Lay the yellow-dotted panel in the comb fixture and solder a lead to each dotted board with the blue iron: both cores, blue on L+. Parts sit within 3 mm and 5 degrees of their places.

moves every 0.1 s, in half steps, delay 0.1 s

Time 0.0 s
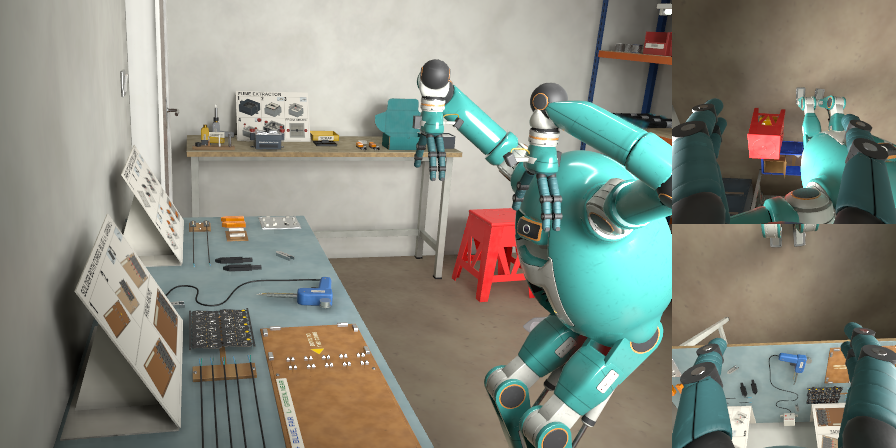C517 R561581663500600500521500402126t500425646i512574647m488574647e574540734 L606586583499600500478500598126t500575645i512426647m488426647e658558538

hold
B501501500
B502503499
B504506498
B507509497
B509512497
B511515496
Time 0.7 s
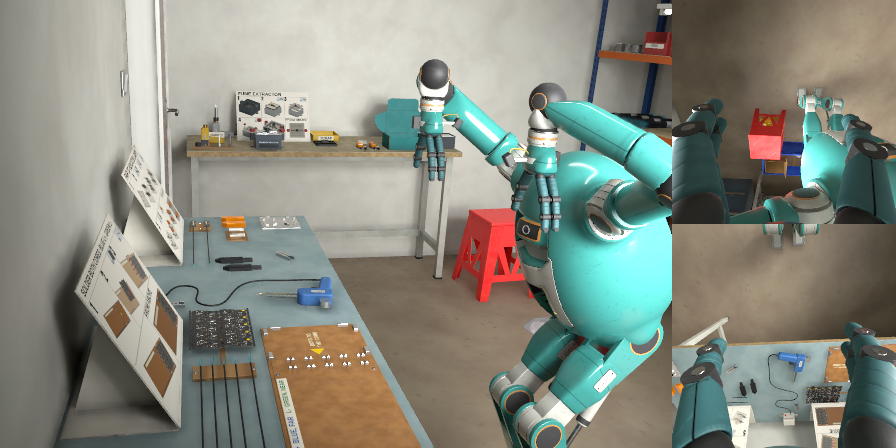C517 R560581661500600500521500402126t500425646i512574647m488574647e573540732 L605586581499600500479500598126t500575645i512426647m488426647e656558536

B514518495
B516521494
B517523493
B519525493
B520527492
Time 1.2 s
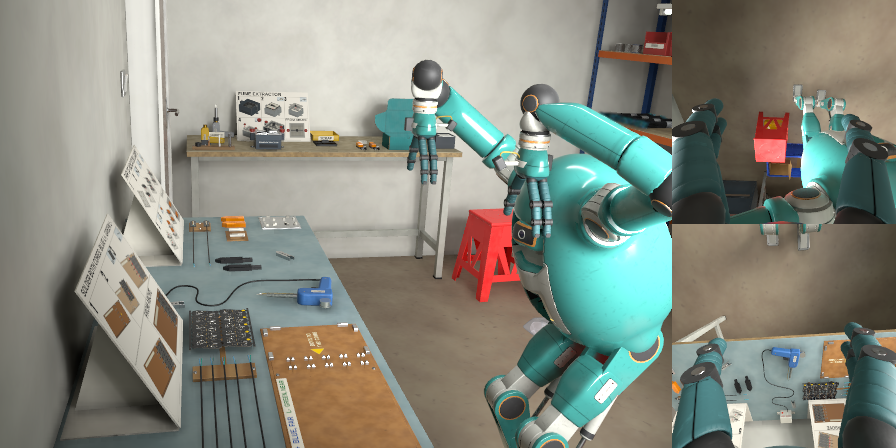C517 R554581651500600500519500402126t500425646i512574647m488574647e569540722 L597586571499600500481500598126t500575645i512426647m488426647e648558524

B522529491
B524531491
B525533491
B526535490
B527536489
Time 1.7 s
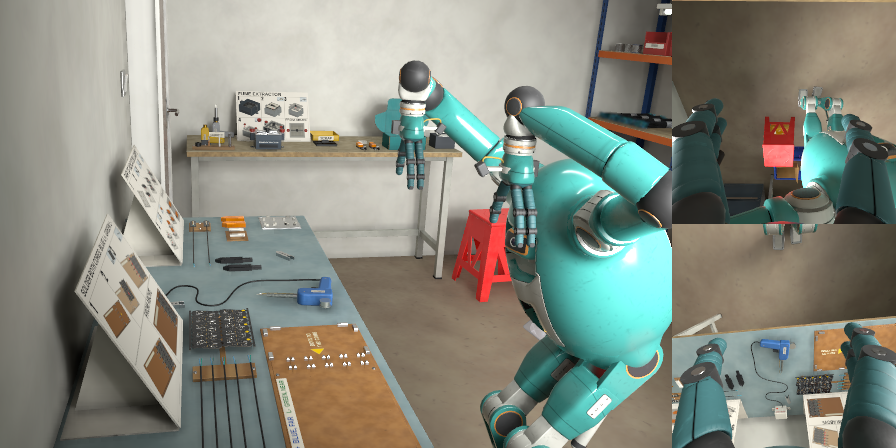C517 R544581636500600500516500401126t500425646i512574647m488574647e561540707 L585586554499600500484500599126t500575645i512426647m488426647e634558506

B528537489
B528537489
B529538489
B529539489
B530539489
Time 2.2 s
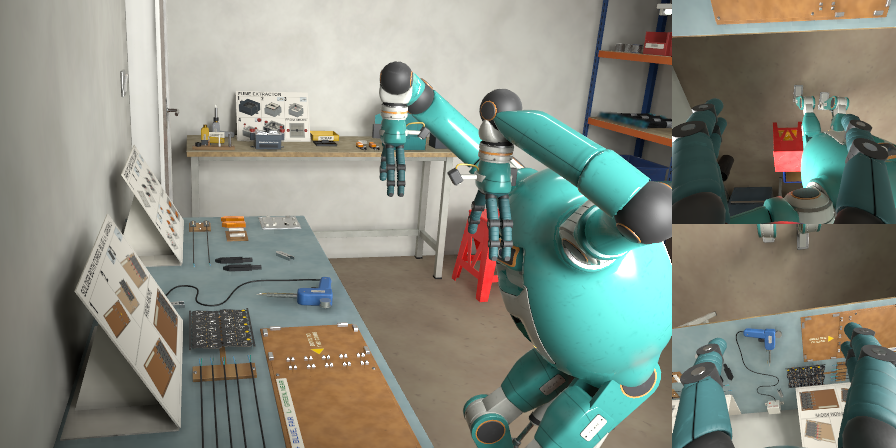C517 R532581618500600500511500401126t500425646i512574647m488574647e552540688 L570586535499600500488500599126t500575645i512426647m488426647e616558485

B530538489
B529538489
B528537489
B528537489
B527536490
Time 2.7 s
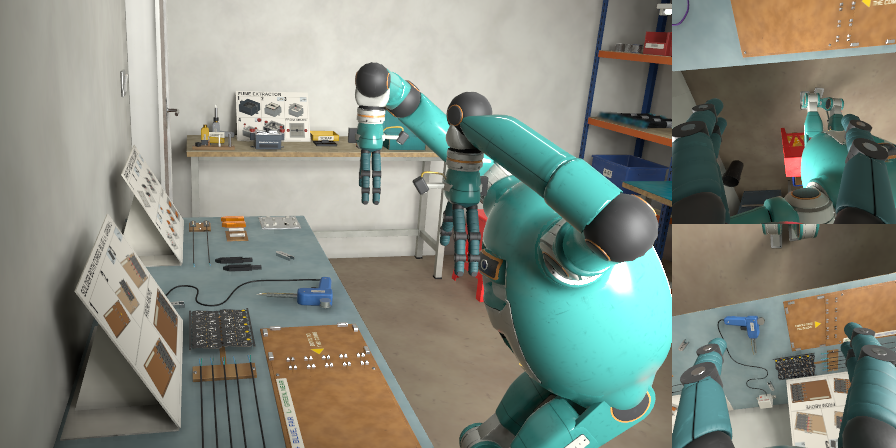C517 R518581600500600500507500400126t500425646i512574647m488574647e541540669 L552586515499600500492500600126t500575645i512426647m488426647e597558463

B526535490
B525533490
B524531491
B522529492
B521528492
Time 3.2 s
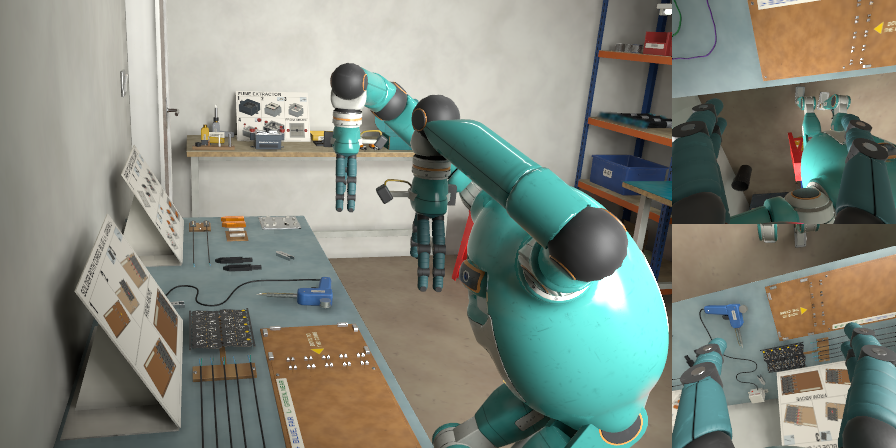C517 R505581584500600500503500400126t500425646i512574647m488574647e531540652 L536586498499600500496500600126t500575645i512426647m488426647e579558444

B519526492
B517523493
B515520494
B513518495
B512515496
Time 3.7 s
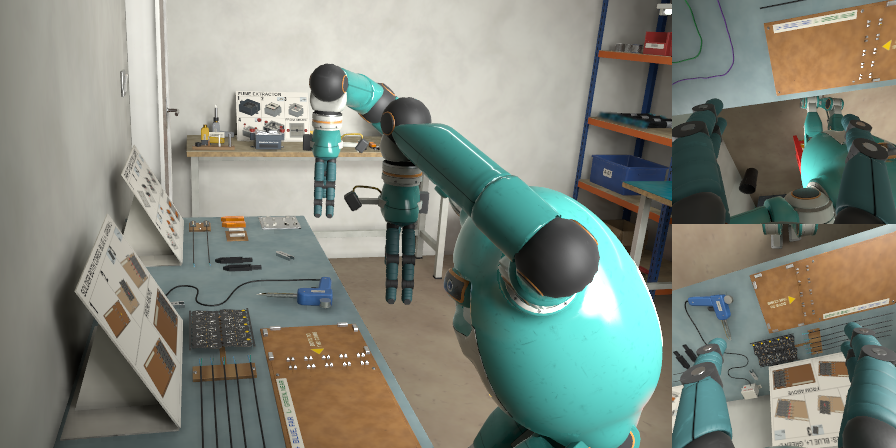C517 R496581573500600500501500400126t500425646i512574647m488574647e524540641 L524586486499600500499500600126t500575645i512426647m488426647e566558432

B509512496
B507509497
B505506498
B503503499
hold
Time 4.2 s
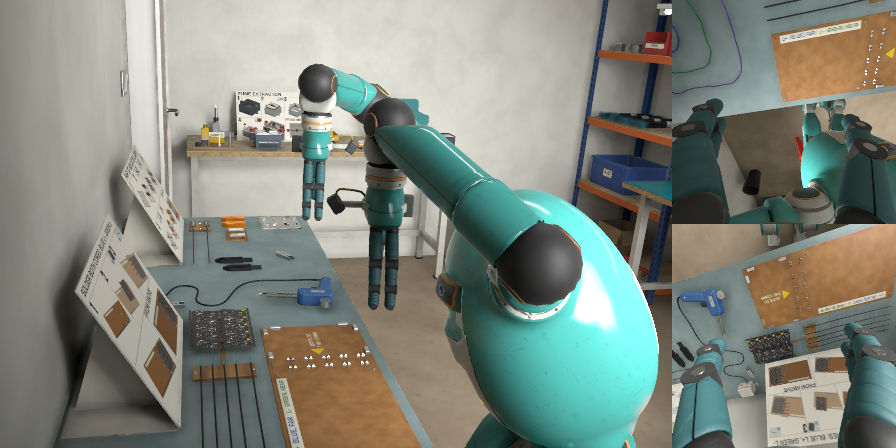C517 R491581569500600500499500400126t500425646i512574647m488574647e520540636 L519586481499600500500500600126t500575645i512426647m488426647e559558426

hold
hold
hold
hold
hold
Rt500495498i500505498m500505498
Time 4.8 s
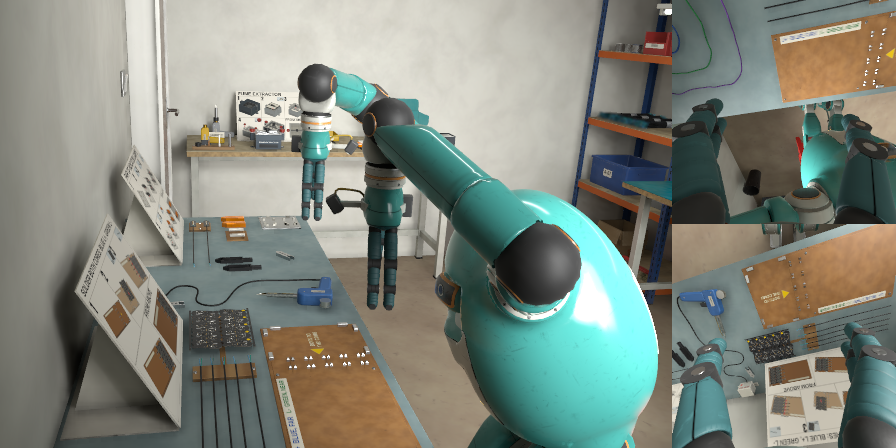C517 R491581569500600500499500400126t500425646i512574647m488574647e520540635 L518586481499600500500500600126t500575645i512426647m488426647e559558426

Rt500486491i500515492m500515492
Rt500478485i500523486m500523486
Rt500478482i500524484m500524484
hold
hold
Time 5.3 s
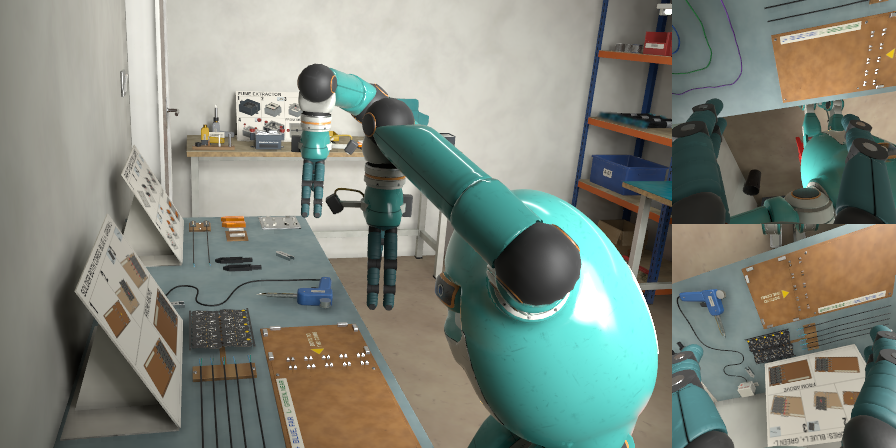C517 R491581569500600500499500400126t500401628i512599631m488599631e520540635 L518586481499600500500500600126t500575645i512426647m488426647e559558426

hold
hold
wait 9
R488516505500512500500t500504504i500495503m500495503 L482510499500512500500t500496500i500504500m500504500
R475534511500524500500t500512510i500487508m500487508 L463522500500526500500t500488500i500512500m500512500
R461552517500536500500t500512510 L443534502501540498500t500488500i500512500m500512500
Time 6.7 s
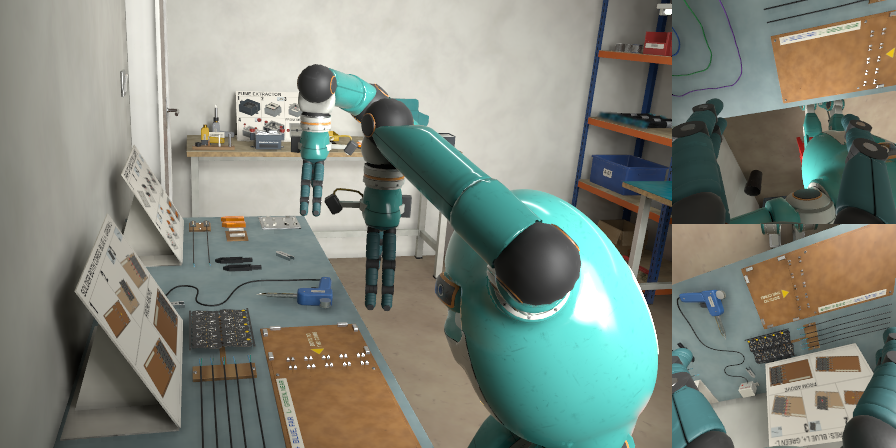C517 R490582569500600500496500400126t500399626i512601630m488601630e519540636 L517587481499600500504500600126t500574646i512427647m488427647e558558426

R450564520500546500500t500511509i500489507m500489507 L430546506503550499500t500490500i500511500m500511500
R439580523500558500500t500510508i500490507m500490507e484526507 L420560515502556501500t500493500i500511500m500511500
R430590527500566500500t500505503i500494504m500494504e483530506 L416572526501562503500t500494500i500511500m500511500
R426596529499568502500t500505503i500494504m500494504e477536503 L417580540498562503500t500494500i500511500m500511500
R427598527499570502500t500503502e476538498 L420584551497558505500t500494500i500511499m500511499
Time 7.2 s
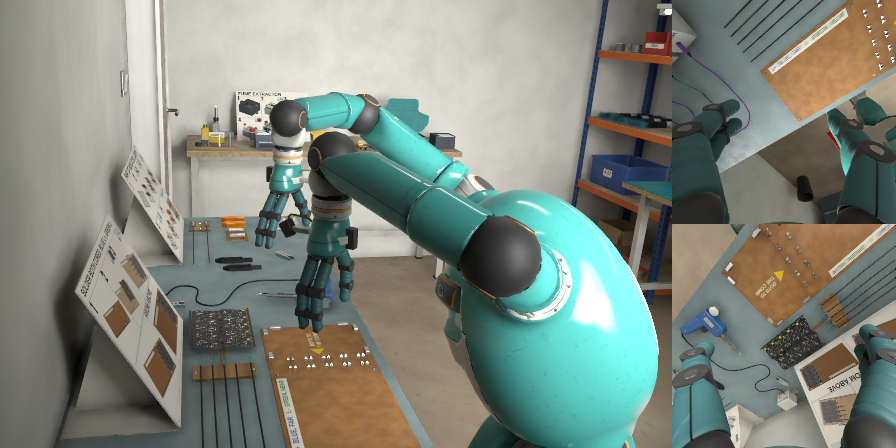C517 R474604576500600500444500417126t500416640i512584641m488584641e514549638 L496603486500600501555499584094t500558646i512447647m488447647e543557433

R427598527499570502500t500511505i500491504m500491504e473542491 L427584560500556504500t500493499i500511494m500511494
R427598527501568503500t500499500i500498501m500498501e471546486 L433582565500554504500t500492500i500512490m500512490
R426598525501562503500t500508503i500491504m500491504e470550480 L439580571500550504500t500491499i500513485m500513485
R430596518499552502500t500495498i500502499m500502499e469554473 L445578572498548503500t500491496i500511489m500511489e425532554
R440586508499536502500t500498499e473552471 L454570566498542503500t500491492i500510493m500510493e437534550
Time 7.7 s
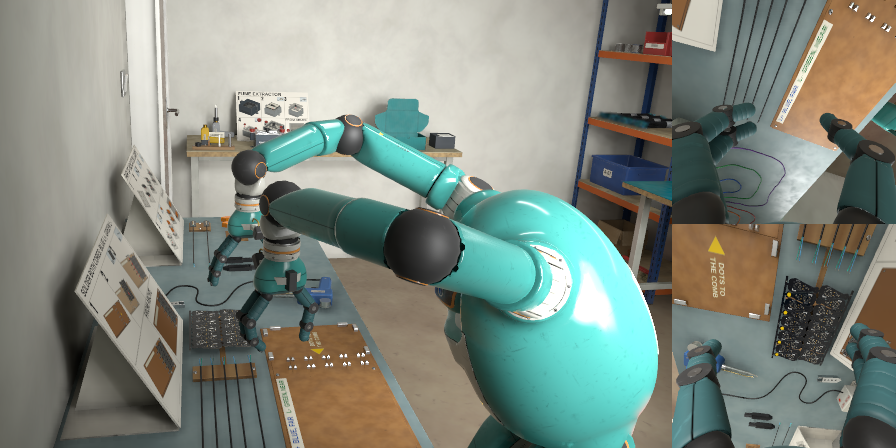C517 R455628583500600500408500461126t500421643i512578644m488578644e507560635 L478624501498600499586502550067t500548646i512465637m488465637e526560444

R453576501500520500500e477552471 L463562557500536504500t500491489i500510498m500510498
R465552496499508502500e483538477 L474542542500526504500t500488487i500512499m500512499
R477542496e489530480 L485532531501518503500t500490491i500512500m500512500
R488520498501500503500i500501500m500501500 L493516517501510503500t500492495i500511500m500511500
L497504505t500494499i500505500m500505500
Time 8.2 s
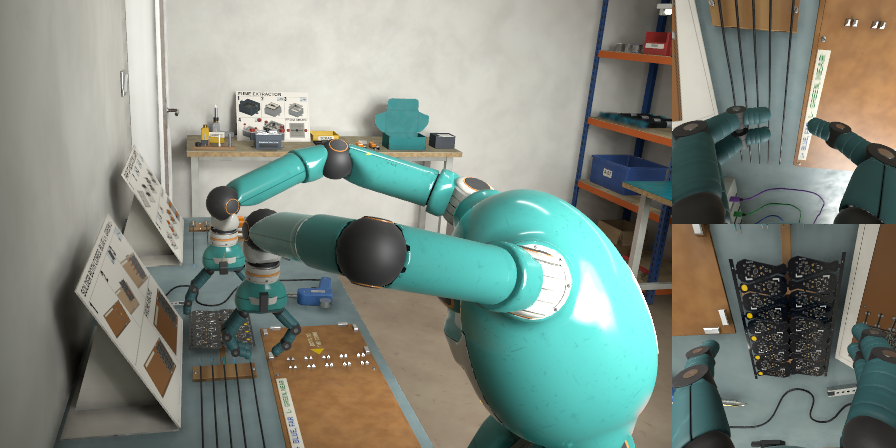C517 R443647584500600500402500480126t500419642i512580643m488580643e502572627 L469638515495600499597505522033t500531631i512481631m488481631e514567455

R500498500 Lt500495500i500505500m500505500
Lt500491500
Lt500492500i500501500m500501500
Lt500494498i500504498m500504498
Lt500497500i500501500m500501500
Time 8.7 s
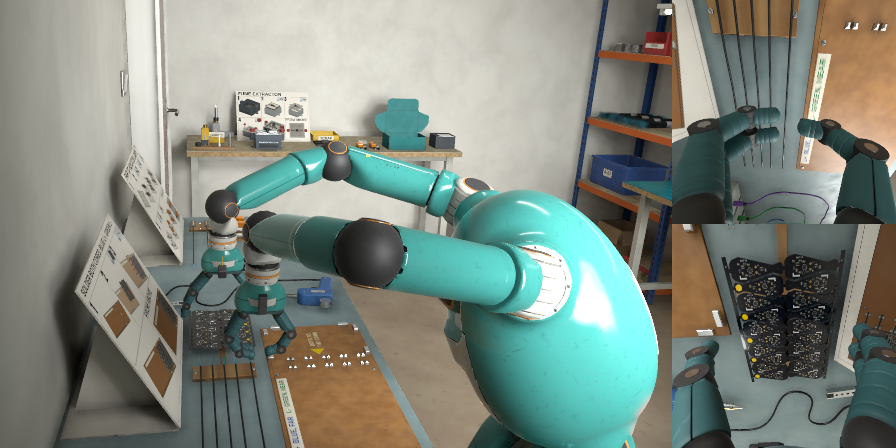C517 R443648584499600500402499480126t500418642i512581643m488581643e501572627 L469639516494600499598506520016t500521630i512488631m488488631e513567456

Lt500495500
Lt500495501i500499501m500499501
Lt500497499i500501499m500501499
R500502500 Lt500497500i500499500m500499500
R498512499
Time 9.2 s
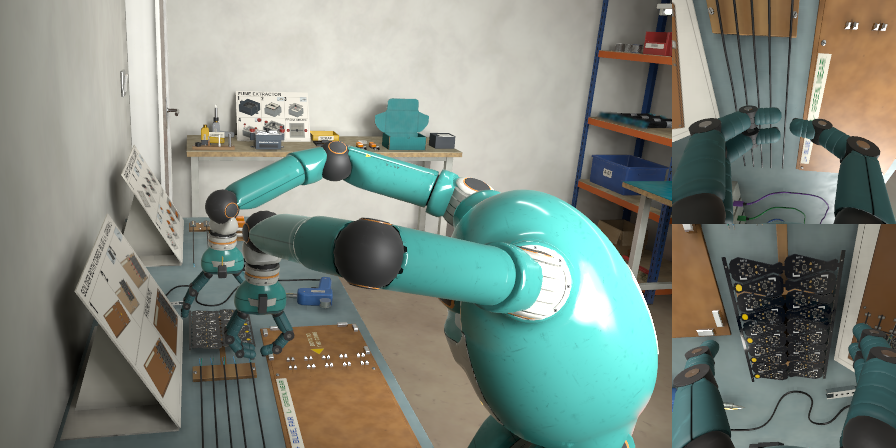C517 R443648584499600500402499480126t500418642i512581643m488581643e501572627 L469639516494600499598506521008t500514629i512489630m488489630e513567456

R497526498
R497538498
R499542497
R501536498
R503526499
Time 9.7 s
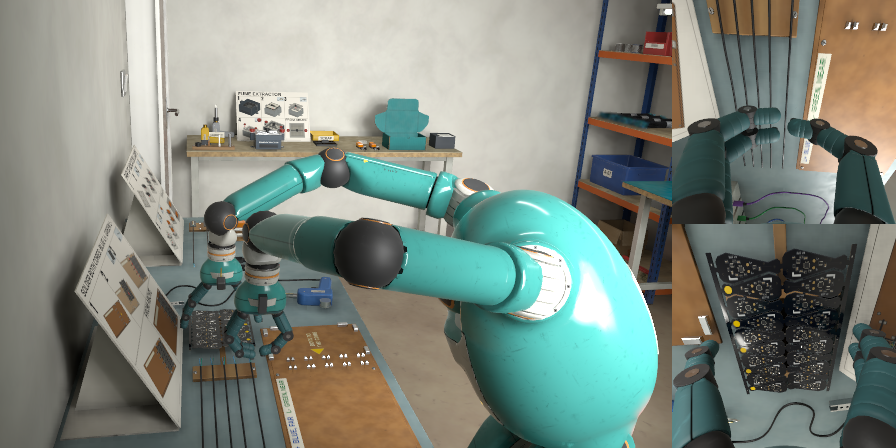C517 R442655583499600500402499480126t500418642i512581643m488581643e500577626 L469639516494600499598506521007t500512629i512489630m488489630e513567456

R502514501
hold
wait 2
Rt500504503i500495503m500495503
Rt500512504i500488504m500488504
Rt500511503i500492502m500492502
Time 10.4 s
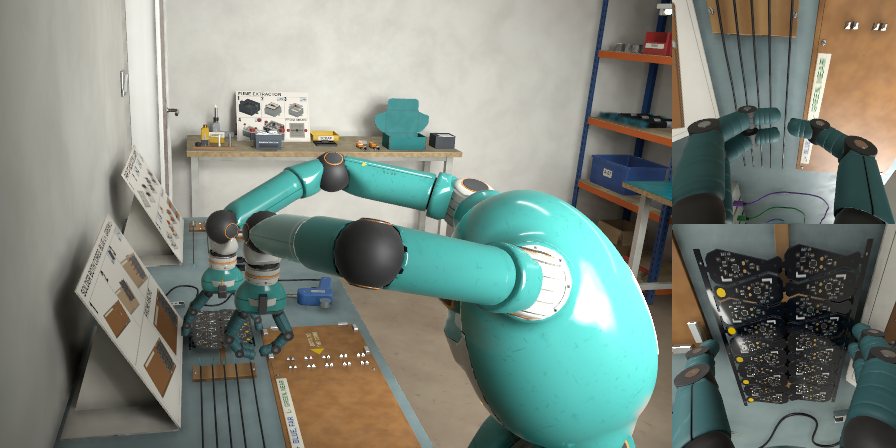C517 R442659583499600500402499480126t500419642i512580643m488580643e500579626 L469639516494600499598506521007t500512629i512489630m488489630e513567456

Rt500502501i500498501m500498501
Rt500505503i500497502m500497502
Rt500510505i500492504m500492504
Rt500510504i500492503m500492503
Rt500512504i500490503m500490503
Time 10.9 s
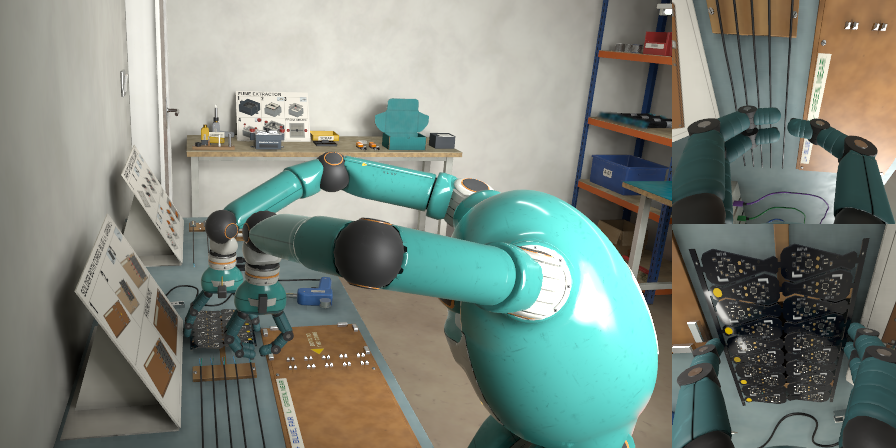C517 R442659583499600500402499480126t500424645i512576645m488576645e500579626 L469639516494600499598506521007t500512629i512489630m488489630e513567456

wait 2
Ri500491504m500491504
R500498500
R503482499500502500500
R510464499500506500500
R535458495500518500500e512454519 L500500500
R568464490500532500500e520442530 Le499498502
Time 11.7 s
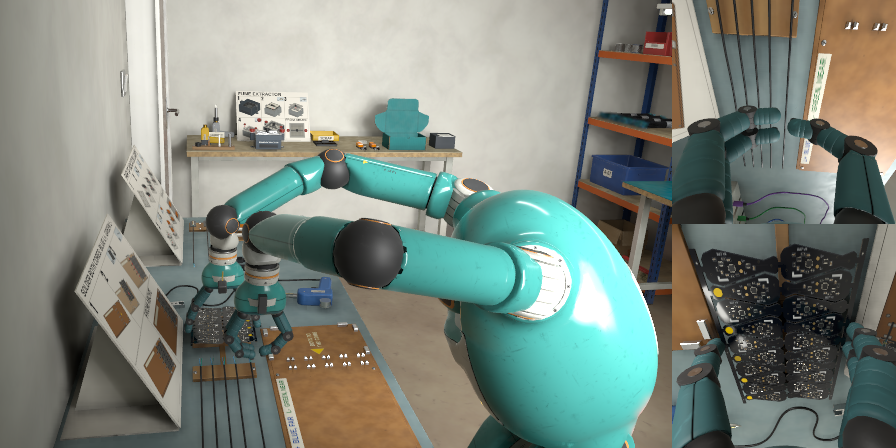C517 R443655583499600500402499482126t500424645i512575646m488575646e501576627 L469639516494600499598506521007t500512629i512489630m488489630e513567456

R585476488500550500500e524442534
R589488489501564498500e522452526
R582498489501572498500e517462514
R575500490501574498500e518460508
R569502491498574499500e517462503
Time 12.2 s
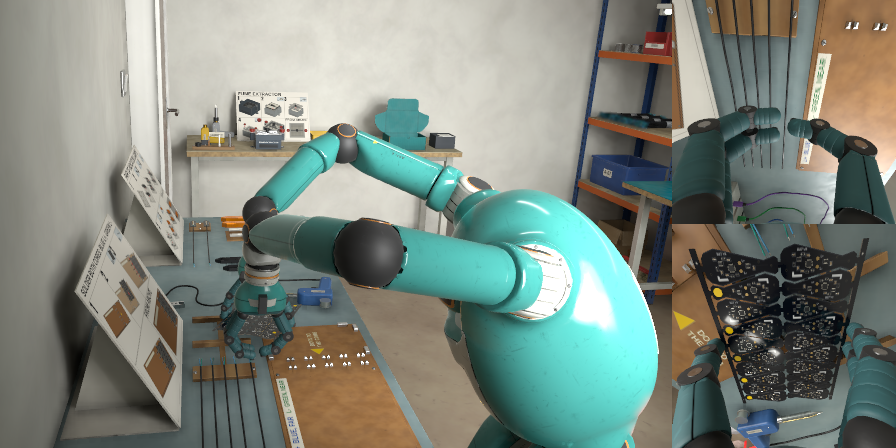C517 R465649580499600501405498531126t500424645i512575646m488575646e506562634 L469639516495600499598506521007t500512629i512489630m488489630e513567456

R567504492498574499500
R565504491501574498500
R565504491501574498500
R562504492500568500500e514468487
R555504492498560499500e513470485
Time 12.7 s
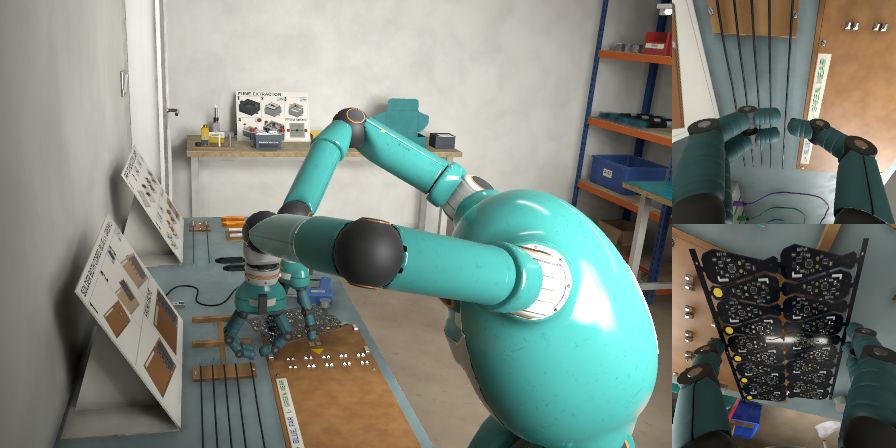C517 R483650577500600501447499585126t500424645i512575646m488575646e510553633 L469639516494600499598506521007t500512629i512489630m488489630e513567456

R540514495498544499500
R524524498501526498500
R510518499501512498500
R503506499
hold
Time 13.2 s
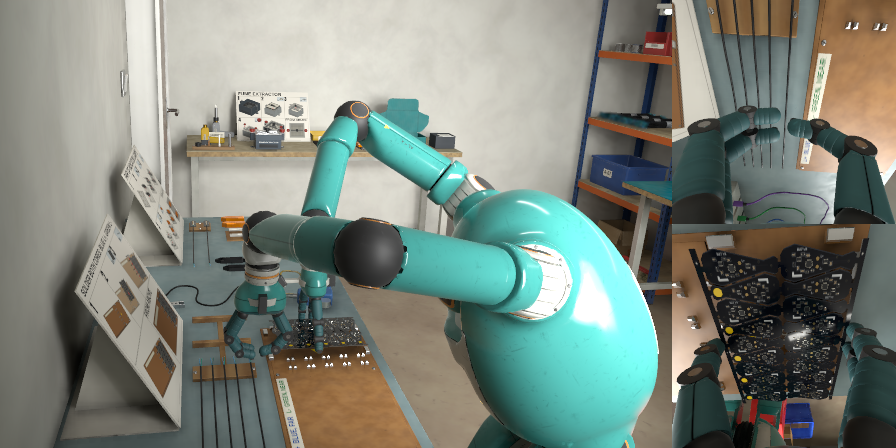C517 R492654575500600501480499598126t500424645i512575646m488575646e511549630 L469639516494600499598506521007t500512629i512489630m488489630e513567456

hold
hold
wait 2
R496508500501500498500
R492516498502498497500
R494512499
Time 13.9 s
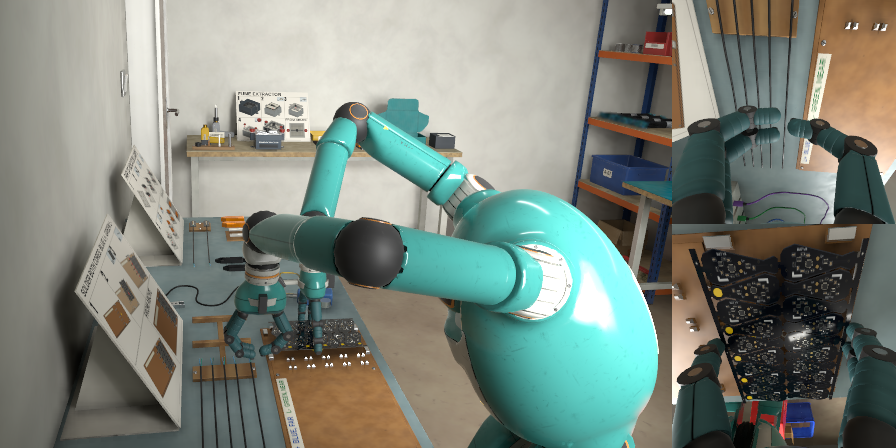C517 R492656575501600501480499598126t500424645i512575646m488575646e511550629 L469639516494600499598506521007t500512629i512489630m488489630e513567456

hold
hold
hold
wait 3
R500502500
R500504500
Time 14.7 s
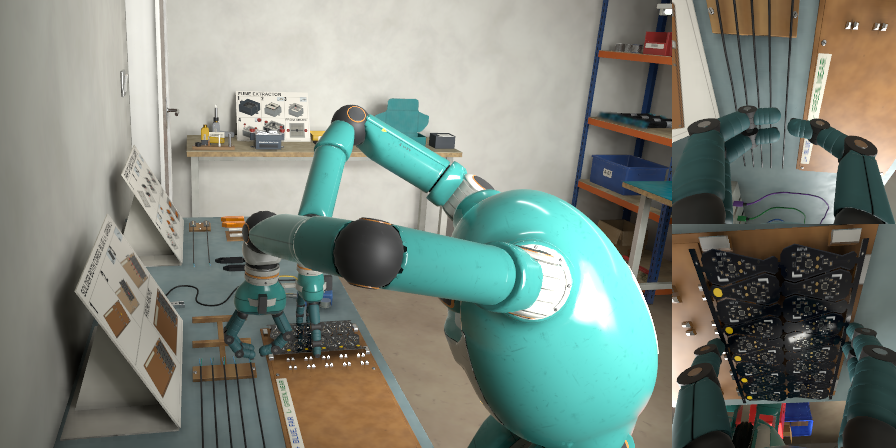C517 R491657575502600502479499598126t500424645i512575646m488575646e510551629 L469639516494600499598506521007t500512629i512489630m488489630e513567456

R500508500
R500510500
R500510500
R500506500
R500498500
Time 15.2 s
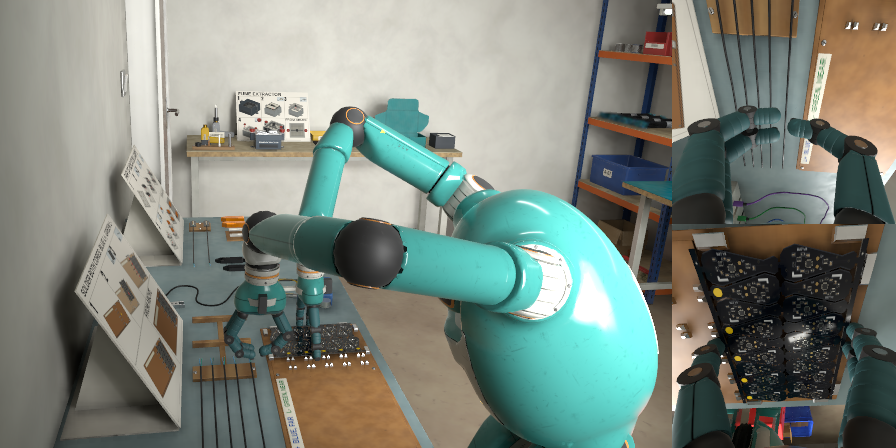C517 R491659575502600501479499598126t500424645i512575646m488575646e509553629 L469639516494600499598506521007t500512629i512489630m488489630e513567456

hold
R500500500
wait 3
Rt500509503i500494502m500494502
Rt500502501i500498501m500498501
Rt500499500i500501500m500501500
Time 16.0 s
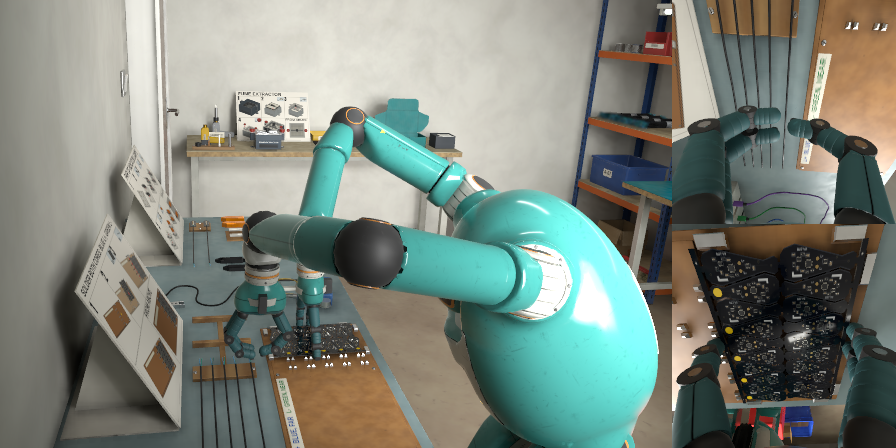C517 R491658575502600501479499598126t500424645i512575646m488575646e509552629 L469639516494600499598506521007t500512629i512489630m488489630e513567456

Rt500498499i500502499m500502499
Rt500497498i500503498m500503498
Rt500495497i500504497m500504497
Rt500496498i500503498m500503498
Rt500498499
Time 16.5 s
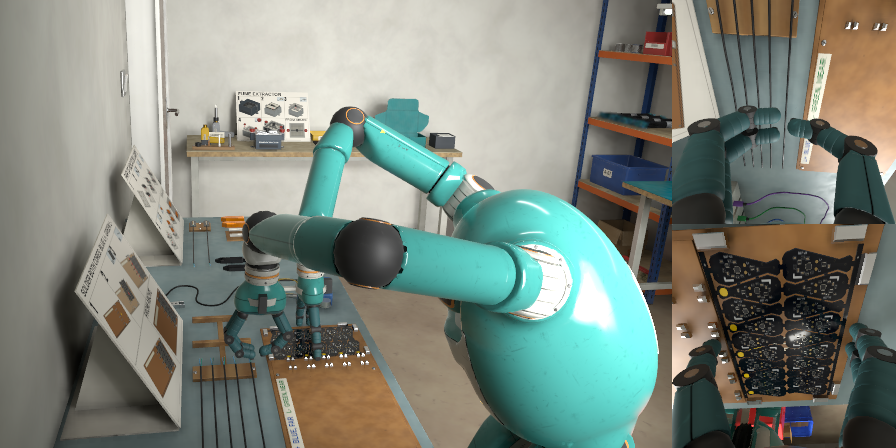C517 R491658575502600501479499598126t500419642i512579644m488579644e509552628 L469639516494600499598506521007t500512629i512489630m488489630e513567456

Rt500500501
Rt500501501
hold
Rt500501500
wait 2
R500498500
R500482500
R501462503500498500500
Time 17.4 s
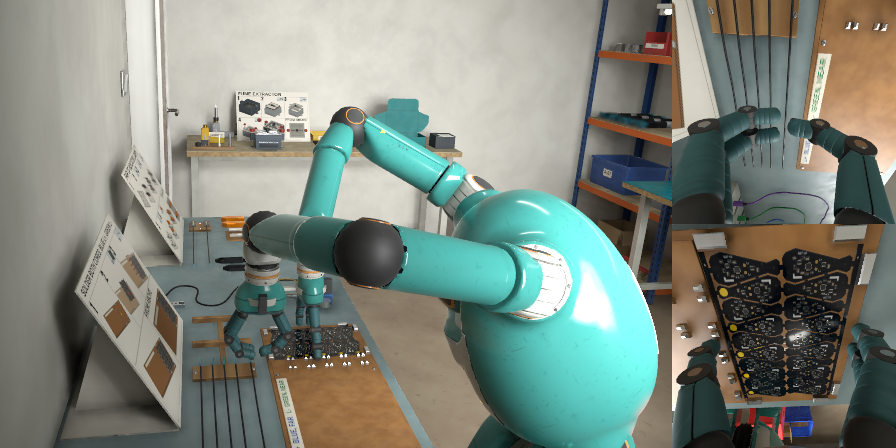C517 R491658575502600502479499598126t500419642i512580644m488579644e510552629 L469639516494600499598506521007t500512629i512489630m488489630e513567456

R502448517502488501500
R504444534500476500500
R505460551500462500500
R506480566501450498500 L499502502
R505490572501446498500e524522583 L497508514
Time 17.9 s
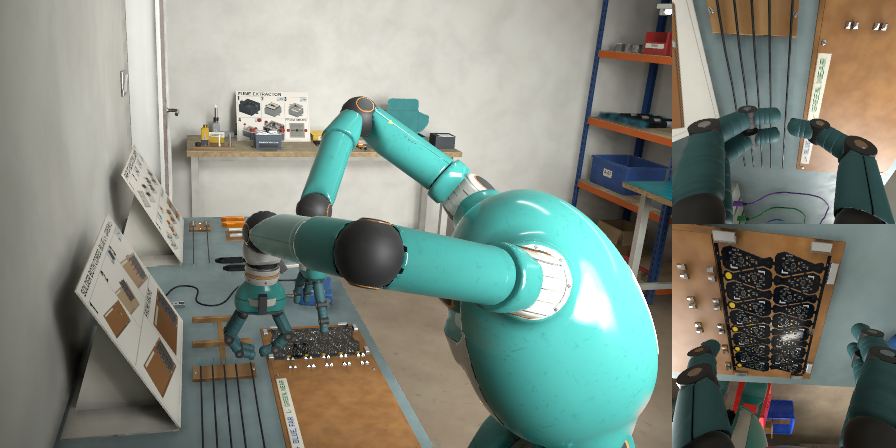C517 R492646582501600502462499593126t500419642i512580644m488579644e515548639 L469639516494600499598506521007t500512629i512489630m488489630e513567456

R506490575500448500500 L493516528
R506490575500448500500 L490524545
R507490573501446498500 L489532556
R505490572501446498500 L487538564
R505490572500448500500 L484542569500500500500
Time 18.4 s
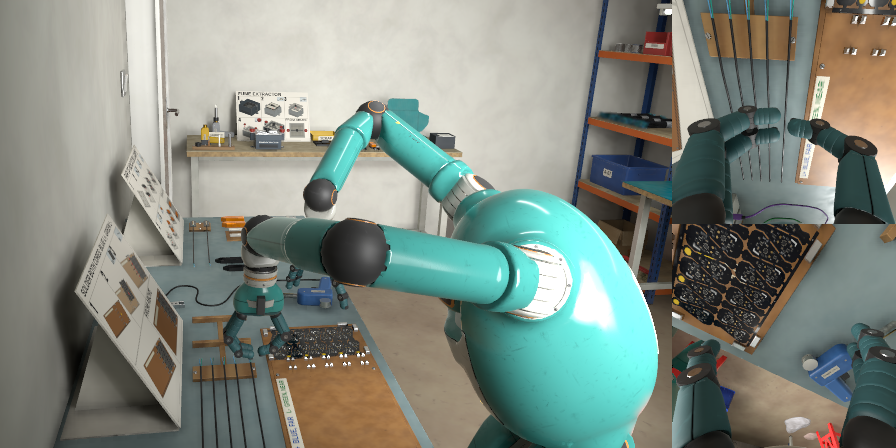C517 R494643603501600503422499562126t500419642i512580644m488579644e525553661 L467644525495600499598505520007t500512629i512489630m488489630e508570464

R507490573500448500500 L487544564
R506490575500446500500 L490544550
R506496582500448500500 L492536535
R507502589501454498500 L494528522
R506510586501466498500 L499516511
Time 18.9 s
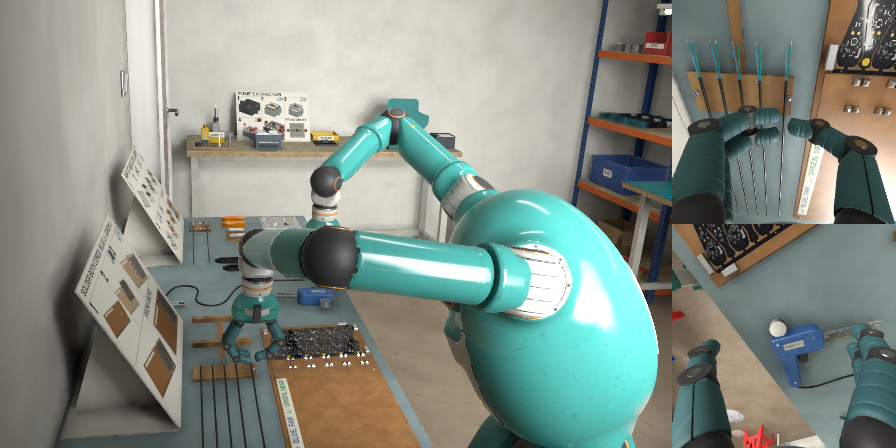C517 R496641624499600502401499517126t500419642i512580644m488579644e541559678 L464656540495600499598505521007t500512629i512489630m488489630e501578478

R507516577498480499500
R505518560498490499500 L500500500
R504516541 Le502490501
R500510521
R501504507500500500500
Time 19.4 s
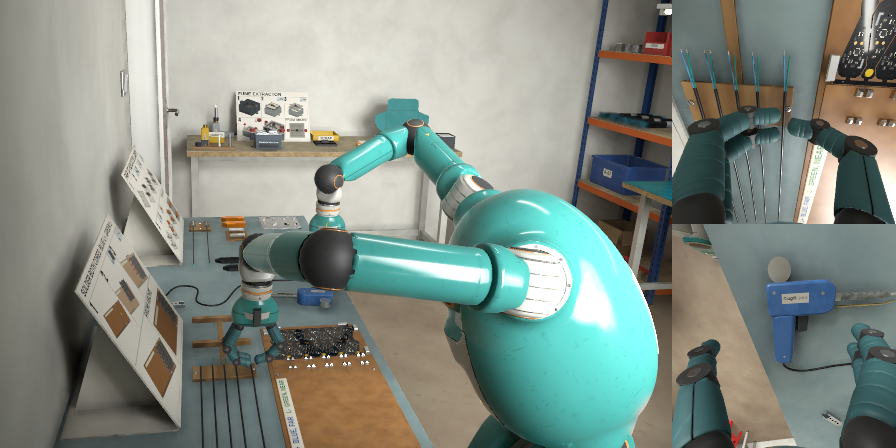C517 R498645642500600500400500499126t500419642i512580644m488579644e555567687 L464658542495600499598505521007t500512629i512489630m488489630e501578480

R500500500
hold
hold
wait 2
Rt500509503i500491503m500491503 L498504499
Rt500512503i500488503m500488503 L498508499
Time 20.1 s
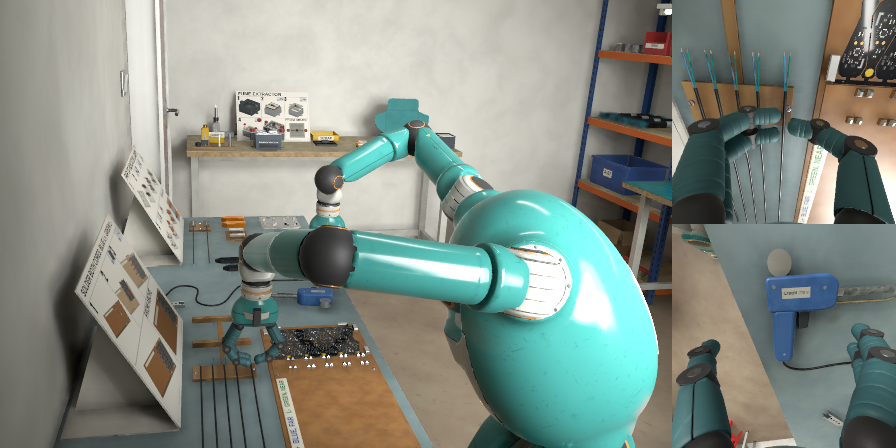C517 R498645643500600500400500499126t500419642i512580644m488579644e555567687 L464657542495600499598505520007t500512629i512489630m488489630e501578480

L499510497
Ri500489501m500489501 L499510497
Ri500487500m500487500 L498510499
Rt500503500i500488500m500488500 L500512500
Rt500509500i500488500m500488500 L500512500
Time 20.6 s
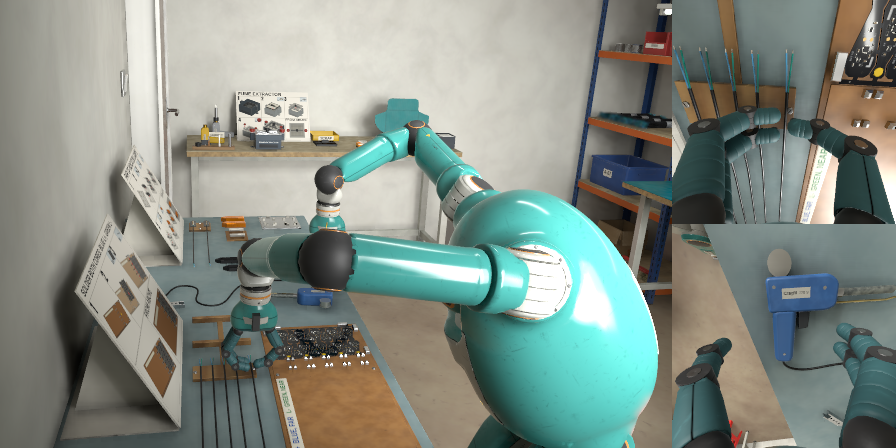C517 R498645643500600501400500499114t500431646i512563647m488562647e555567687 L463660541495600499598505521007t500512629i512489630m488489630e500579480

Rt500510500i500488500m500488500 L500512500
Rt500510500i500488500m500488500 L500510500
Rt500509500i500495500m500495500 L500500500
Rt500509500i500495500m500495500 Lt500501501
Rt500509500
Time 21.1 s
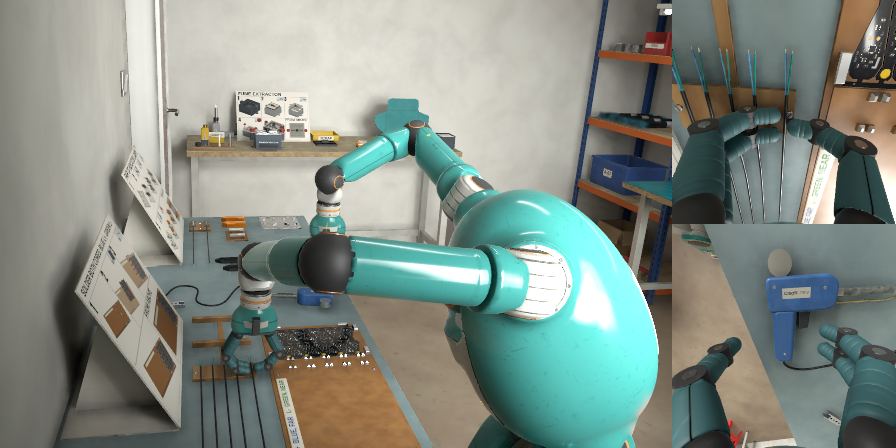C517 R498645643500600500400500499085t500444646i512546646m488546647e555567687 L463662541495600499598505521006t500512629i512489630m488489630e500580480

Rt500509500 Lt500501501
Rt500501500i500496500m500496500
Rt500499500
Rt500501500i500496500m500496500 Lt500498501i500502500m500502500
Rt500501500i500501500m500501500 Lt500496500i500505500m500505500
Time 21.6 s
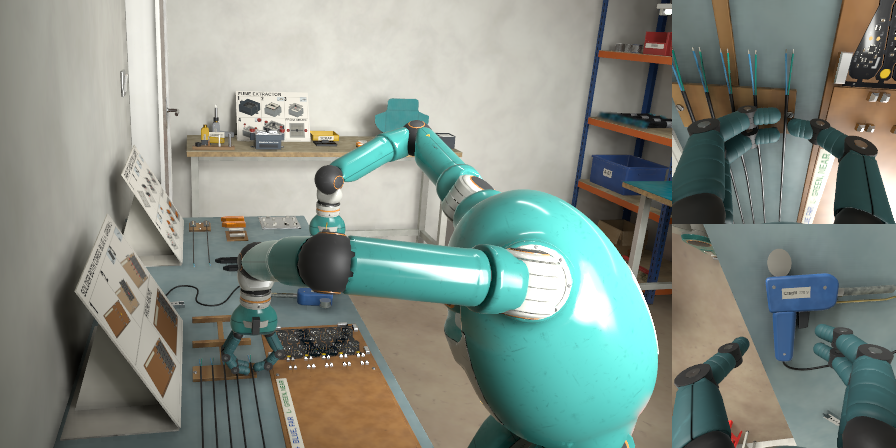C517 R498645643500600501400500499073t500452646i512541646m488541647e555567687 L463662541495600499598505521007t500512629i512489630m488489630e500580480

Rt500504500m500502500 Lt500495500
Li500505500m500505500
Lt500496500i500504500m500504500
Lt500500499i500501499m500501499
L500500500t500498498i500502498m500502498
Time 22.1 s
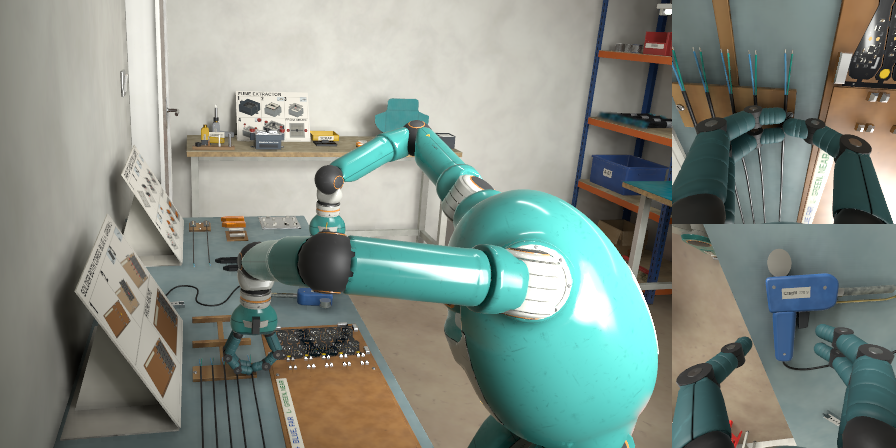C517 R498645643500600500400500499070t500455646i512542646m488542647e555567687 L463662541495600499598505520000t500508630i512493631m488493631e500580480

L500488500
L502470501t500497498
L518456505
L540452511
L562466517499500502500
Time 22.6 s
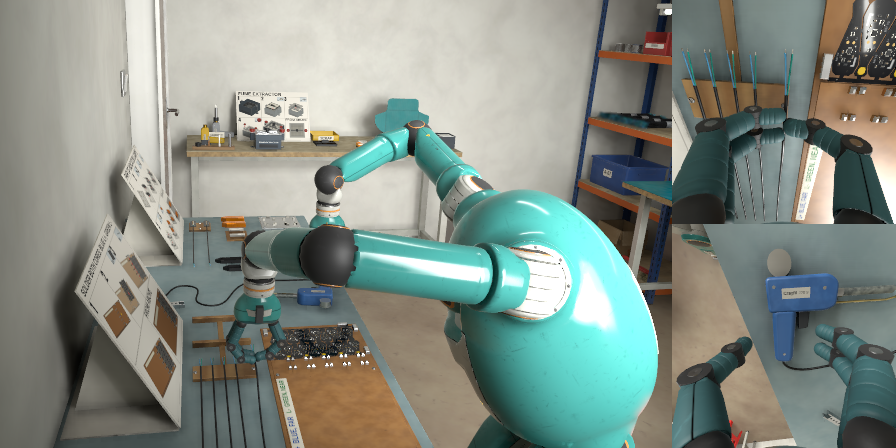C517 R498645643500600500400500499070t500455646i512542646m488542647e555567687 L466655542494600499598506521000t500508629i512493630m488493630e501577479

L582486521
L592498525499500502500e503480502
L593498527e504476514
L594498526499500502500
L592500525
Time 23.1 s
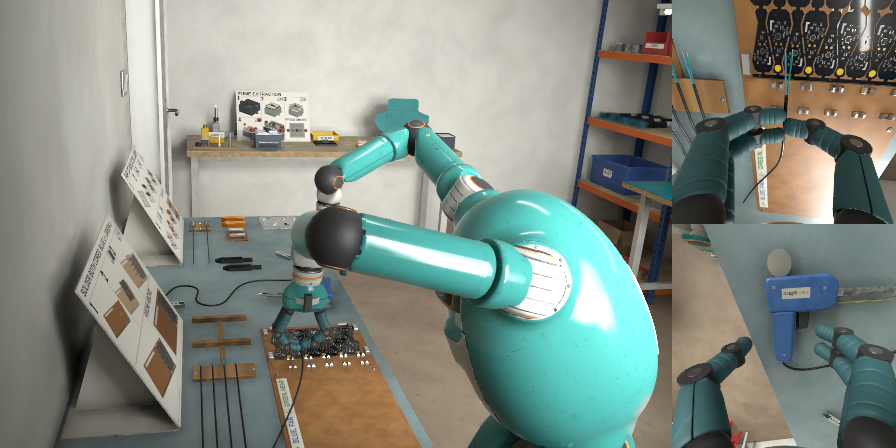C517 R498645643500600501400500499070t500455646i512542646m488542647e555567687 L489651548492600498598508520000t500508629i512493630m488493630e503570479

L590498524499500502500
L590500524
L581510523500500500500e496492544
L570522519500500500500
L550528513
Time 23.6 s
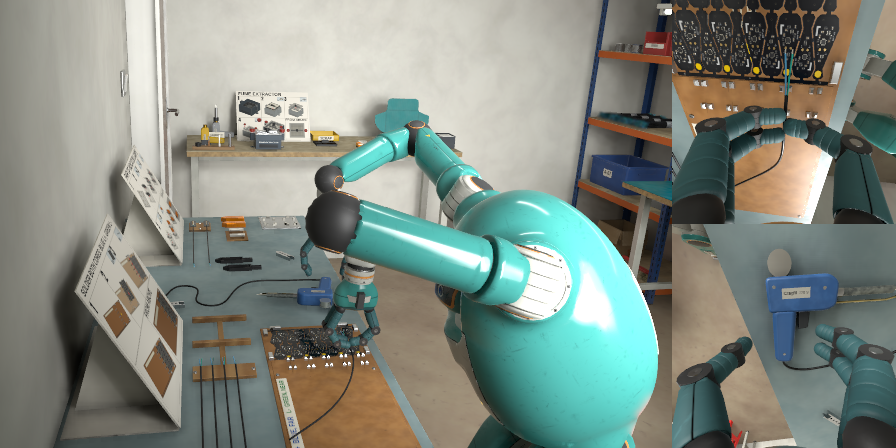C517 R498645643500600500400500499070t500455646i512542646m488542647e555567687 L513653555490599498597510520000t500508629i512493630m488493630e502567487

L534528510
L518518505
hold
hold
hold
hold
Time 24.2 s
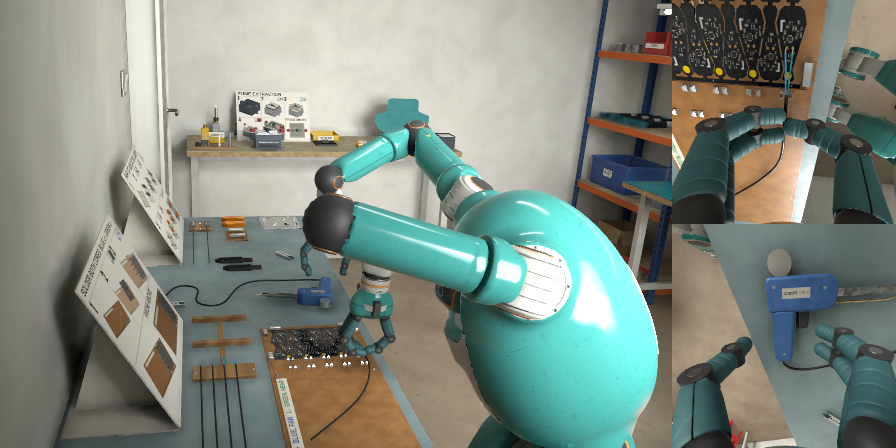C517 R498645643500600501400500499070t500455646i512542646m488542647e555567687 L519658556490600498597510520000t500508629i512493630m488493630e501569494

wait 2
L499502502
L499506502
L498510503
L498512503
L499512502
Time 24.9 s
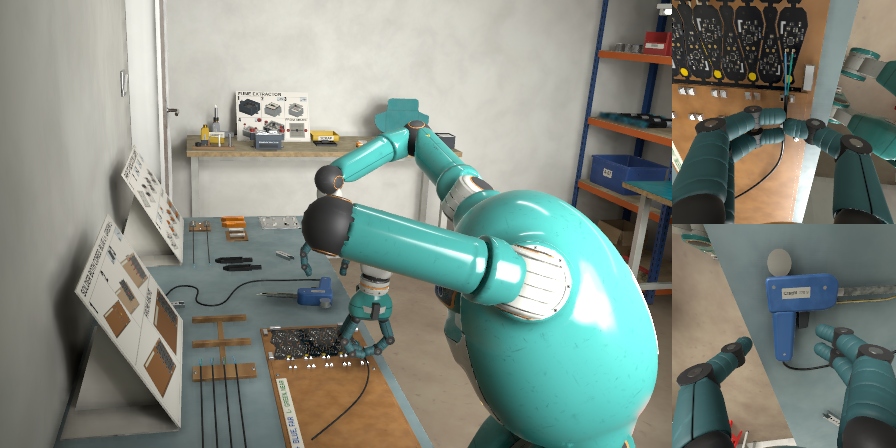C517 R498645643500600500400500499070t500455646i512542646m488542647e555567687 L519659557490600498597510520000t500508629i512493630m488493630e500570494

L499510502
L499510502
L500508500
L500498500
hold
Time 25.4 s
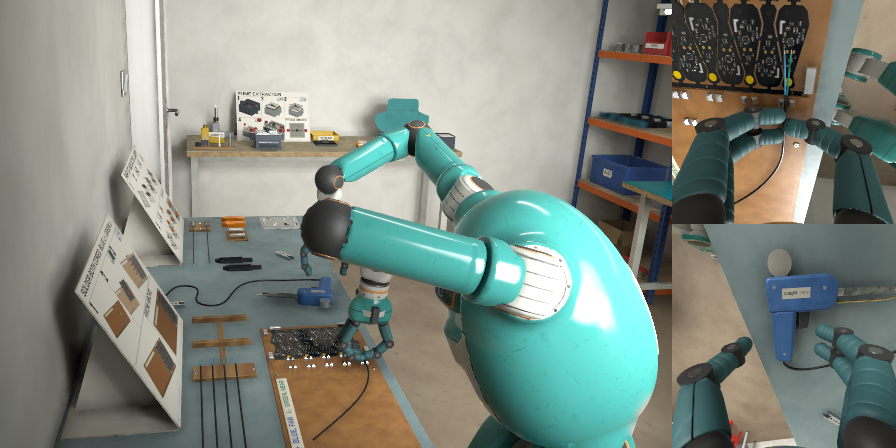C517 R498645643500600500400500499070t500455646i512542646m488542647e555567687 L519661557490600498597510520000t500508629i512493630m488493629e500572495

hold
hold
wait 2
Lt500498499i500501500m500501500
Lt500499500i500501500m500501500
Lt500502500i500499500m500499500
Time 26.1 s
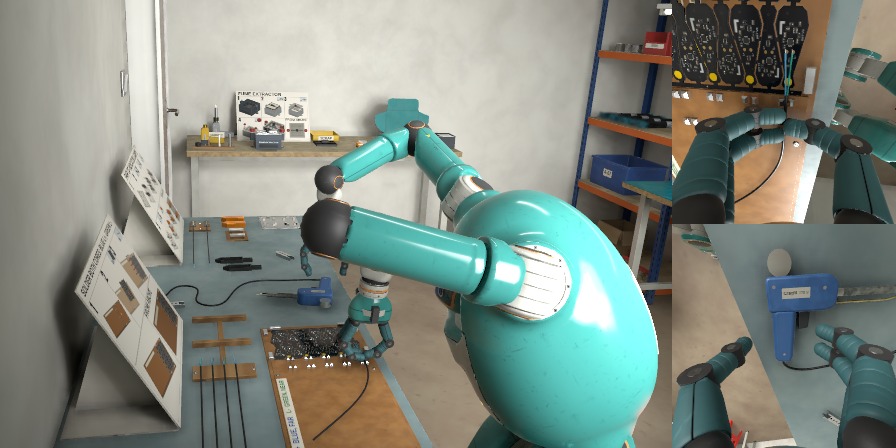C517 R498645643500600500400500499070t500455646i512542646m488542647e555567687 L519661557490600498597510520000t500508629i512493630m488493630e500572495

Lt500503500i500497500m500497500
Lt500504500i500496500m500496500
Li500496500
hold
Lm500499500
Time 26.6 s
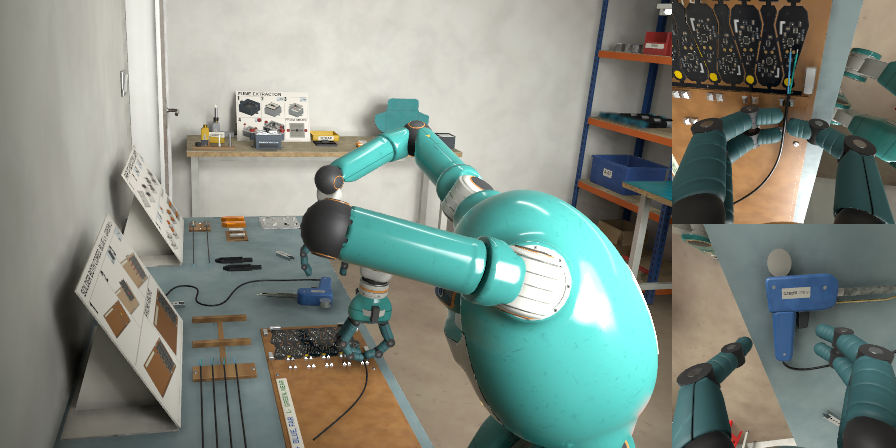C517 R498645643500600500400500499070t500455646i512542646m488542647e555567687 L519661557490600498597510520004t500511629i512490630m488490630e500572495

L497498501
L495490502m500499500
L490486501
L485492503
L486502501
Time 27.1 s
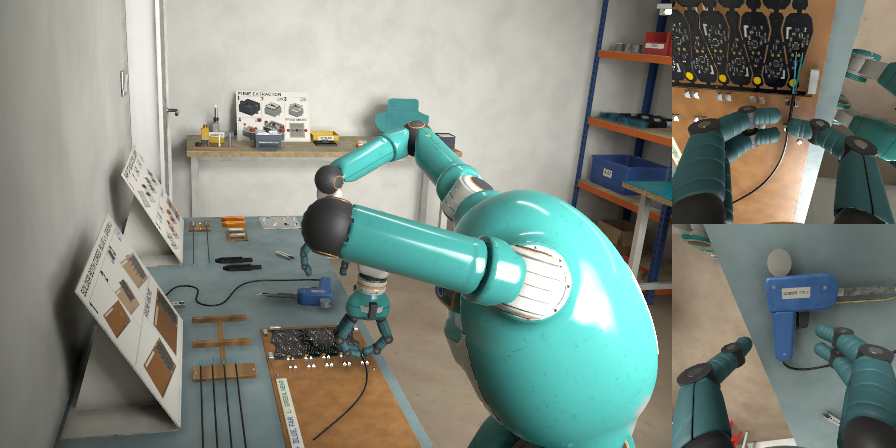C517 R498645643500600500400500499070t500455646i512542646m488542647e555567687 L517659557490600498597510520006t500512629i512489630m488489630e500571494

L493512501
L497514501
L500512500
hold
L500504500
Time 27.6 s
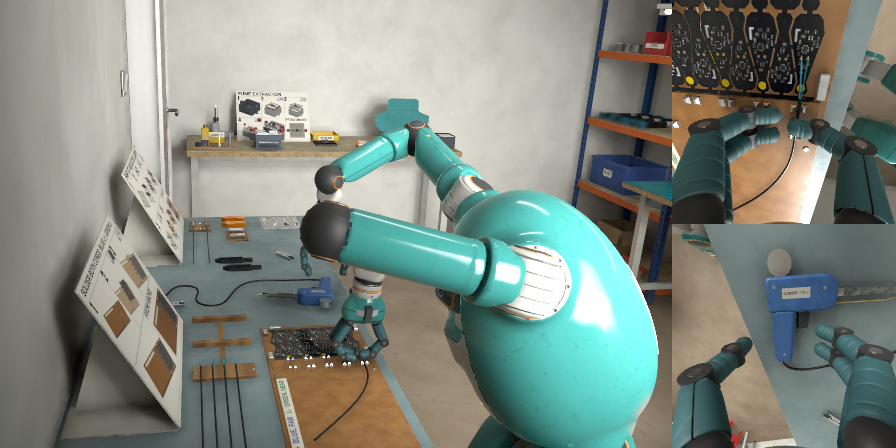C517 R498645643500600500400500499070t500455646i512542646m488542647e555567687 L516661558490600498597510520006t500512629i512489630m488489630e500572494

L500502500t500501501
hold
hold
hold
Lt500502502
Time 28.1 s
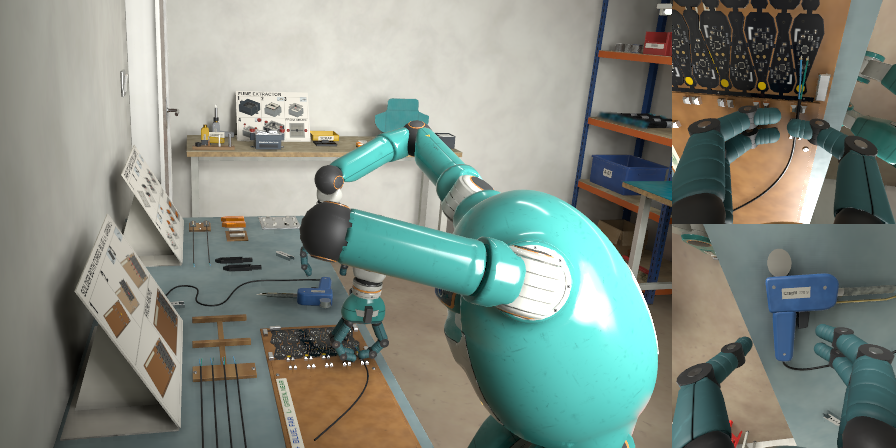C517 R498645643500600500400500499070t500455646i512542646m488542647e555567687 L516661558490600498597510520006t500512629i512489630m488489630e500573494

L500498500
L500490500
L494480499
L478468494
L457470487t500499499
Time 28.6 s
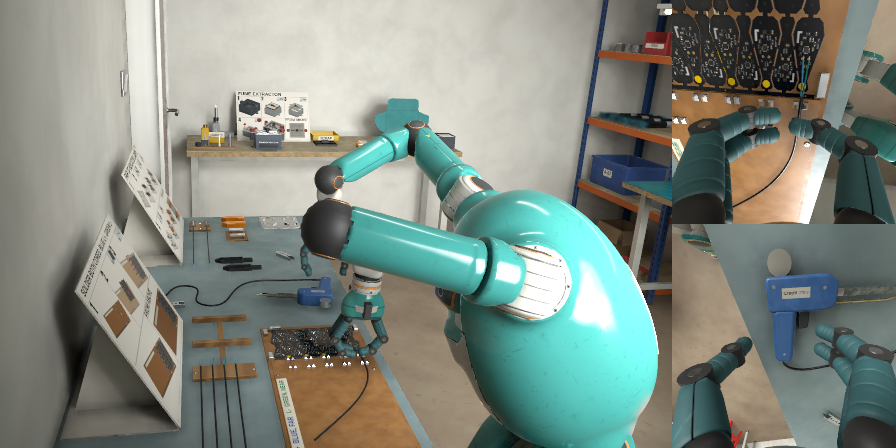C517 R498645643500600500400500499070t500455646i512542646m488542647e555567687 L514658557490600498597510520008t500513630i512489630m488489630e500571493

L429484478501500498500
L409496474e506502457
L401500471501500498500
L401500471501500498500
L401500471
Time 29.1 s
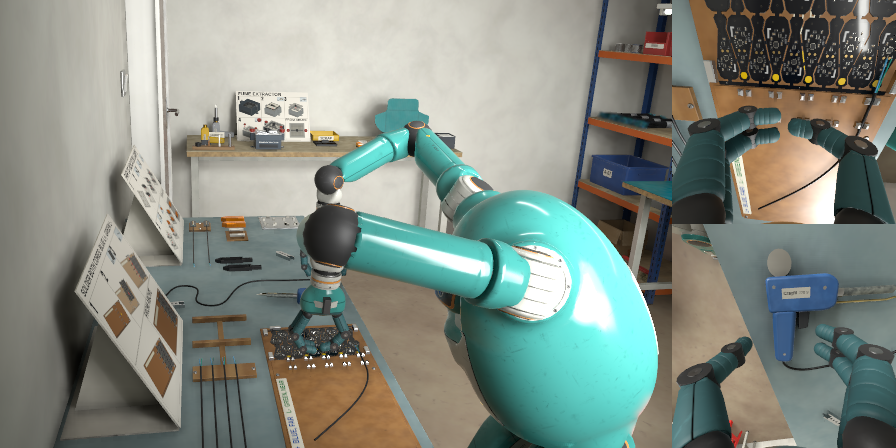C517 R498645643500600500400500499070t500455646i512542646m488542647e555567687 L492655551492600499598508520007t500513630i512489630m488489630e502571483

L401500471499500497500
L401500471
L406502474e497514501
L415508475500500500500e495516509
L429512480e495520509
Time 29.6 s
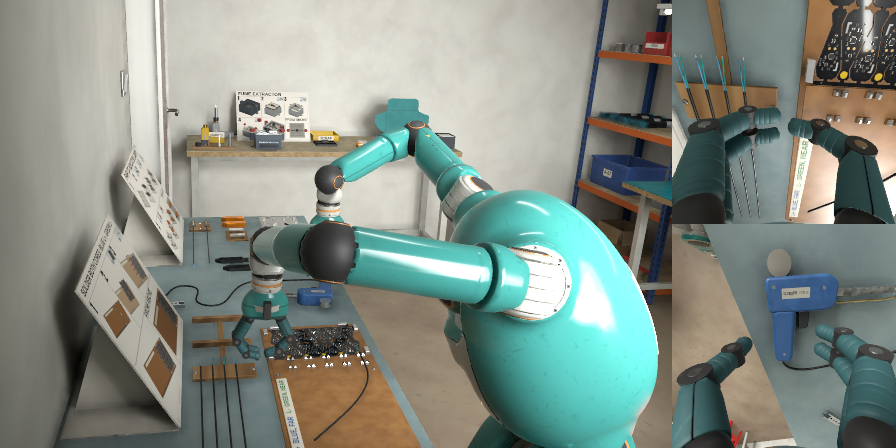C517 R498645643500600500400500499070t500455646i512542646m488542647e555567687 L466655544494600499598506520007t500513629i512489630m488489630e501576480

L447516484e494520510
L468516491e497516505
Le498506503
hold
hold
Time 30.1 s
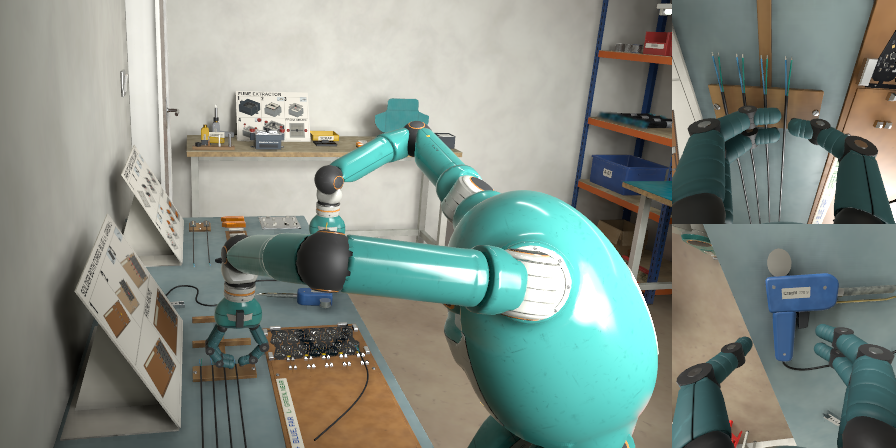C517 R498645643500600501400500499070t500455646i512542646m488542647e555568687 L456658541495600498598505520007t500513629i512489630m488489630e500581482

hold
hold
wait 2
L500512500
L500522500
L500520500
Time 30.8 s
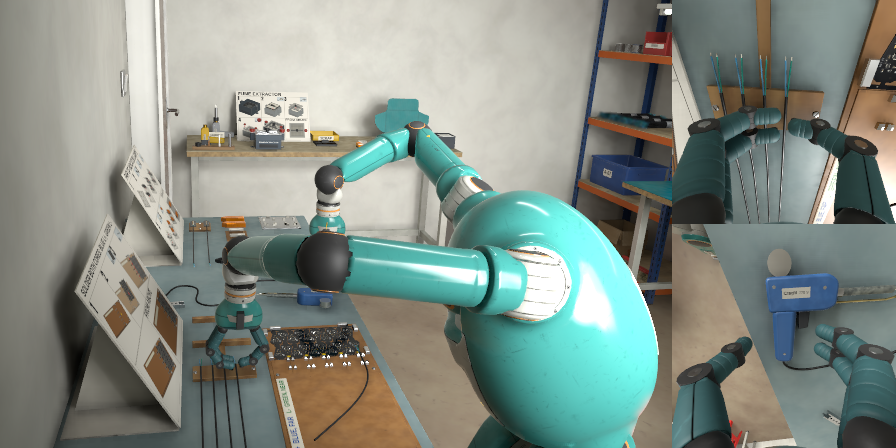C517 R498645643500600500400500499070t500455646i512542646m488542647e555568687 L456660541494600498598506520007t500513629i512489630m488489630e500581482

L500514500
hold
L500504500
hold
Lt500501501
Lt500497501i500504500m500504500
Lt500496501
Li500504500m500504500
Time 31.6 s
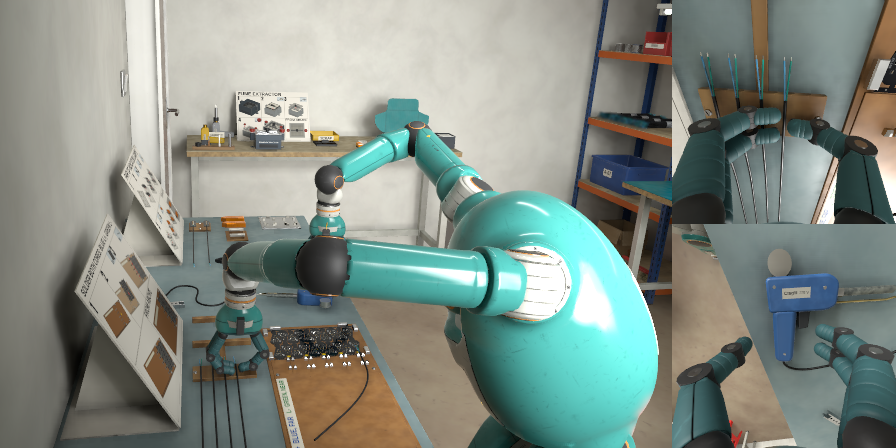C517 R498645643500600500400500499070t500455646i512542646m488542647e555568687 L456662541494600498598506520005t500512629i512489630m488489630e499583483

Lt500497501i500505500m500505500
Lt500497501
Lt500501500i500500499m500500499
L500502500t500499498i500501498m500501498
L500484500
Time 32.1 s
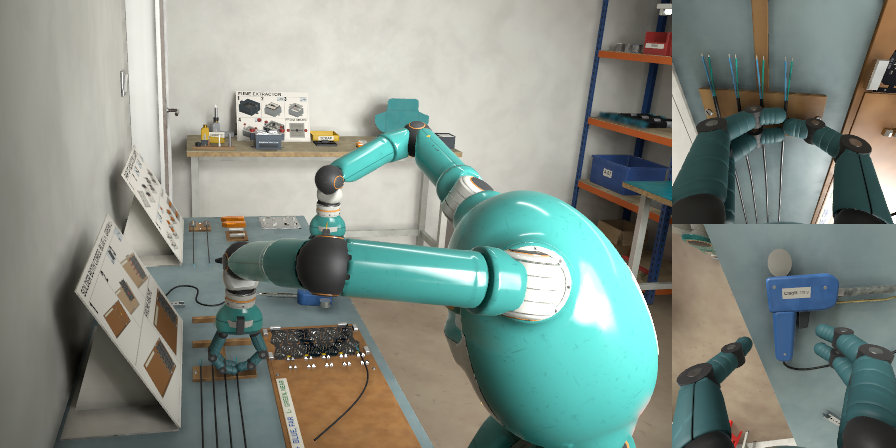C517 R498645643500600500400500499070t500455646i512542646m488542647e555568687 L456662541494600499598506520000t500508630i512494631m488493631e499582483

L506462501t500497499i500502500m500502500
L532452509i500502500
L559458517501500503500
L582474526t500497498m500502499e510460490
L596492529499500502500i500503499
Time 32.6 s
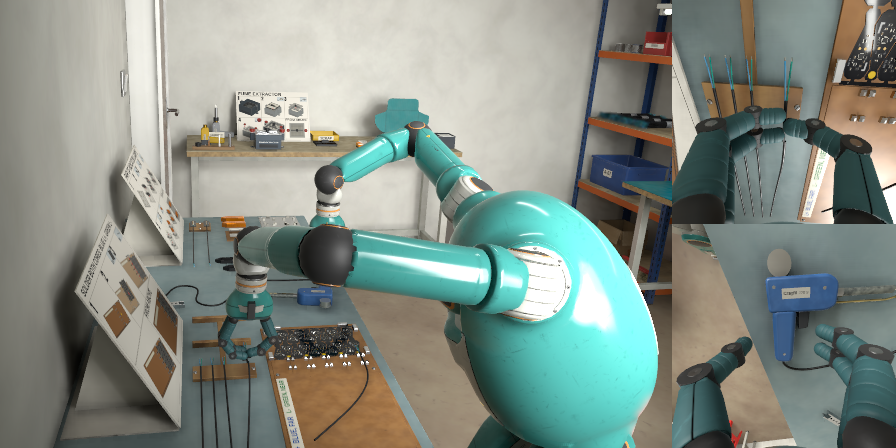C517 R498645643500600500400500499070t500455646i512542646m488542647e555568687 L463653543493600499598507520000t500508629i512493631m488493631e501576480

L602500531
L603502529499500502500
L602498531
L600500531
L592512529500498500500e496488535
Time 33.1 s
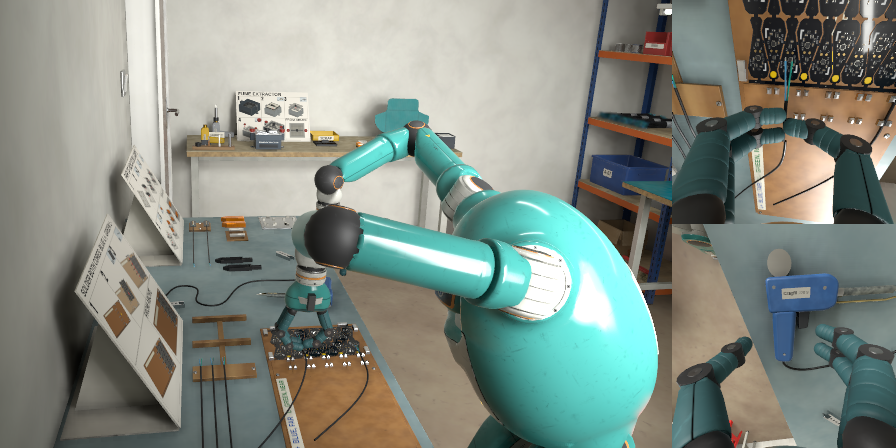C517 R498645643500600500400500499070t500455646i512542646m488542647e555567687 L490652551490600498597510520000t500508629i512494631m488493631e502570481

L578522524499498502500
L557528516
L535530511
L516518504
L504506500
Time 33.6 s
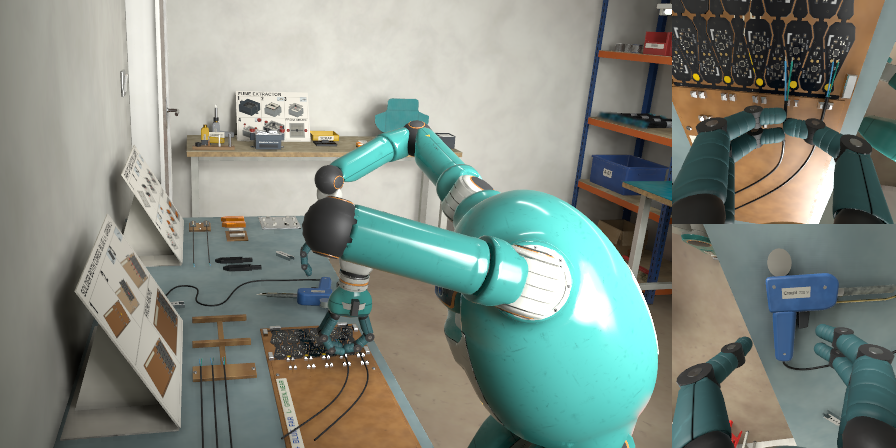C517 R498645643500600500400500499070t500455646i512542646m488542647e555567687 L509658556489599498597511521000t500508629i512494631m488493631e501570491

hold
L500500500
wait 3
L500502500
L500506500
L500510500
L500510500
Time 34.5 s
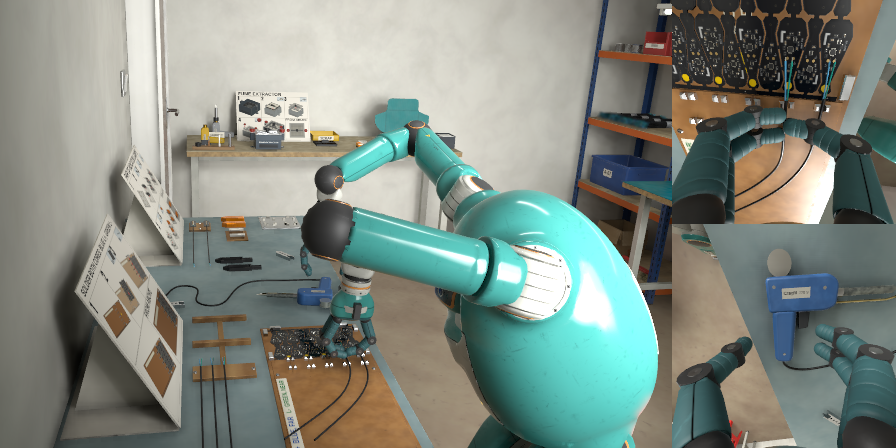C517 R498645643500600500400500499070t500455646i512542646m488542647e555567687 L510659556490599498597510521000t500508629i512494631m488493631e500571491

L500512500
L500510500
L500500500
hold
L500500500
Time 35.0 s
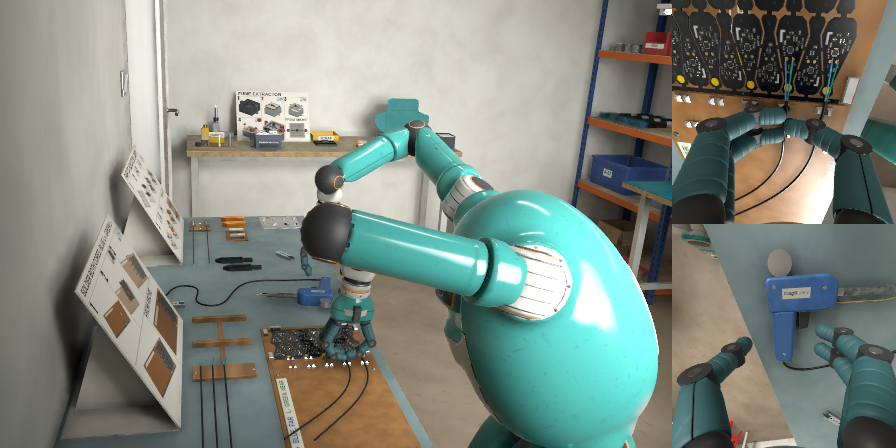C517 R498645643500600500400500499070t500455646i512542646m488542647e555567687 L510661556490599498597510521000t500508629i512494630m488494630e500572491

hold
hold
hold
Lt500497499i500501500m500501500
Lt500499500
Lt500501500i500499500m500499500
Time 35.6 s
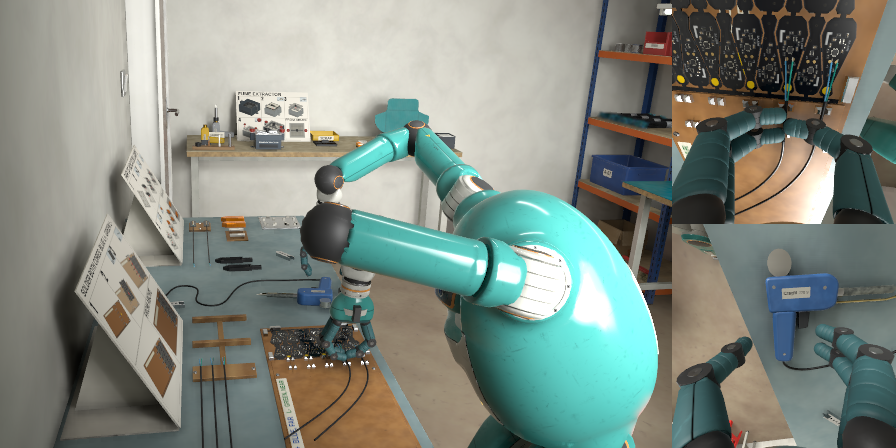C517 R498645643500600500400500499070t500455646i512542646m488542647e555567687 L510660556490599498597510521000t500508629i512494631m488494630e500572491

Lt500503500i500497500m500497500
Lt500504500i500496500m500496500
hold
hold
hold
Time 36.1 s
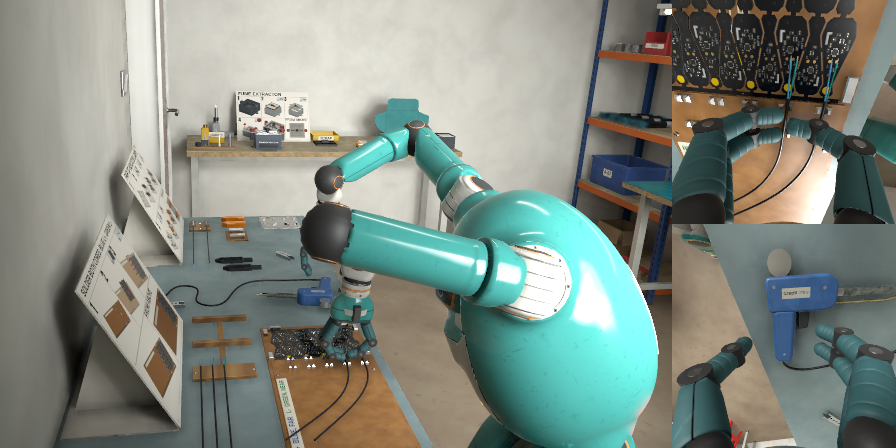C517 R498645643500600500400500499070t500455646i512542646m488542647e555567687 L510660556490599498597510521005t500512630i512491630m488490631e500572491

L500498500i500499500
L497492498
L492488498i500498500m500499500
L486492497i500499500
L484498496
L490508497
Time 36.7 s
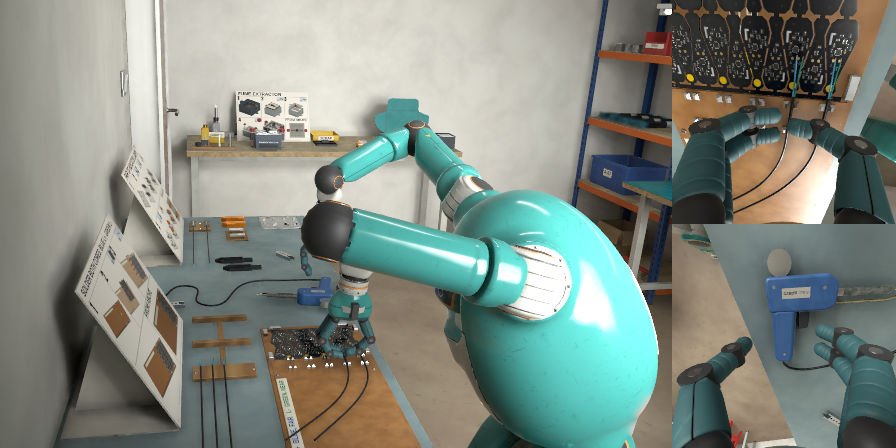C517 R498645643500600500400500499070t500455646i512542646m488542647e555567687 L508659556490599498597510521006t500512630i512489631m488489631e500571490

L498514499
L502512501
L500508500
hold
hold
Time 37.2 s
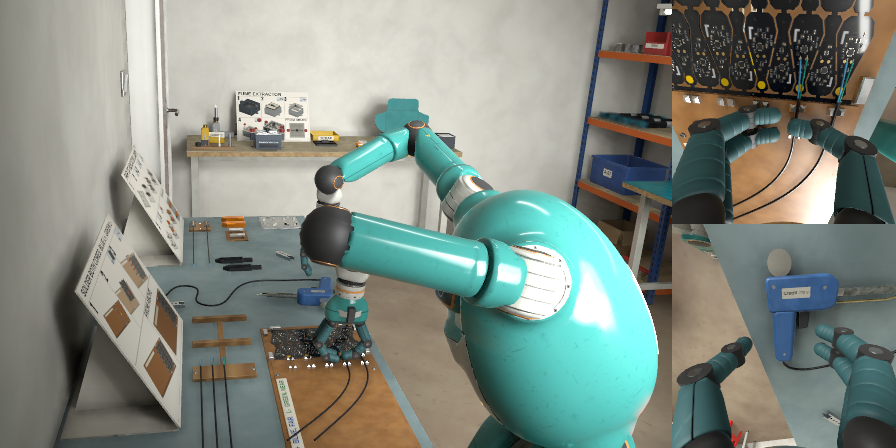C517 R498645643500600500400500499070t500455646i512542646m488542647e555567687 L507661556490599498597510521006t500512629i512489631m488489631e500573490

hold
L500502500t500501501
hold
hold
L500494500
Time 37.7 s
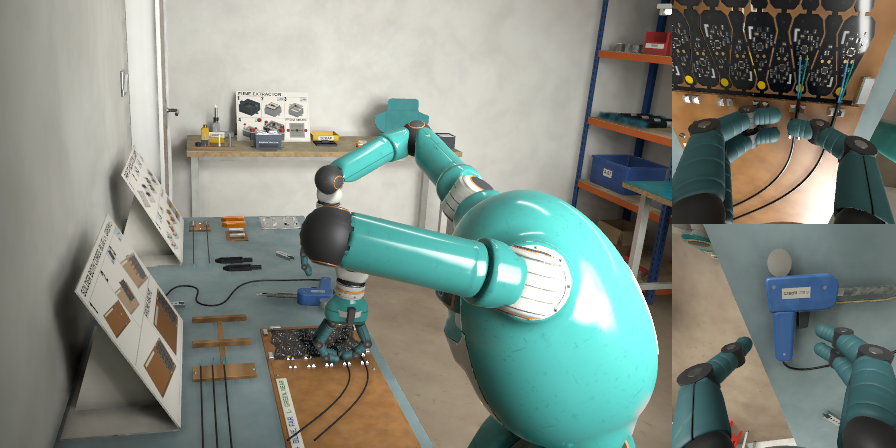C517 R498645643500600500400500499070t500455646i512542646m488542647e555567687 L507661556490599498597510521006t500512629i512489631m488489631e500573490

L502486501
L506478513
L514476528
L521484549
L526494559
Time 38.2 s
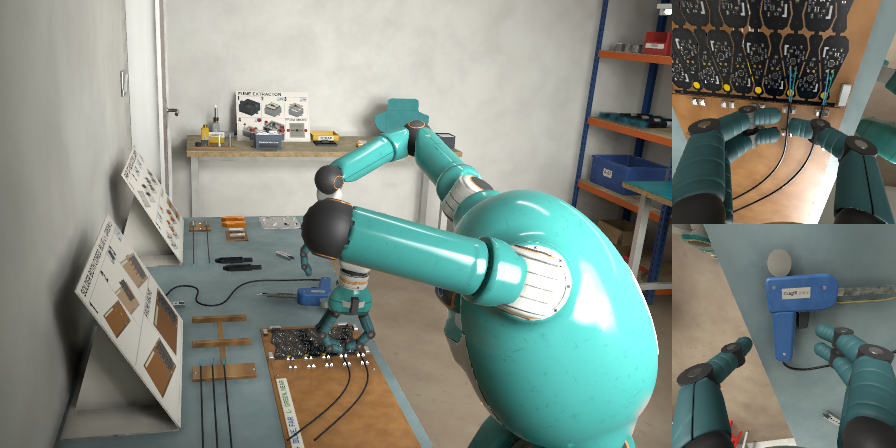C517 R498645643500600501400500499070t500455646i512542646m488542647e555567687 L509657560490599498597510521007t500513630i512489631m488489631e500571492

L522508550e500502557
L514518531
L506520513
L501518503
L500514500
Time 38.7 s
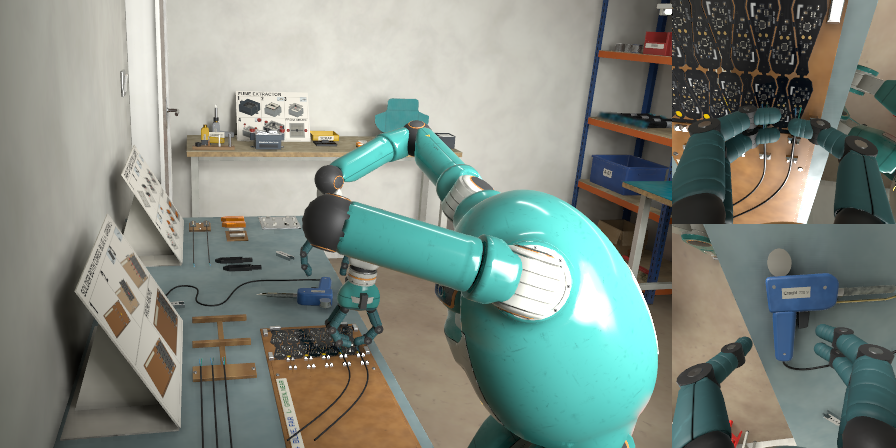C517 R498645643500600501400500499070t500455646i512542646m488542647e555567687 L513660569490599498597510521007t500513630i512489631m488489631e500572504

L500512500
hold
hold
hold
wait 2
L500494500
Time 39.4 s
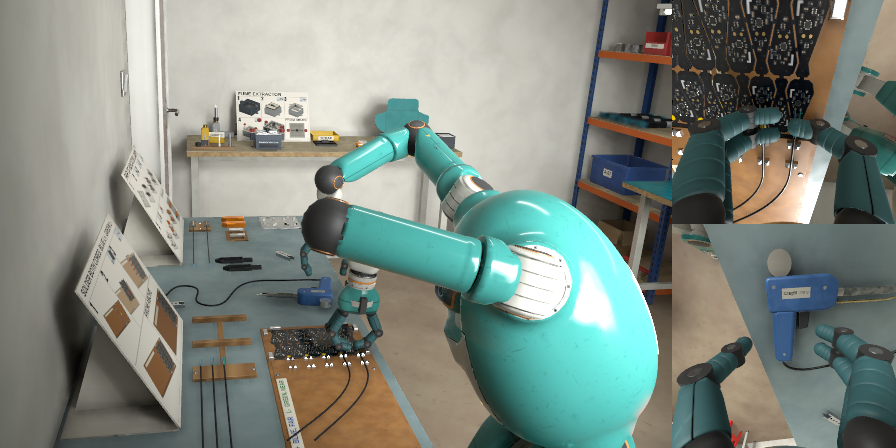C517 R498645643500600500400500499070t500455646i512542646m488542647e555567687 L513661569490599498597510521007t500512629i512489631m488489631e500574504

L497486498
L486472492
L471466486
L448478475
L426492465501502498500
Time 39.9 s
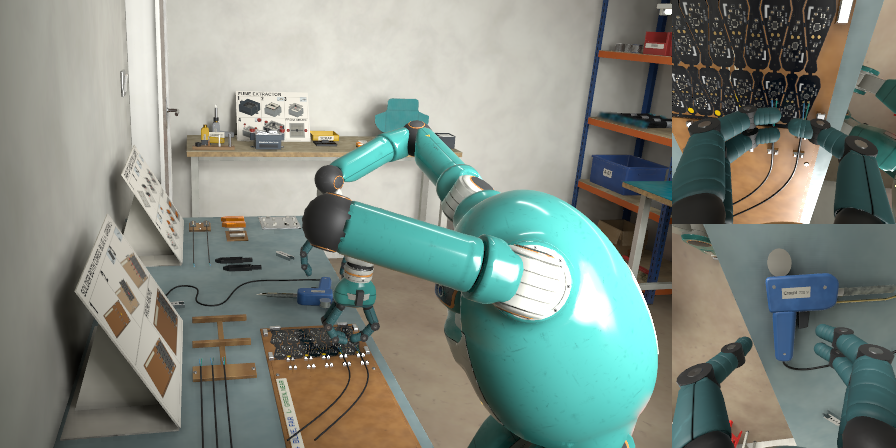C517 R498645643500600500400500499070t500455646i512542646m488542647e555567687 L509655567490599498597510521007t500513630i512489631m488489631e500571498

L415500459
L414500458499500497500e501508457
L413500460499500497500e503504463
L411500459501500498500
L411500459501500498500
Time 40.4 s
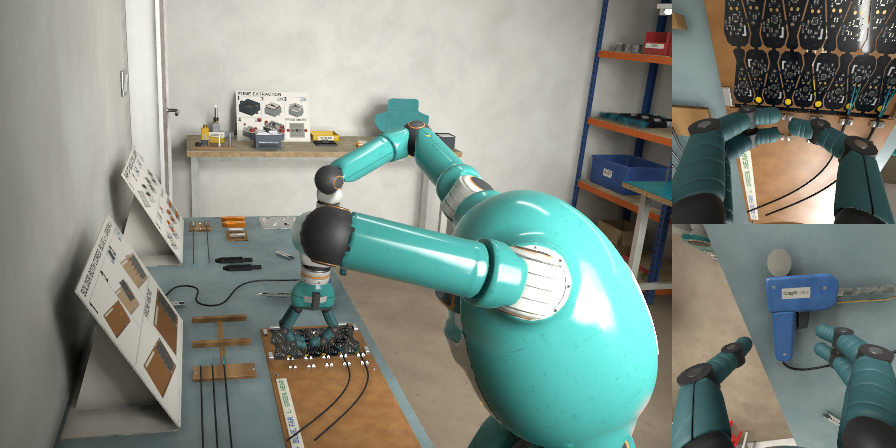C517 R498645643500600501400500499070t500455646i512542646m488542647e555567687 L487655557492600498598508520007t500513630i512489631m488489631e500573488

L411498459501500498500
L414500458
L414500458500500500500
L421506462501500498500
L431512468
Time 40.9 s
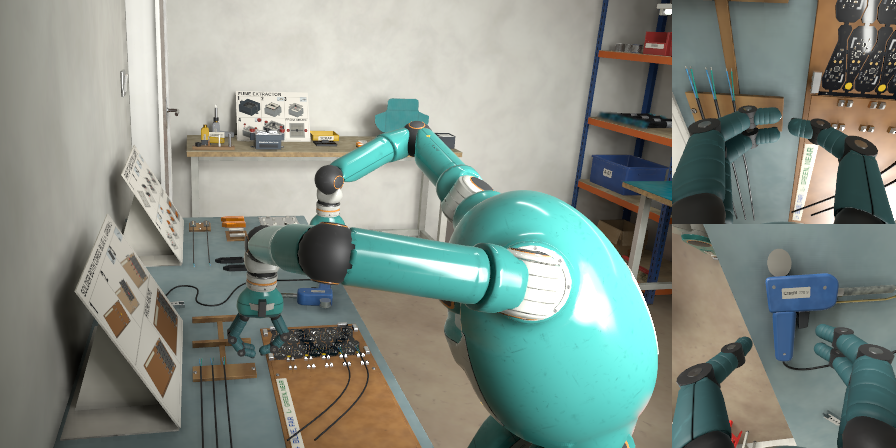C517 R498645643500600500400500499070t500455646i512542646m488542647e555568687 L463655545494600499598506520007t500513630i512489631m488489631e500578482

L448516475
L465516485
L483510493
hold
L500500500
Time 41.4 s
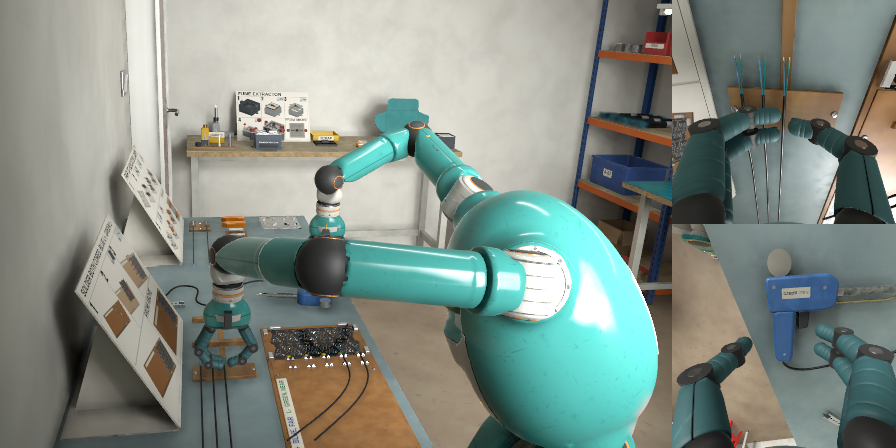C517 R498645643500600501400500499070t500455646i512542646m488542647e555568687 L450658540495600499598505520007t500513630i512489631m488489631e499583484

hold
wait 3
L500508500
L500518500
L500520500
L498514499
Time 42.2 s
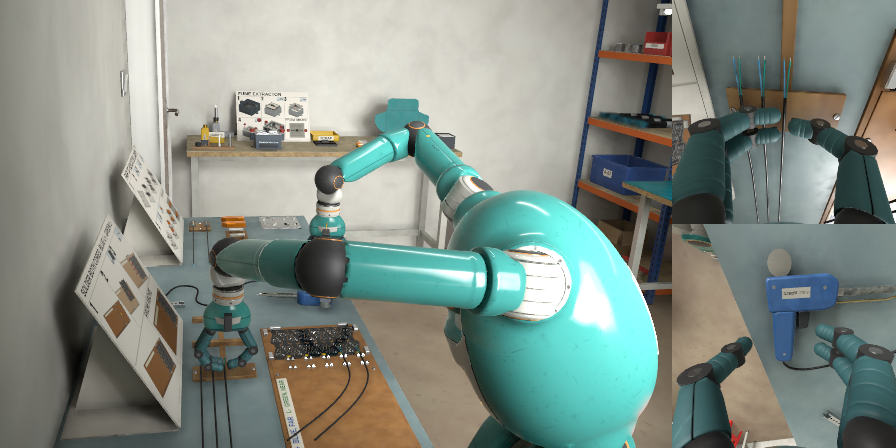C517 R498645643500600500400500499070t500455646i512542646m488542647e555568687 L450660540495600499598505520007t500513630i512489631m488489631e499584484

Le501496503
L500504500
hold
hold
Lt500496500i500504500m500504500
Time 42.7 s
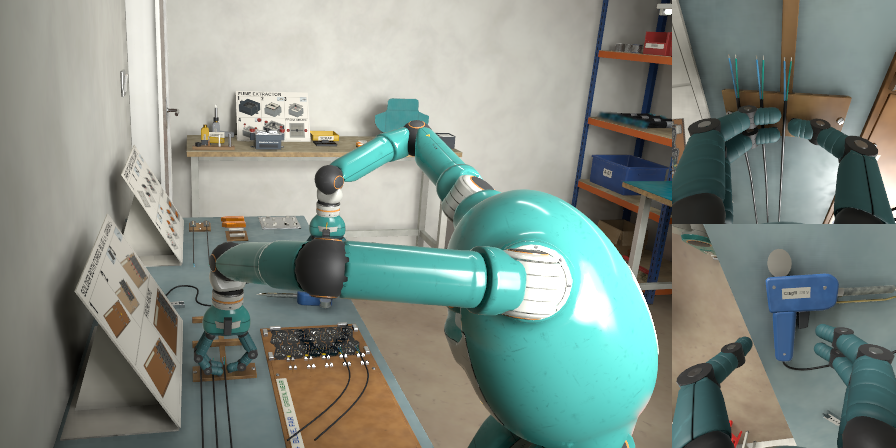C517 R498645643500600500400500499070t500455646i512542646m488542647e555567687 L450662539495600499598505520007t500512629i512489631m488489631e499584484

Li500505500m500505500
Lt500496501i500505500m500505500
Lt500496501i500505500m500505500
hold
Lt500500499i500501499m500501499
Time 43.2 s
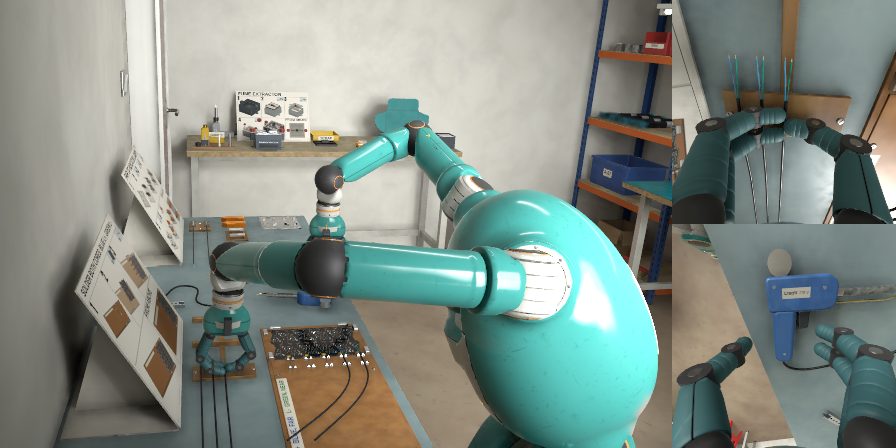C517 R498645643500600500400500499070t500455646i512542646m488542647e555567687 L450661540495600499598505520000t500508630i512494631m488494631e499584484

Lt500499498i500502498m500502498
hold
Lt500497499i500503499m500503499
Lt500497499
L500498500
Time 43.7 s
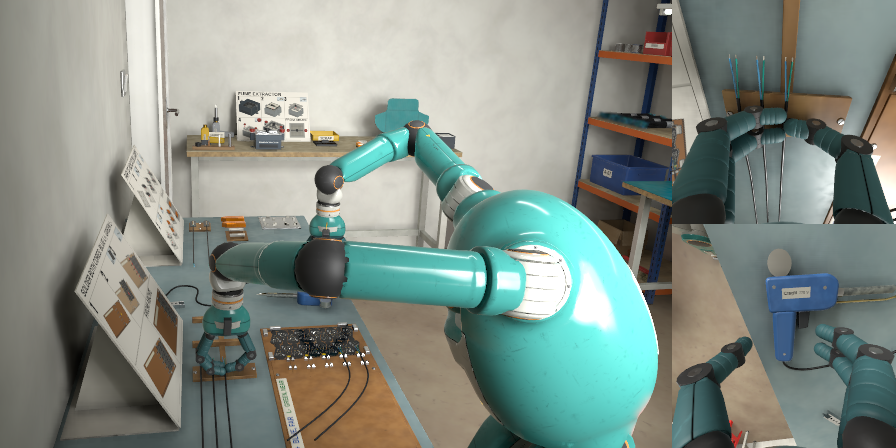C517 R498645643500600500400500499070t500455646i512542646m488542647e555567687 L450662540495600499598505520000t500509629i512494630m488494631e499584484

L503484499
L506464501
L527454509
L553456516499500502500
L577474523
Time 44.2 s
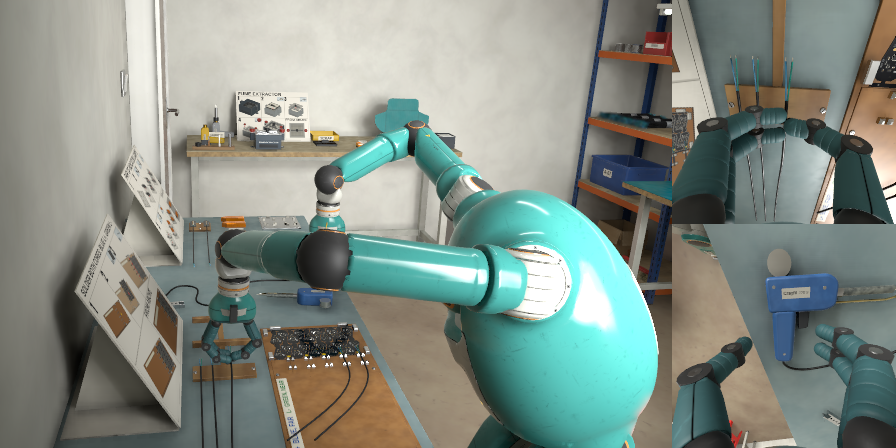C517 R498645643500600500400500499070t500455646i512542646m488542647e555567687 L455654541494600499598506520000t500509630i512494631m488494631e500580483

L590490528499500502500
L596500529499500502500e506472497
L598500530499500502500e505474503
L599500529499500502500e501482507
L596502529499498502500e501484514
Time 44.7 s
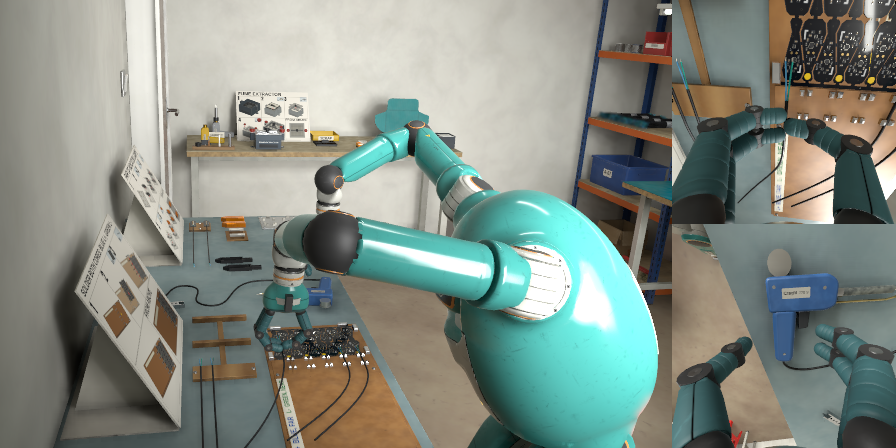C517 R498645643500600500400500499070t500455646i512542646m488542647e555567687 L480652548491600498598509520000t500509630i512494631m488494631e502572480

L586512526499498502500
L572522523
L553528516500500500500
L532528509
L516518504
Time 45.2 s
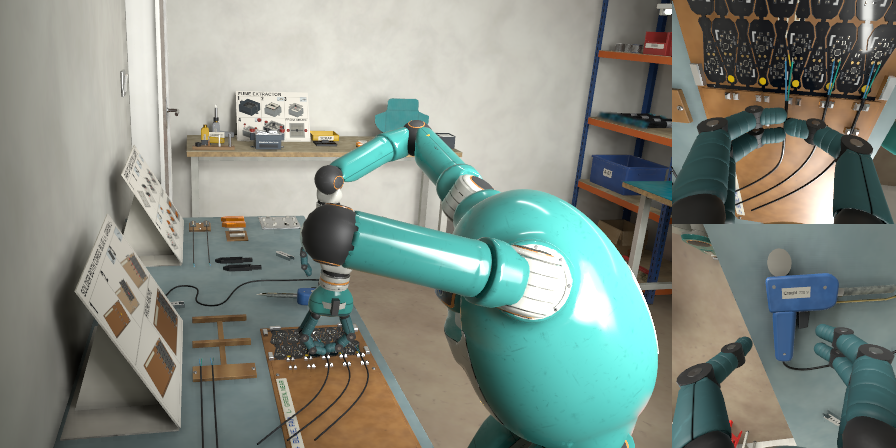C517 R498645643500600500400500499070t500455646i512542646m488542647e555567687 L499657554489599498597511521000t500509630i512494631m488494631e501571486

hold
L500500500
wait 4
L500502500
L498508499t500496498
L498512499
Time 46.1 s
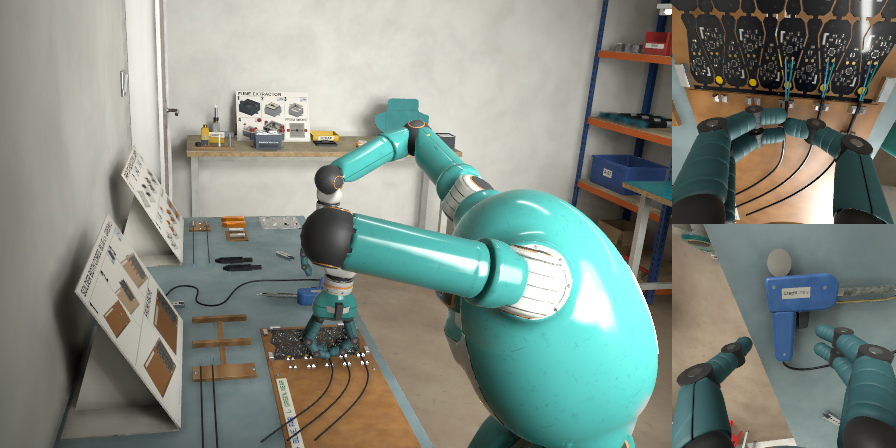C517 R498645643500600500400500499070t500455646i512542646m488542647e555567687 L501659554490599498597510521000t500509630i512494631m488494631e501573487

L497512501
L499510502
L500500500
hold
hold
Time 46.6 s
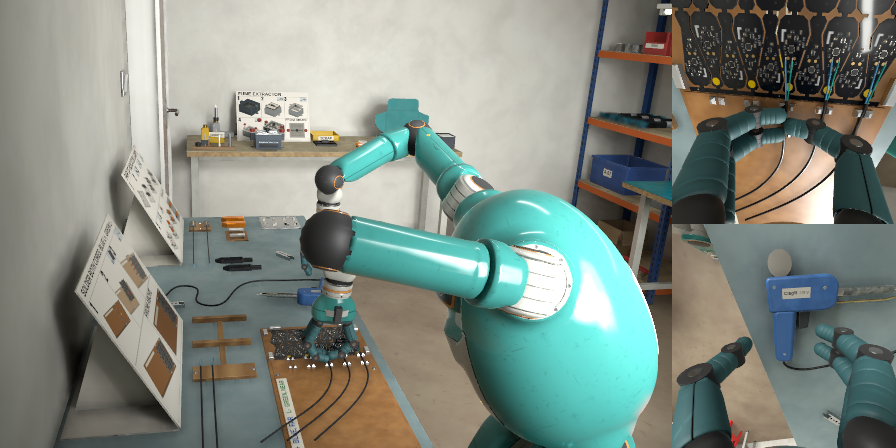C517 R498645643500600500400500499070t500455646i512542646m488542647e555567687 L500660554490599498597510521000t500508630i512494631m488494631e500574487

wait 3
Li500502499
Lt500499499i500501500m500501500
Lt500501500i500499500m500499500
Lt500502500i500498500m500498500
Lt500503500i500496500m500496500
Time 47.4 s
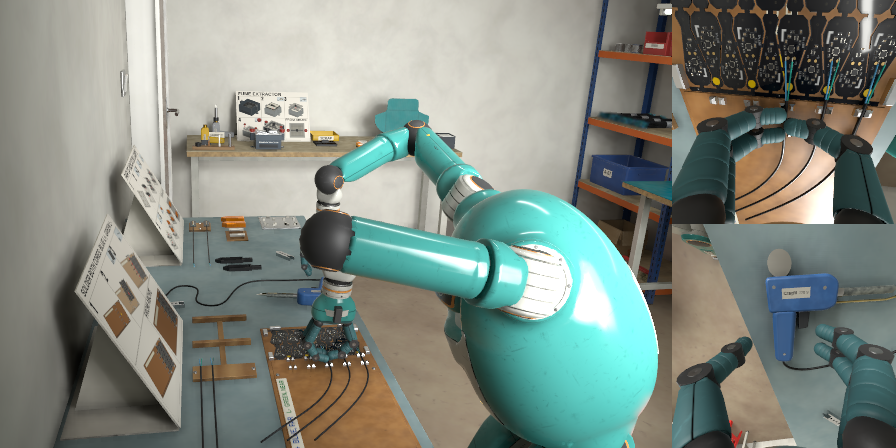C517 R498645643500600500400500499070t500455646i512542646m488542647e555567687 L500660554490599498597510521000t500509630i512494631m488494631e500574487

Lt500504500i500495500m500495500
hold
Lt500501500m500498500
Lm500498500
L498496499m500499500
L496490500
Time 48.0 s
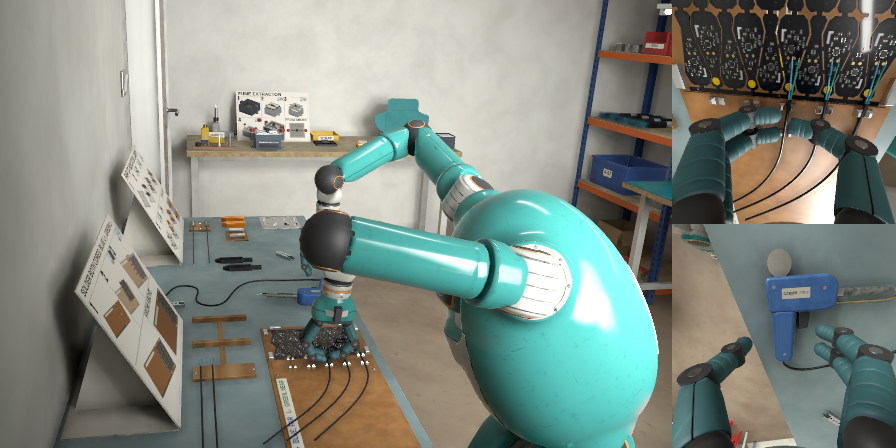C517 R498645643500600500400500499070t500455646i512542646m488542647e555567687 L500660554490599498597510521007t500513630i512489631m488489631e500574487

L489490499
L484496496
L489504496
L497510498
L500512500
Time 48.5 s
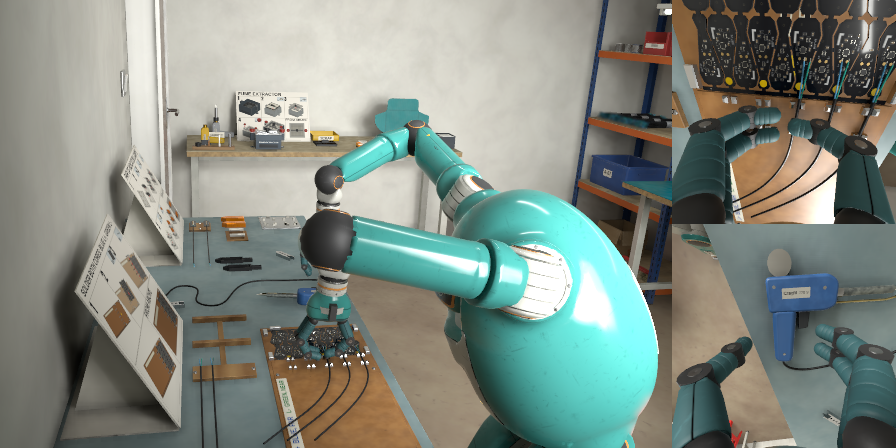C517 R498645643500600500400500499070t500455646i512542646m488542647e555567687 L498659553490599498597510521007t500512630i512489631m488488631e500573486

L500510500
L500508500
L500504500
hold
Lt500501501
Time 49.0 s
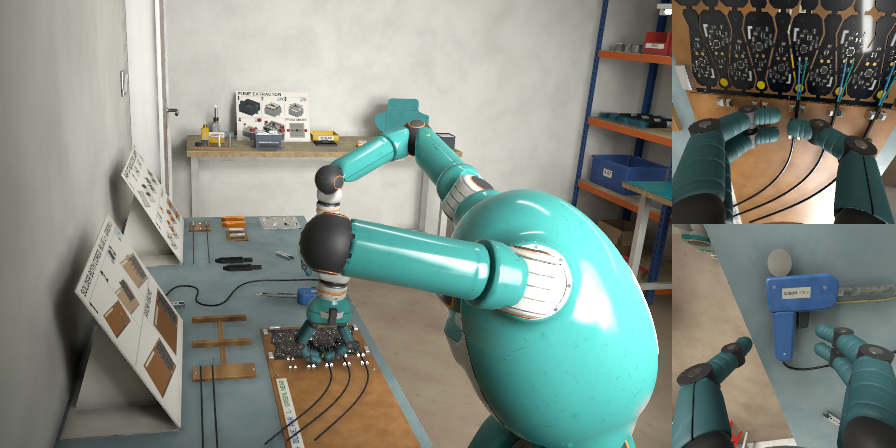C517 R498645643500600500400500499070t500455646i512542646m488542647e555567687 L498661553490599498597510521006t500512629i512489631m488488631e500575486

hold
hold
Lt500502502
L500500500
L500494500
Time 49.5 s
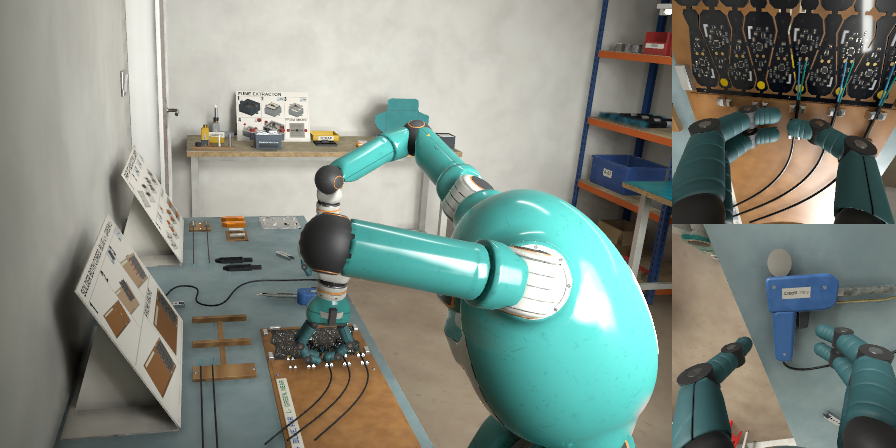C517 R498645643500600500400500499070t500455646i512542646m488542647e555567687 L498661553490599498597510521006t500512629i512489631m488488631e500575486

L496484500t500502502
L484470496t500501501
L466466490t500500499
L443480484501500498500t500499499
L423494477502500497500
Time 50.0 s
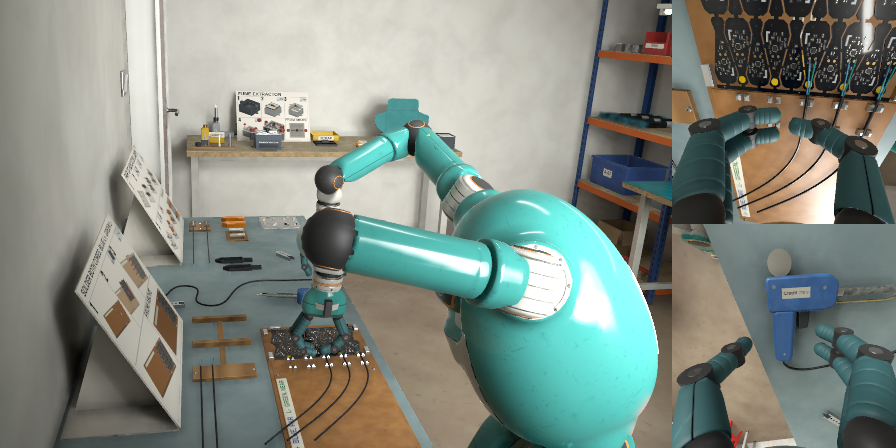C517 R498645643500600500400500499070t500455646i512542646m488542647e555567687 L494656552490599498597511521008t500513631i512489631m488488631e501572484

L414500474e501510487
L410500472501502498500e499510493
L409500474501502498500e498516496
L409502474501500498500e495518504
L411502475499500497500
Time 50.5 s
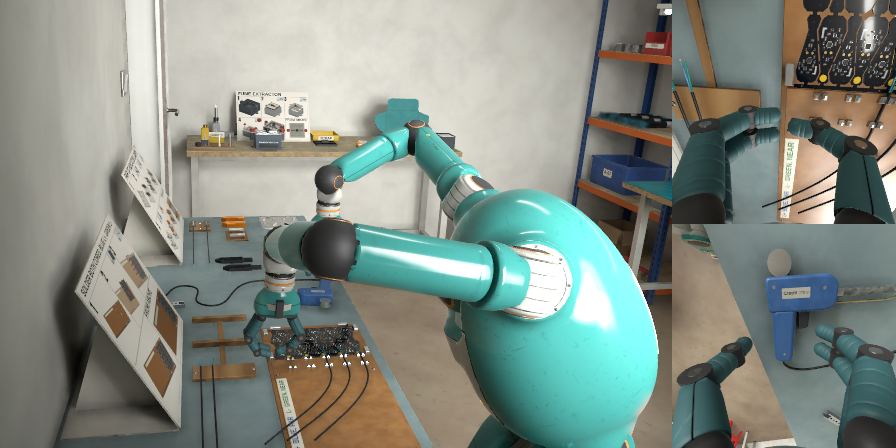C517 R498645643500600500400500499070t500455646i512542646m488542647e555567687 L471655546493600499598507520007t500513630i512489631m488488631e501575480

L415502475
L423506477500500500500
L436512480
L452518487
L470516492
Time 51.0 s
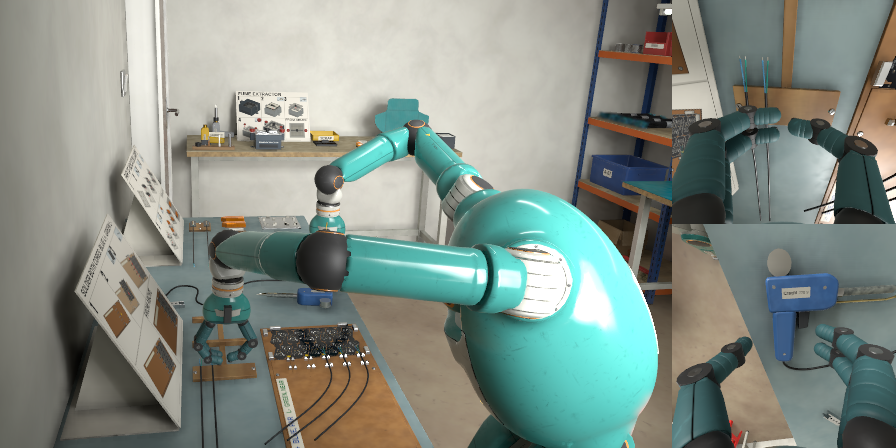C517 R498645643500600501400500499070t500455646i512542646m488542647e555567687 L449656539495600499598505520007t500513630i512489631m488488631e499582485

L486508497
L496502500502500501500
hold
L500500500500500500500
hold
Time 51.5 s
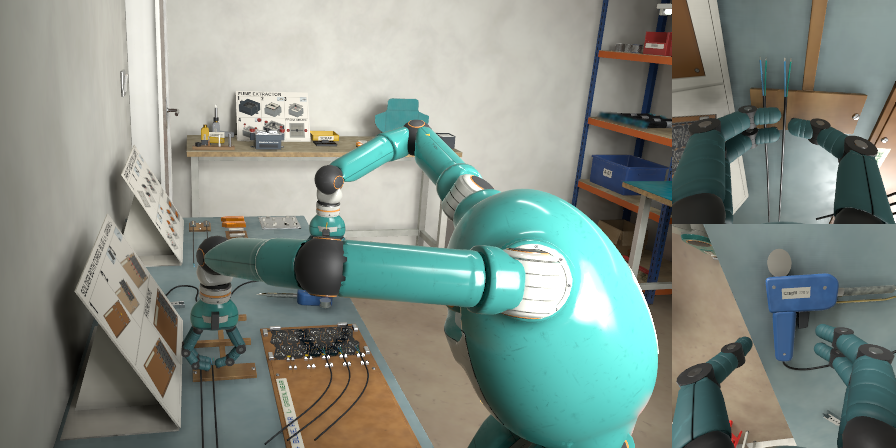C517 R498645643500600501400500499070t500455646i512542646m488542647e555567687 L445658538495600499598505520007t500513630i512489631m488488631e499584487

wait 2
L501508498
L501516498
L501518498
L500514500
hold
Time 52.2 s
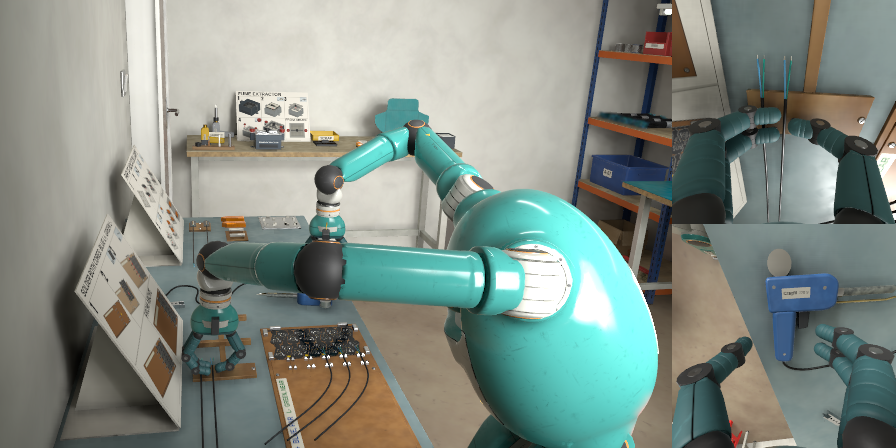C517 R498645643500600500400500499070t500455646i512542646m488542647e555567687 L445661538495600499598505520007t500513630i512489631m488488631e499586487

L500504500
hold
hold
Lt500496501i500505500m500505500
hold
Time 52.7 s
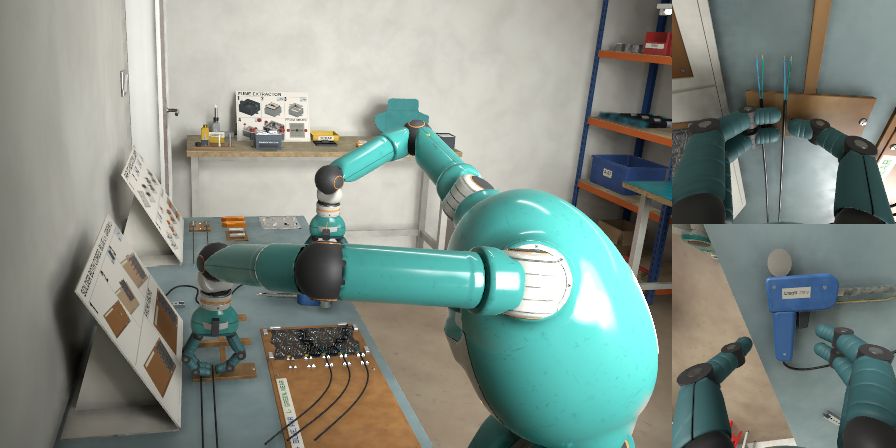C517 R498645643500600500400500499070t500455646i512542646m488542647e555567687 L445662538495600499598505520007t500512629i512489631m488488631e498586487

Lt500496501i500505500m500505500
Lt500496500i500504499m500505499
Lt500500499i500501499m500501499
Lt500498498i500502498m500502498
hold
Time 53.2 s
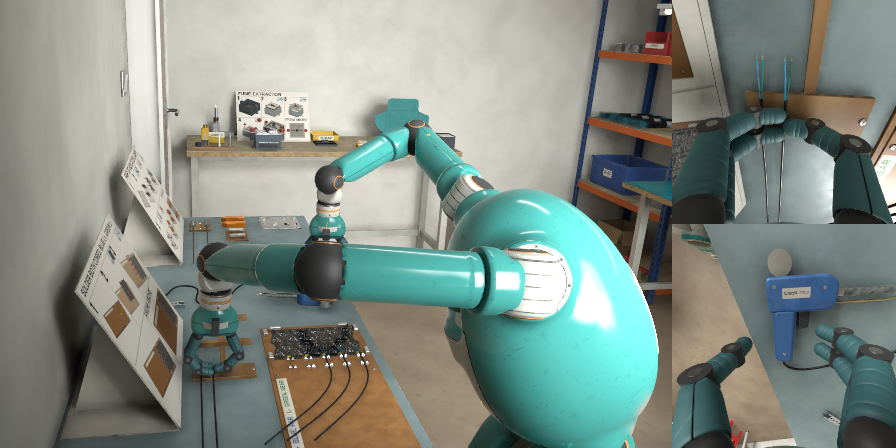C517 R498645643500600500400500499070t500455646i512542646m488542647e555567687 L445662538495600499598505520000t500508629i512494631m488494631e498586487

Li500502499m500502499
L500492500
L500474500
L513458505
L535452511
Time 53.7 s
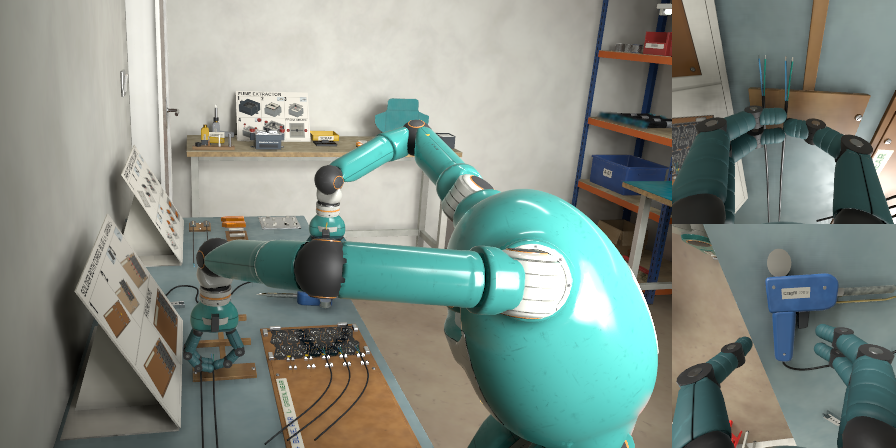C517 R498645643500600501400500499070t500455646i512542646m488542647e555567687 L445658538495600499598505520000t500508629i512494630m488494630e499585486

L557462516499500502500
L578482524498500503500
L592496529e510466483
L594500528499498502500
L594500528499498502500
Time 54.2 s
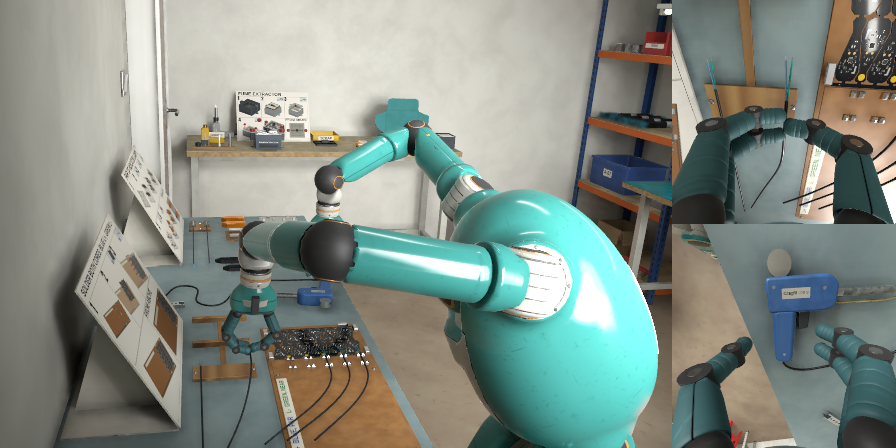C517 R498645643500600500400500499070t500455646i512542646m488542647e555567687 L465652544492600498598508520000t500508629i512494630m488494630e501576481

L593500530499500502500
L586506526499500502500
L575518522
L558526519500500500500
L537530512
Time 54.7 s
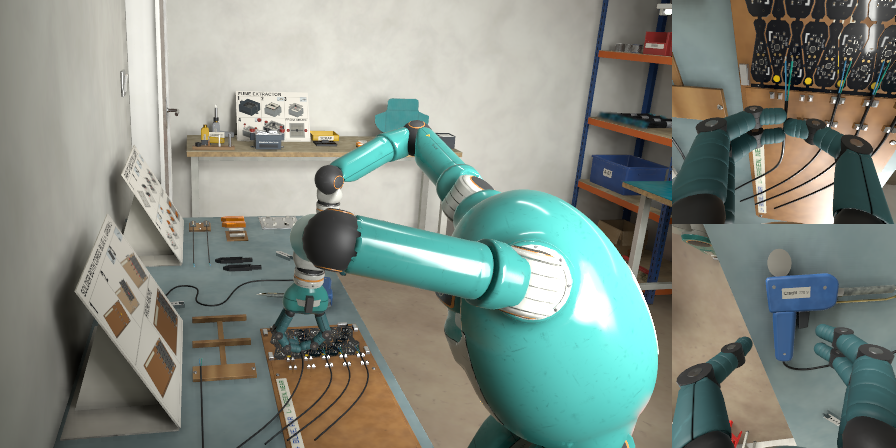C517 R498645643500600500400500499070t500455646i512542646m488542647e555567687 L488654551490599498597511521000t500508629i512494630m488494630e501572482

L521524507
L508512502
hold
hold
hold
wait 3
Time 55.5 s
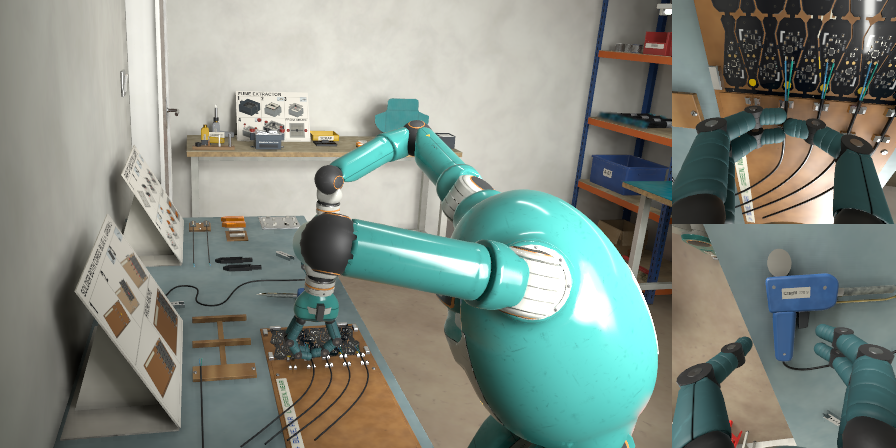C517 R498645643500600500400500499070t500455646i512542646m488542647e555567687 L492658552490599498597510521000t500508629i512494630m488494630e501574484

L500502500
L498506499
L498510499
L500512500
L500512500
L500510500
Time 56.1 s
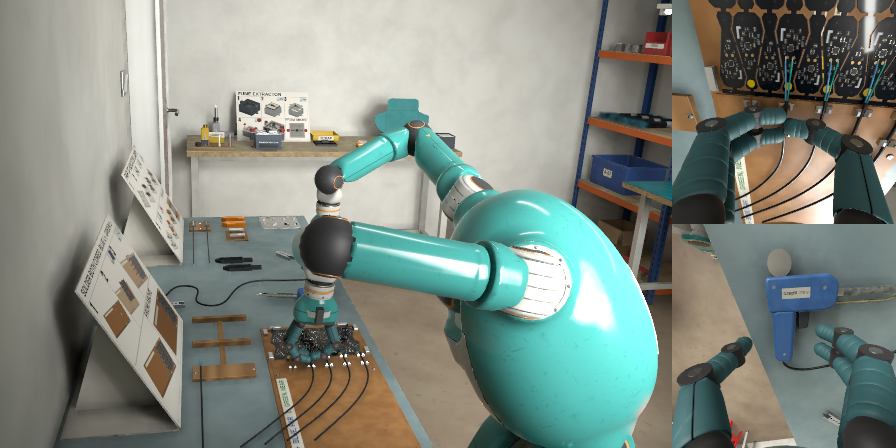C517 R498645643500600501400500499070t500455646i512542646m488542647e555567687 L491661552490599498597511521000t500508629i512494630m488494630e500575484

L500500500
hold
hold
hold
Lt500497498i500501500m500501500
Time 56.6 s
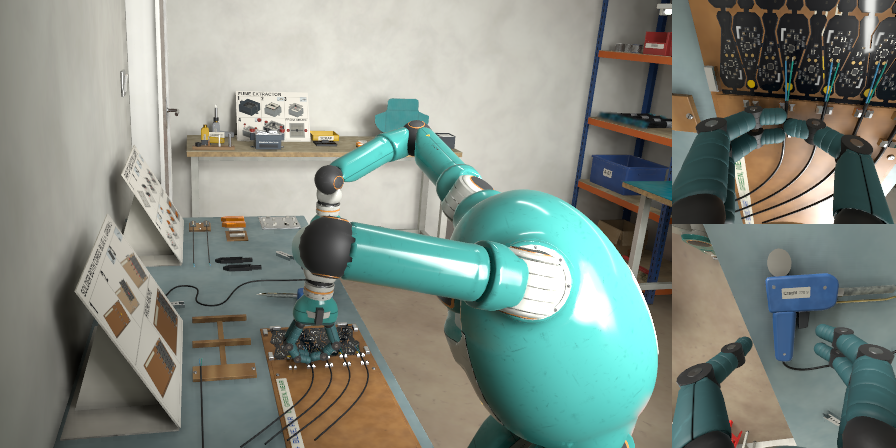C517 R498645643500600501400500499070t500455646i512542646m488542647e555567687 L491661552490599498597511521000t500509629i512494630m488494630e500576484

hold
Lt500498498
Lt500499500i500501500m500501500
Lt500501500i500499500m500499500
Lt500503500i500497500m500497500
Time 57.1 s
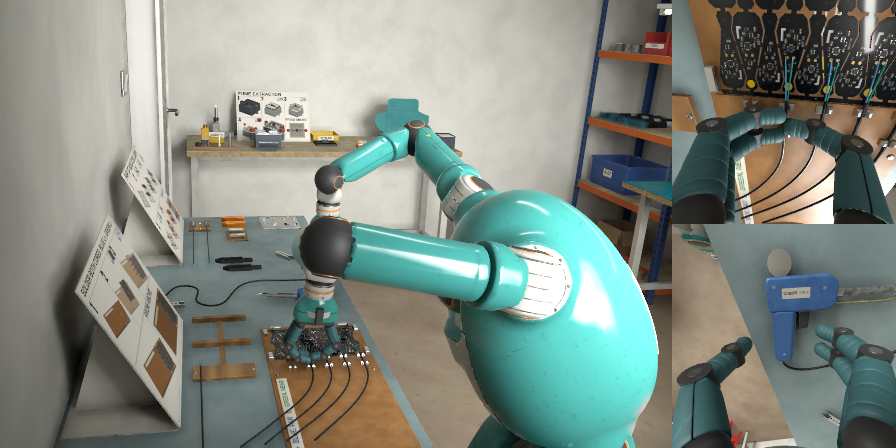C517 R498645643500600500400500499070t500455646i512542646m488542647e555567687 L491660552490599498597510521000t500509629i512494630m488494630e500576484

Lt500504500i500496500m500496500
Lt500503500
Lt500501500
hold
L500498500
L497492498i500499500
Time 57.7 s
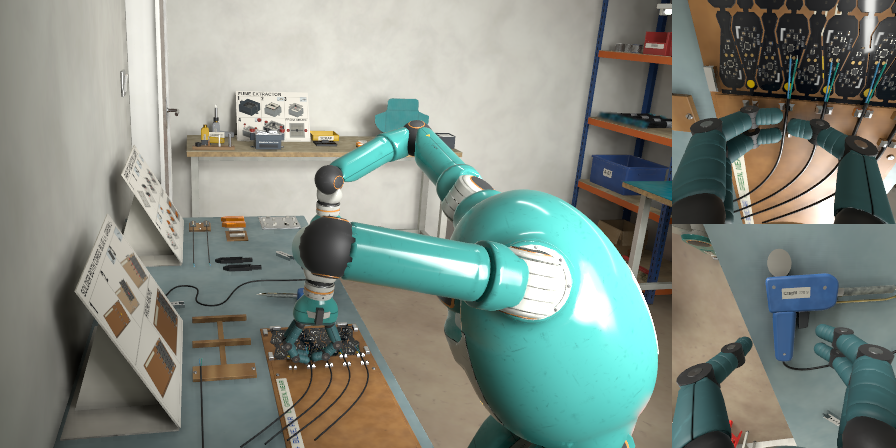C517 R498645643500600500400500499070t500455646i512542646m488542647e555567687 L491661552490599498597510521005t500512629i512491630m488490630e500576484

L492488498m500499500
L488492498i500499500
L486500497t500501500m500499500
L490508497
L497512498
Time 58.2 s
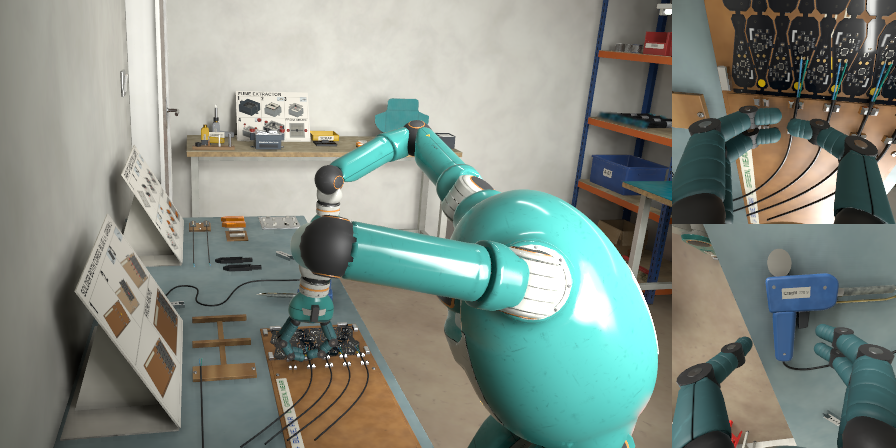C517 R498645643500600500400500499070t500455646i512542646m488542647e555567687 L489660551490599498597510521006t500513629i512489630m488489630e500575483

L500512500m500499500
L502510501
hold
Lt500500501
Lt500501502i500499501
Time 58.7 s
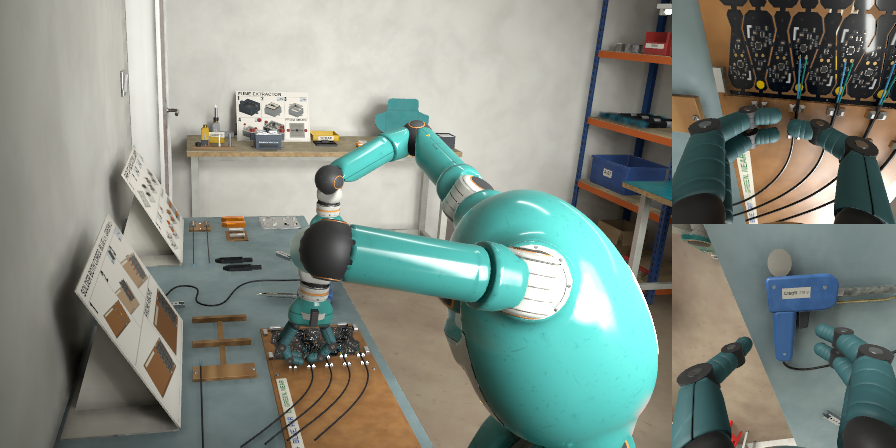C517 R498645643500600500400500499070t500455646i512542646m488542647e555567687 L489661551490599498597511521006t500512628i512489630m488489630e500576483

hold
hold
R495514502 L498494499
R492530502 L496486500t500502503
R492544502 L484474496t500501501
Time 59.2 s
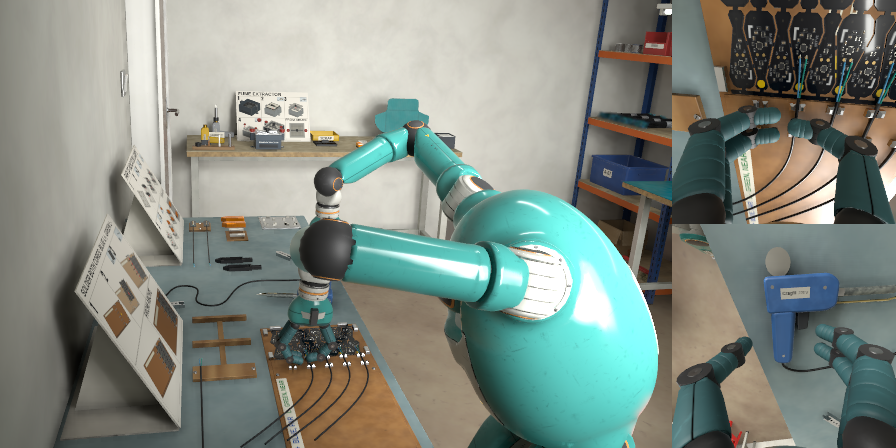C517 R498647643500600501400500499070t500455646i512542646m488542647e555567687 L489660551490599498597510521007t500513630i512489631m488489630e500576483

R495548502498498499500 L465466489
R497542501 L437476481501500498500t500499499
R498532499 L415492475502500497500
R498516499 L404500471
L400500469501500498500e495516504
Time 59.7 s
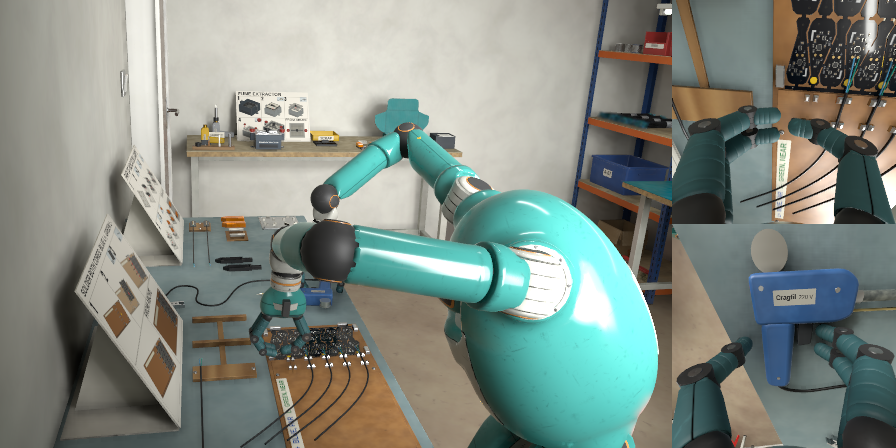C517 R497658644501600500400501498070t500455646i512542646m488542647e550568686 L473655547492600498597508521007t500513630i512489631m488489630e501576480

R502500501e500496500 L399500470501500498500e492514514
R502500501 L402500470501500498500
L410504472501502498500
L420512475
L438514483500500500500
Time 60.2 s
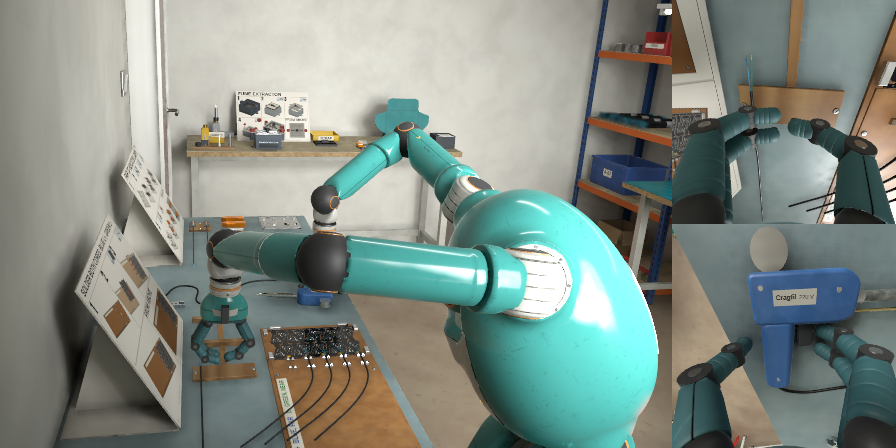C517 R497658644500600500400500498070t500455646i512542646m488542647e550568685 L447656539495600499598505520007t500513630i512489631m488489630e499582484

L459518488
L481512494
L494504499
hold
L500500500
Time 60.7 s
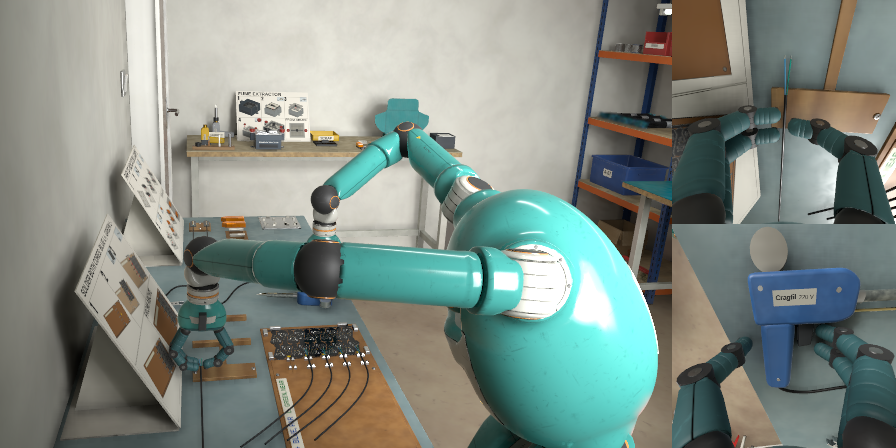C517 R497658644500600500400500498070t500455646i512542646m488542647e550568685 L439658537495600499598505521007t500513630i512489631m488488630e498587490

hold
hold
hold
Rt500505500i500495500m500495500 L500510500
L499518502
Ri500495500m500495500 L499520502
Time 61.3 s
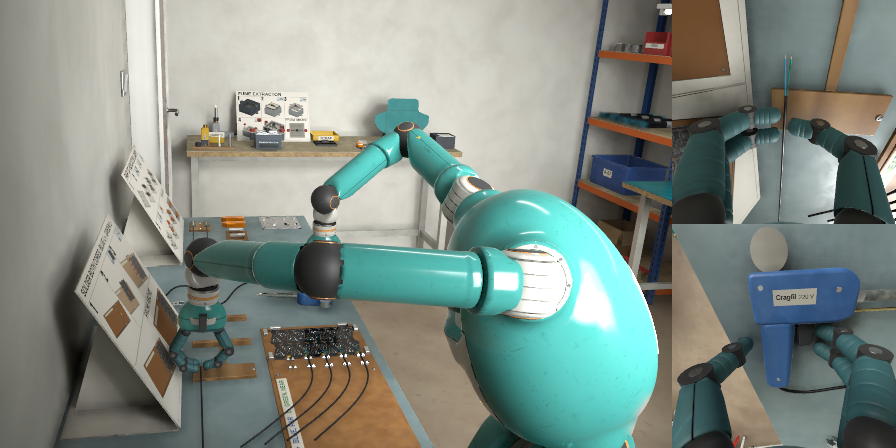C517 R497658644500600500400500498066t500458646i512541646m488541647e550568685 L439660537495600499598505521007t500513630i512489631m488488630e498587490

Rt500505500i500495500m500495500 L500514500
Rt500505500i500495500m500495500
Rt500505500i500495500m500495500
Rt500505500i500501500m500495500 Lt500501501
Rt500505500i500501500m500495500
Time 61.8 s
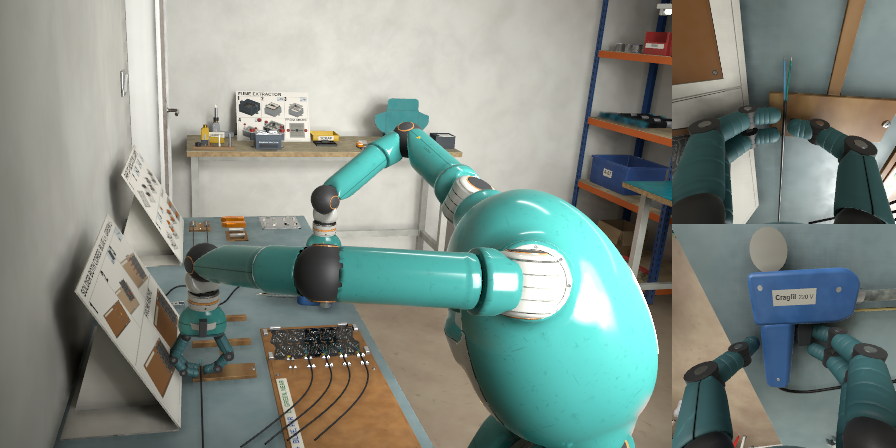C517 R497658644500600500400500498053t500464646i512536647m488534647e550568685 L439662537495600499598505521006t500512629i512489631m488488630e498588490

Rt500506500m500495500
Rt500506500m500495500
Rt500506500m500495500 Lt500496501i500505500m500505501
Rt500501500m500495500
Rm500495500 Li500505499m500505500
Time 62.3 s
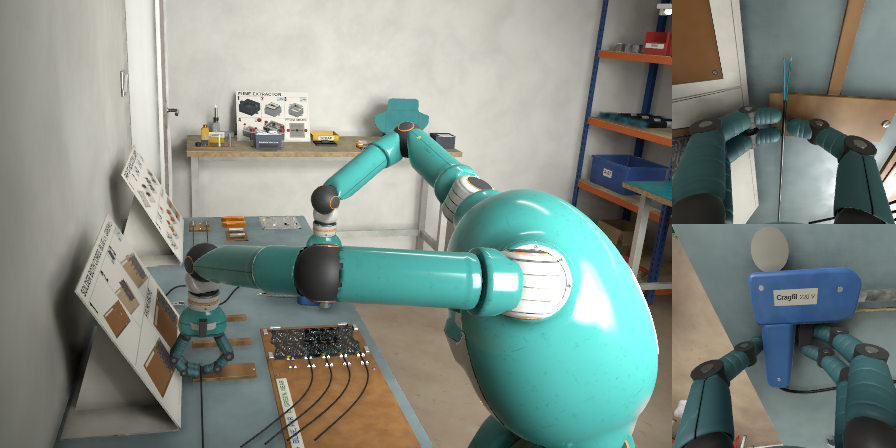C517 R497658644500600500400500498044t500471646i512538647m488527647e550568685 L439662537495600499598505521003t500510629i512490631m488490631e498588490

Rt500500499m500495500 Lt500496501i500504500m500505500
Rm500495500 Lt500500499i500501499m500501499
Rm500495500 Lt500499498i500502498m500502498
Rm500495500 Lt500498498i500502498
Rm500495500 Lm500502499
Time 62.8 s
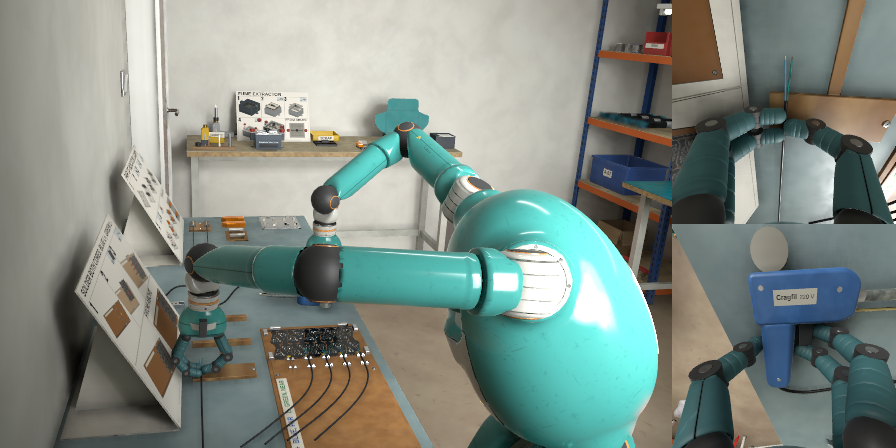C517 R497658644500600500400500498042t500470646i512538647m488519647e550568685 L439662537495600499598505521000t500508629i512494630m488494630e498588490

Rm500495500 L500492500
Rm500495500 L502472501
Rt500504499i500497500m500497499 L515456506
Rt500516496i500488499m500490496 L545456514499500502500
Rt500526491i500481496m500483492 L572466523
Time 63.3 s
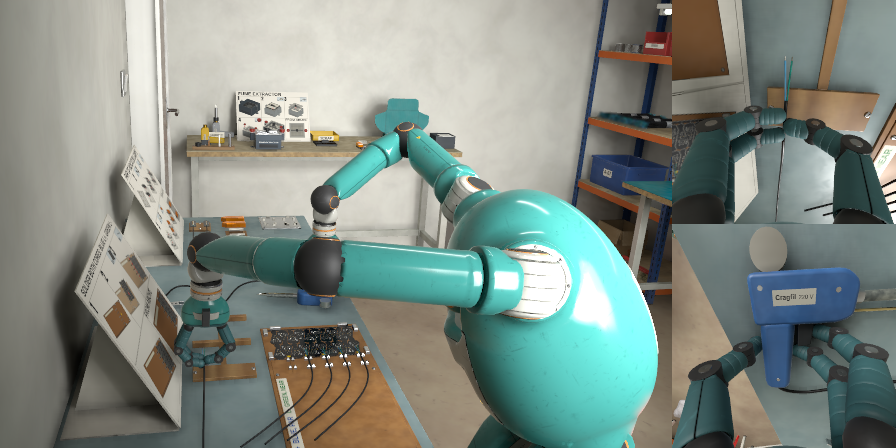C517 R497658644500600500400500498039t500470645i512537647m488515647e550568685 L442655538494600499598506521000t500508629i512494630m488494630e498585489

Rt500529489i500479495m500480491 L592482529499500502500e513458466
Rt500529488i500481495m500476489 L601496532499498502500
Ri500485496m500474488 L604500532499498502500
Rt500527489 L600504531499500502500
L590514528499500502500
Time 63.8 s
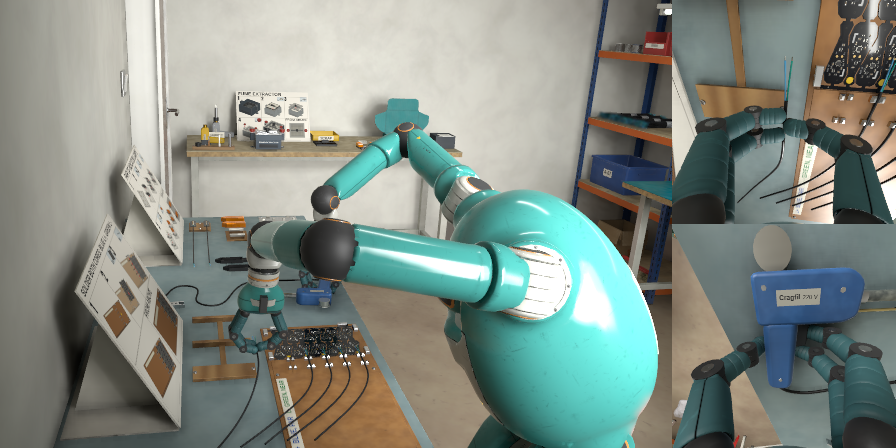C517 R497658644500600500400500498032t500474645i512530646m488516647e550568686 L468652546491600498597509521000t500508629i512494630m488494630e501575481

L574524524
L548530516500500500500
L527528509
L511516504
hold
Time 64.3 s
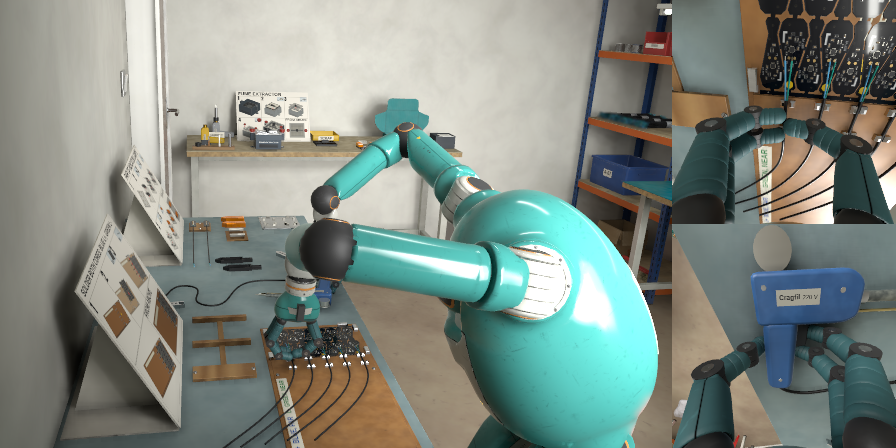C517 R497658644500600500400500498032t500474645i512530646m488516647e550568686 L482658550490599498597511521000t500508629i512494630m488494630e501576482

L500500500
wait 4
L498502499
L499506497
L499510497
L501512498
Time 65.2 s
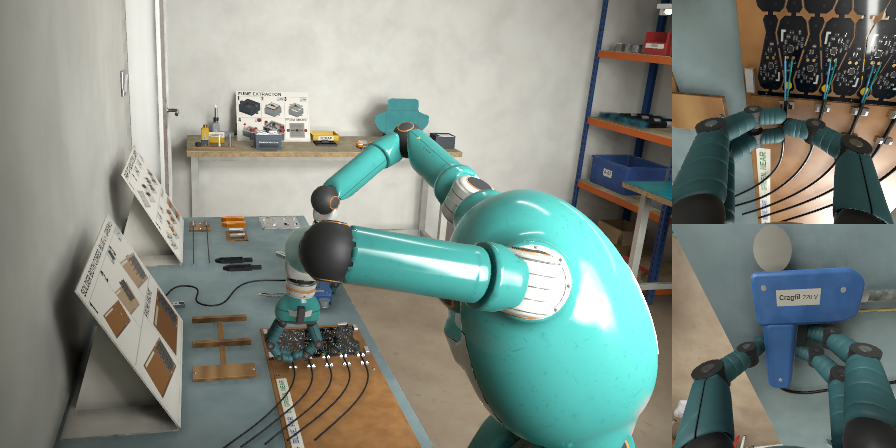C517 R497658644500600500400500498032t500474645i512530646m488516647e550568686 L482660550490599498597510521000t500508629i512494630m488494630e500576482

L500512500
R500500500 L500500500
hold
hold
hold
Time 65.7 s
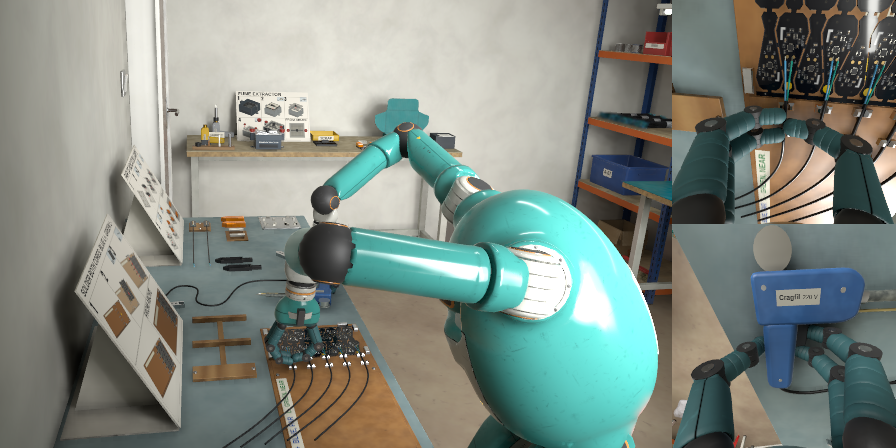C517 R497658644500600500400500498032t500474645i512530646m488516647e550568686 L482660550490599498597510521000t500508629i512494630m488494630e500577482

Rm500473487
hold
Li500502500
Lt500499499i500501500m500501500
Lt500501500i500499500m500499500
Lt500502500i500498500m500498500
Lt500503500i500496500m500497500
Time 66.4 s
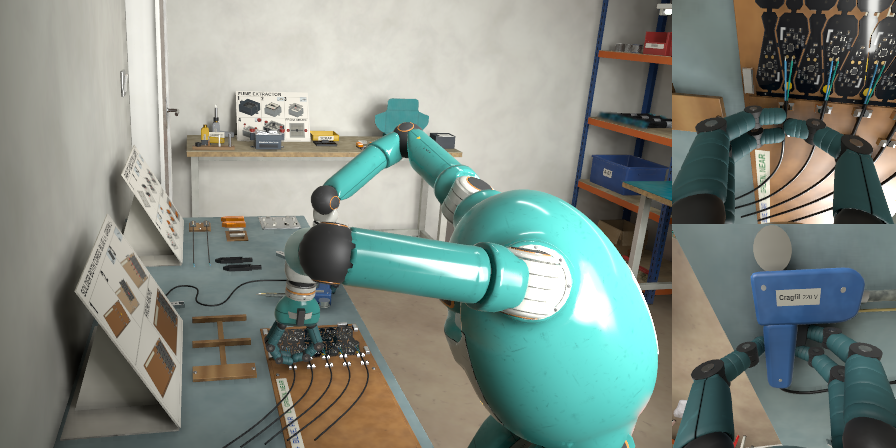C517 R497658644500600500400500498032t500474645i512530646m488516647e550568686 L482660550490599498597510521000t500509629i512493630m488494630e500577482

Lt500503500m500496500
Lm500497500
hold
hold
L498496499
L496490500
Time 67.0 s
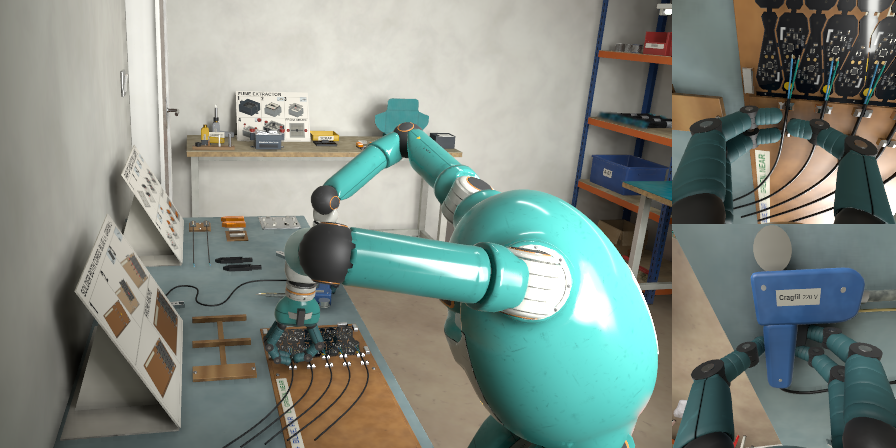C517 R497658644500600500400500498032t500474645i512530646m488516647e550568686 L482660550490599498597510521005t500512629i512490630m488490630e500577482

L489490499i500499500m500499500
L486496497
L490504497
L496510500
L499514502
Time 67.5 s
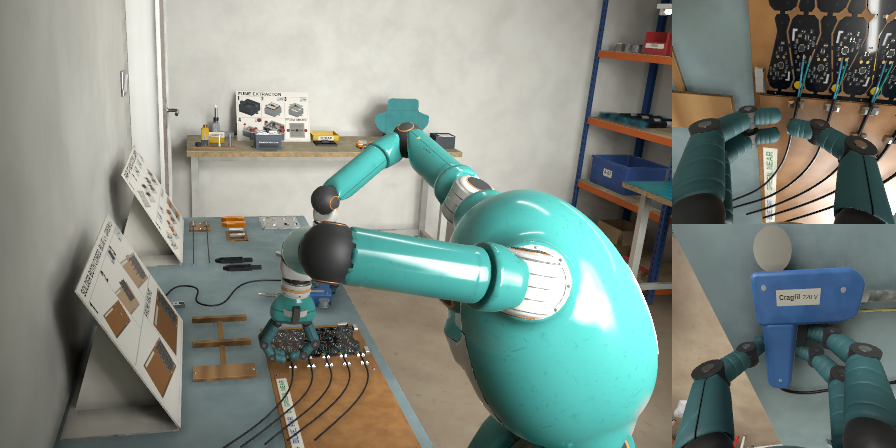C517 R497658644500600500400500498032t500474645i512530646m488516647e550568686 L480659549490599498597510521006t500512629i512489630m488489630e500577482

L500512500
hold
Lt500501501
hold
Lt500502502
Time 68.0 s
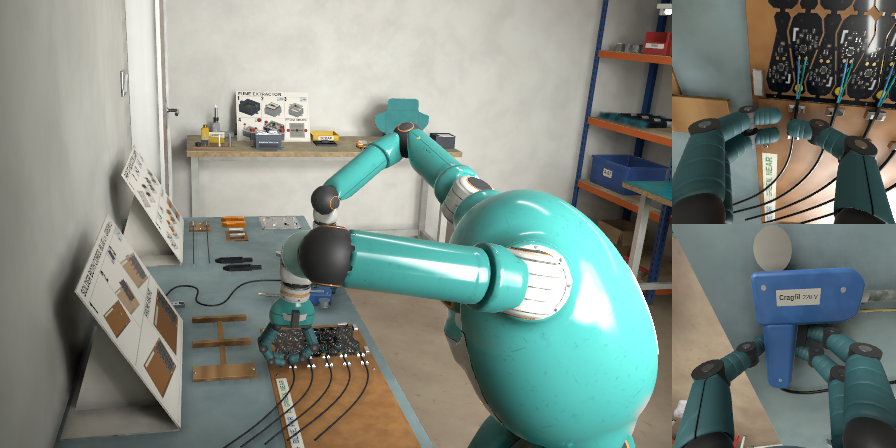C517 R497658644500600500400500498032t500474645i512530646m488516647e550568686 L480661549490599498597510521006t500512628i512489630m488489630e500578482

L500504500
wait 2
L501496498
L502488501t500503503
L505478512t500502502
L512474528t500500499
L521482549t500499499
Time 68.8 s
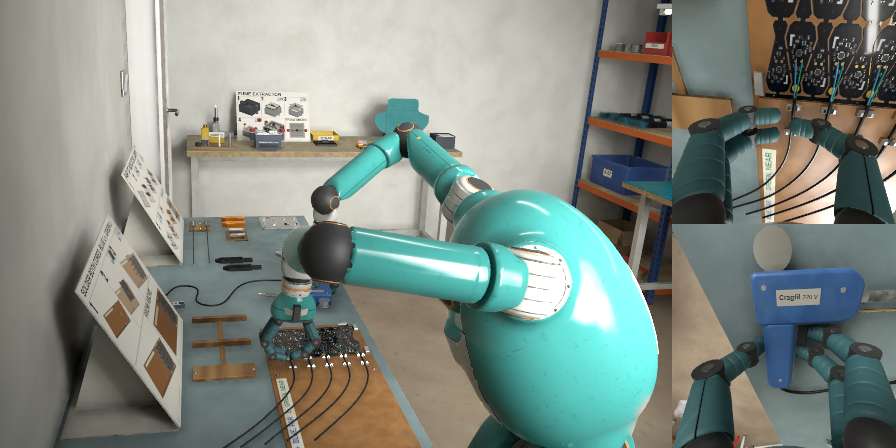C517 R497658644500600500400500498032t500474645i512530646m488516647e550568686 L481658551490599498597510521008t500514631i512489630m488489630e500577482

L526496559
L522510550
L513516530
L506520513
L502518504
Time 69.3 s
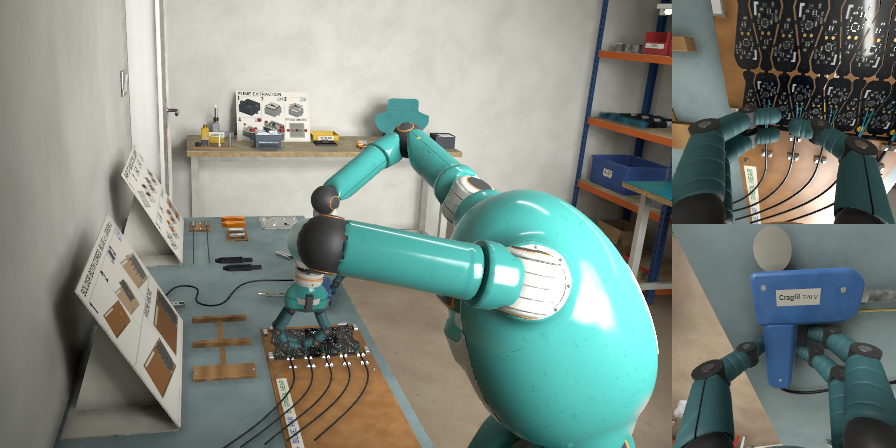C517 R497658644500600500400500498032t500474645i512530646m488516647e550568686 L486659563490599498597510521007t500513630i512489630m488489630e499578494

L500514500
L500512500
Rt500527490i500485497m500472487
hold
hold
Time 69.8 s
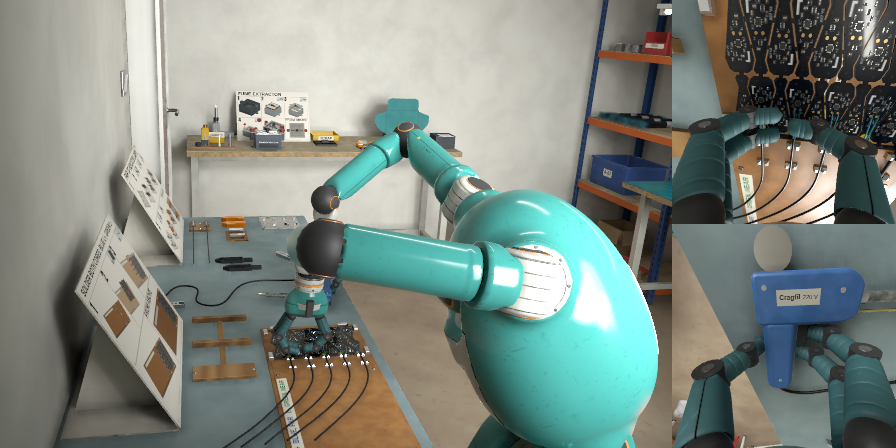C517 R497658644500600500400500498032t500474645i512530646m488516647e550568686 L486661563490599498597510521006t500512629i512489630m488489630e499580494

hold
hold
R500478500 L500496500
R500456500501498498500 L499486497e503484499
R498440499505486496500 L497468494503500502500
R498436499508474493500 L493456484510500503500
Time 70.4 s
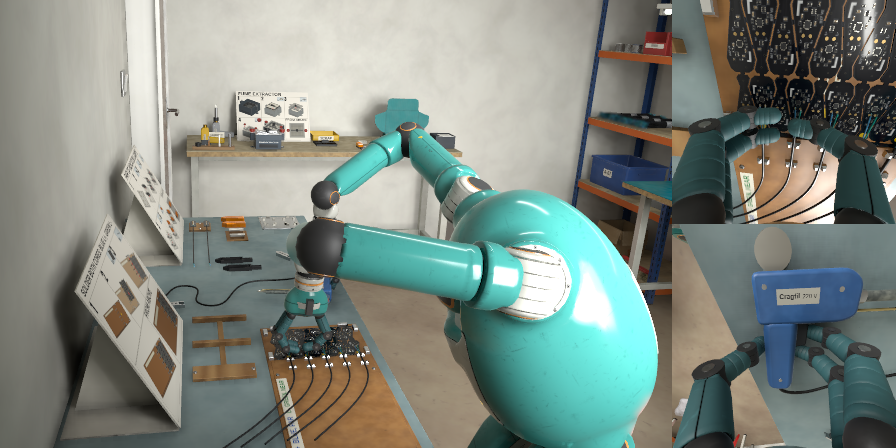C517 R497654644501600500400501497032t500474645i512530646m488516647e551568686 L486660563490599498597510521007t500513630i512489630m488489630e499578494

R493448496510468490500 L479464460525500505500
R490464494511464488500 L466474439539500508500
R487474490511462488500 L460484424545500510500
R485474489513462489500 L461486423547500511500
R483476486513462489500 L460490424550500510500
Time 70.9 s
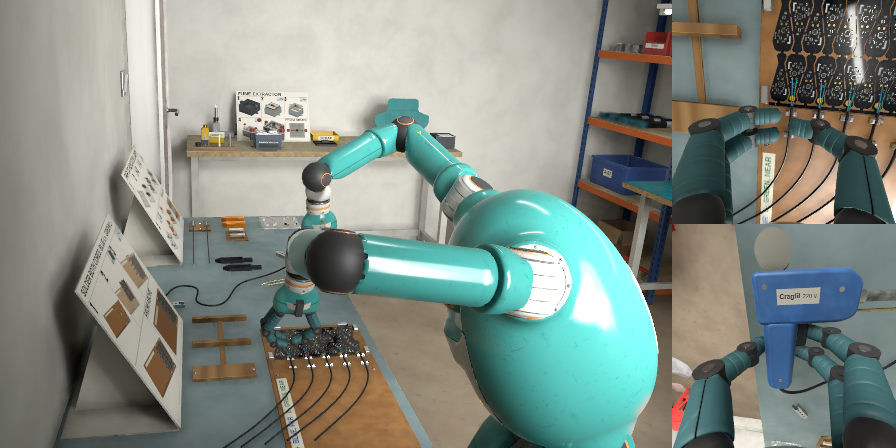C517 R495641643508599511406511468032t500474645i512530646m488516647e546564682 L479652551484596524597510524007t500513630i512489630m488489630e505577467

R479476484511464488500e457476462 L459490426550500510500e577528385
R475476479511464488500 L463490431543498509500
R473474475513462489500 L467492440536498509500
R470476472513462489500 L473494455530500508500
R468478468511462488500 L479496468522500506500
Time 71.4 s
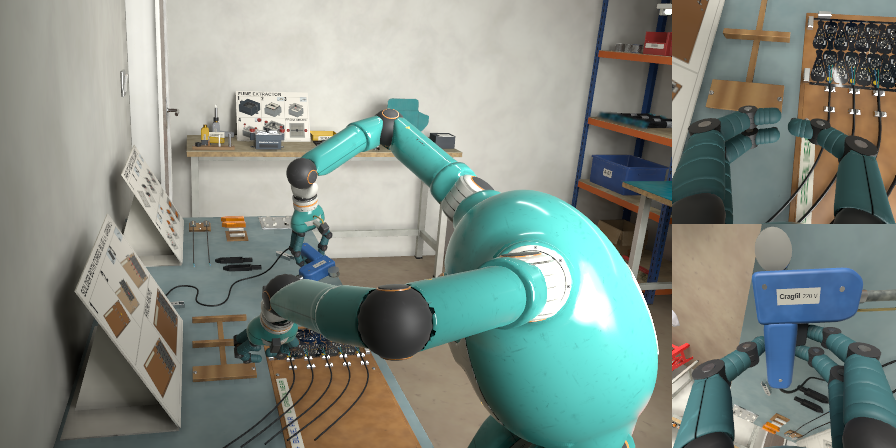C517 R489635638512596527425527439032t500474645i512530646m488516647e534558672 L468648533476576560596508528007t500513630i512489630m488489630e523585438

R467478465511462488500 L489498482
R465478460510462490500 L498500495503500502500
R464480454510464490500e458486437
R463482451513464489500e458488432
R463482444513462489500e462490430
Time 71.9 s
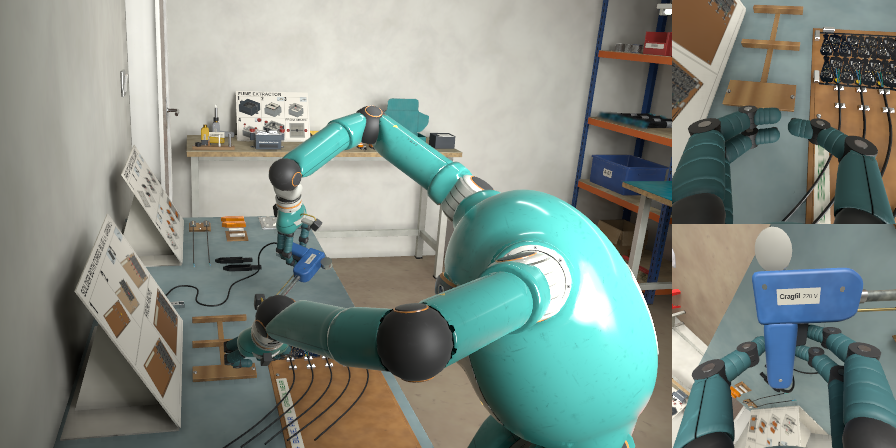C517 R479629628511591541454541421032t500474645i512530646m488516647e521555657 L466647529474569568596508529007t500513630i512489630m488489630e527588434

R465484441510462490500 L500502500
R465484436510462490500
R465490432511464488500
R475506423510468490500
R484520422508472493500e474512421
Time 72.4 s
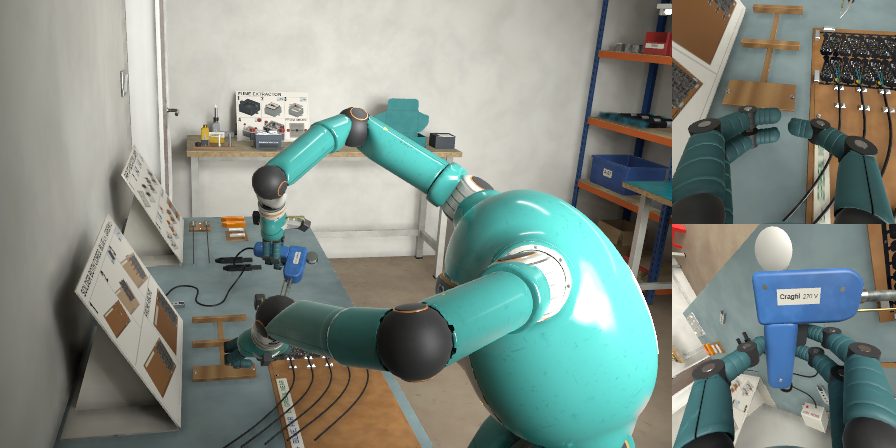C517 R469625612503584554489554416032t500474645i512530647m488516647e511554637 L466648529474569568596508529007t500513630i512489630m488489630e527588434

R497526441505484496500
R505526464501494498500m500471486
R507518483
hold
hold
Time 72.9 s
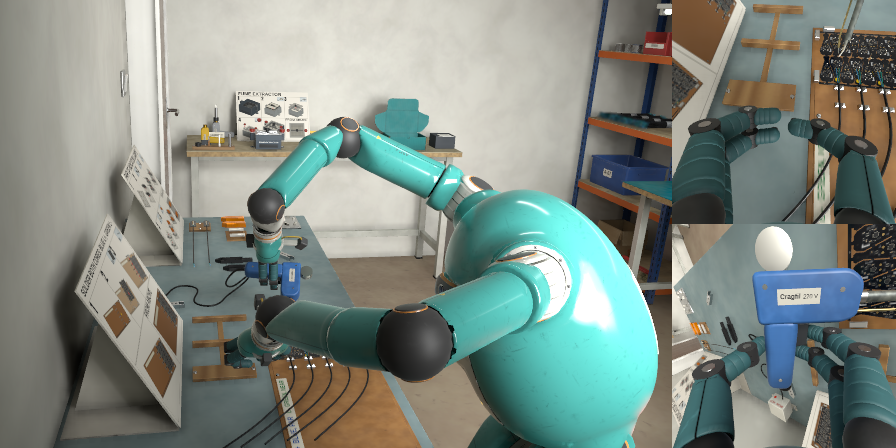C517 R467631599499582557503557418032t500474645i512530647m488516647e506558624 L466648529474569568596508529007t500513630i512489630m488489630e527588434

hold
hold
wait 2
R503506499
R505514498
R505518498
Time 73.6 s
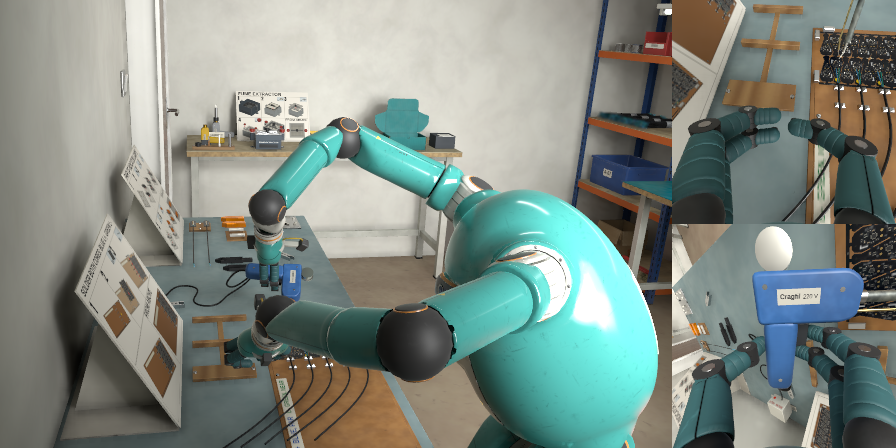C517 R468632598499582557502557418032t500474645i512530647m488516647e506558624 L466648529474569568596508529007t500513630i512489630m488489630e527588434

R503514499
R500508500
hold
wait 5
R503500499
R503502499
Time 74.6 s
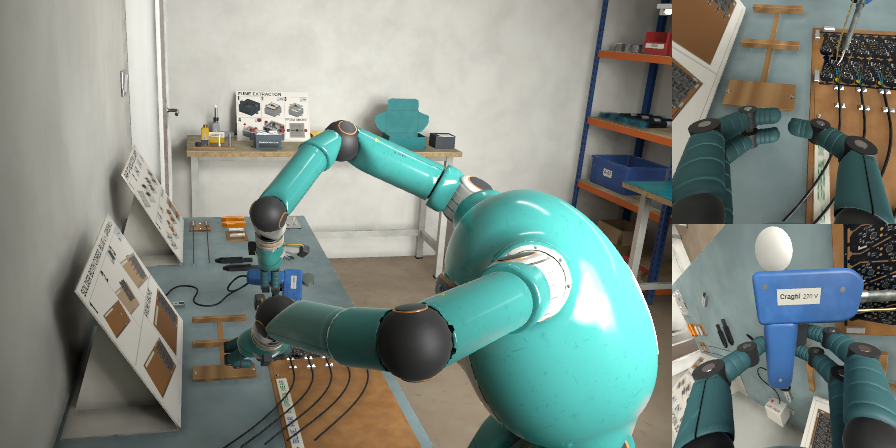C517 R468635598499582557502557418032t500474645i512530647m488516647e505560624 L466648529474569568596508529007t500513630i512489630m488489630e527588434

R501506498
R500506500
R500504500
hold
hold
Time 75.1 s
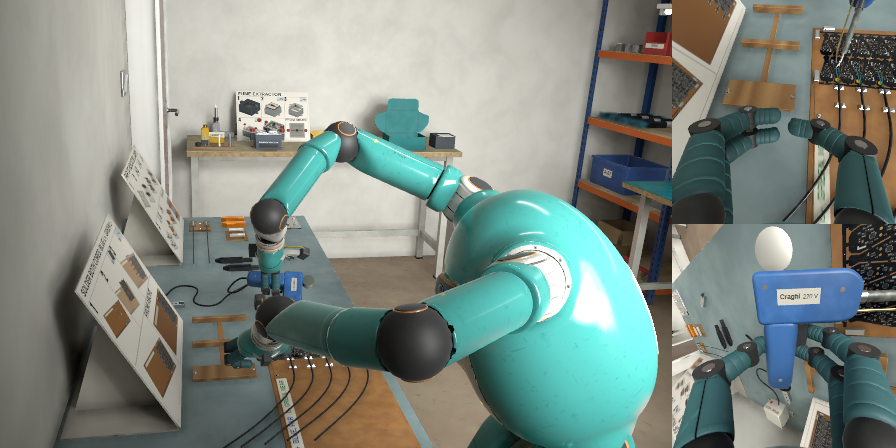C517 R469636598499582557502557418032t500474645i512530647m488516647e505561624 L466648529474569568596507529007t500513630i512489630m488489630e527588434

hold
hold
hold
hold
hold
R500500500
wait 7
R503494499
R504488500
R506488501
R506494501
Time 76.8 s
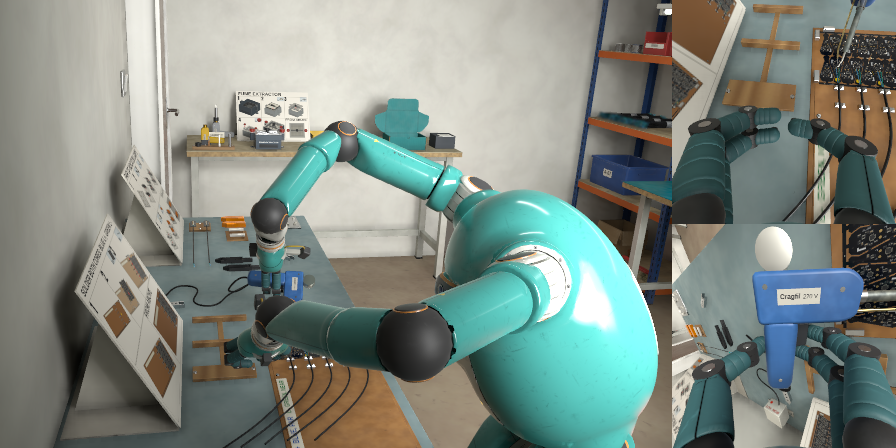C517 R469635598499582557502557418032t500474645i512530647m488516647e505560625 L466648529474569568596507529007t500513630i512489630m488489630e527588434

R504500500
R503504499
R500508500
R500508500
hold
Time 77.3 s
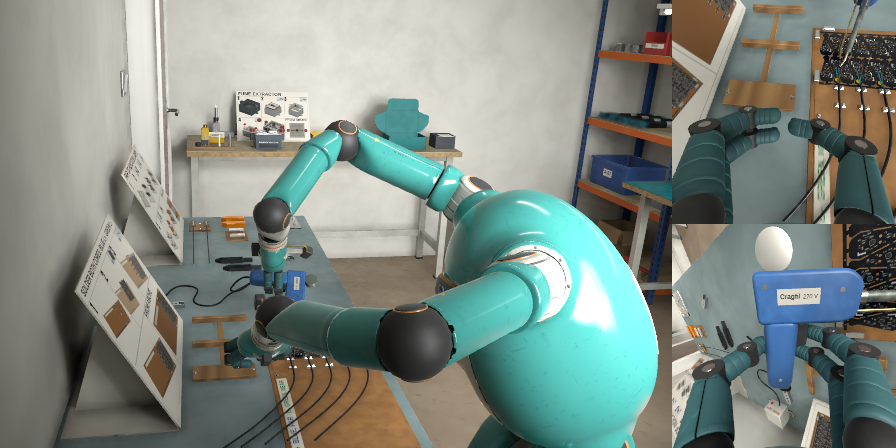C517 R470636599499582557502557418032t500474645i512530647m488516647e505560625 L466648529474569568596507529007t500513630i512489630m488489630e527588434

hold
hold
R500500500
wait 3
R503492499
R509484500
R523484504e509480508
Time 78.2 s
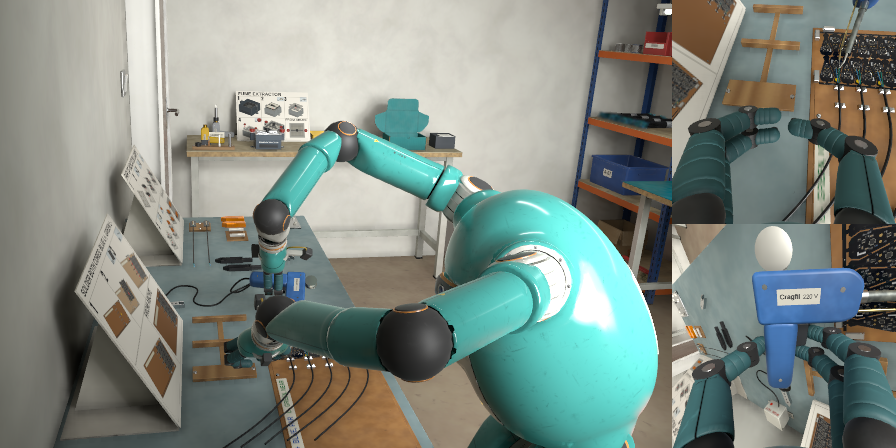C517 R470636599499582557502557418032t500474645i512530647m488516647e505560625 L466648529474569568596507529007t500513630i512489630m488489630e527588434

R535488508
R533494507
R524502507 L500500500
R512508502t500526490m500471485
R504510500
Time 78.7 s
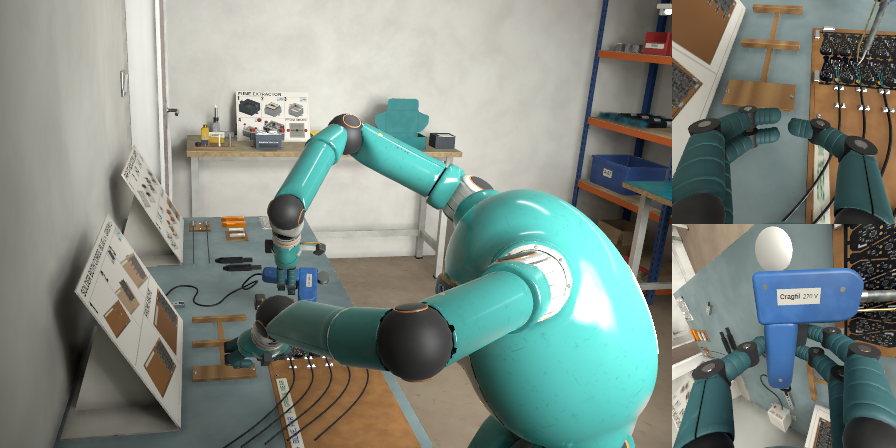C517 R477634600499582557502557418032t500474645i512530647m488516647e507557629 L466648529474569568596507529007t500513630i512489630m488489630e527588434

R500510500
R500508500
hold
hold
hold
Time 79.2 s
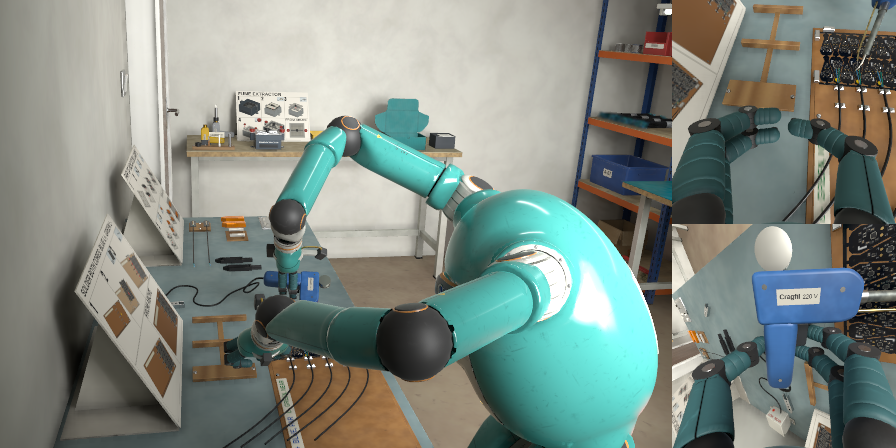C517 R478637600499582557502557418032t500474645i512530646m488516647e507558629 L466648529474569568596508529007t500513630i512489630m488489630e527588434

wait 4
R500492500
R503486499
R506488501
R508494502
R504500500
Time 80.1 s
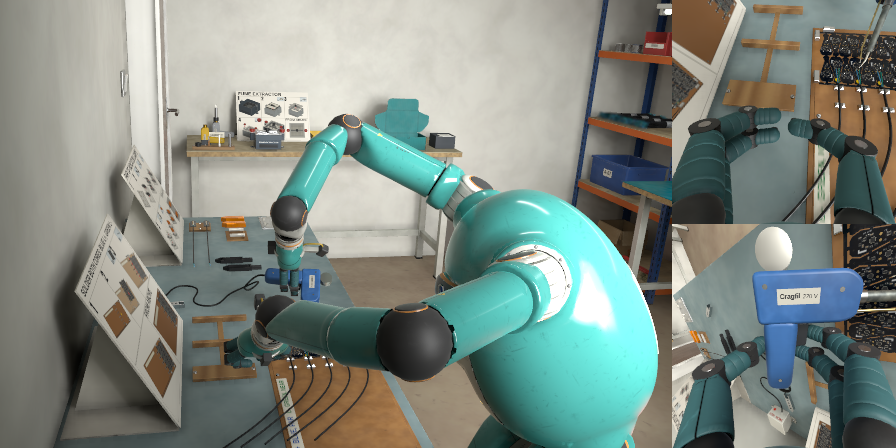C517 R479635601499582557502557418032t500474645i512530647m488516647e507557629 L466648529474569568596508529007t500513630i512489630m488489630e527588434

R503506499
R500508500
R500508500
hold
hold
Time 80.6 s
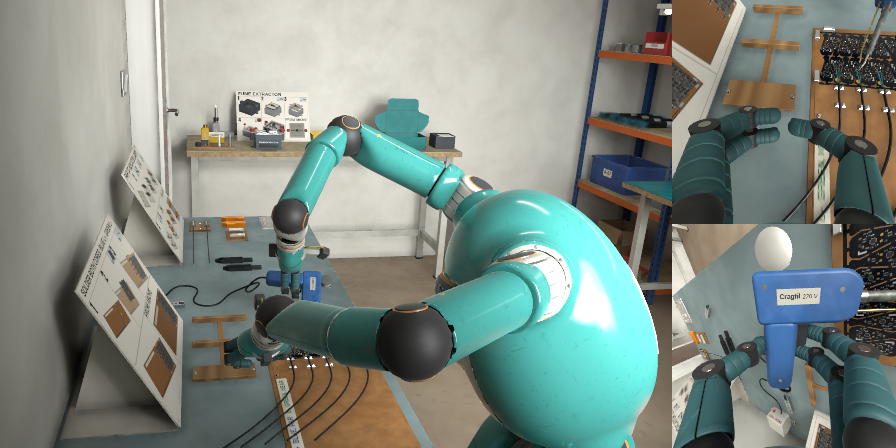C517 R479636601499582557502557418032t500474645i512530646m488516647e507558629 L466648529474569568596507529007t500513630i512489630m488489630e527588434

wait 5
R503492499
R508484502
R522484506
R535488508e511482509
R533496507
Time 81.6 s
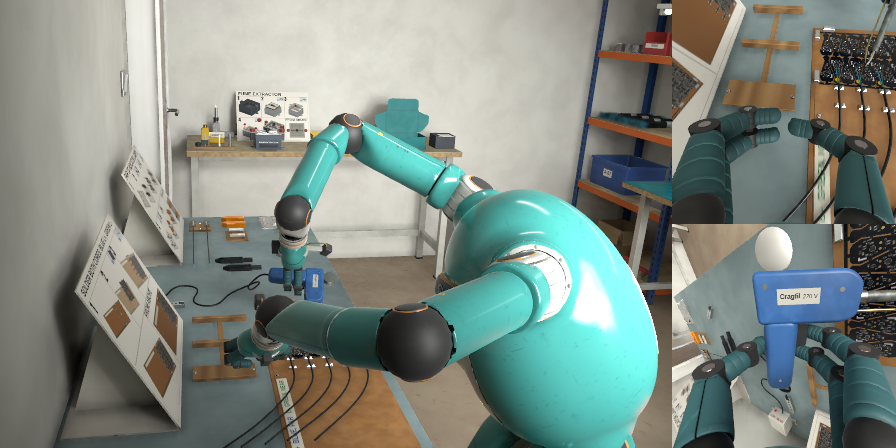C517 R481634601499582557503557418032t500474645i512530647m488516647e508556631 L466648529474569568596508528007t500513630i512489630m488489630e527588434

R523502504
R513508501
R504510500
R500510500
R500508500
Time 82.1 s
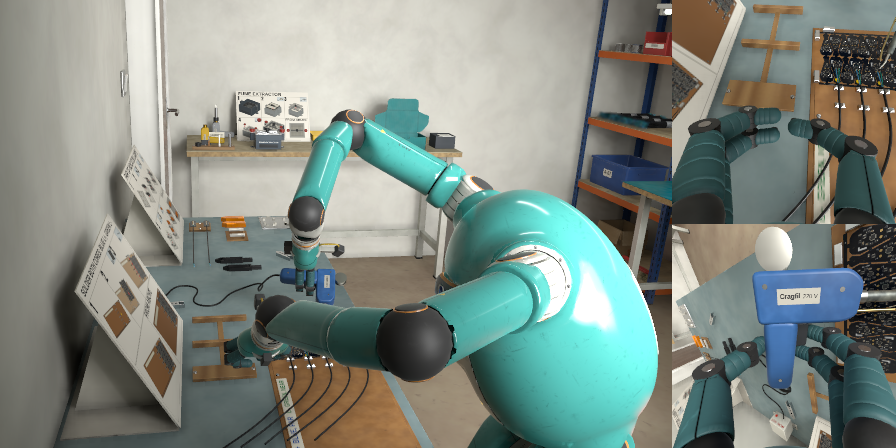C517 R487635602499582557502557418032t500474645i512530647m488516647e509555632 L466648529474569568596508529007t500513630i512489630m488489630e527588434

hold
hold
hold
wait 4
R501492498
R503486499
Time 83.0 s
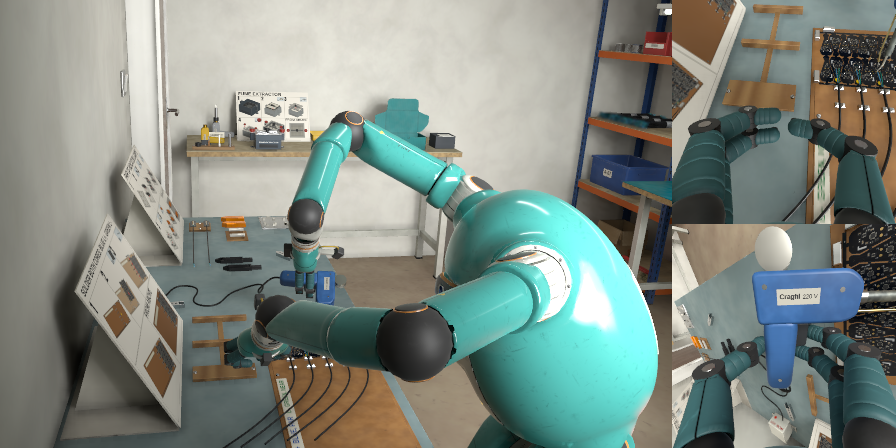C517 R487636602499582557502557418032t500474645i512530646m488516647e509556632 L466648529474569568596508529007t500513630i512489630m488489630e527588434

R506488501
R508494502
R504502500
R503506499
R500508500
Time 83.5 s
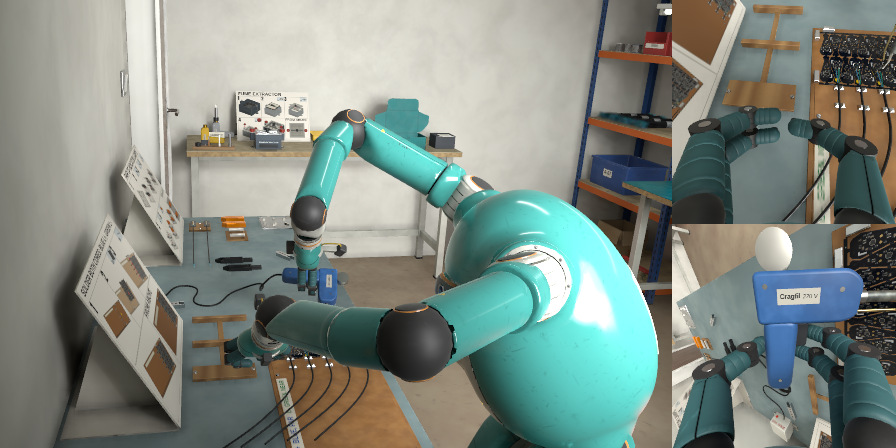C517 R488635603499582557502557418032t500474645i512530647m488516647e509555633 L466648529474569568596507529007t500513630i512489630m488489630e527588434

R500508500
hold
hold
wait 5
R502492501
R508484502
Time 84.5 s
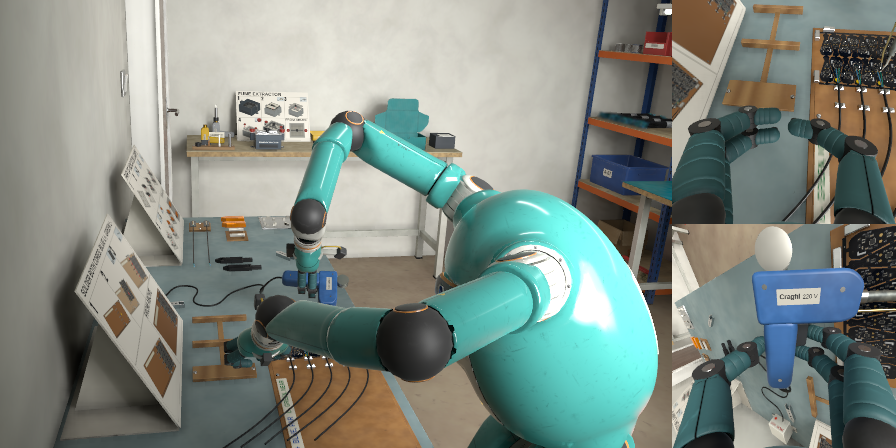C517 R488637603499582557502557418032t500474645i512530646m488516647e509556633 L466648529474569568596508529007t500513630i512489630m488489630e527588434

R523484504
R535488506
R533496507
R522502506e505492503
R512508502
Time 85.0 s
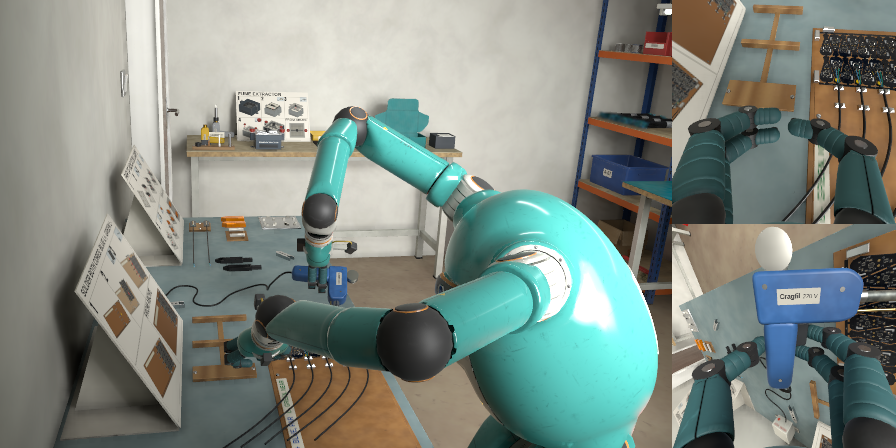C517 R494634604498582557502557418032t500474645i512530647m488516647e511553635 L466647529474569568596508528007t500513630i512489630m488489630e527588434

R504510500
R500510500
R500508500
hold
hold
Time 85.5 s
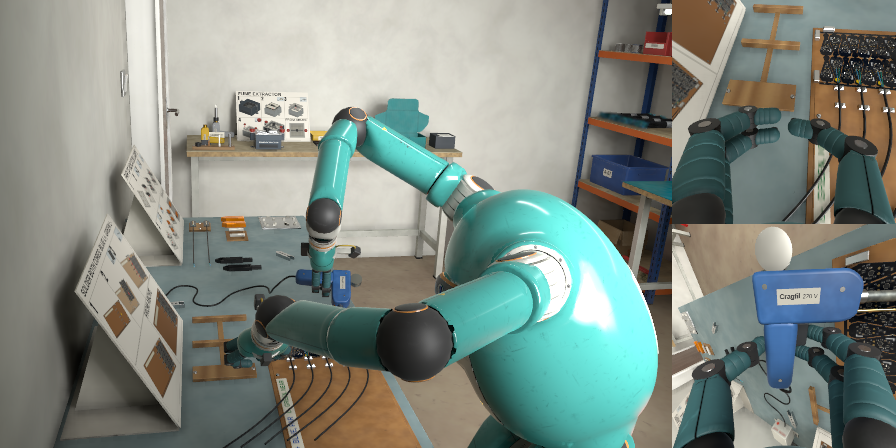C517 R496637604499582557502557418032t500474645i512530646m488516647e510554635 L466648529474569568596507529007t500513630i512489630m488489630e527588434

hold
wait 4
R500492500
R503486499
R506488501
R508494502
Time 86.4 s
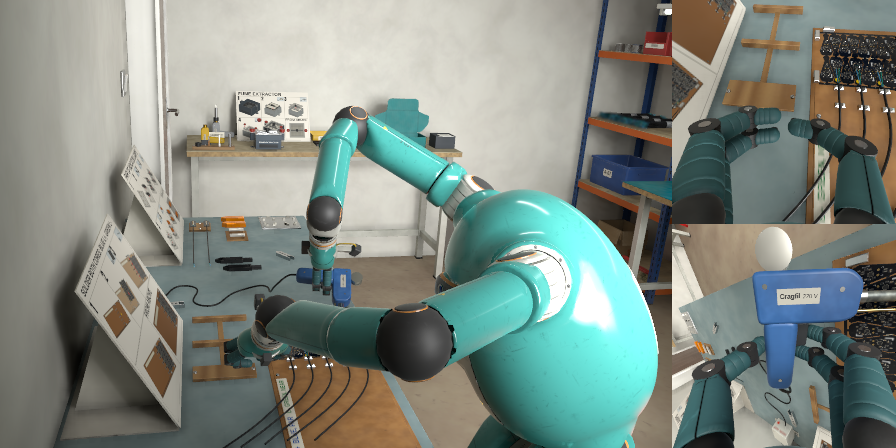C517 R496635604499582557502557418032t500474645i512530647m488516647e511553635 L466648529474569568596508529007t500513630i512489630m488489630e527588434

R504502500
R503506499
R500508500
R500508500
hold
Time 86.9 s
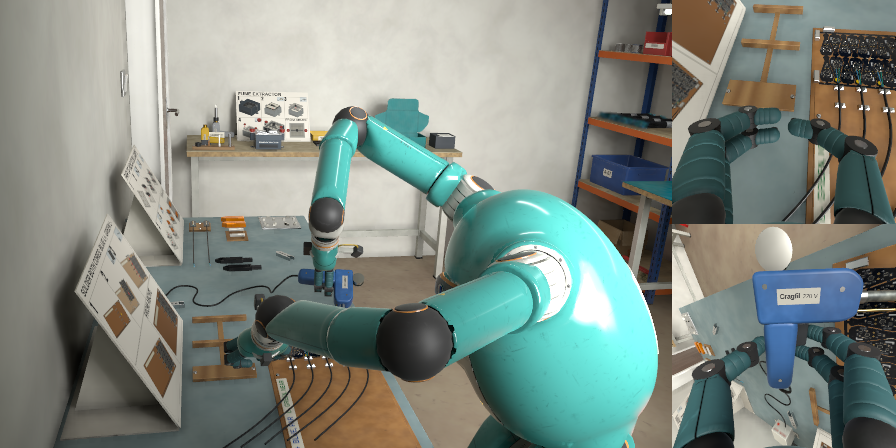C517 R497636605499582557502557418032t500474645i512530647m488516647e511553636 L466648529474569568596507529007t500513630i512489630m488489630e527588434

hold
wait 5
R503492499
R508484502
R522484506
R535488508
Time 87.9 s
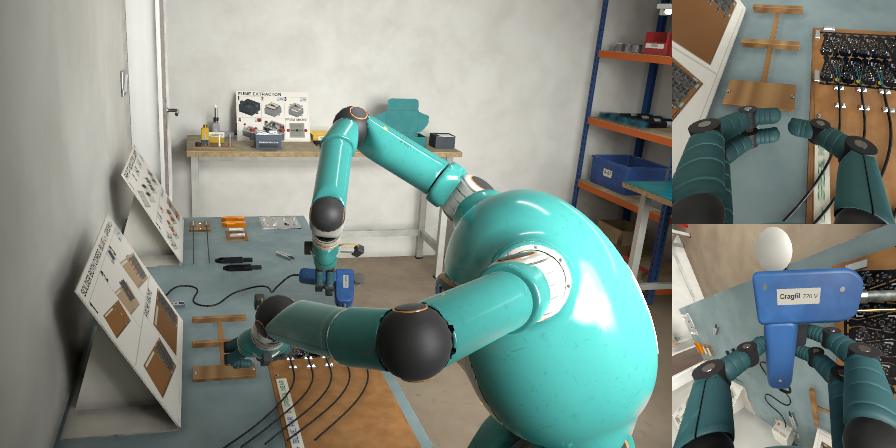C517 R498635605499582557502557418032t500474645i512530647m488516647e511553636 L466648529474569568596507529007t500513630i512489630m488489630e527588434

R533496507
R525502505
R512508502t500525491i500484495m500470484e500498496
R503510499
R501510498
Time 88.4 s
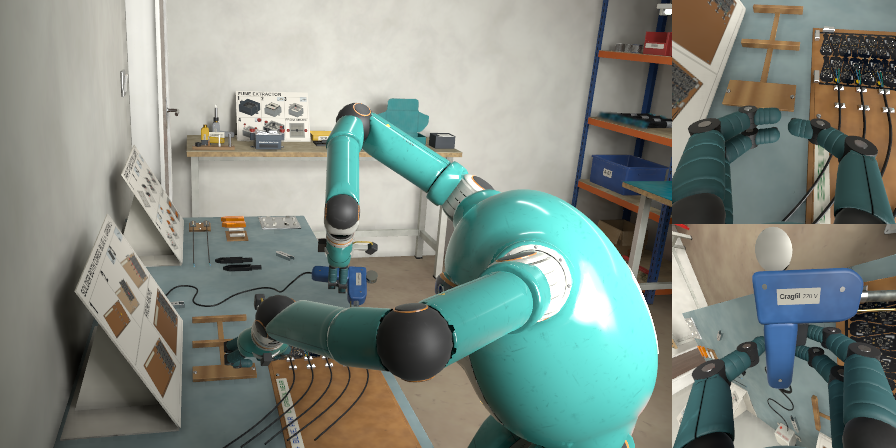C517 R505635606499582557502557418032t500474645i512530646m488516647e513551638 L466648529474569568596508529007t500513630i512489630m488489630e527588434

R501508498
R500504500
hold
hold
hold
hold
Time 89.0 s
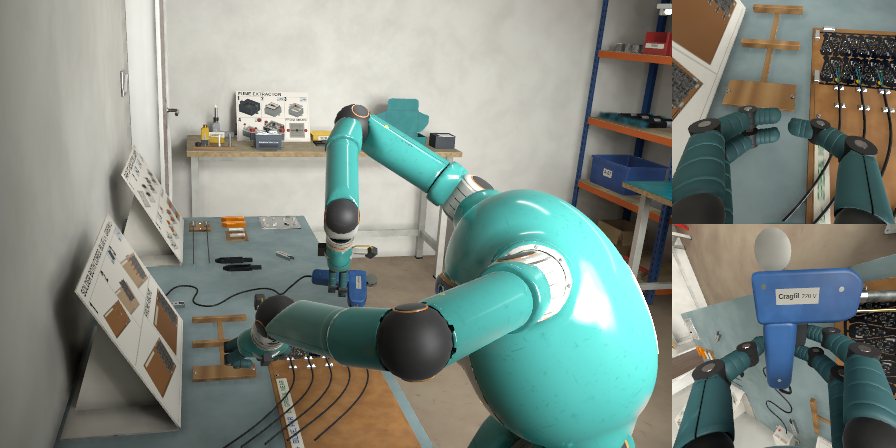C517 R505637606499582557502557418032t500473645i512529646m488516646e512552637 L466648529474569568596508529007t500513630i512489630m488489630e527588434

hold
hold
hold
R500500500
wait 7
R501492498
R503486499
R506488501
R508496502
R506502501
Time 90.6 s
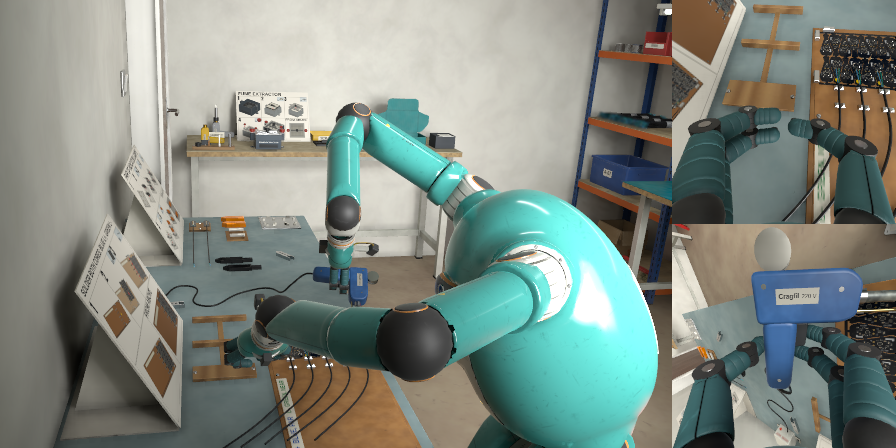C517 R506635606499582557502557418032t500473645i512529646m488516646e513551638 L466648529474569568596508529007t500513630i512489630m488489630e527588434

R503506499
R500508500
R500506500
R500504500
hold
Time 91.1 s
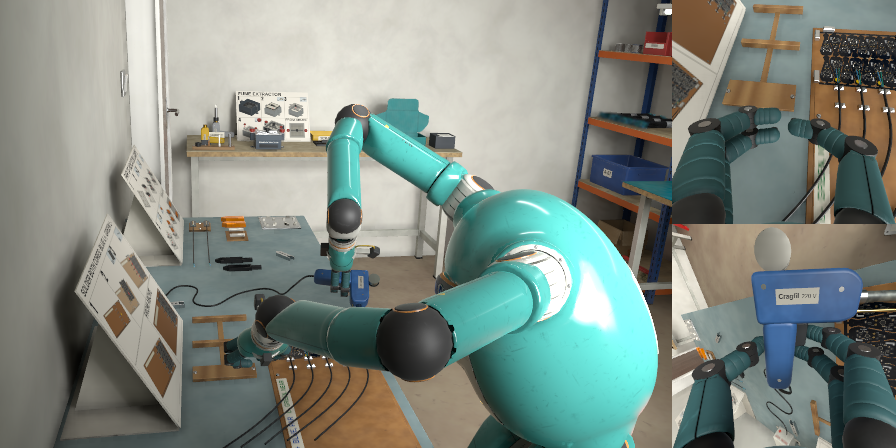C517 R506637607499582557502557418032t500473645i512529646m488516646e512552638 L466648529474569568596507529007t500513630i512489630m488489630e527588434

hold
Rt500527490i500486496m500472485
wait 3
R500490500
R500482500
R498474508
R496472516
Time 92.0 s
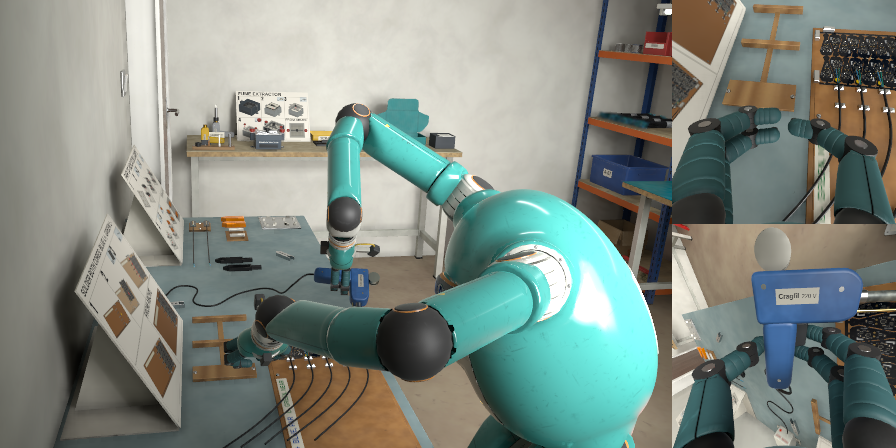C517 R506635607499582557502557418032t500473645i512529646m488516646e513551638 L466648529474569568596508529007t500513630i512489630m488489630e527588434

R497482514
hold
R500498500
hold
hold
hold
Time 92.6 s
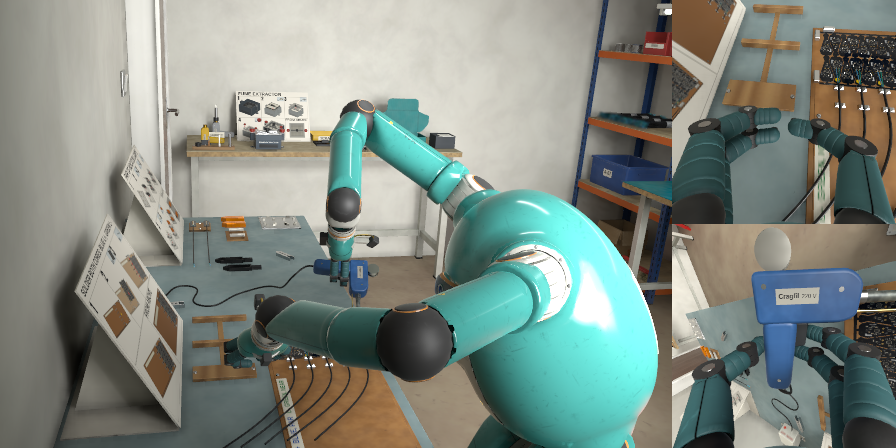C517 R506632609499582557502557418032t500473645i512529646m488516646e515550642 L466648529474569568596508529007t500513630i512489630m488489630e527588434

hold
R487486511
R476474526500504500500
R473474547496512502500e530492549
R479482562493522505500e539498566
R490494566491530508500e542508572
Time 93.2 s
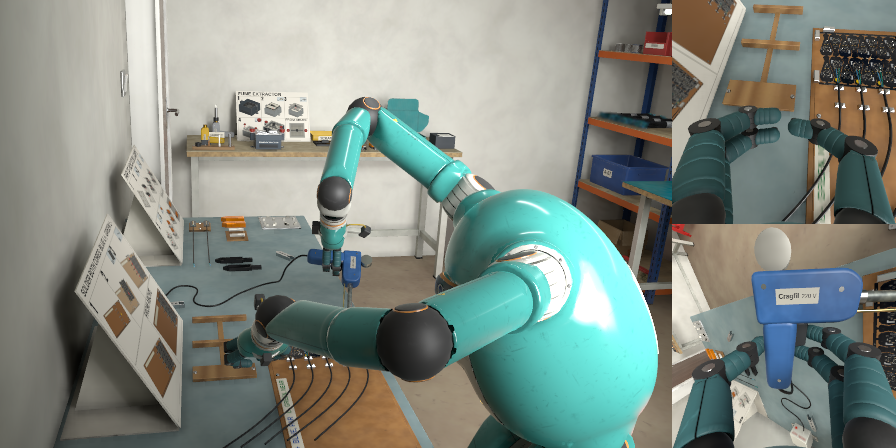C517 R501627617501583556496556417032t500473645i512529646m488516646e519549648 L466648529474569568596508528007t500513630i512489630m488489630e527588434

R499506562490536510500e541514569
R505514556487538511500
R508516551487538511500
R510518547488538509500
R509518542488538509500
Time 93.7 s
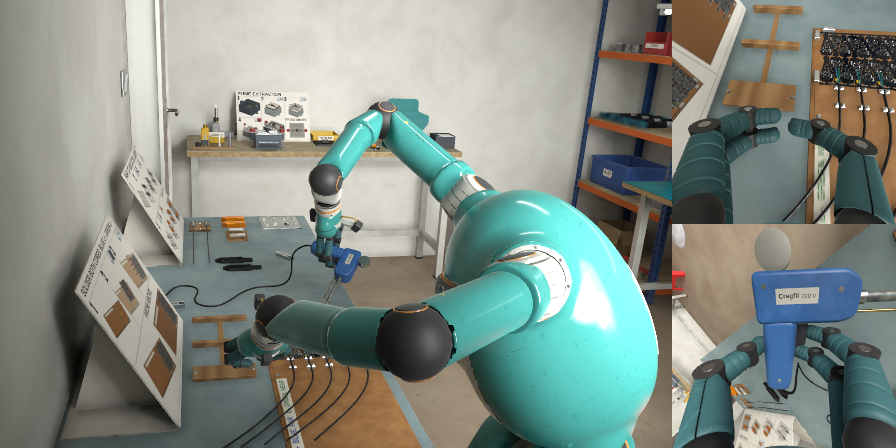C517 R502630633510589543462544418032t500473645i512529646m488516646e531553666 L466648529474569568596508529007t500513630i512489630m488489630e527588434

R506520538489538512500
R506520533489538512500
R507520529487538511500
R502522524487538511500
R500522521488538509500
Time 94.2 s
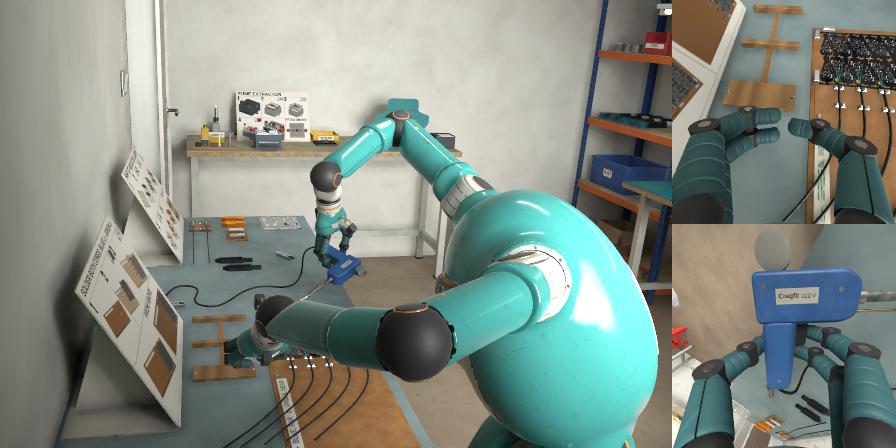C517 R504637642513595528431529434032t500473645i512529646m488515646e542560679 L466648529474569568596508529007t500513630i512489630m488489630e527588434

R498522515487538511500
R496524511487536511500
R495524509487536511500
R491522504487538511500
R487522502487538511500
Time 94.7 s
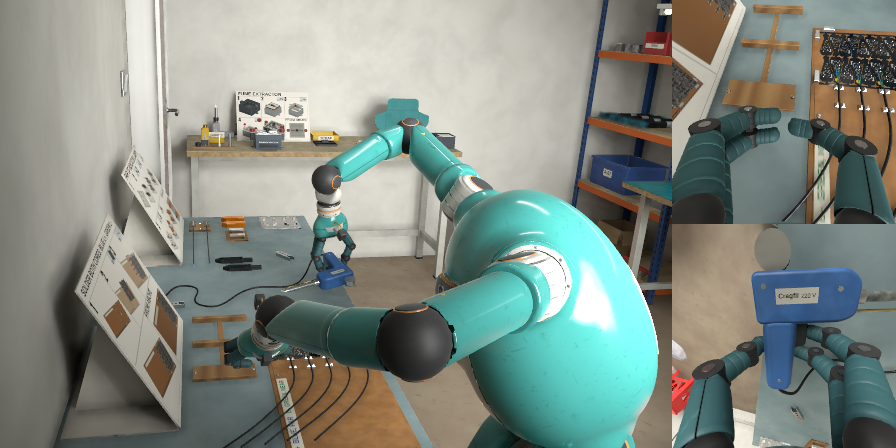C517 R503644645511599512409515461032t500473645i512529646m488515646e550565685 L466648529474569568596507529007t500513630i512489630m488489630e527588434

R482522499487538511500e514506508
R480524495487538511500e509504505
R481532494488532509500e500502500
R484544496489526507500e494506499
R488542498e489510499
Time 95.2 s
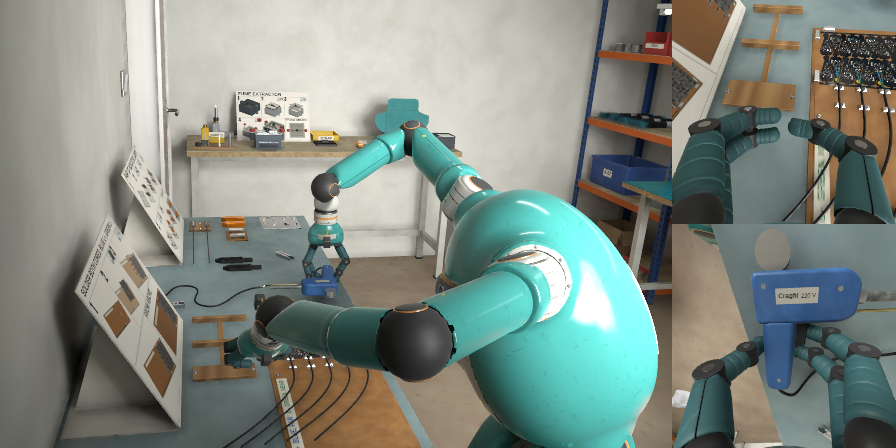C517 R498652644503600498400503492032t500473645i512529646m488515646e553567686 L466648529474569568596507529007t500513630i512489630m488489630e527588434

R496534500499504502500e490514501
R501518498
hold
hold
hold
hold
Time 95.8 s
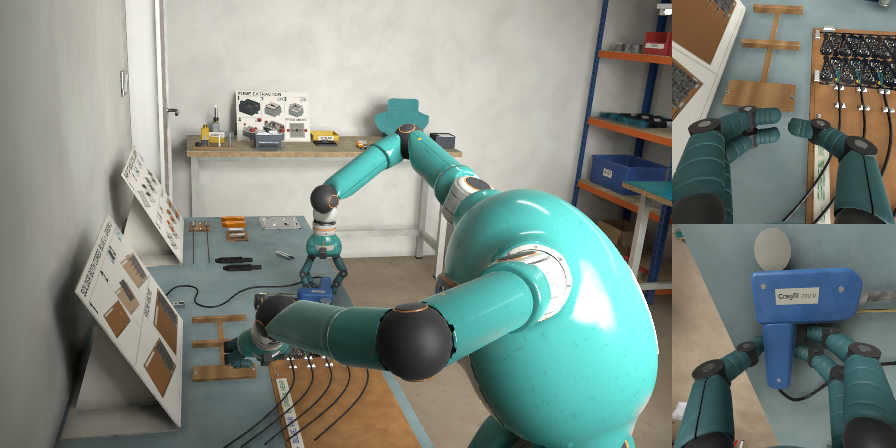C517 R497658644502600497400501496032t500473645i512529646m488515646e551569686 L466648529474569568596508529007t500513630i512489630m488489630e527588434

R500500500t500514496i500493499m500485495
Rt500500499i500499500m500499500
Rt500499500i500502500m500501500
Rt500498500i500502500m500503500
Rt500498500i500501500m500504500
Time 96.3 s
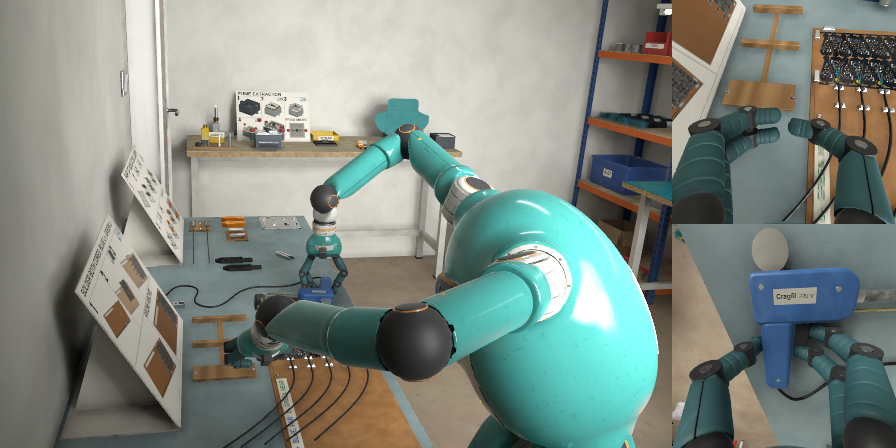C517 R497658644501600497400501496038t500470646i512534647m488516646e551569686 L466648529474569568596507529007t500513630i512489630m488489630e527588434

Rt500494500i500505500m500512500
Rt500484499i500514499m500523500
Rt500487500i500515499m500521500
Rt500493500i500509500
Ri500499500
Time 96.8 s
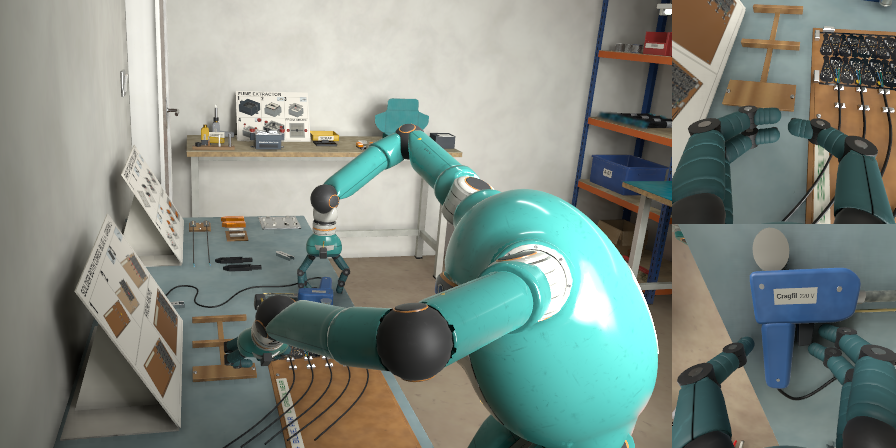C517 R497658644502600497400501496069t500456645i512548646m488538647e551569686 L466648529474569568596508529007t500513630i512489630m488489630e527588434

R500490500i500494500m500503500 L500492496
R500470500i500494500 L501478489
R498444499 L505462482
R500424500 L507450476
R499414502 L507442472
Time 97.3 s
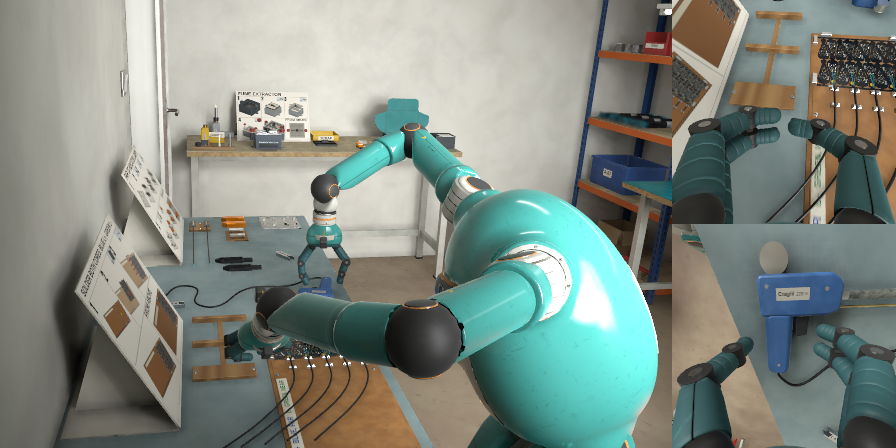C517 R497649644501600497400501496069t500457646i512543646m488542647e553569687 L466642526474569568596507529007t500513630i512489630m488489630e529586433

R499412502 L505442471
R498422499 L505450475
R498442499 L504460481
R500464500 L501474489
R500484500
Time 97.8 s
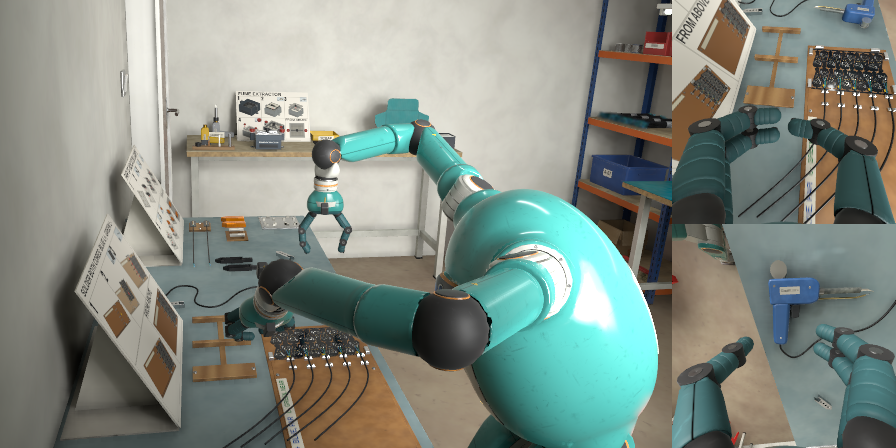C517 R497629644501600497400501496068t500457646i512543646m488542647e558567688 L468628519474569568596508529007t500513630i512489630m488489630e536580429

hold
hold
hold
hold
hold
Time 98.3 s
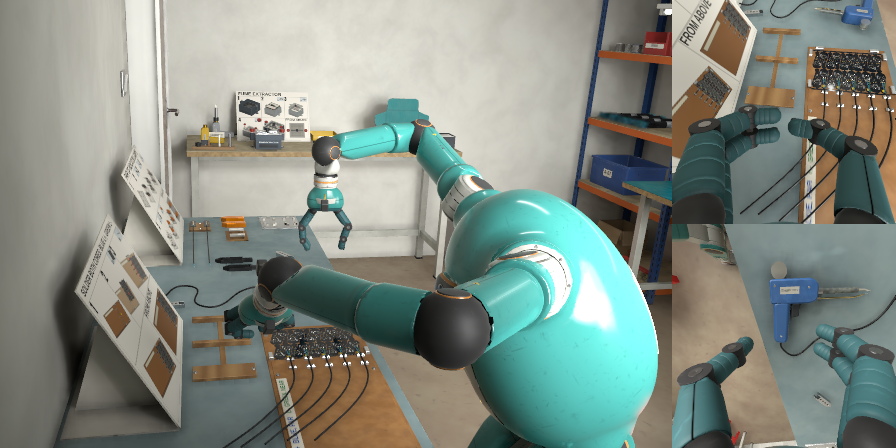C517 R497628644502600497400501496068t500457646i512543646m488542647e558566688 L468628519474569568596508529007t500513630i512489630m488489630e537580428

hold
hold
hold
hold
hold
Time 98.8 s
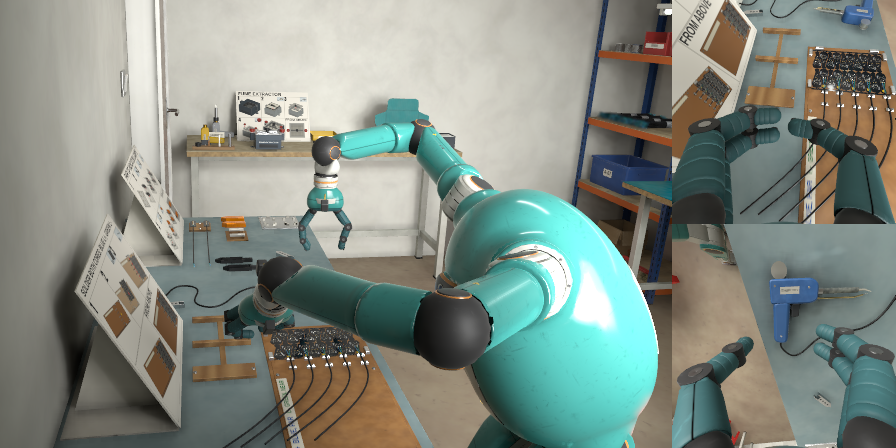C517 R497628644502600497400501496068t500457646i512543646m488542647e558566688 L468628519474569568596507529007t500513630i512489630m488489630e537580428

done
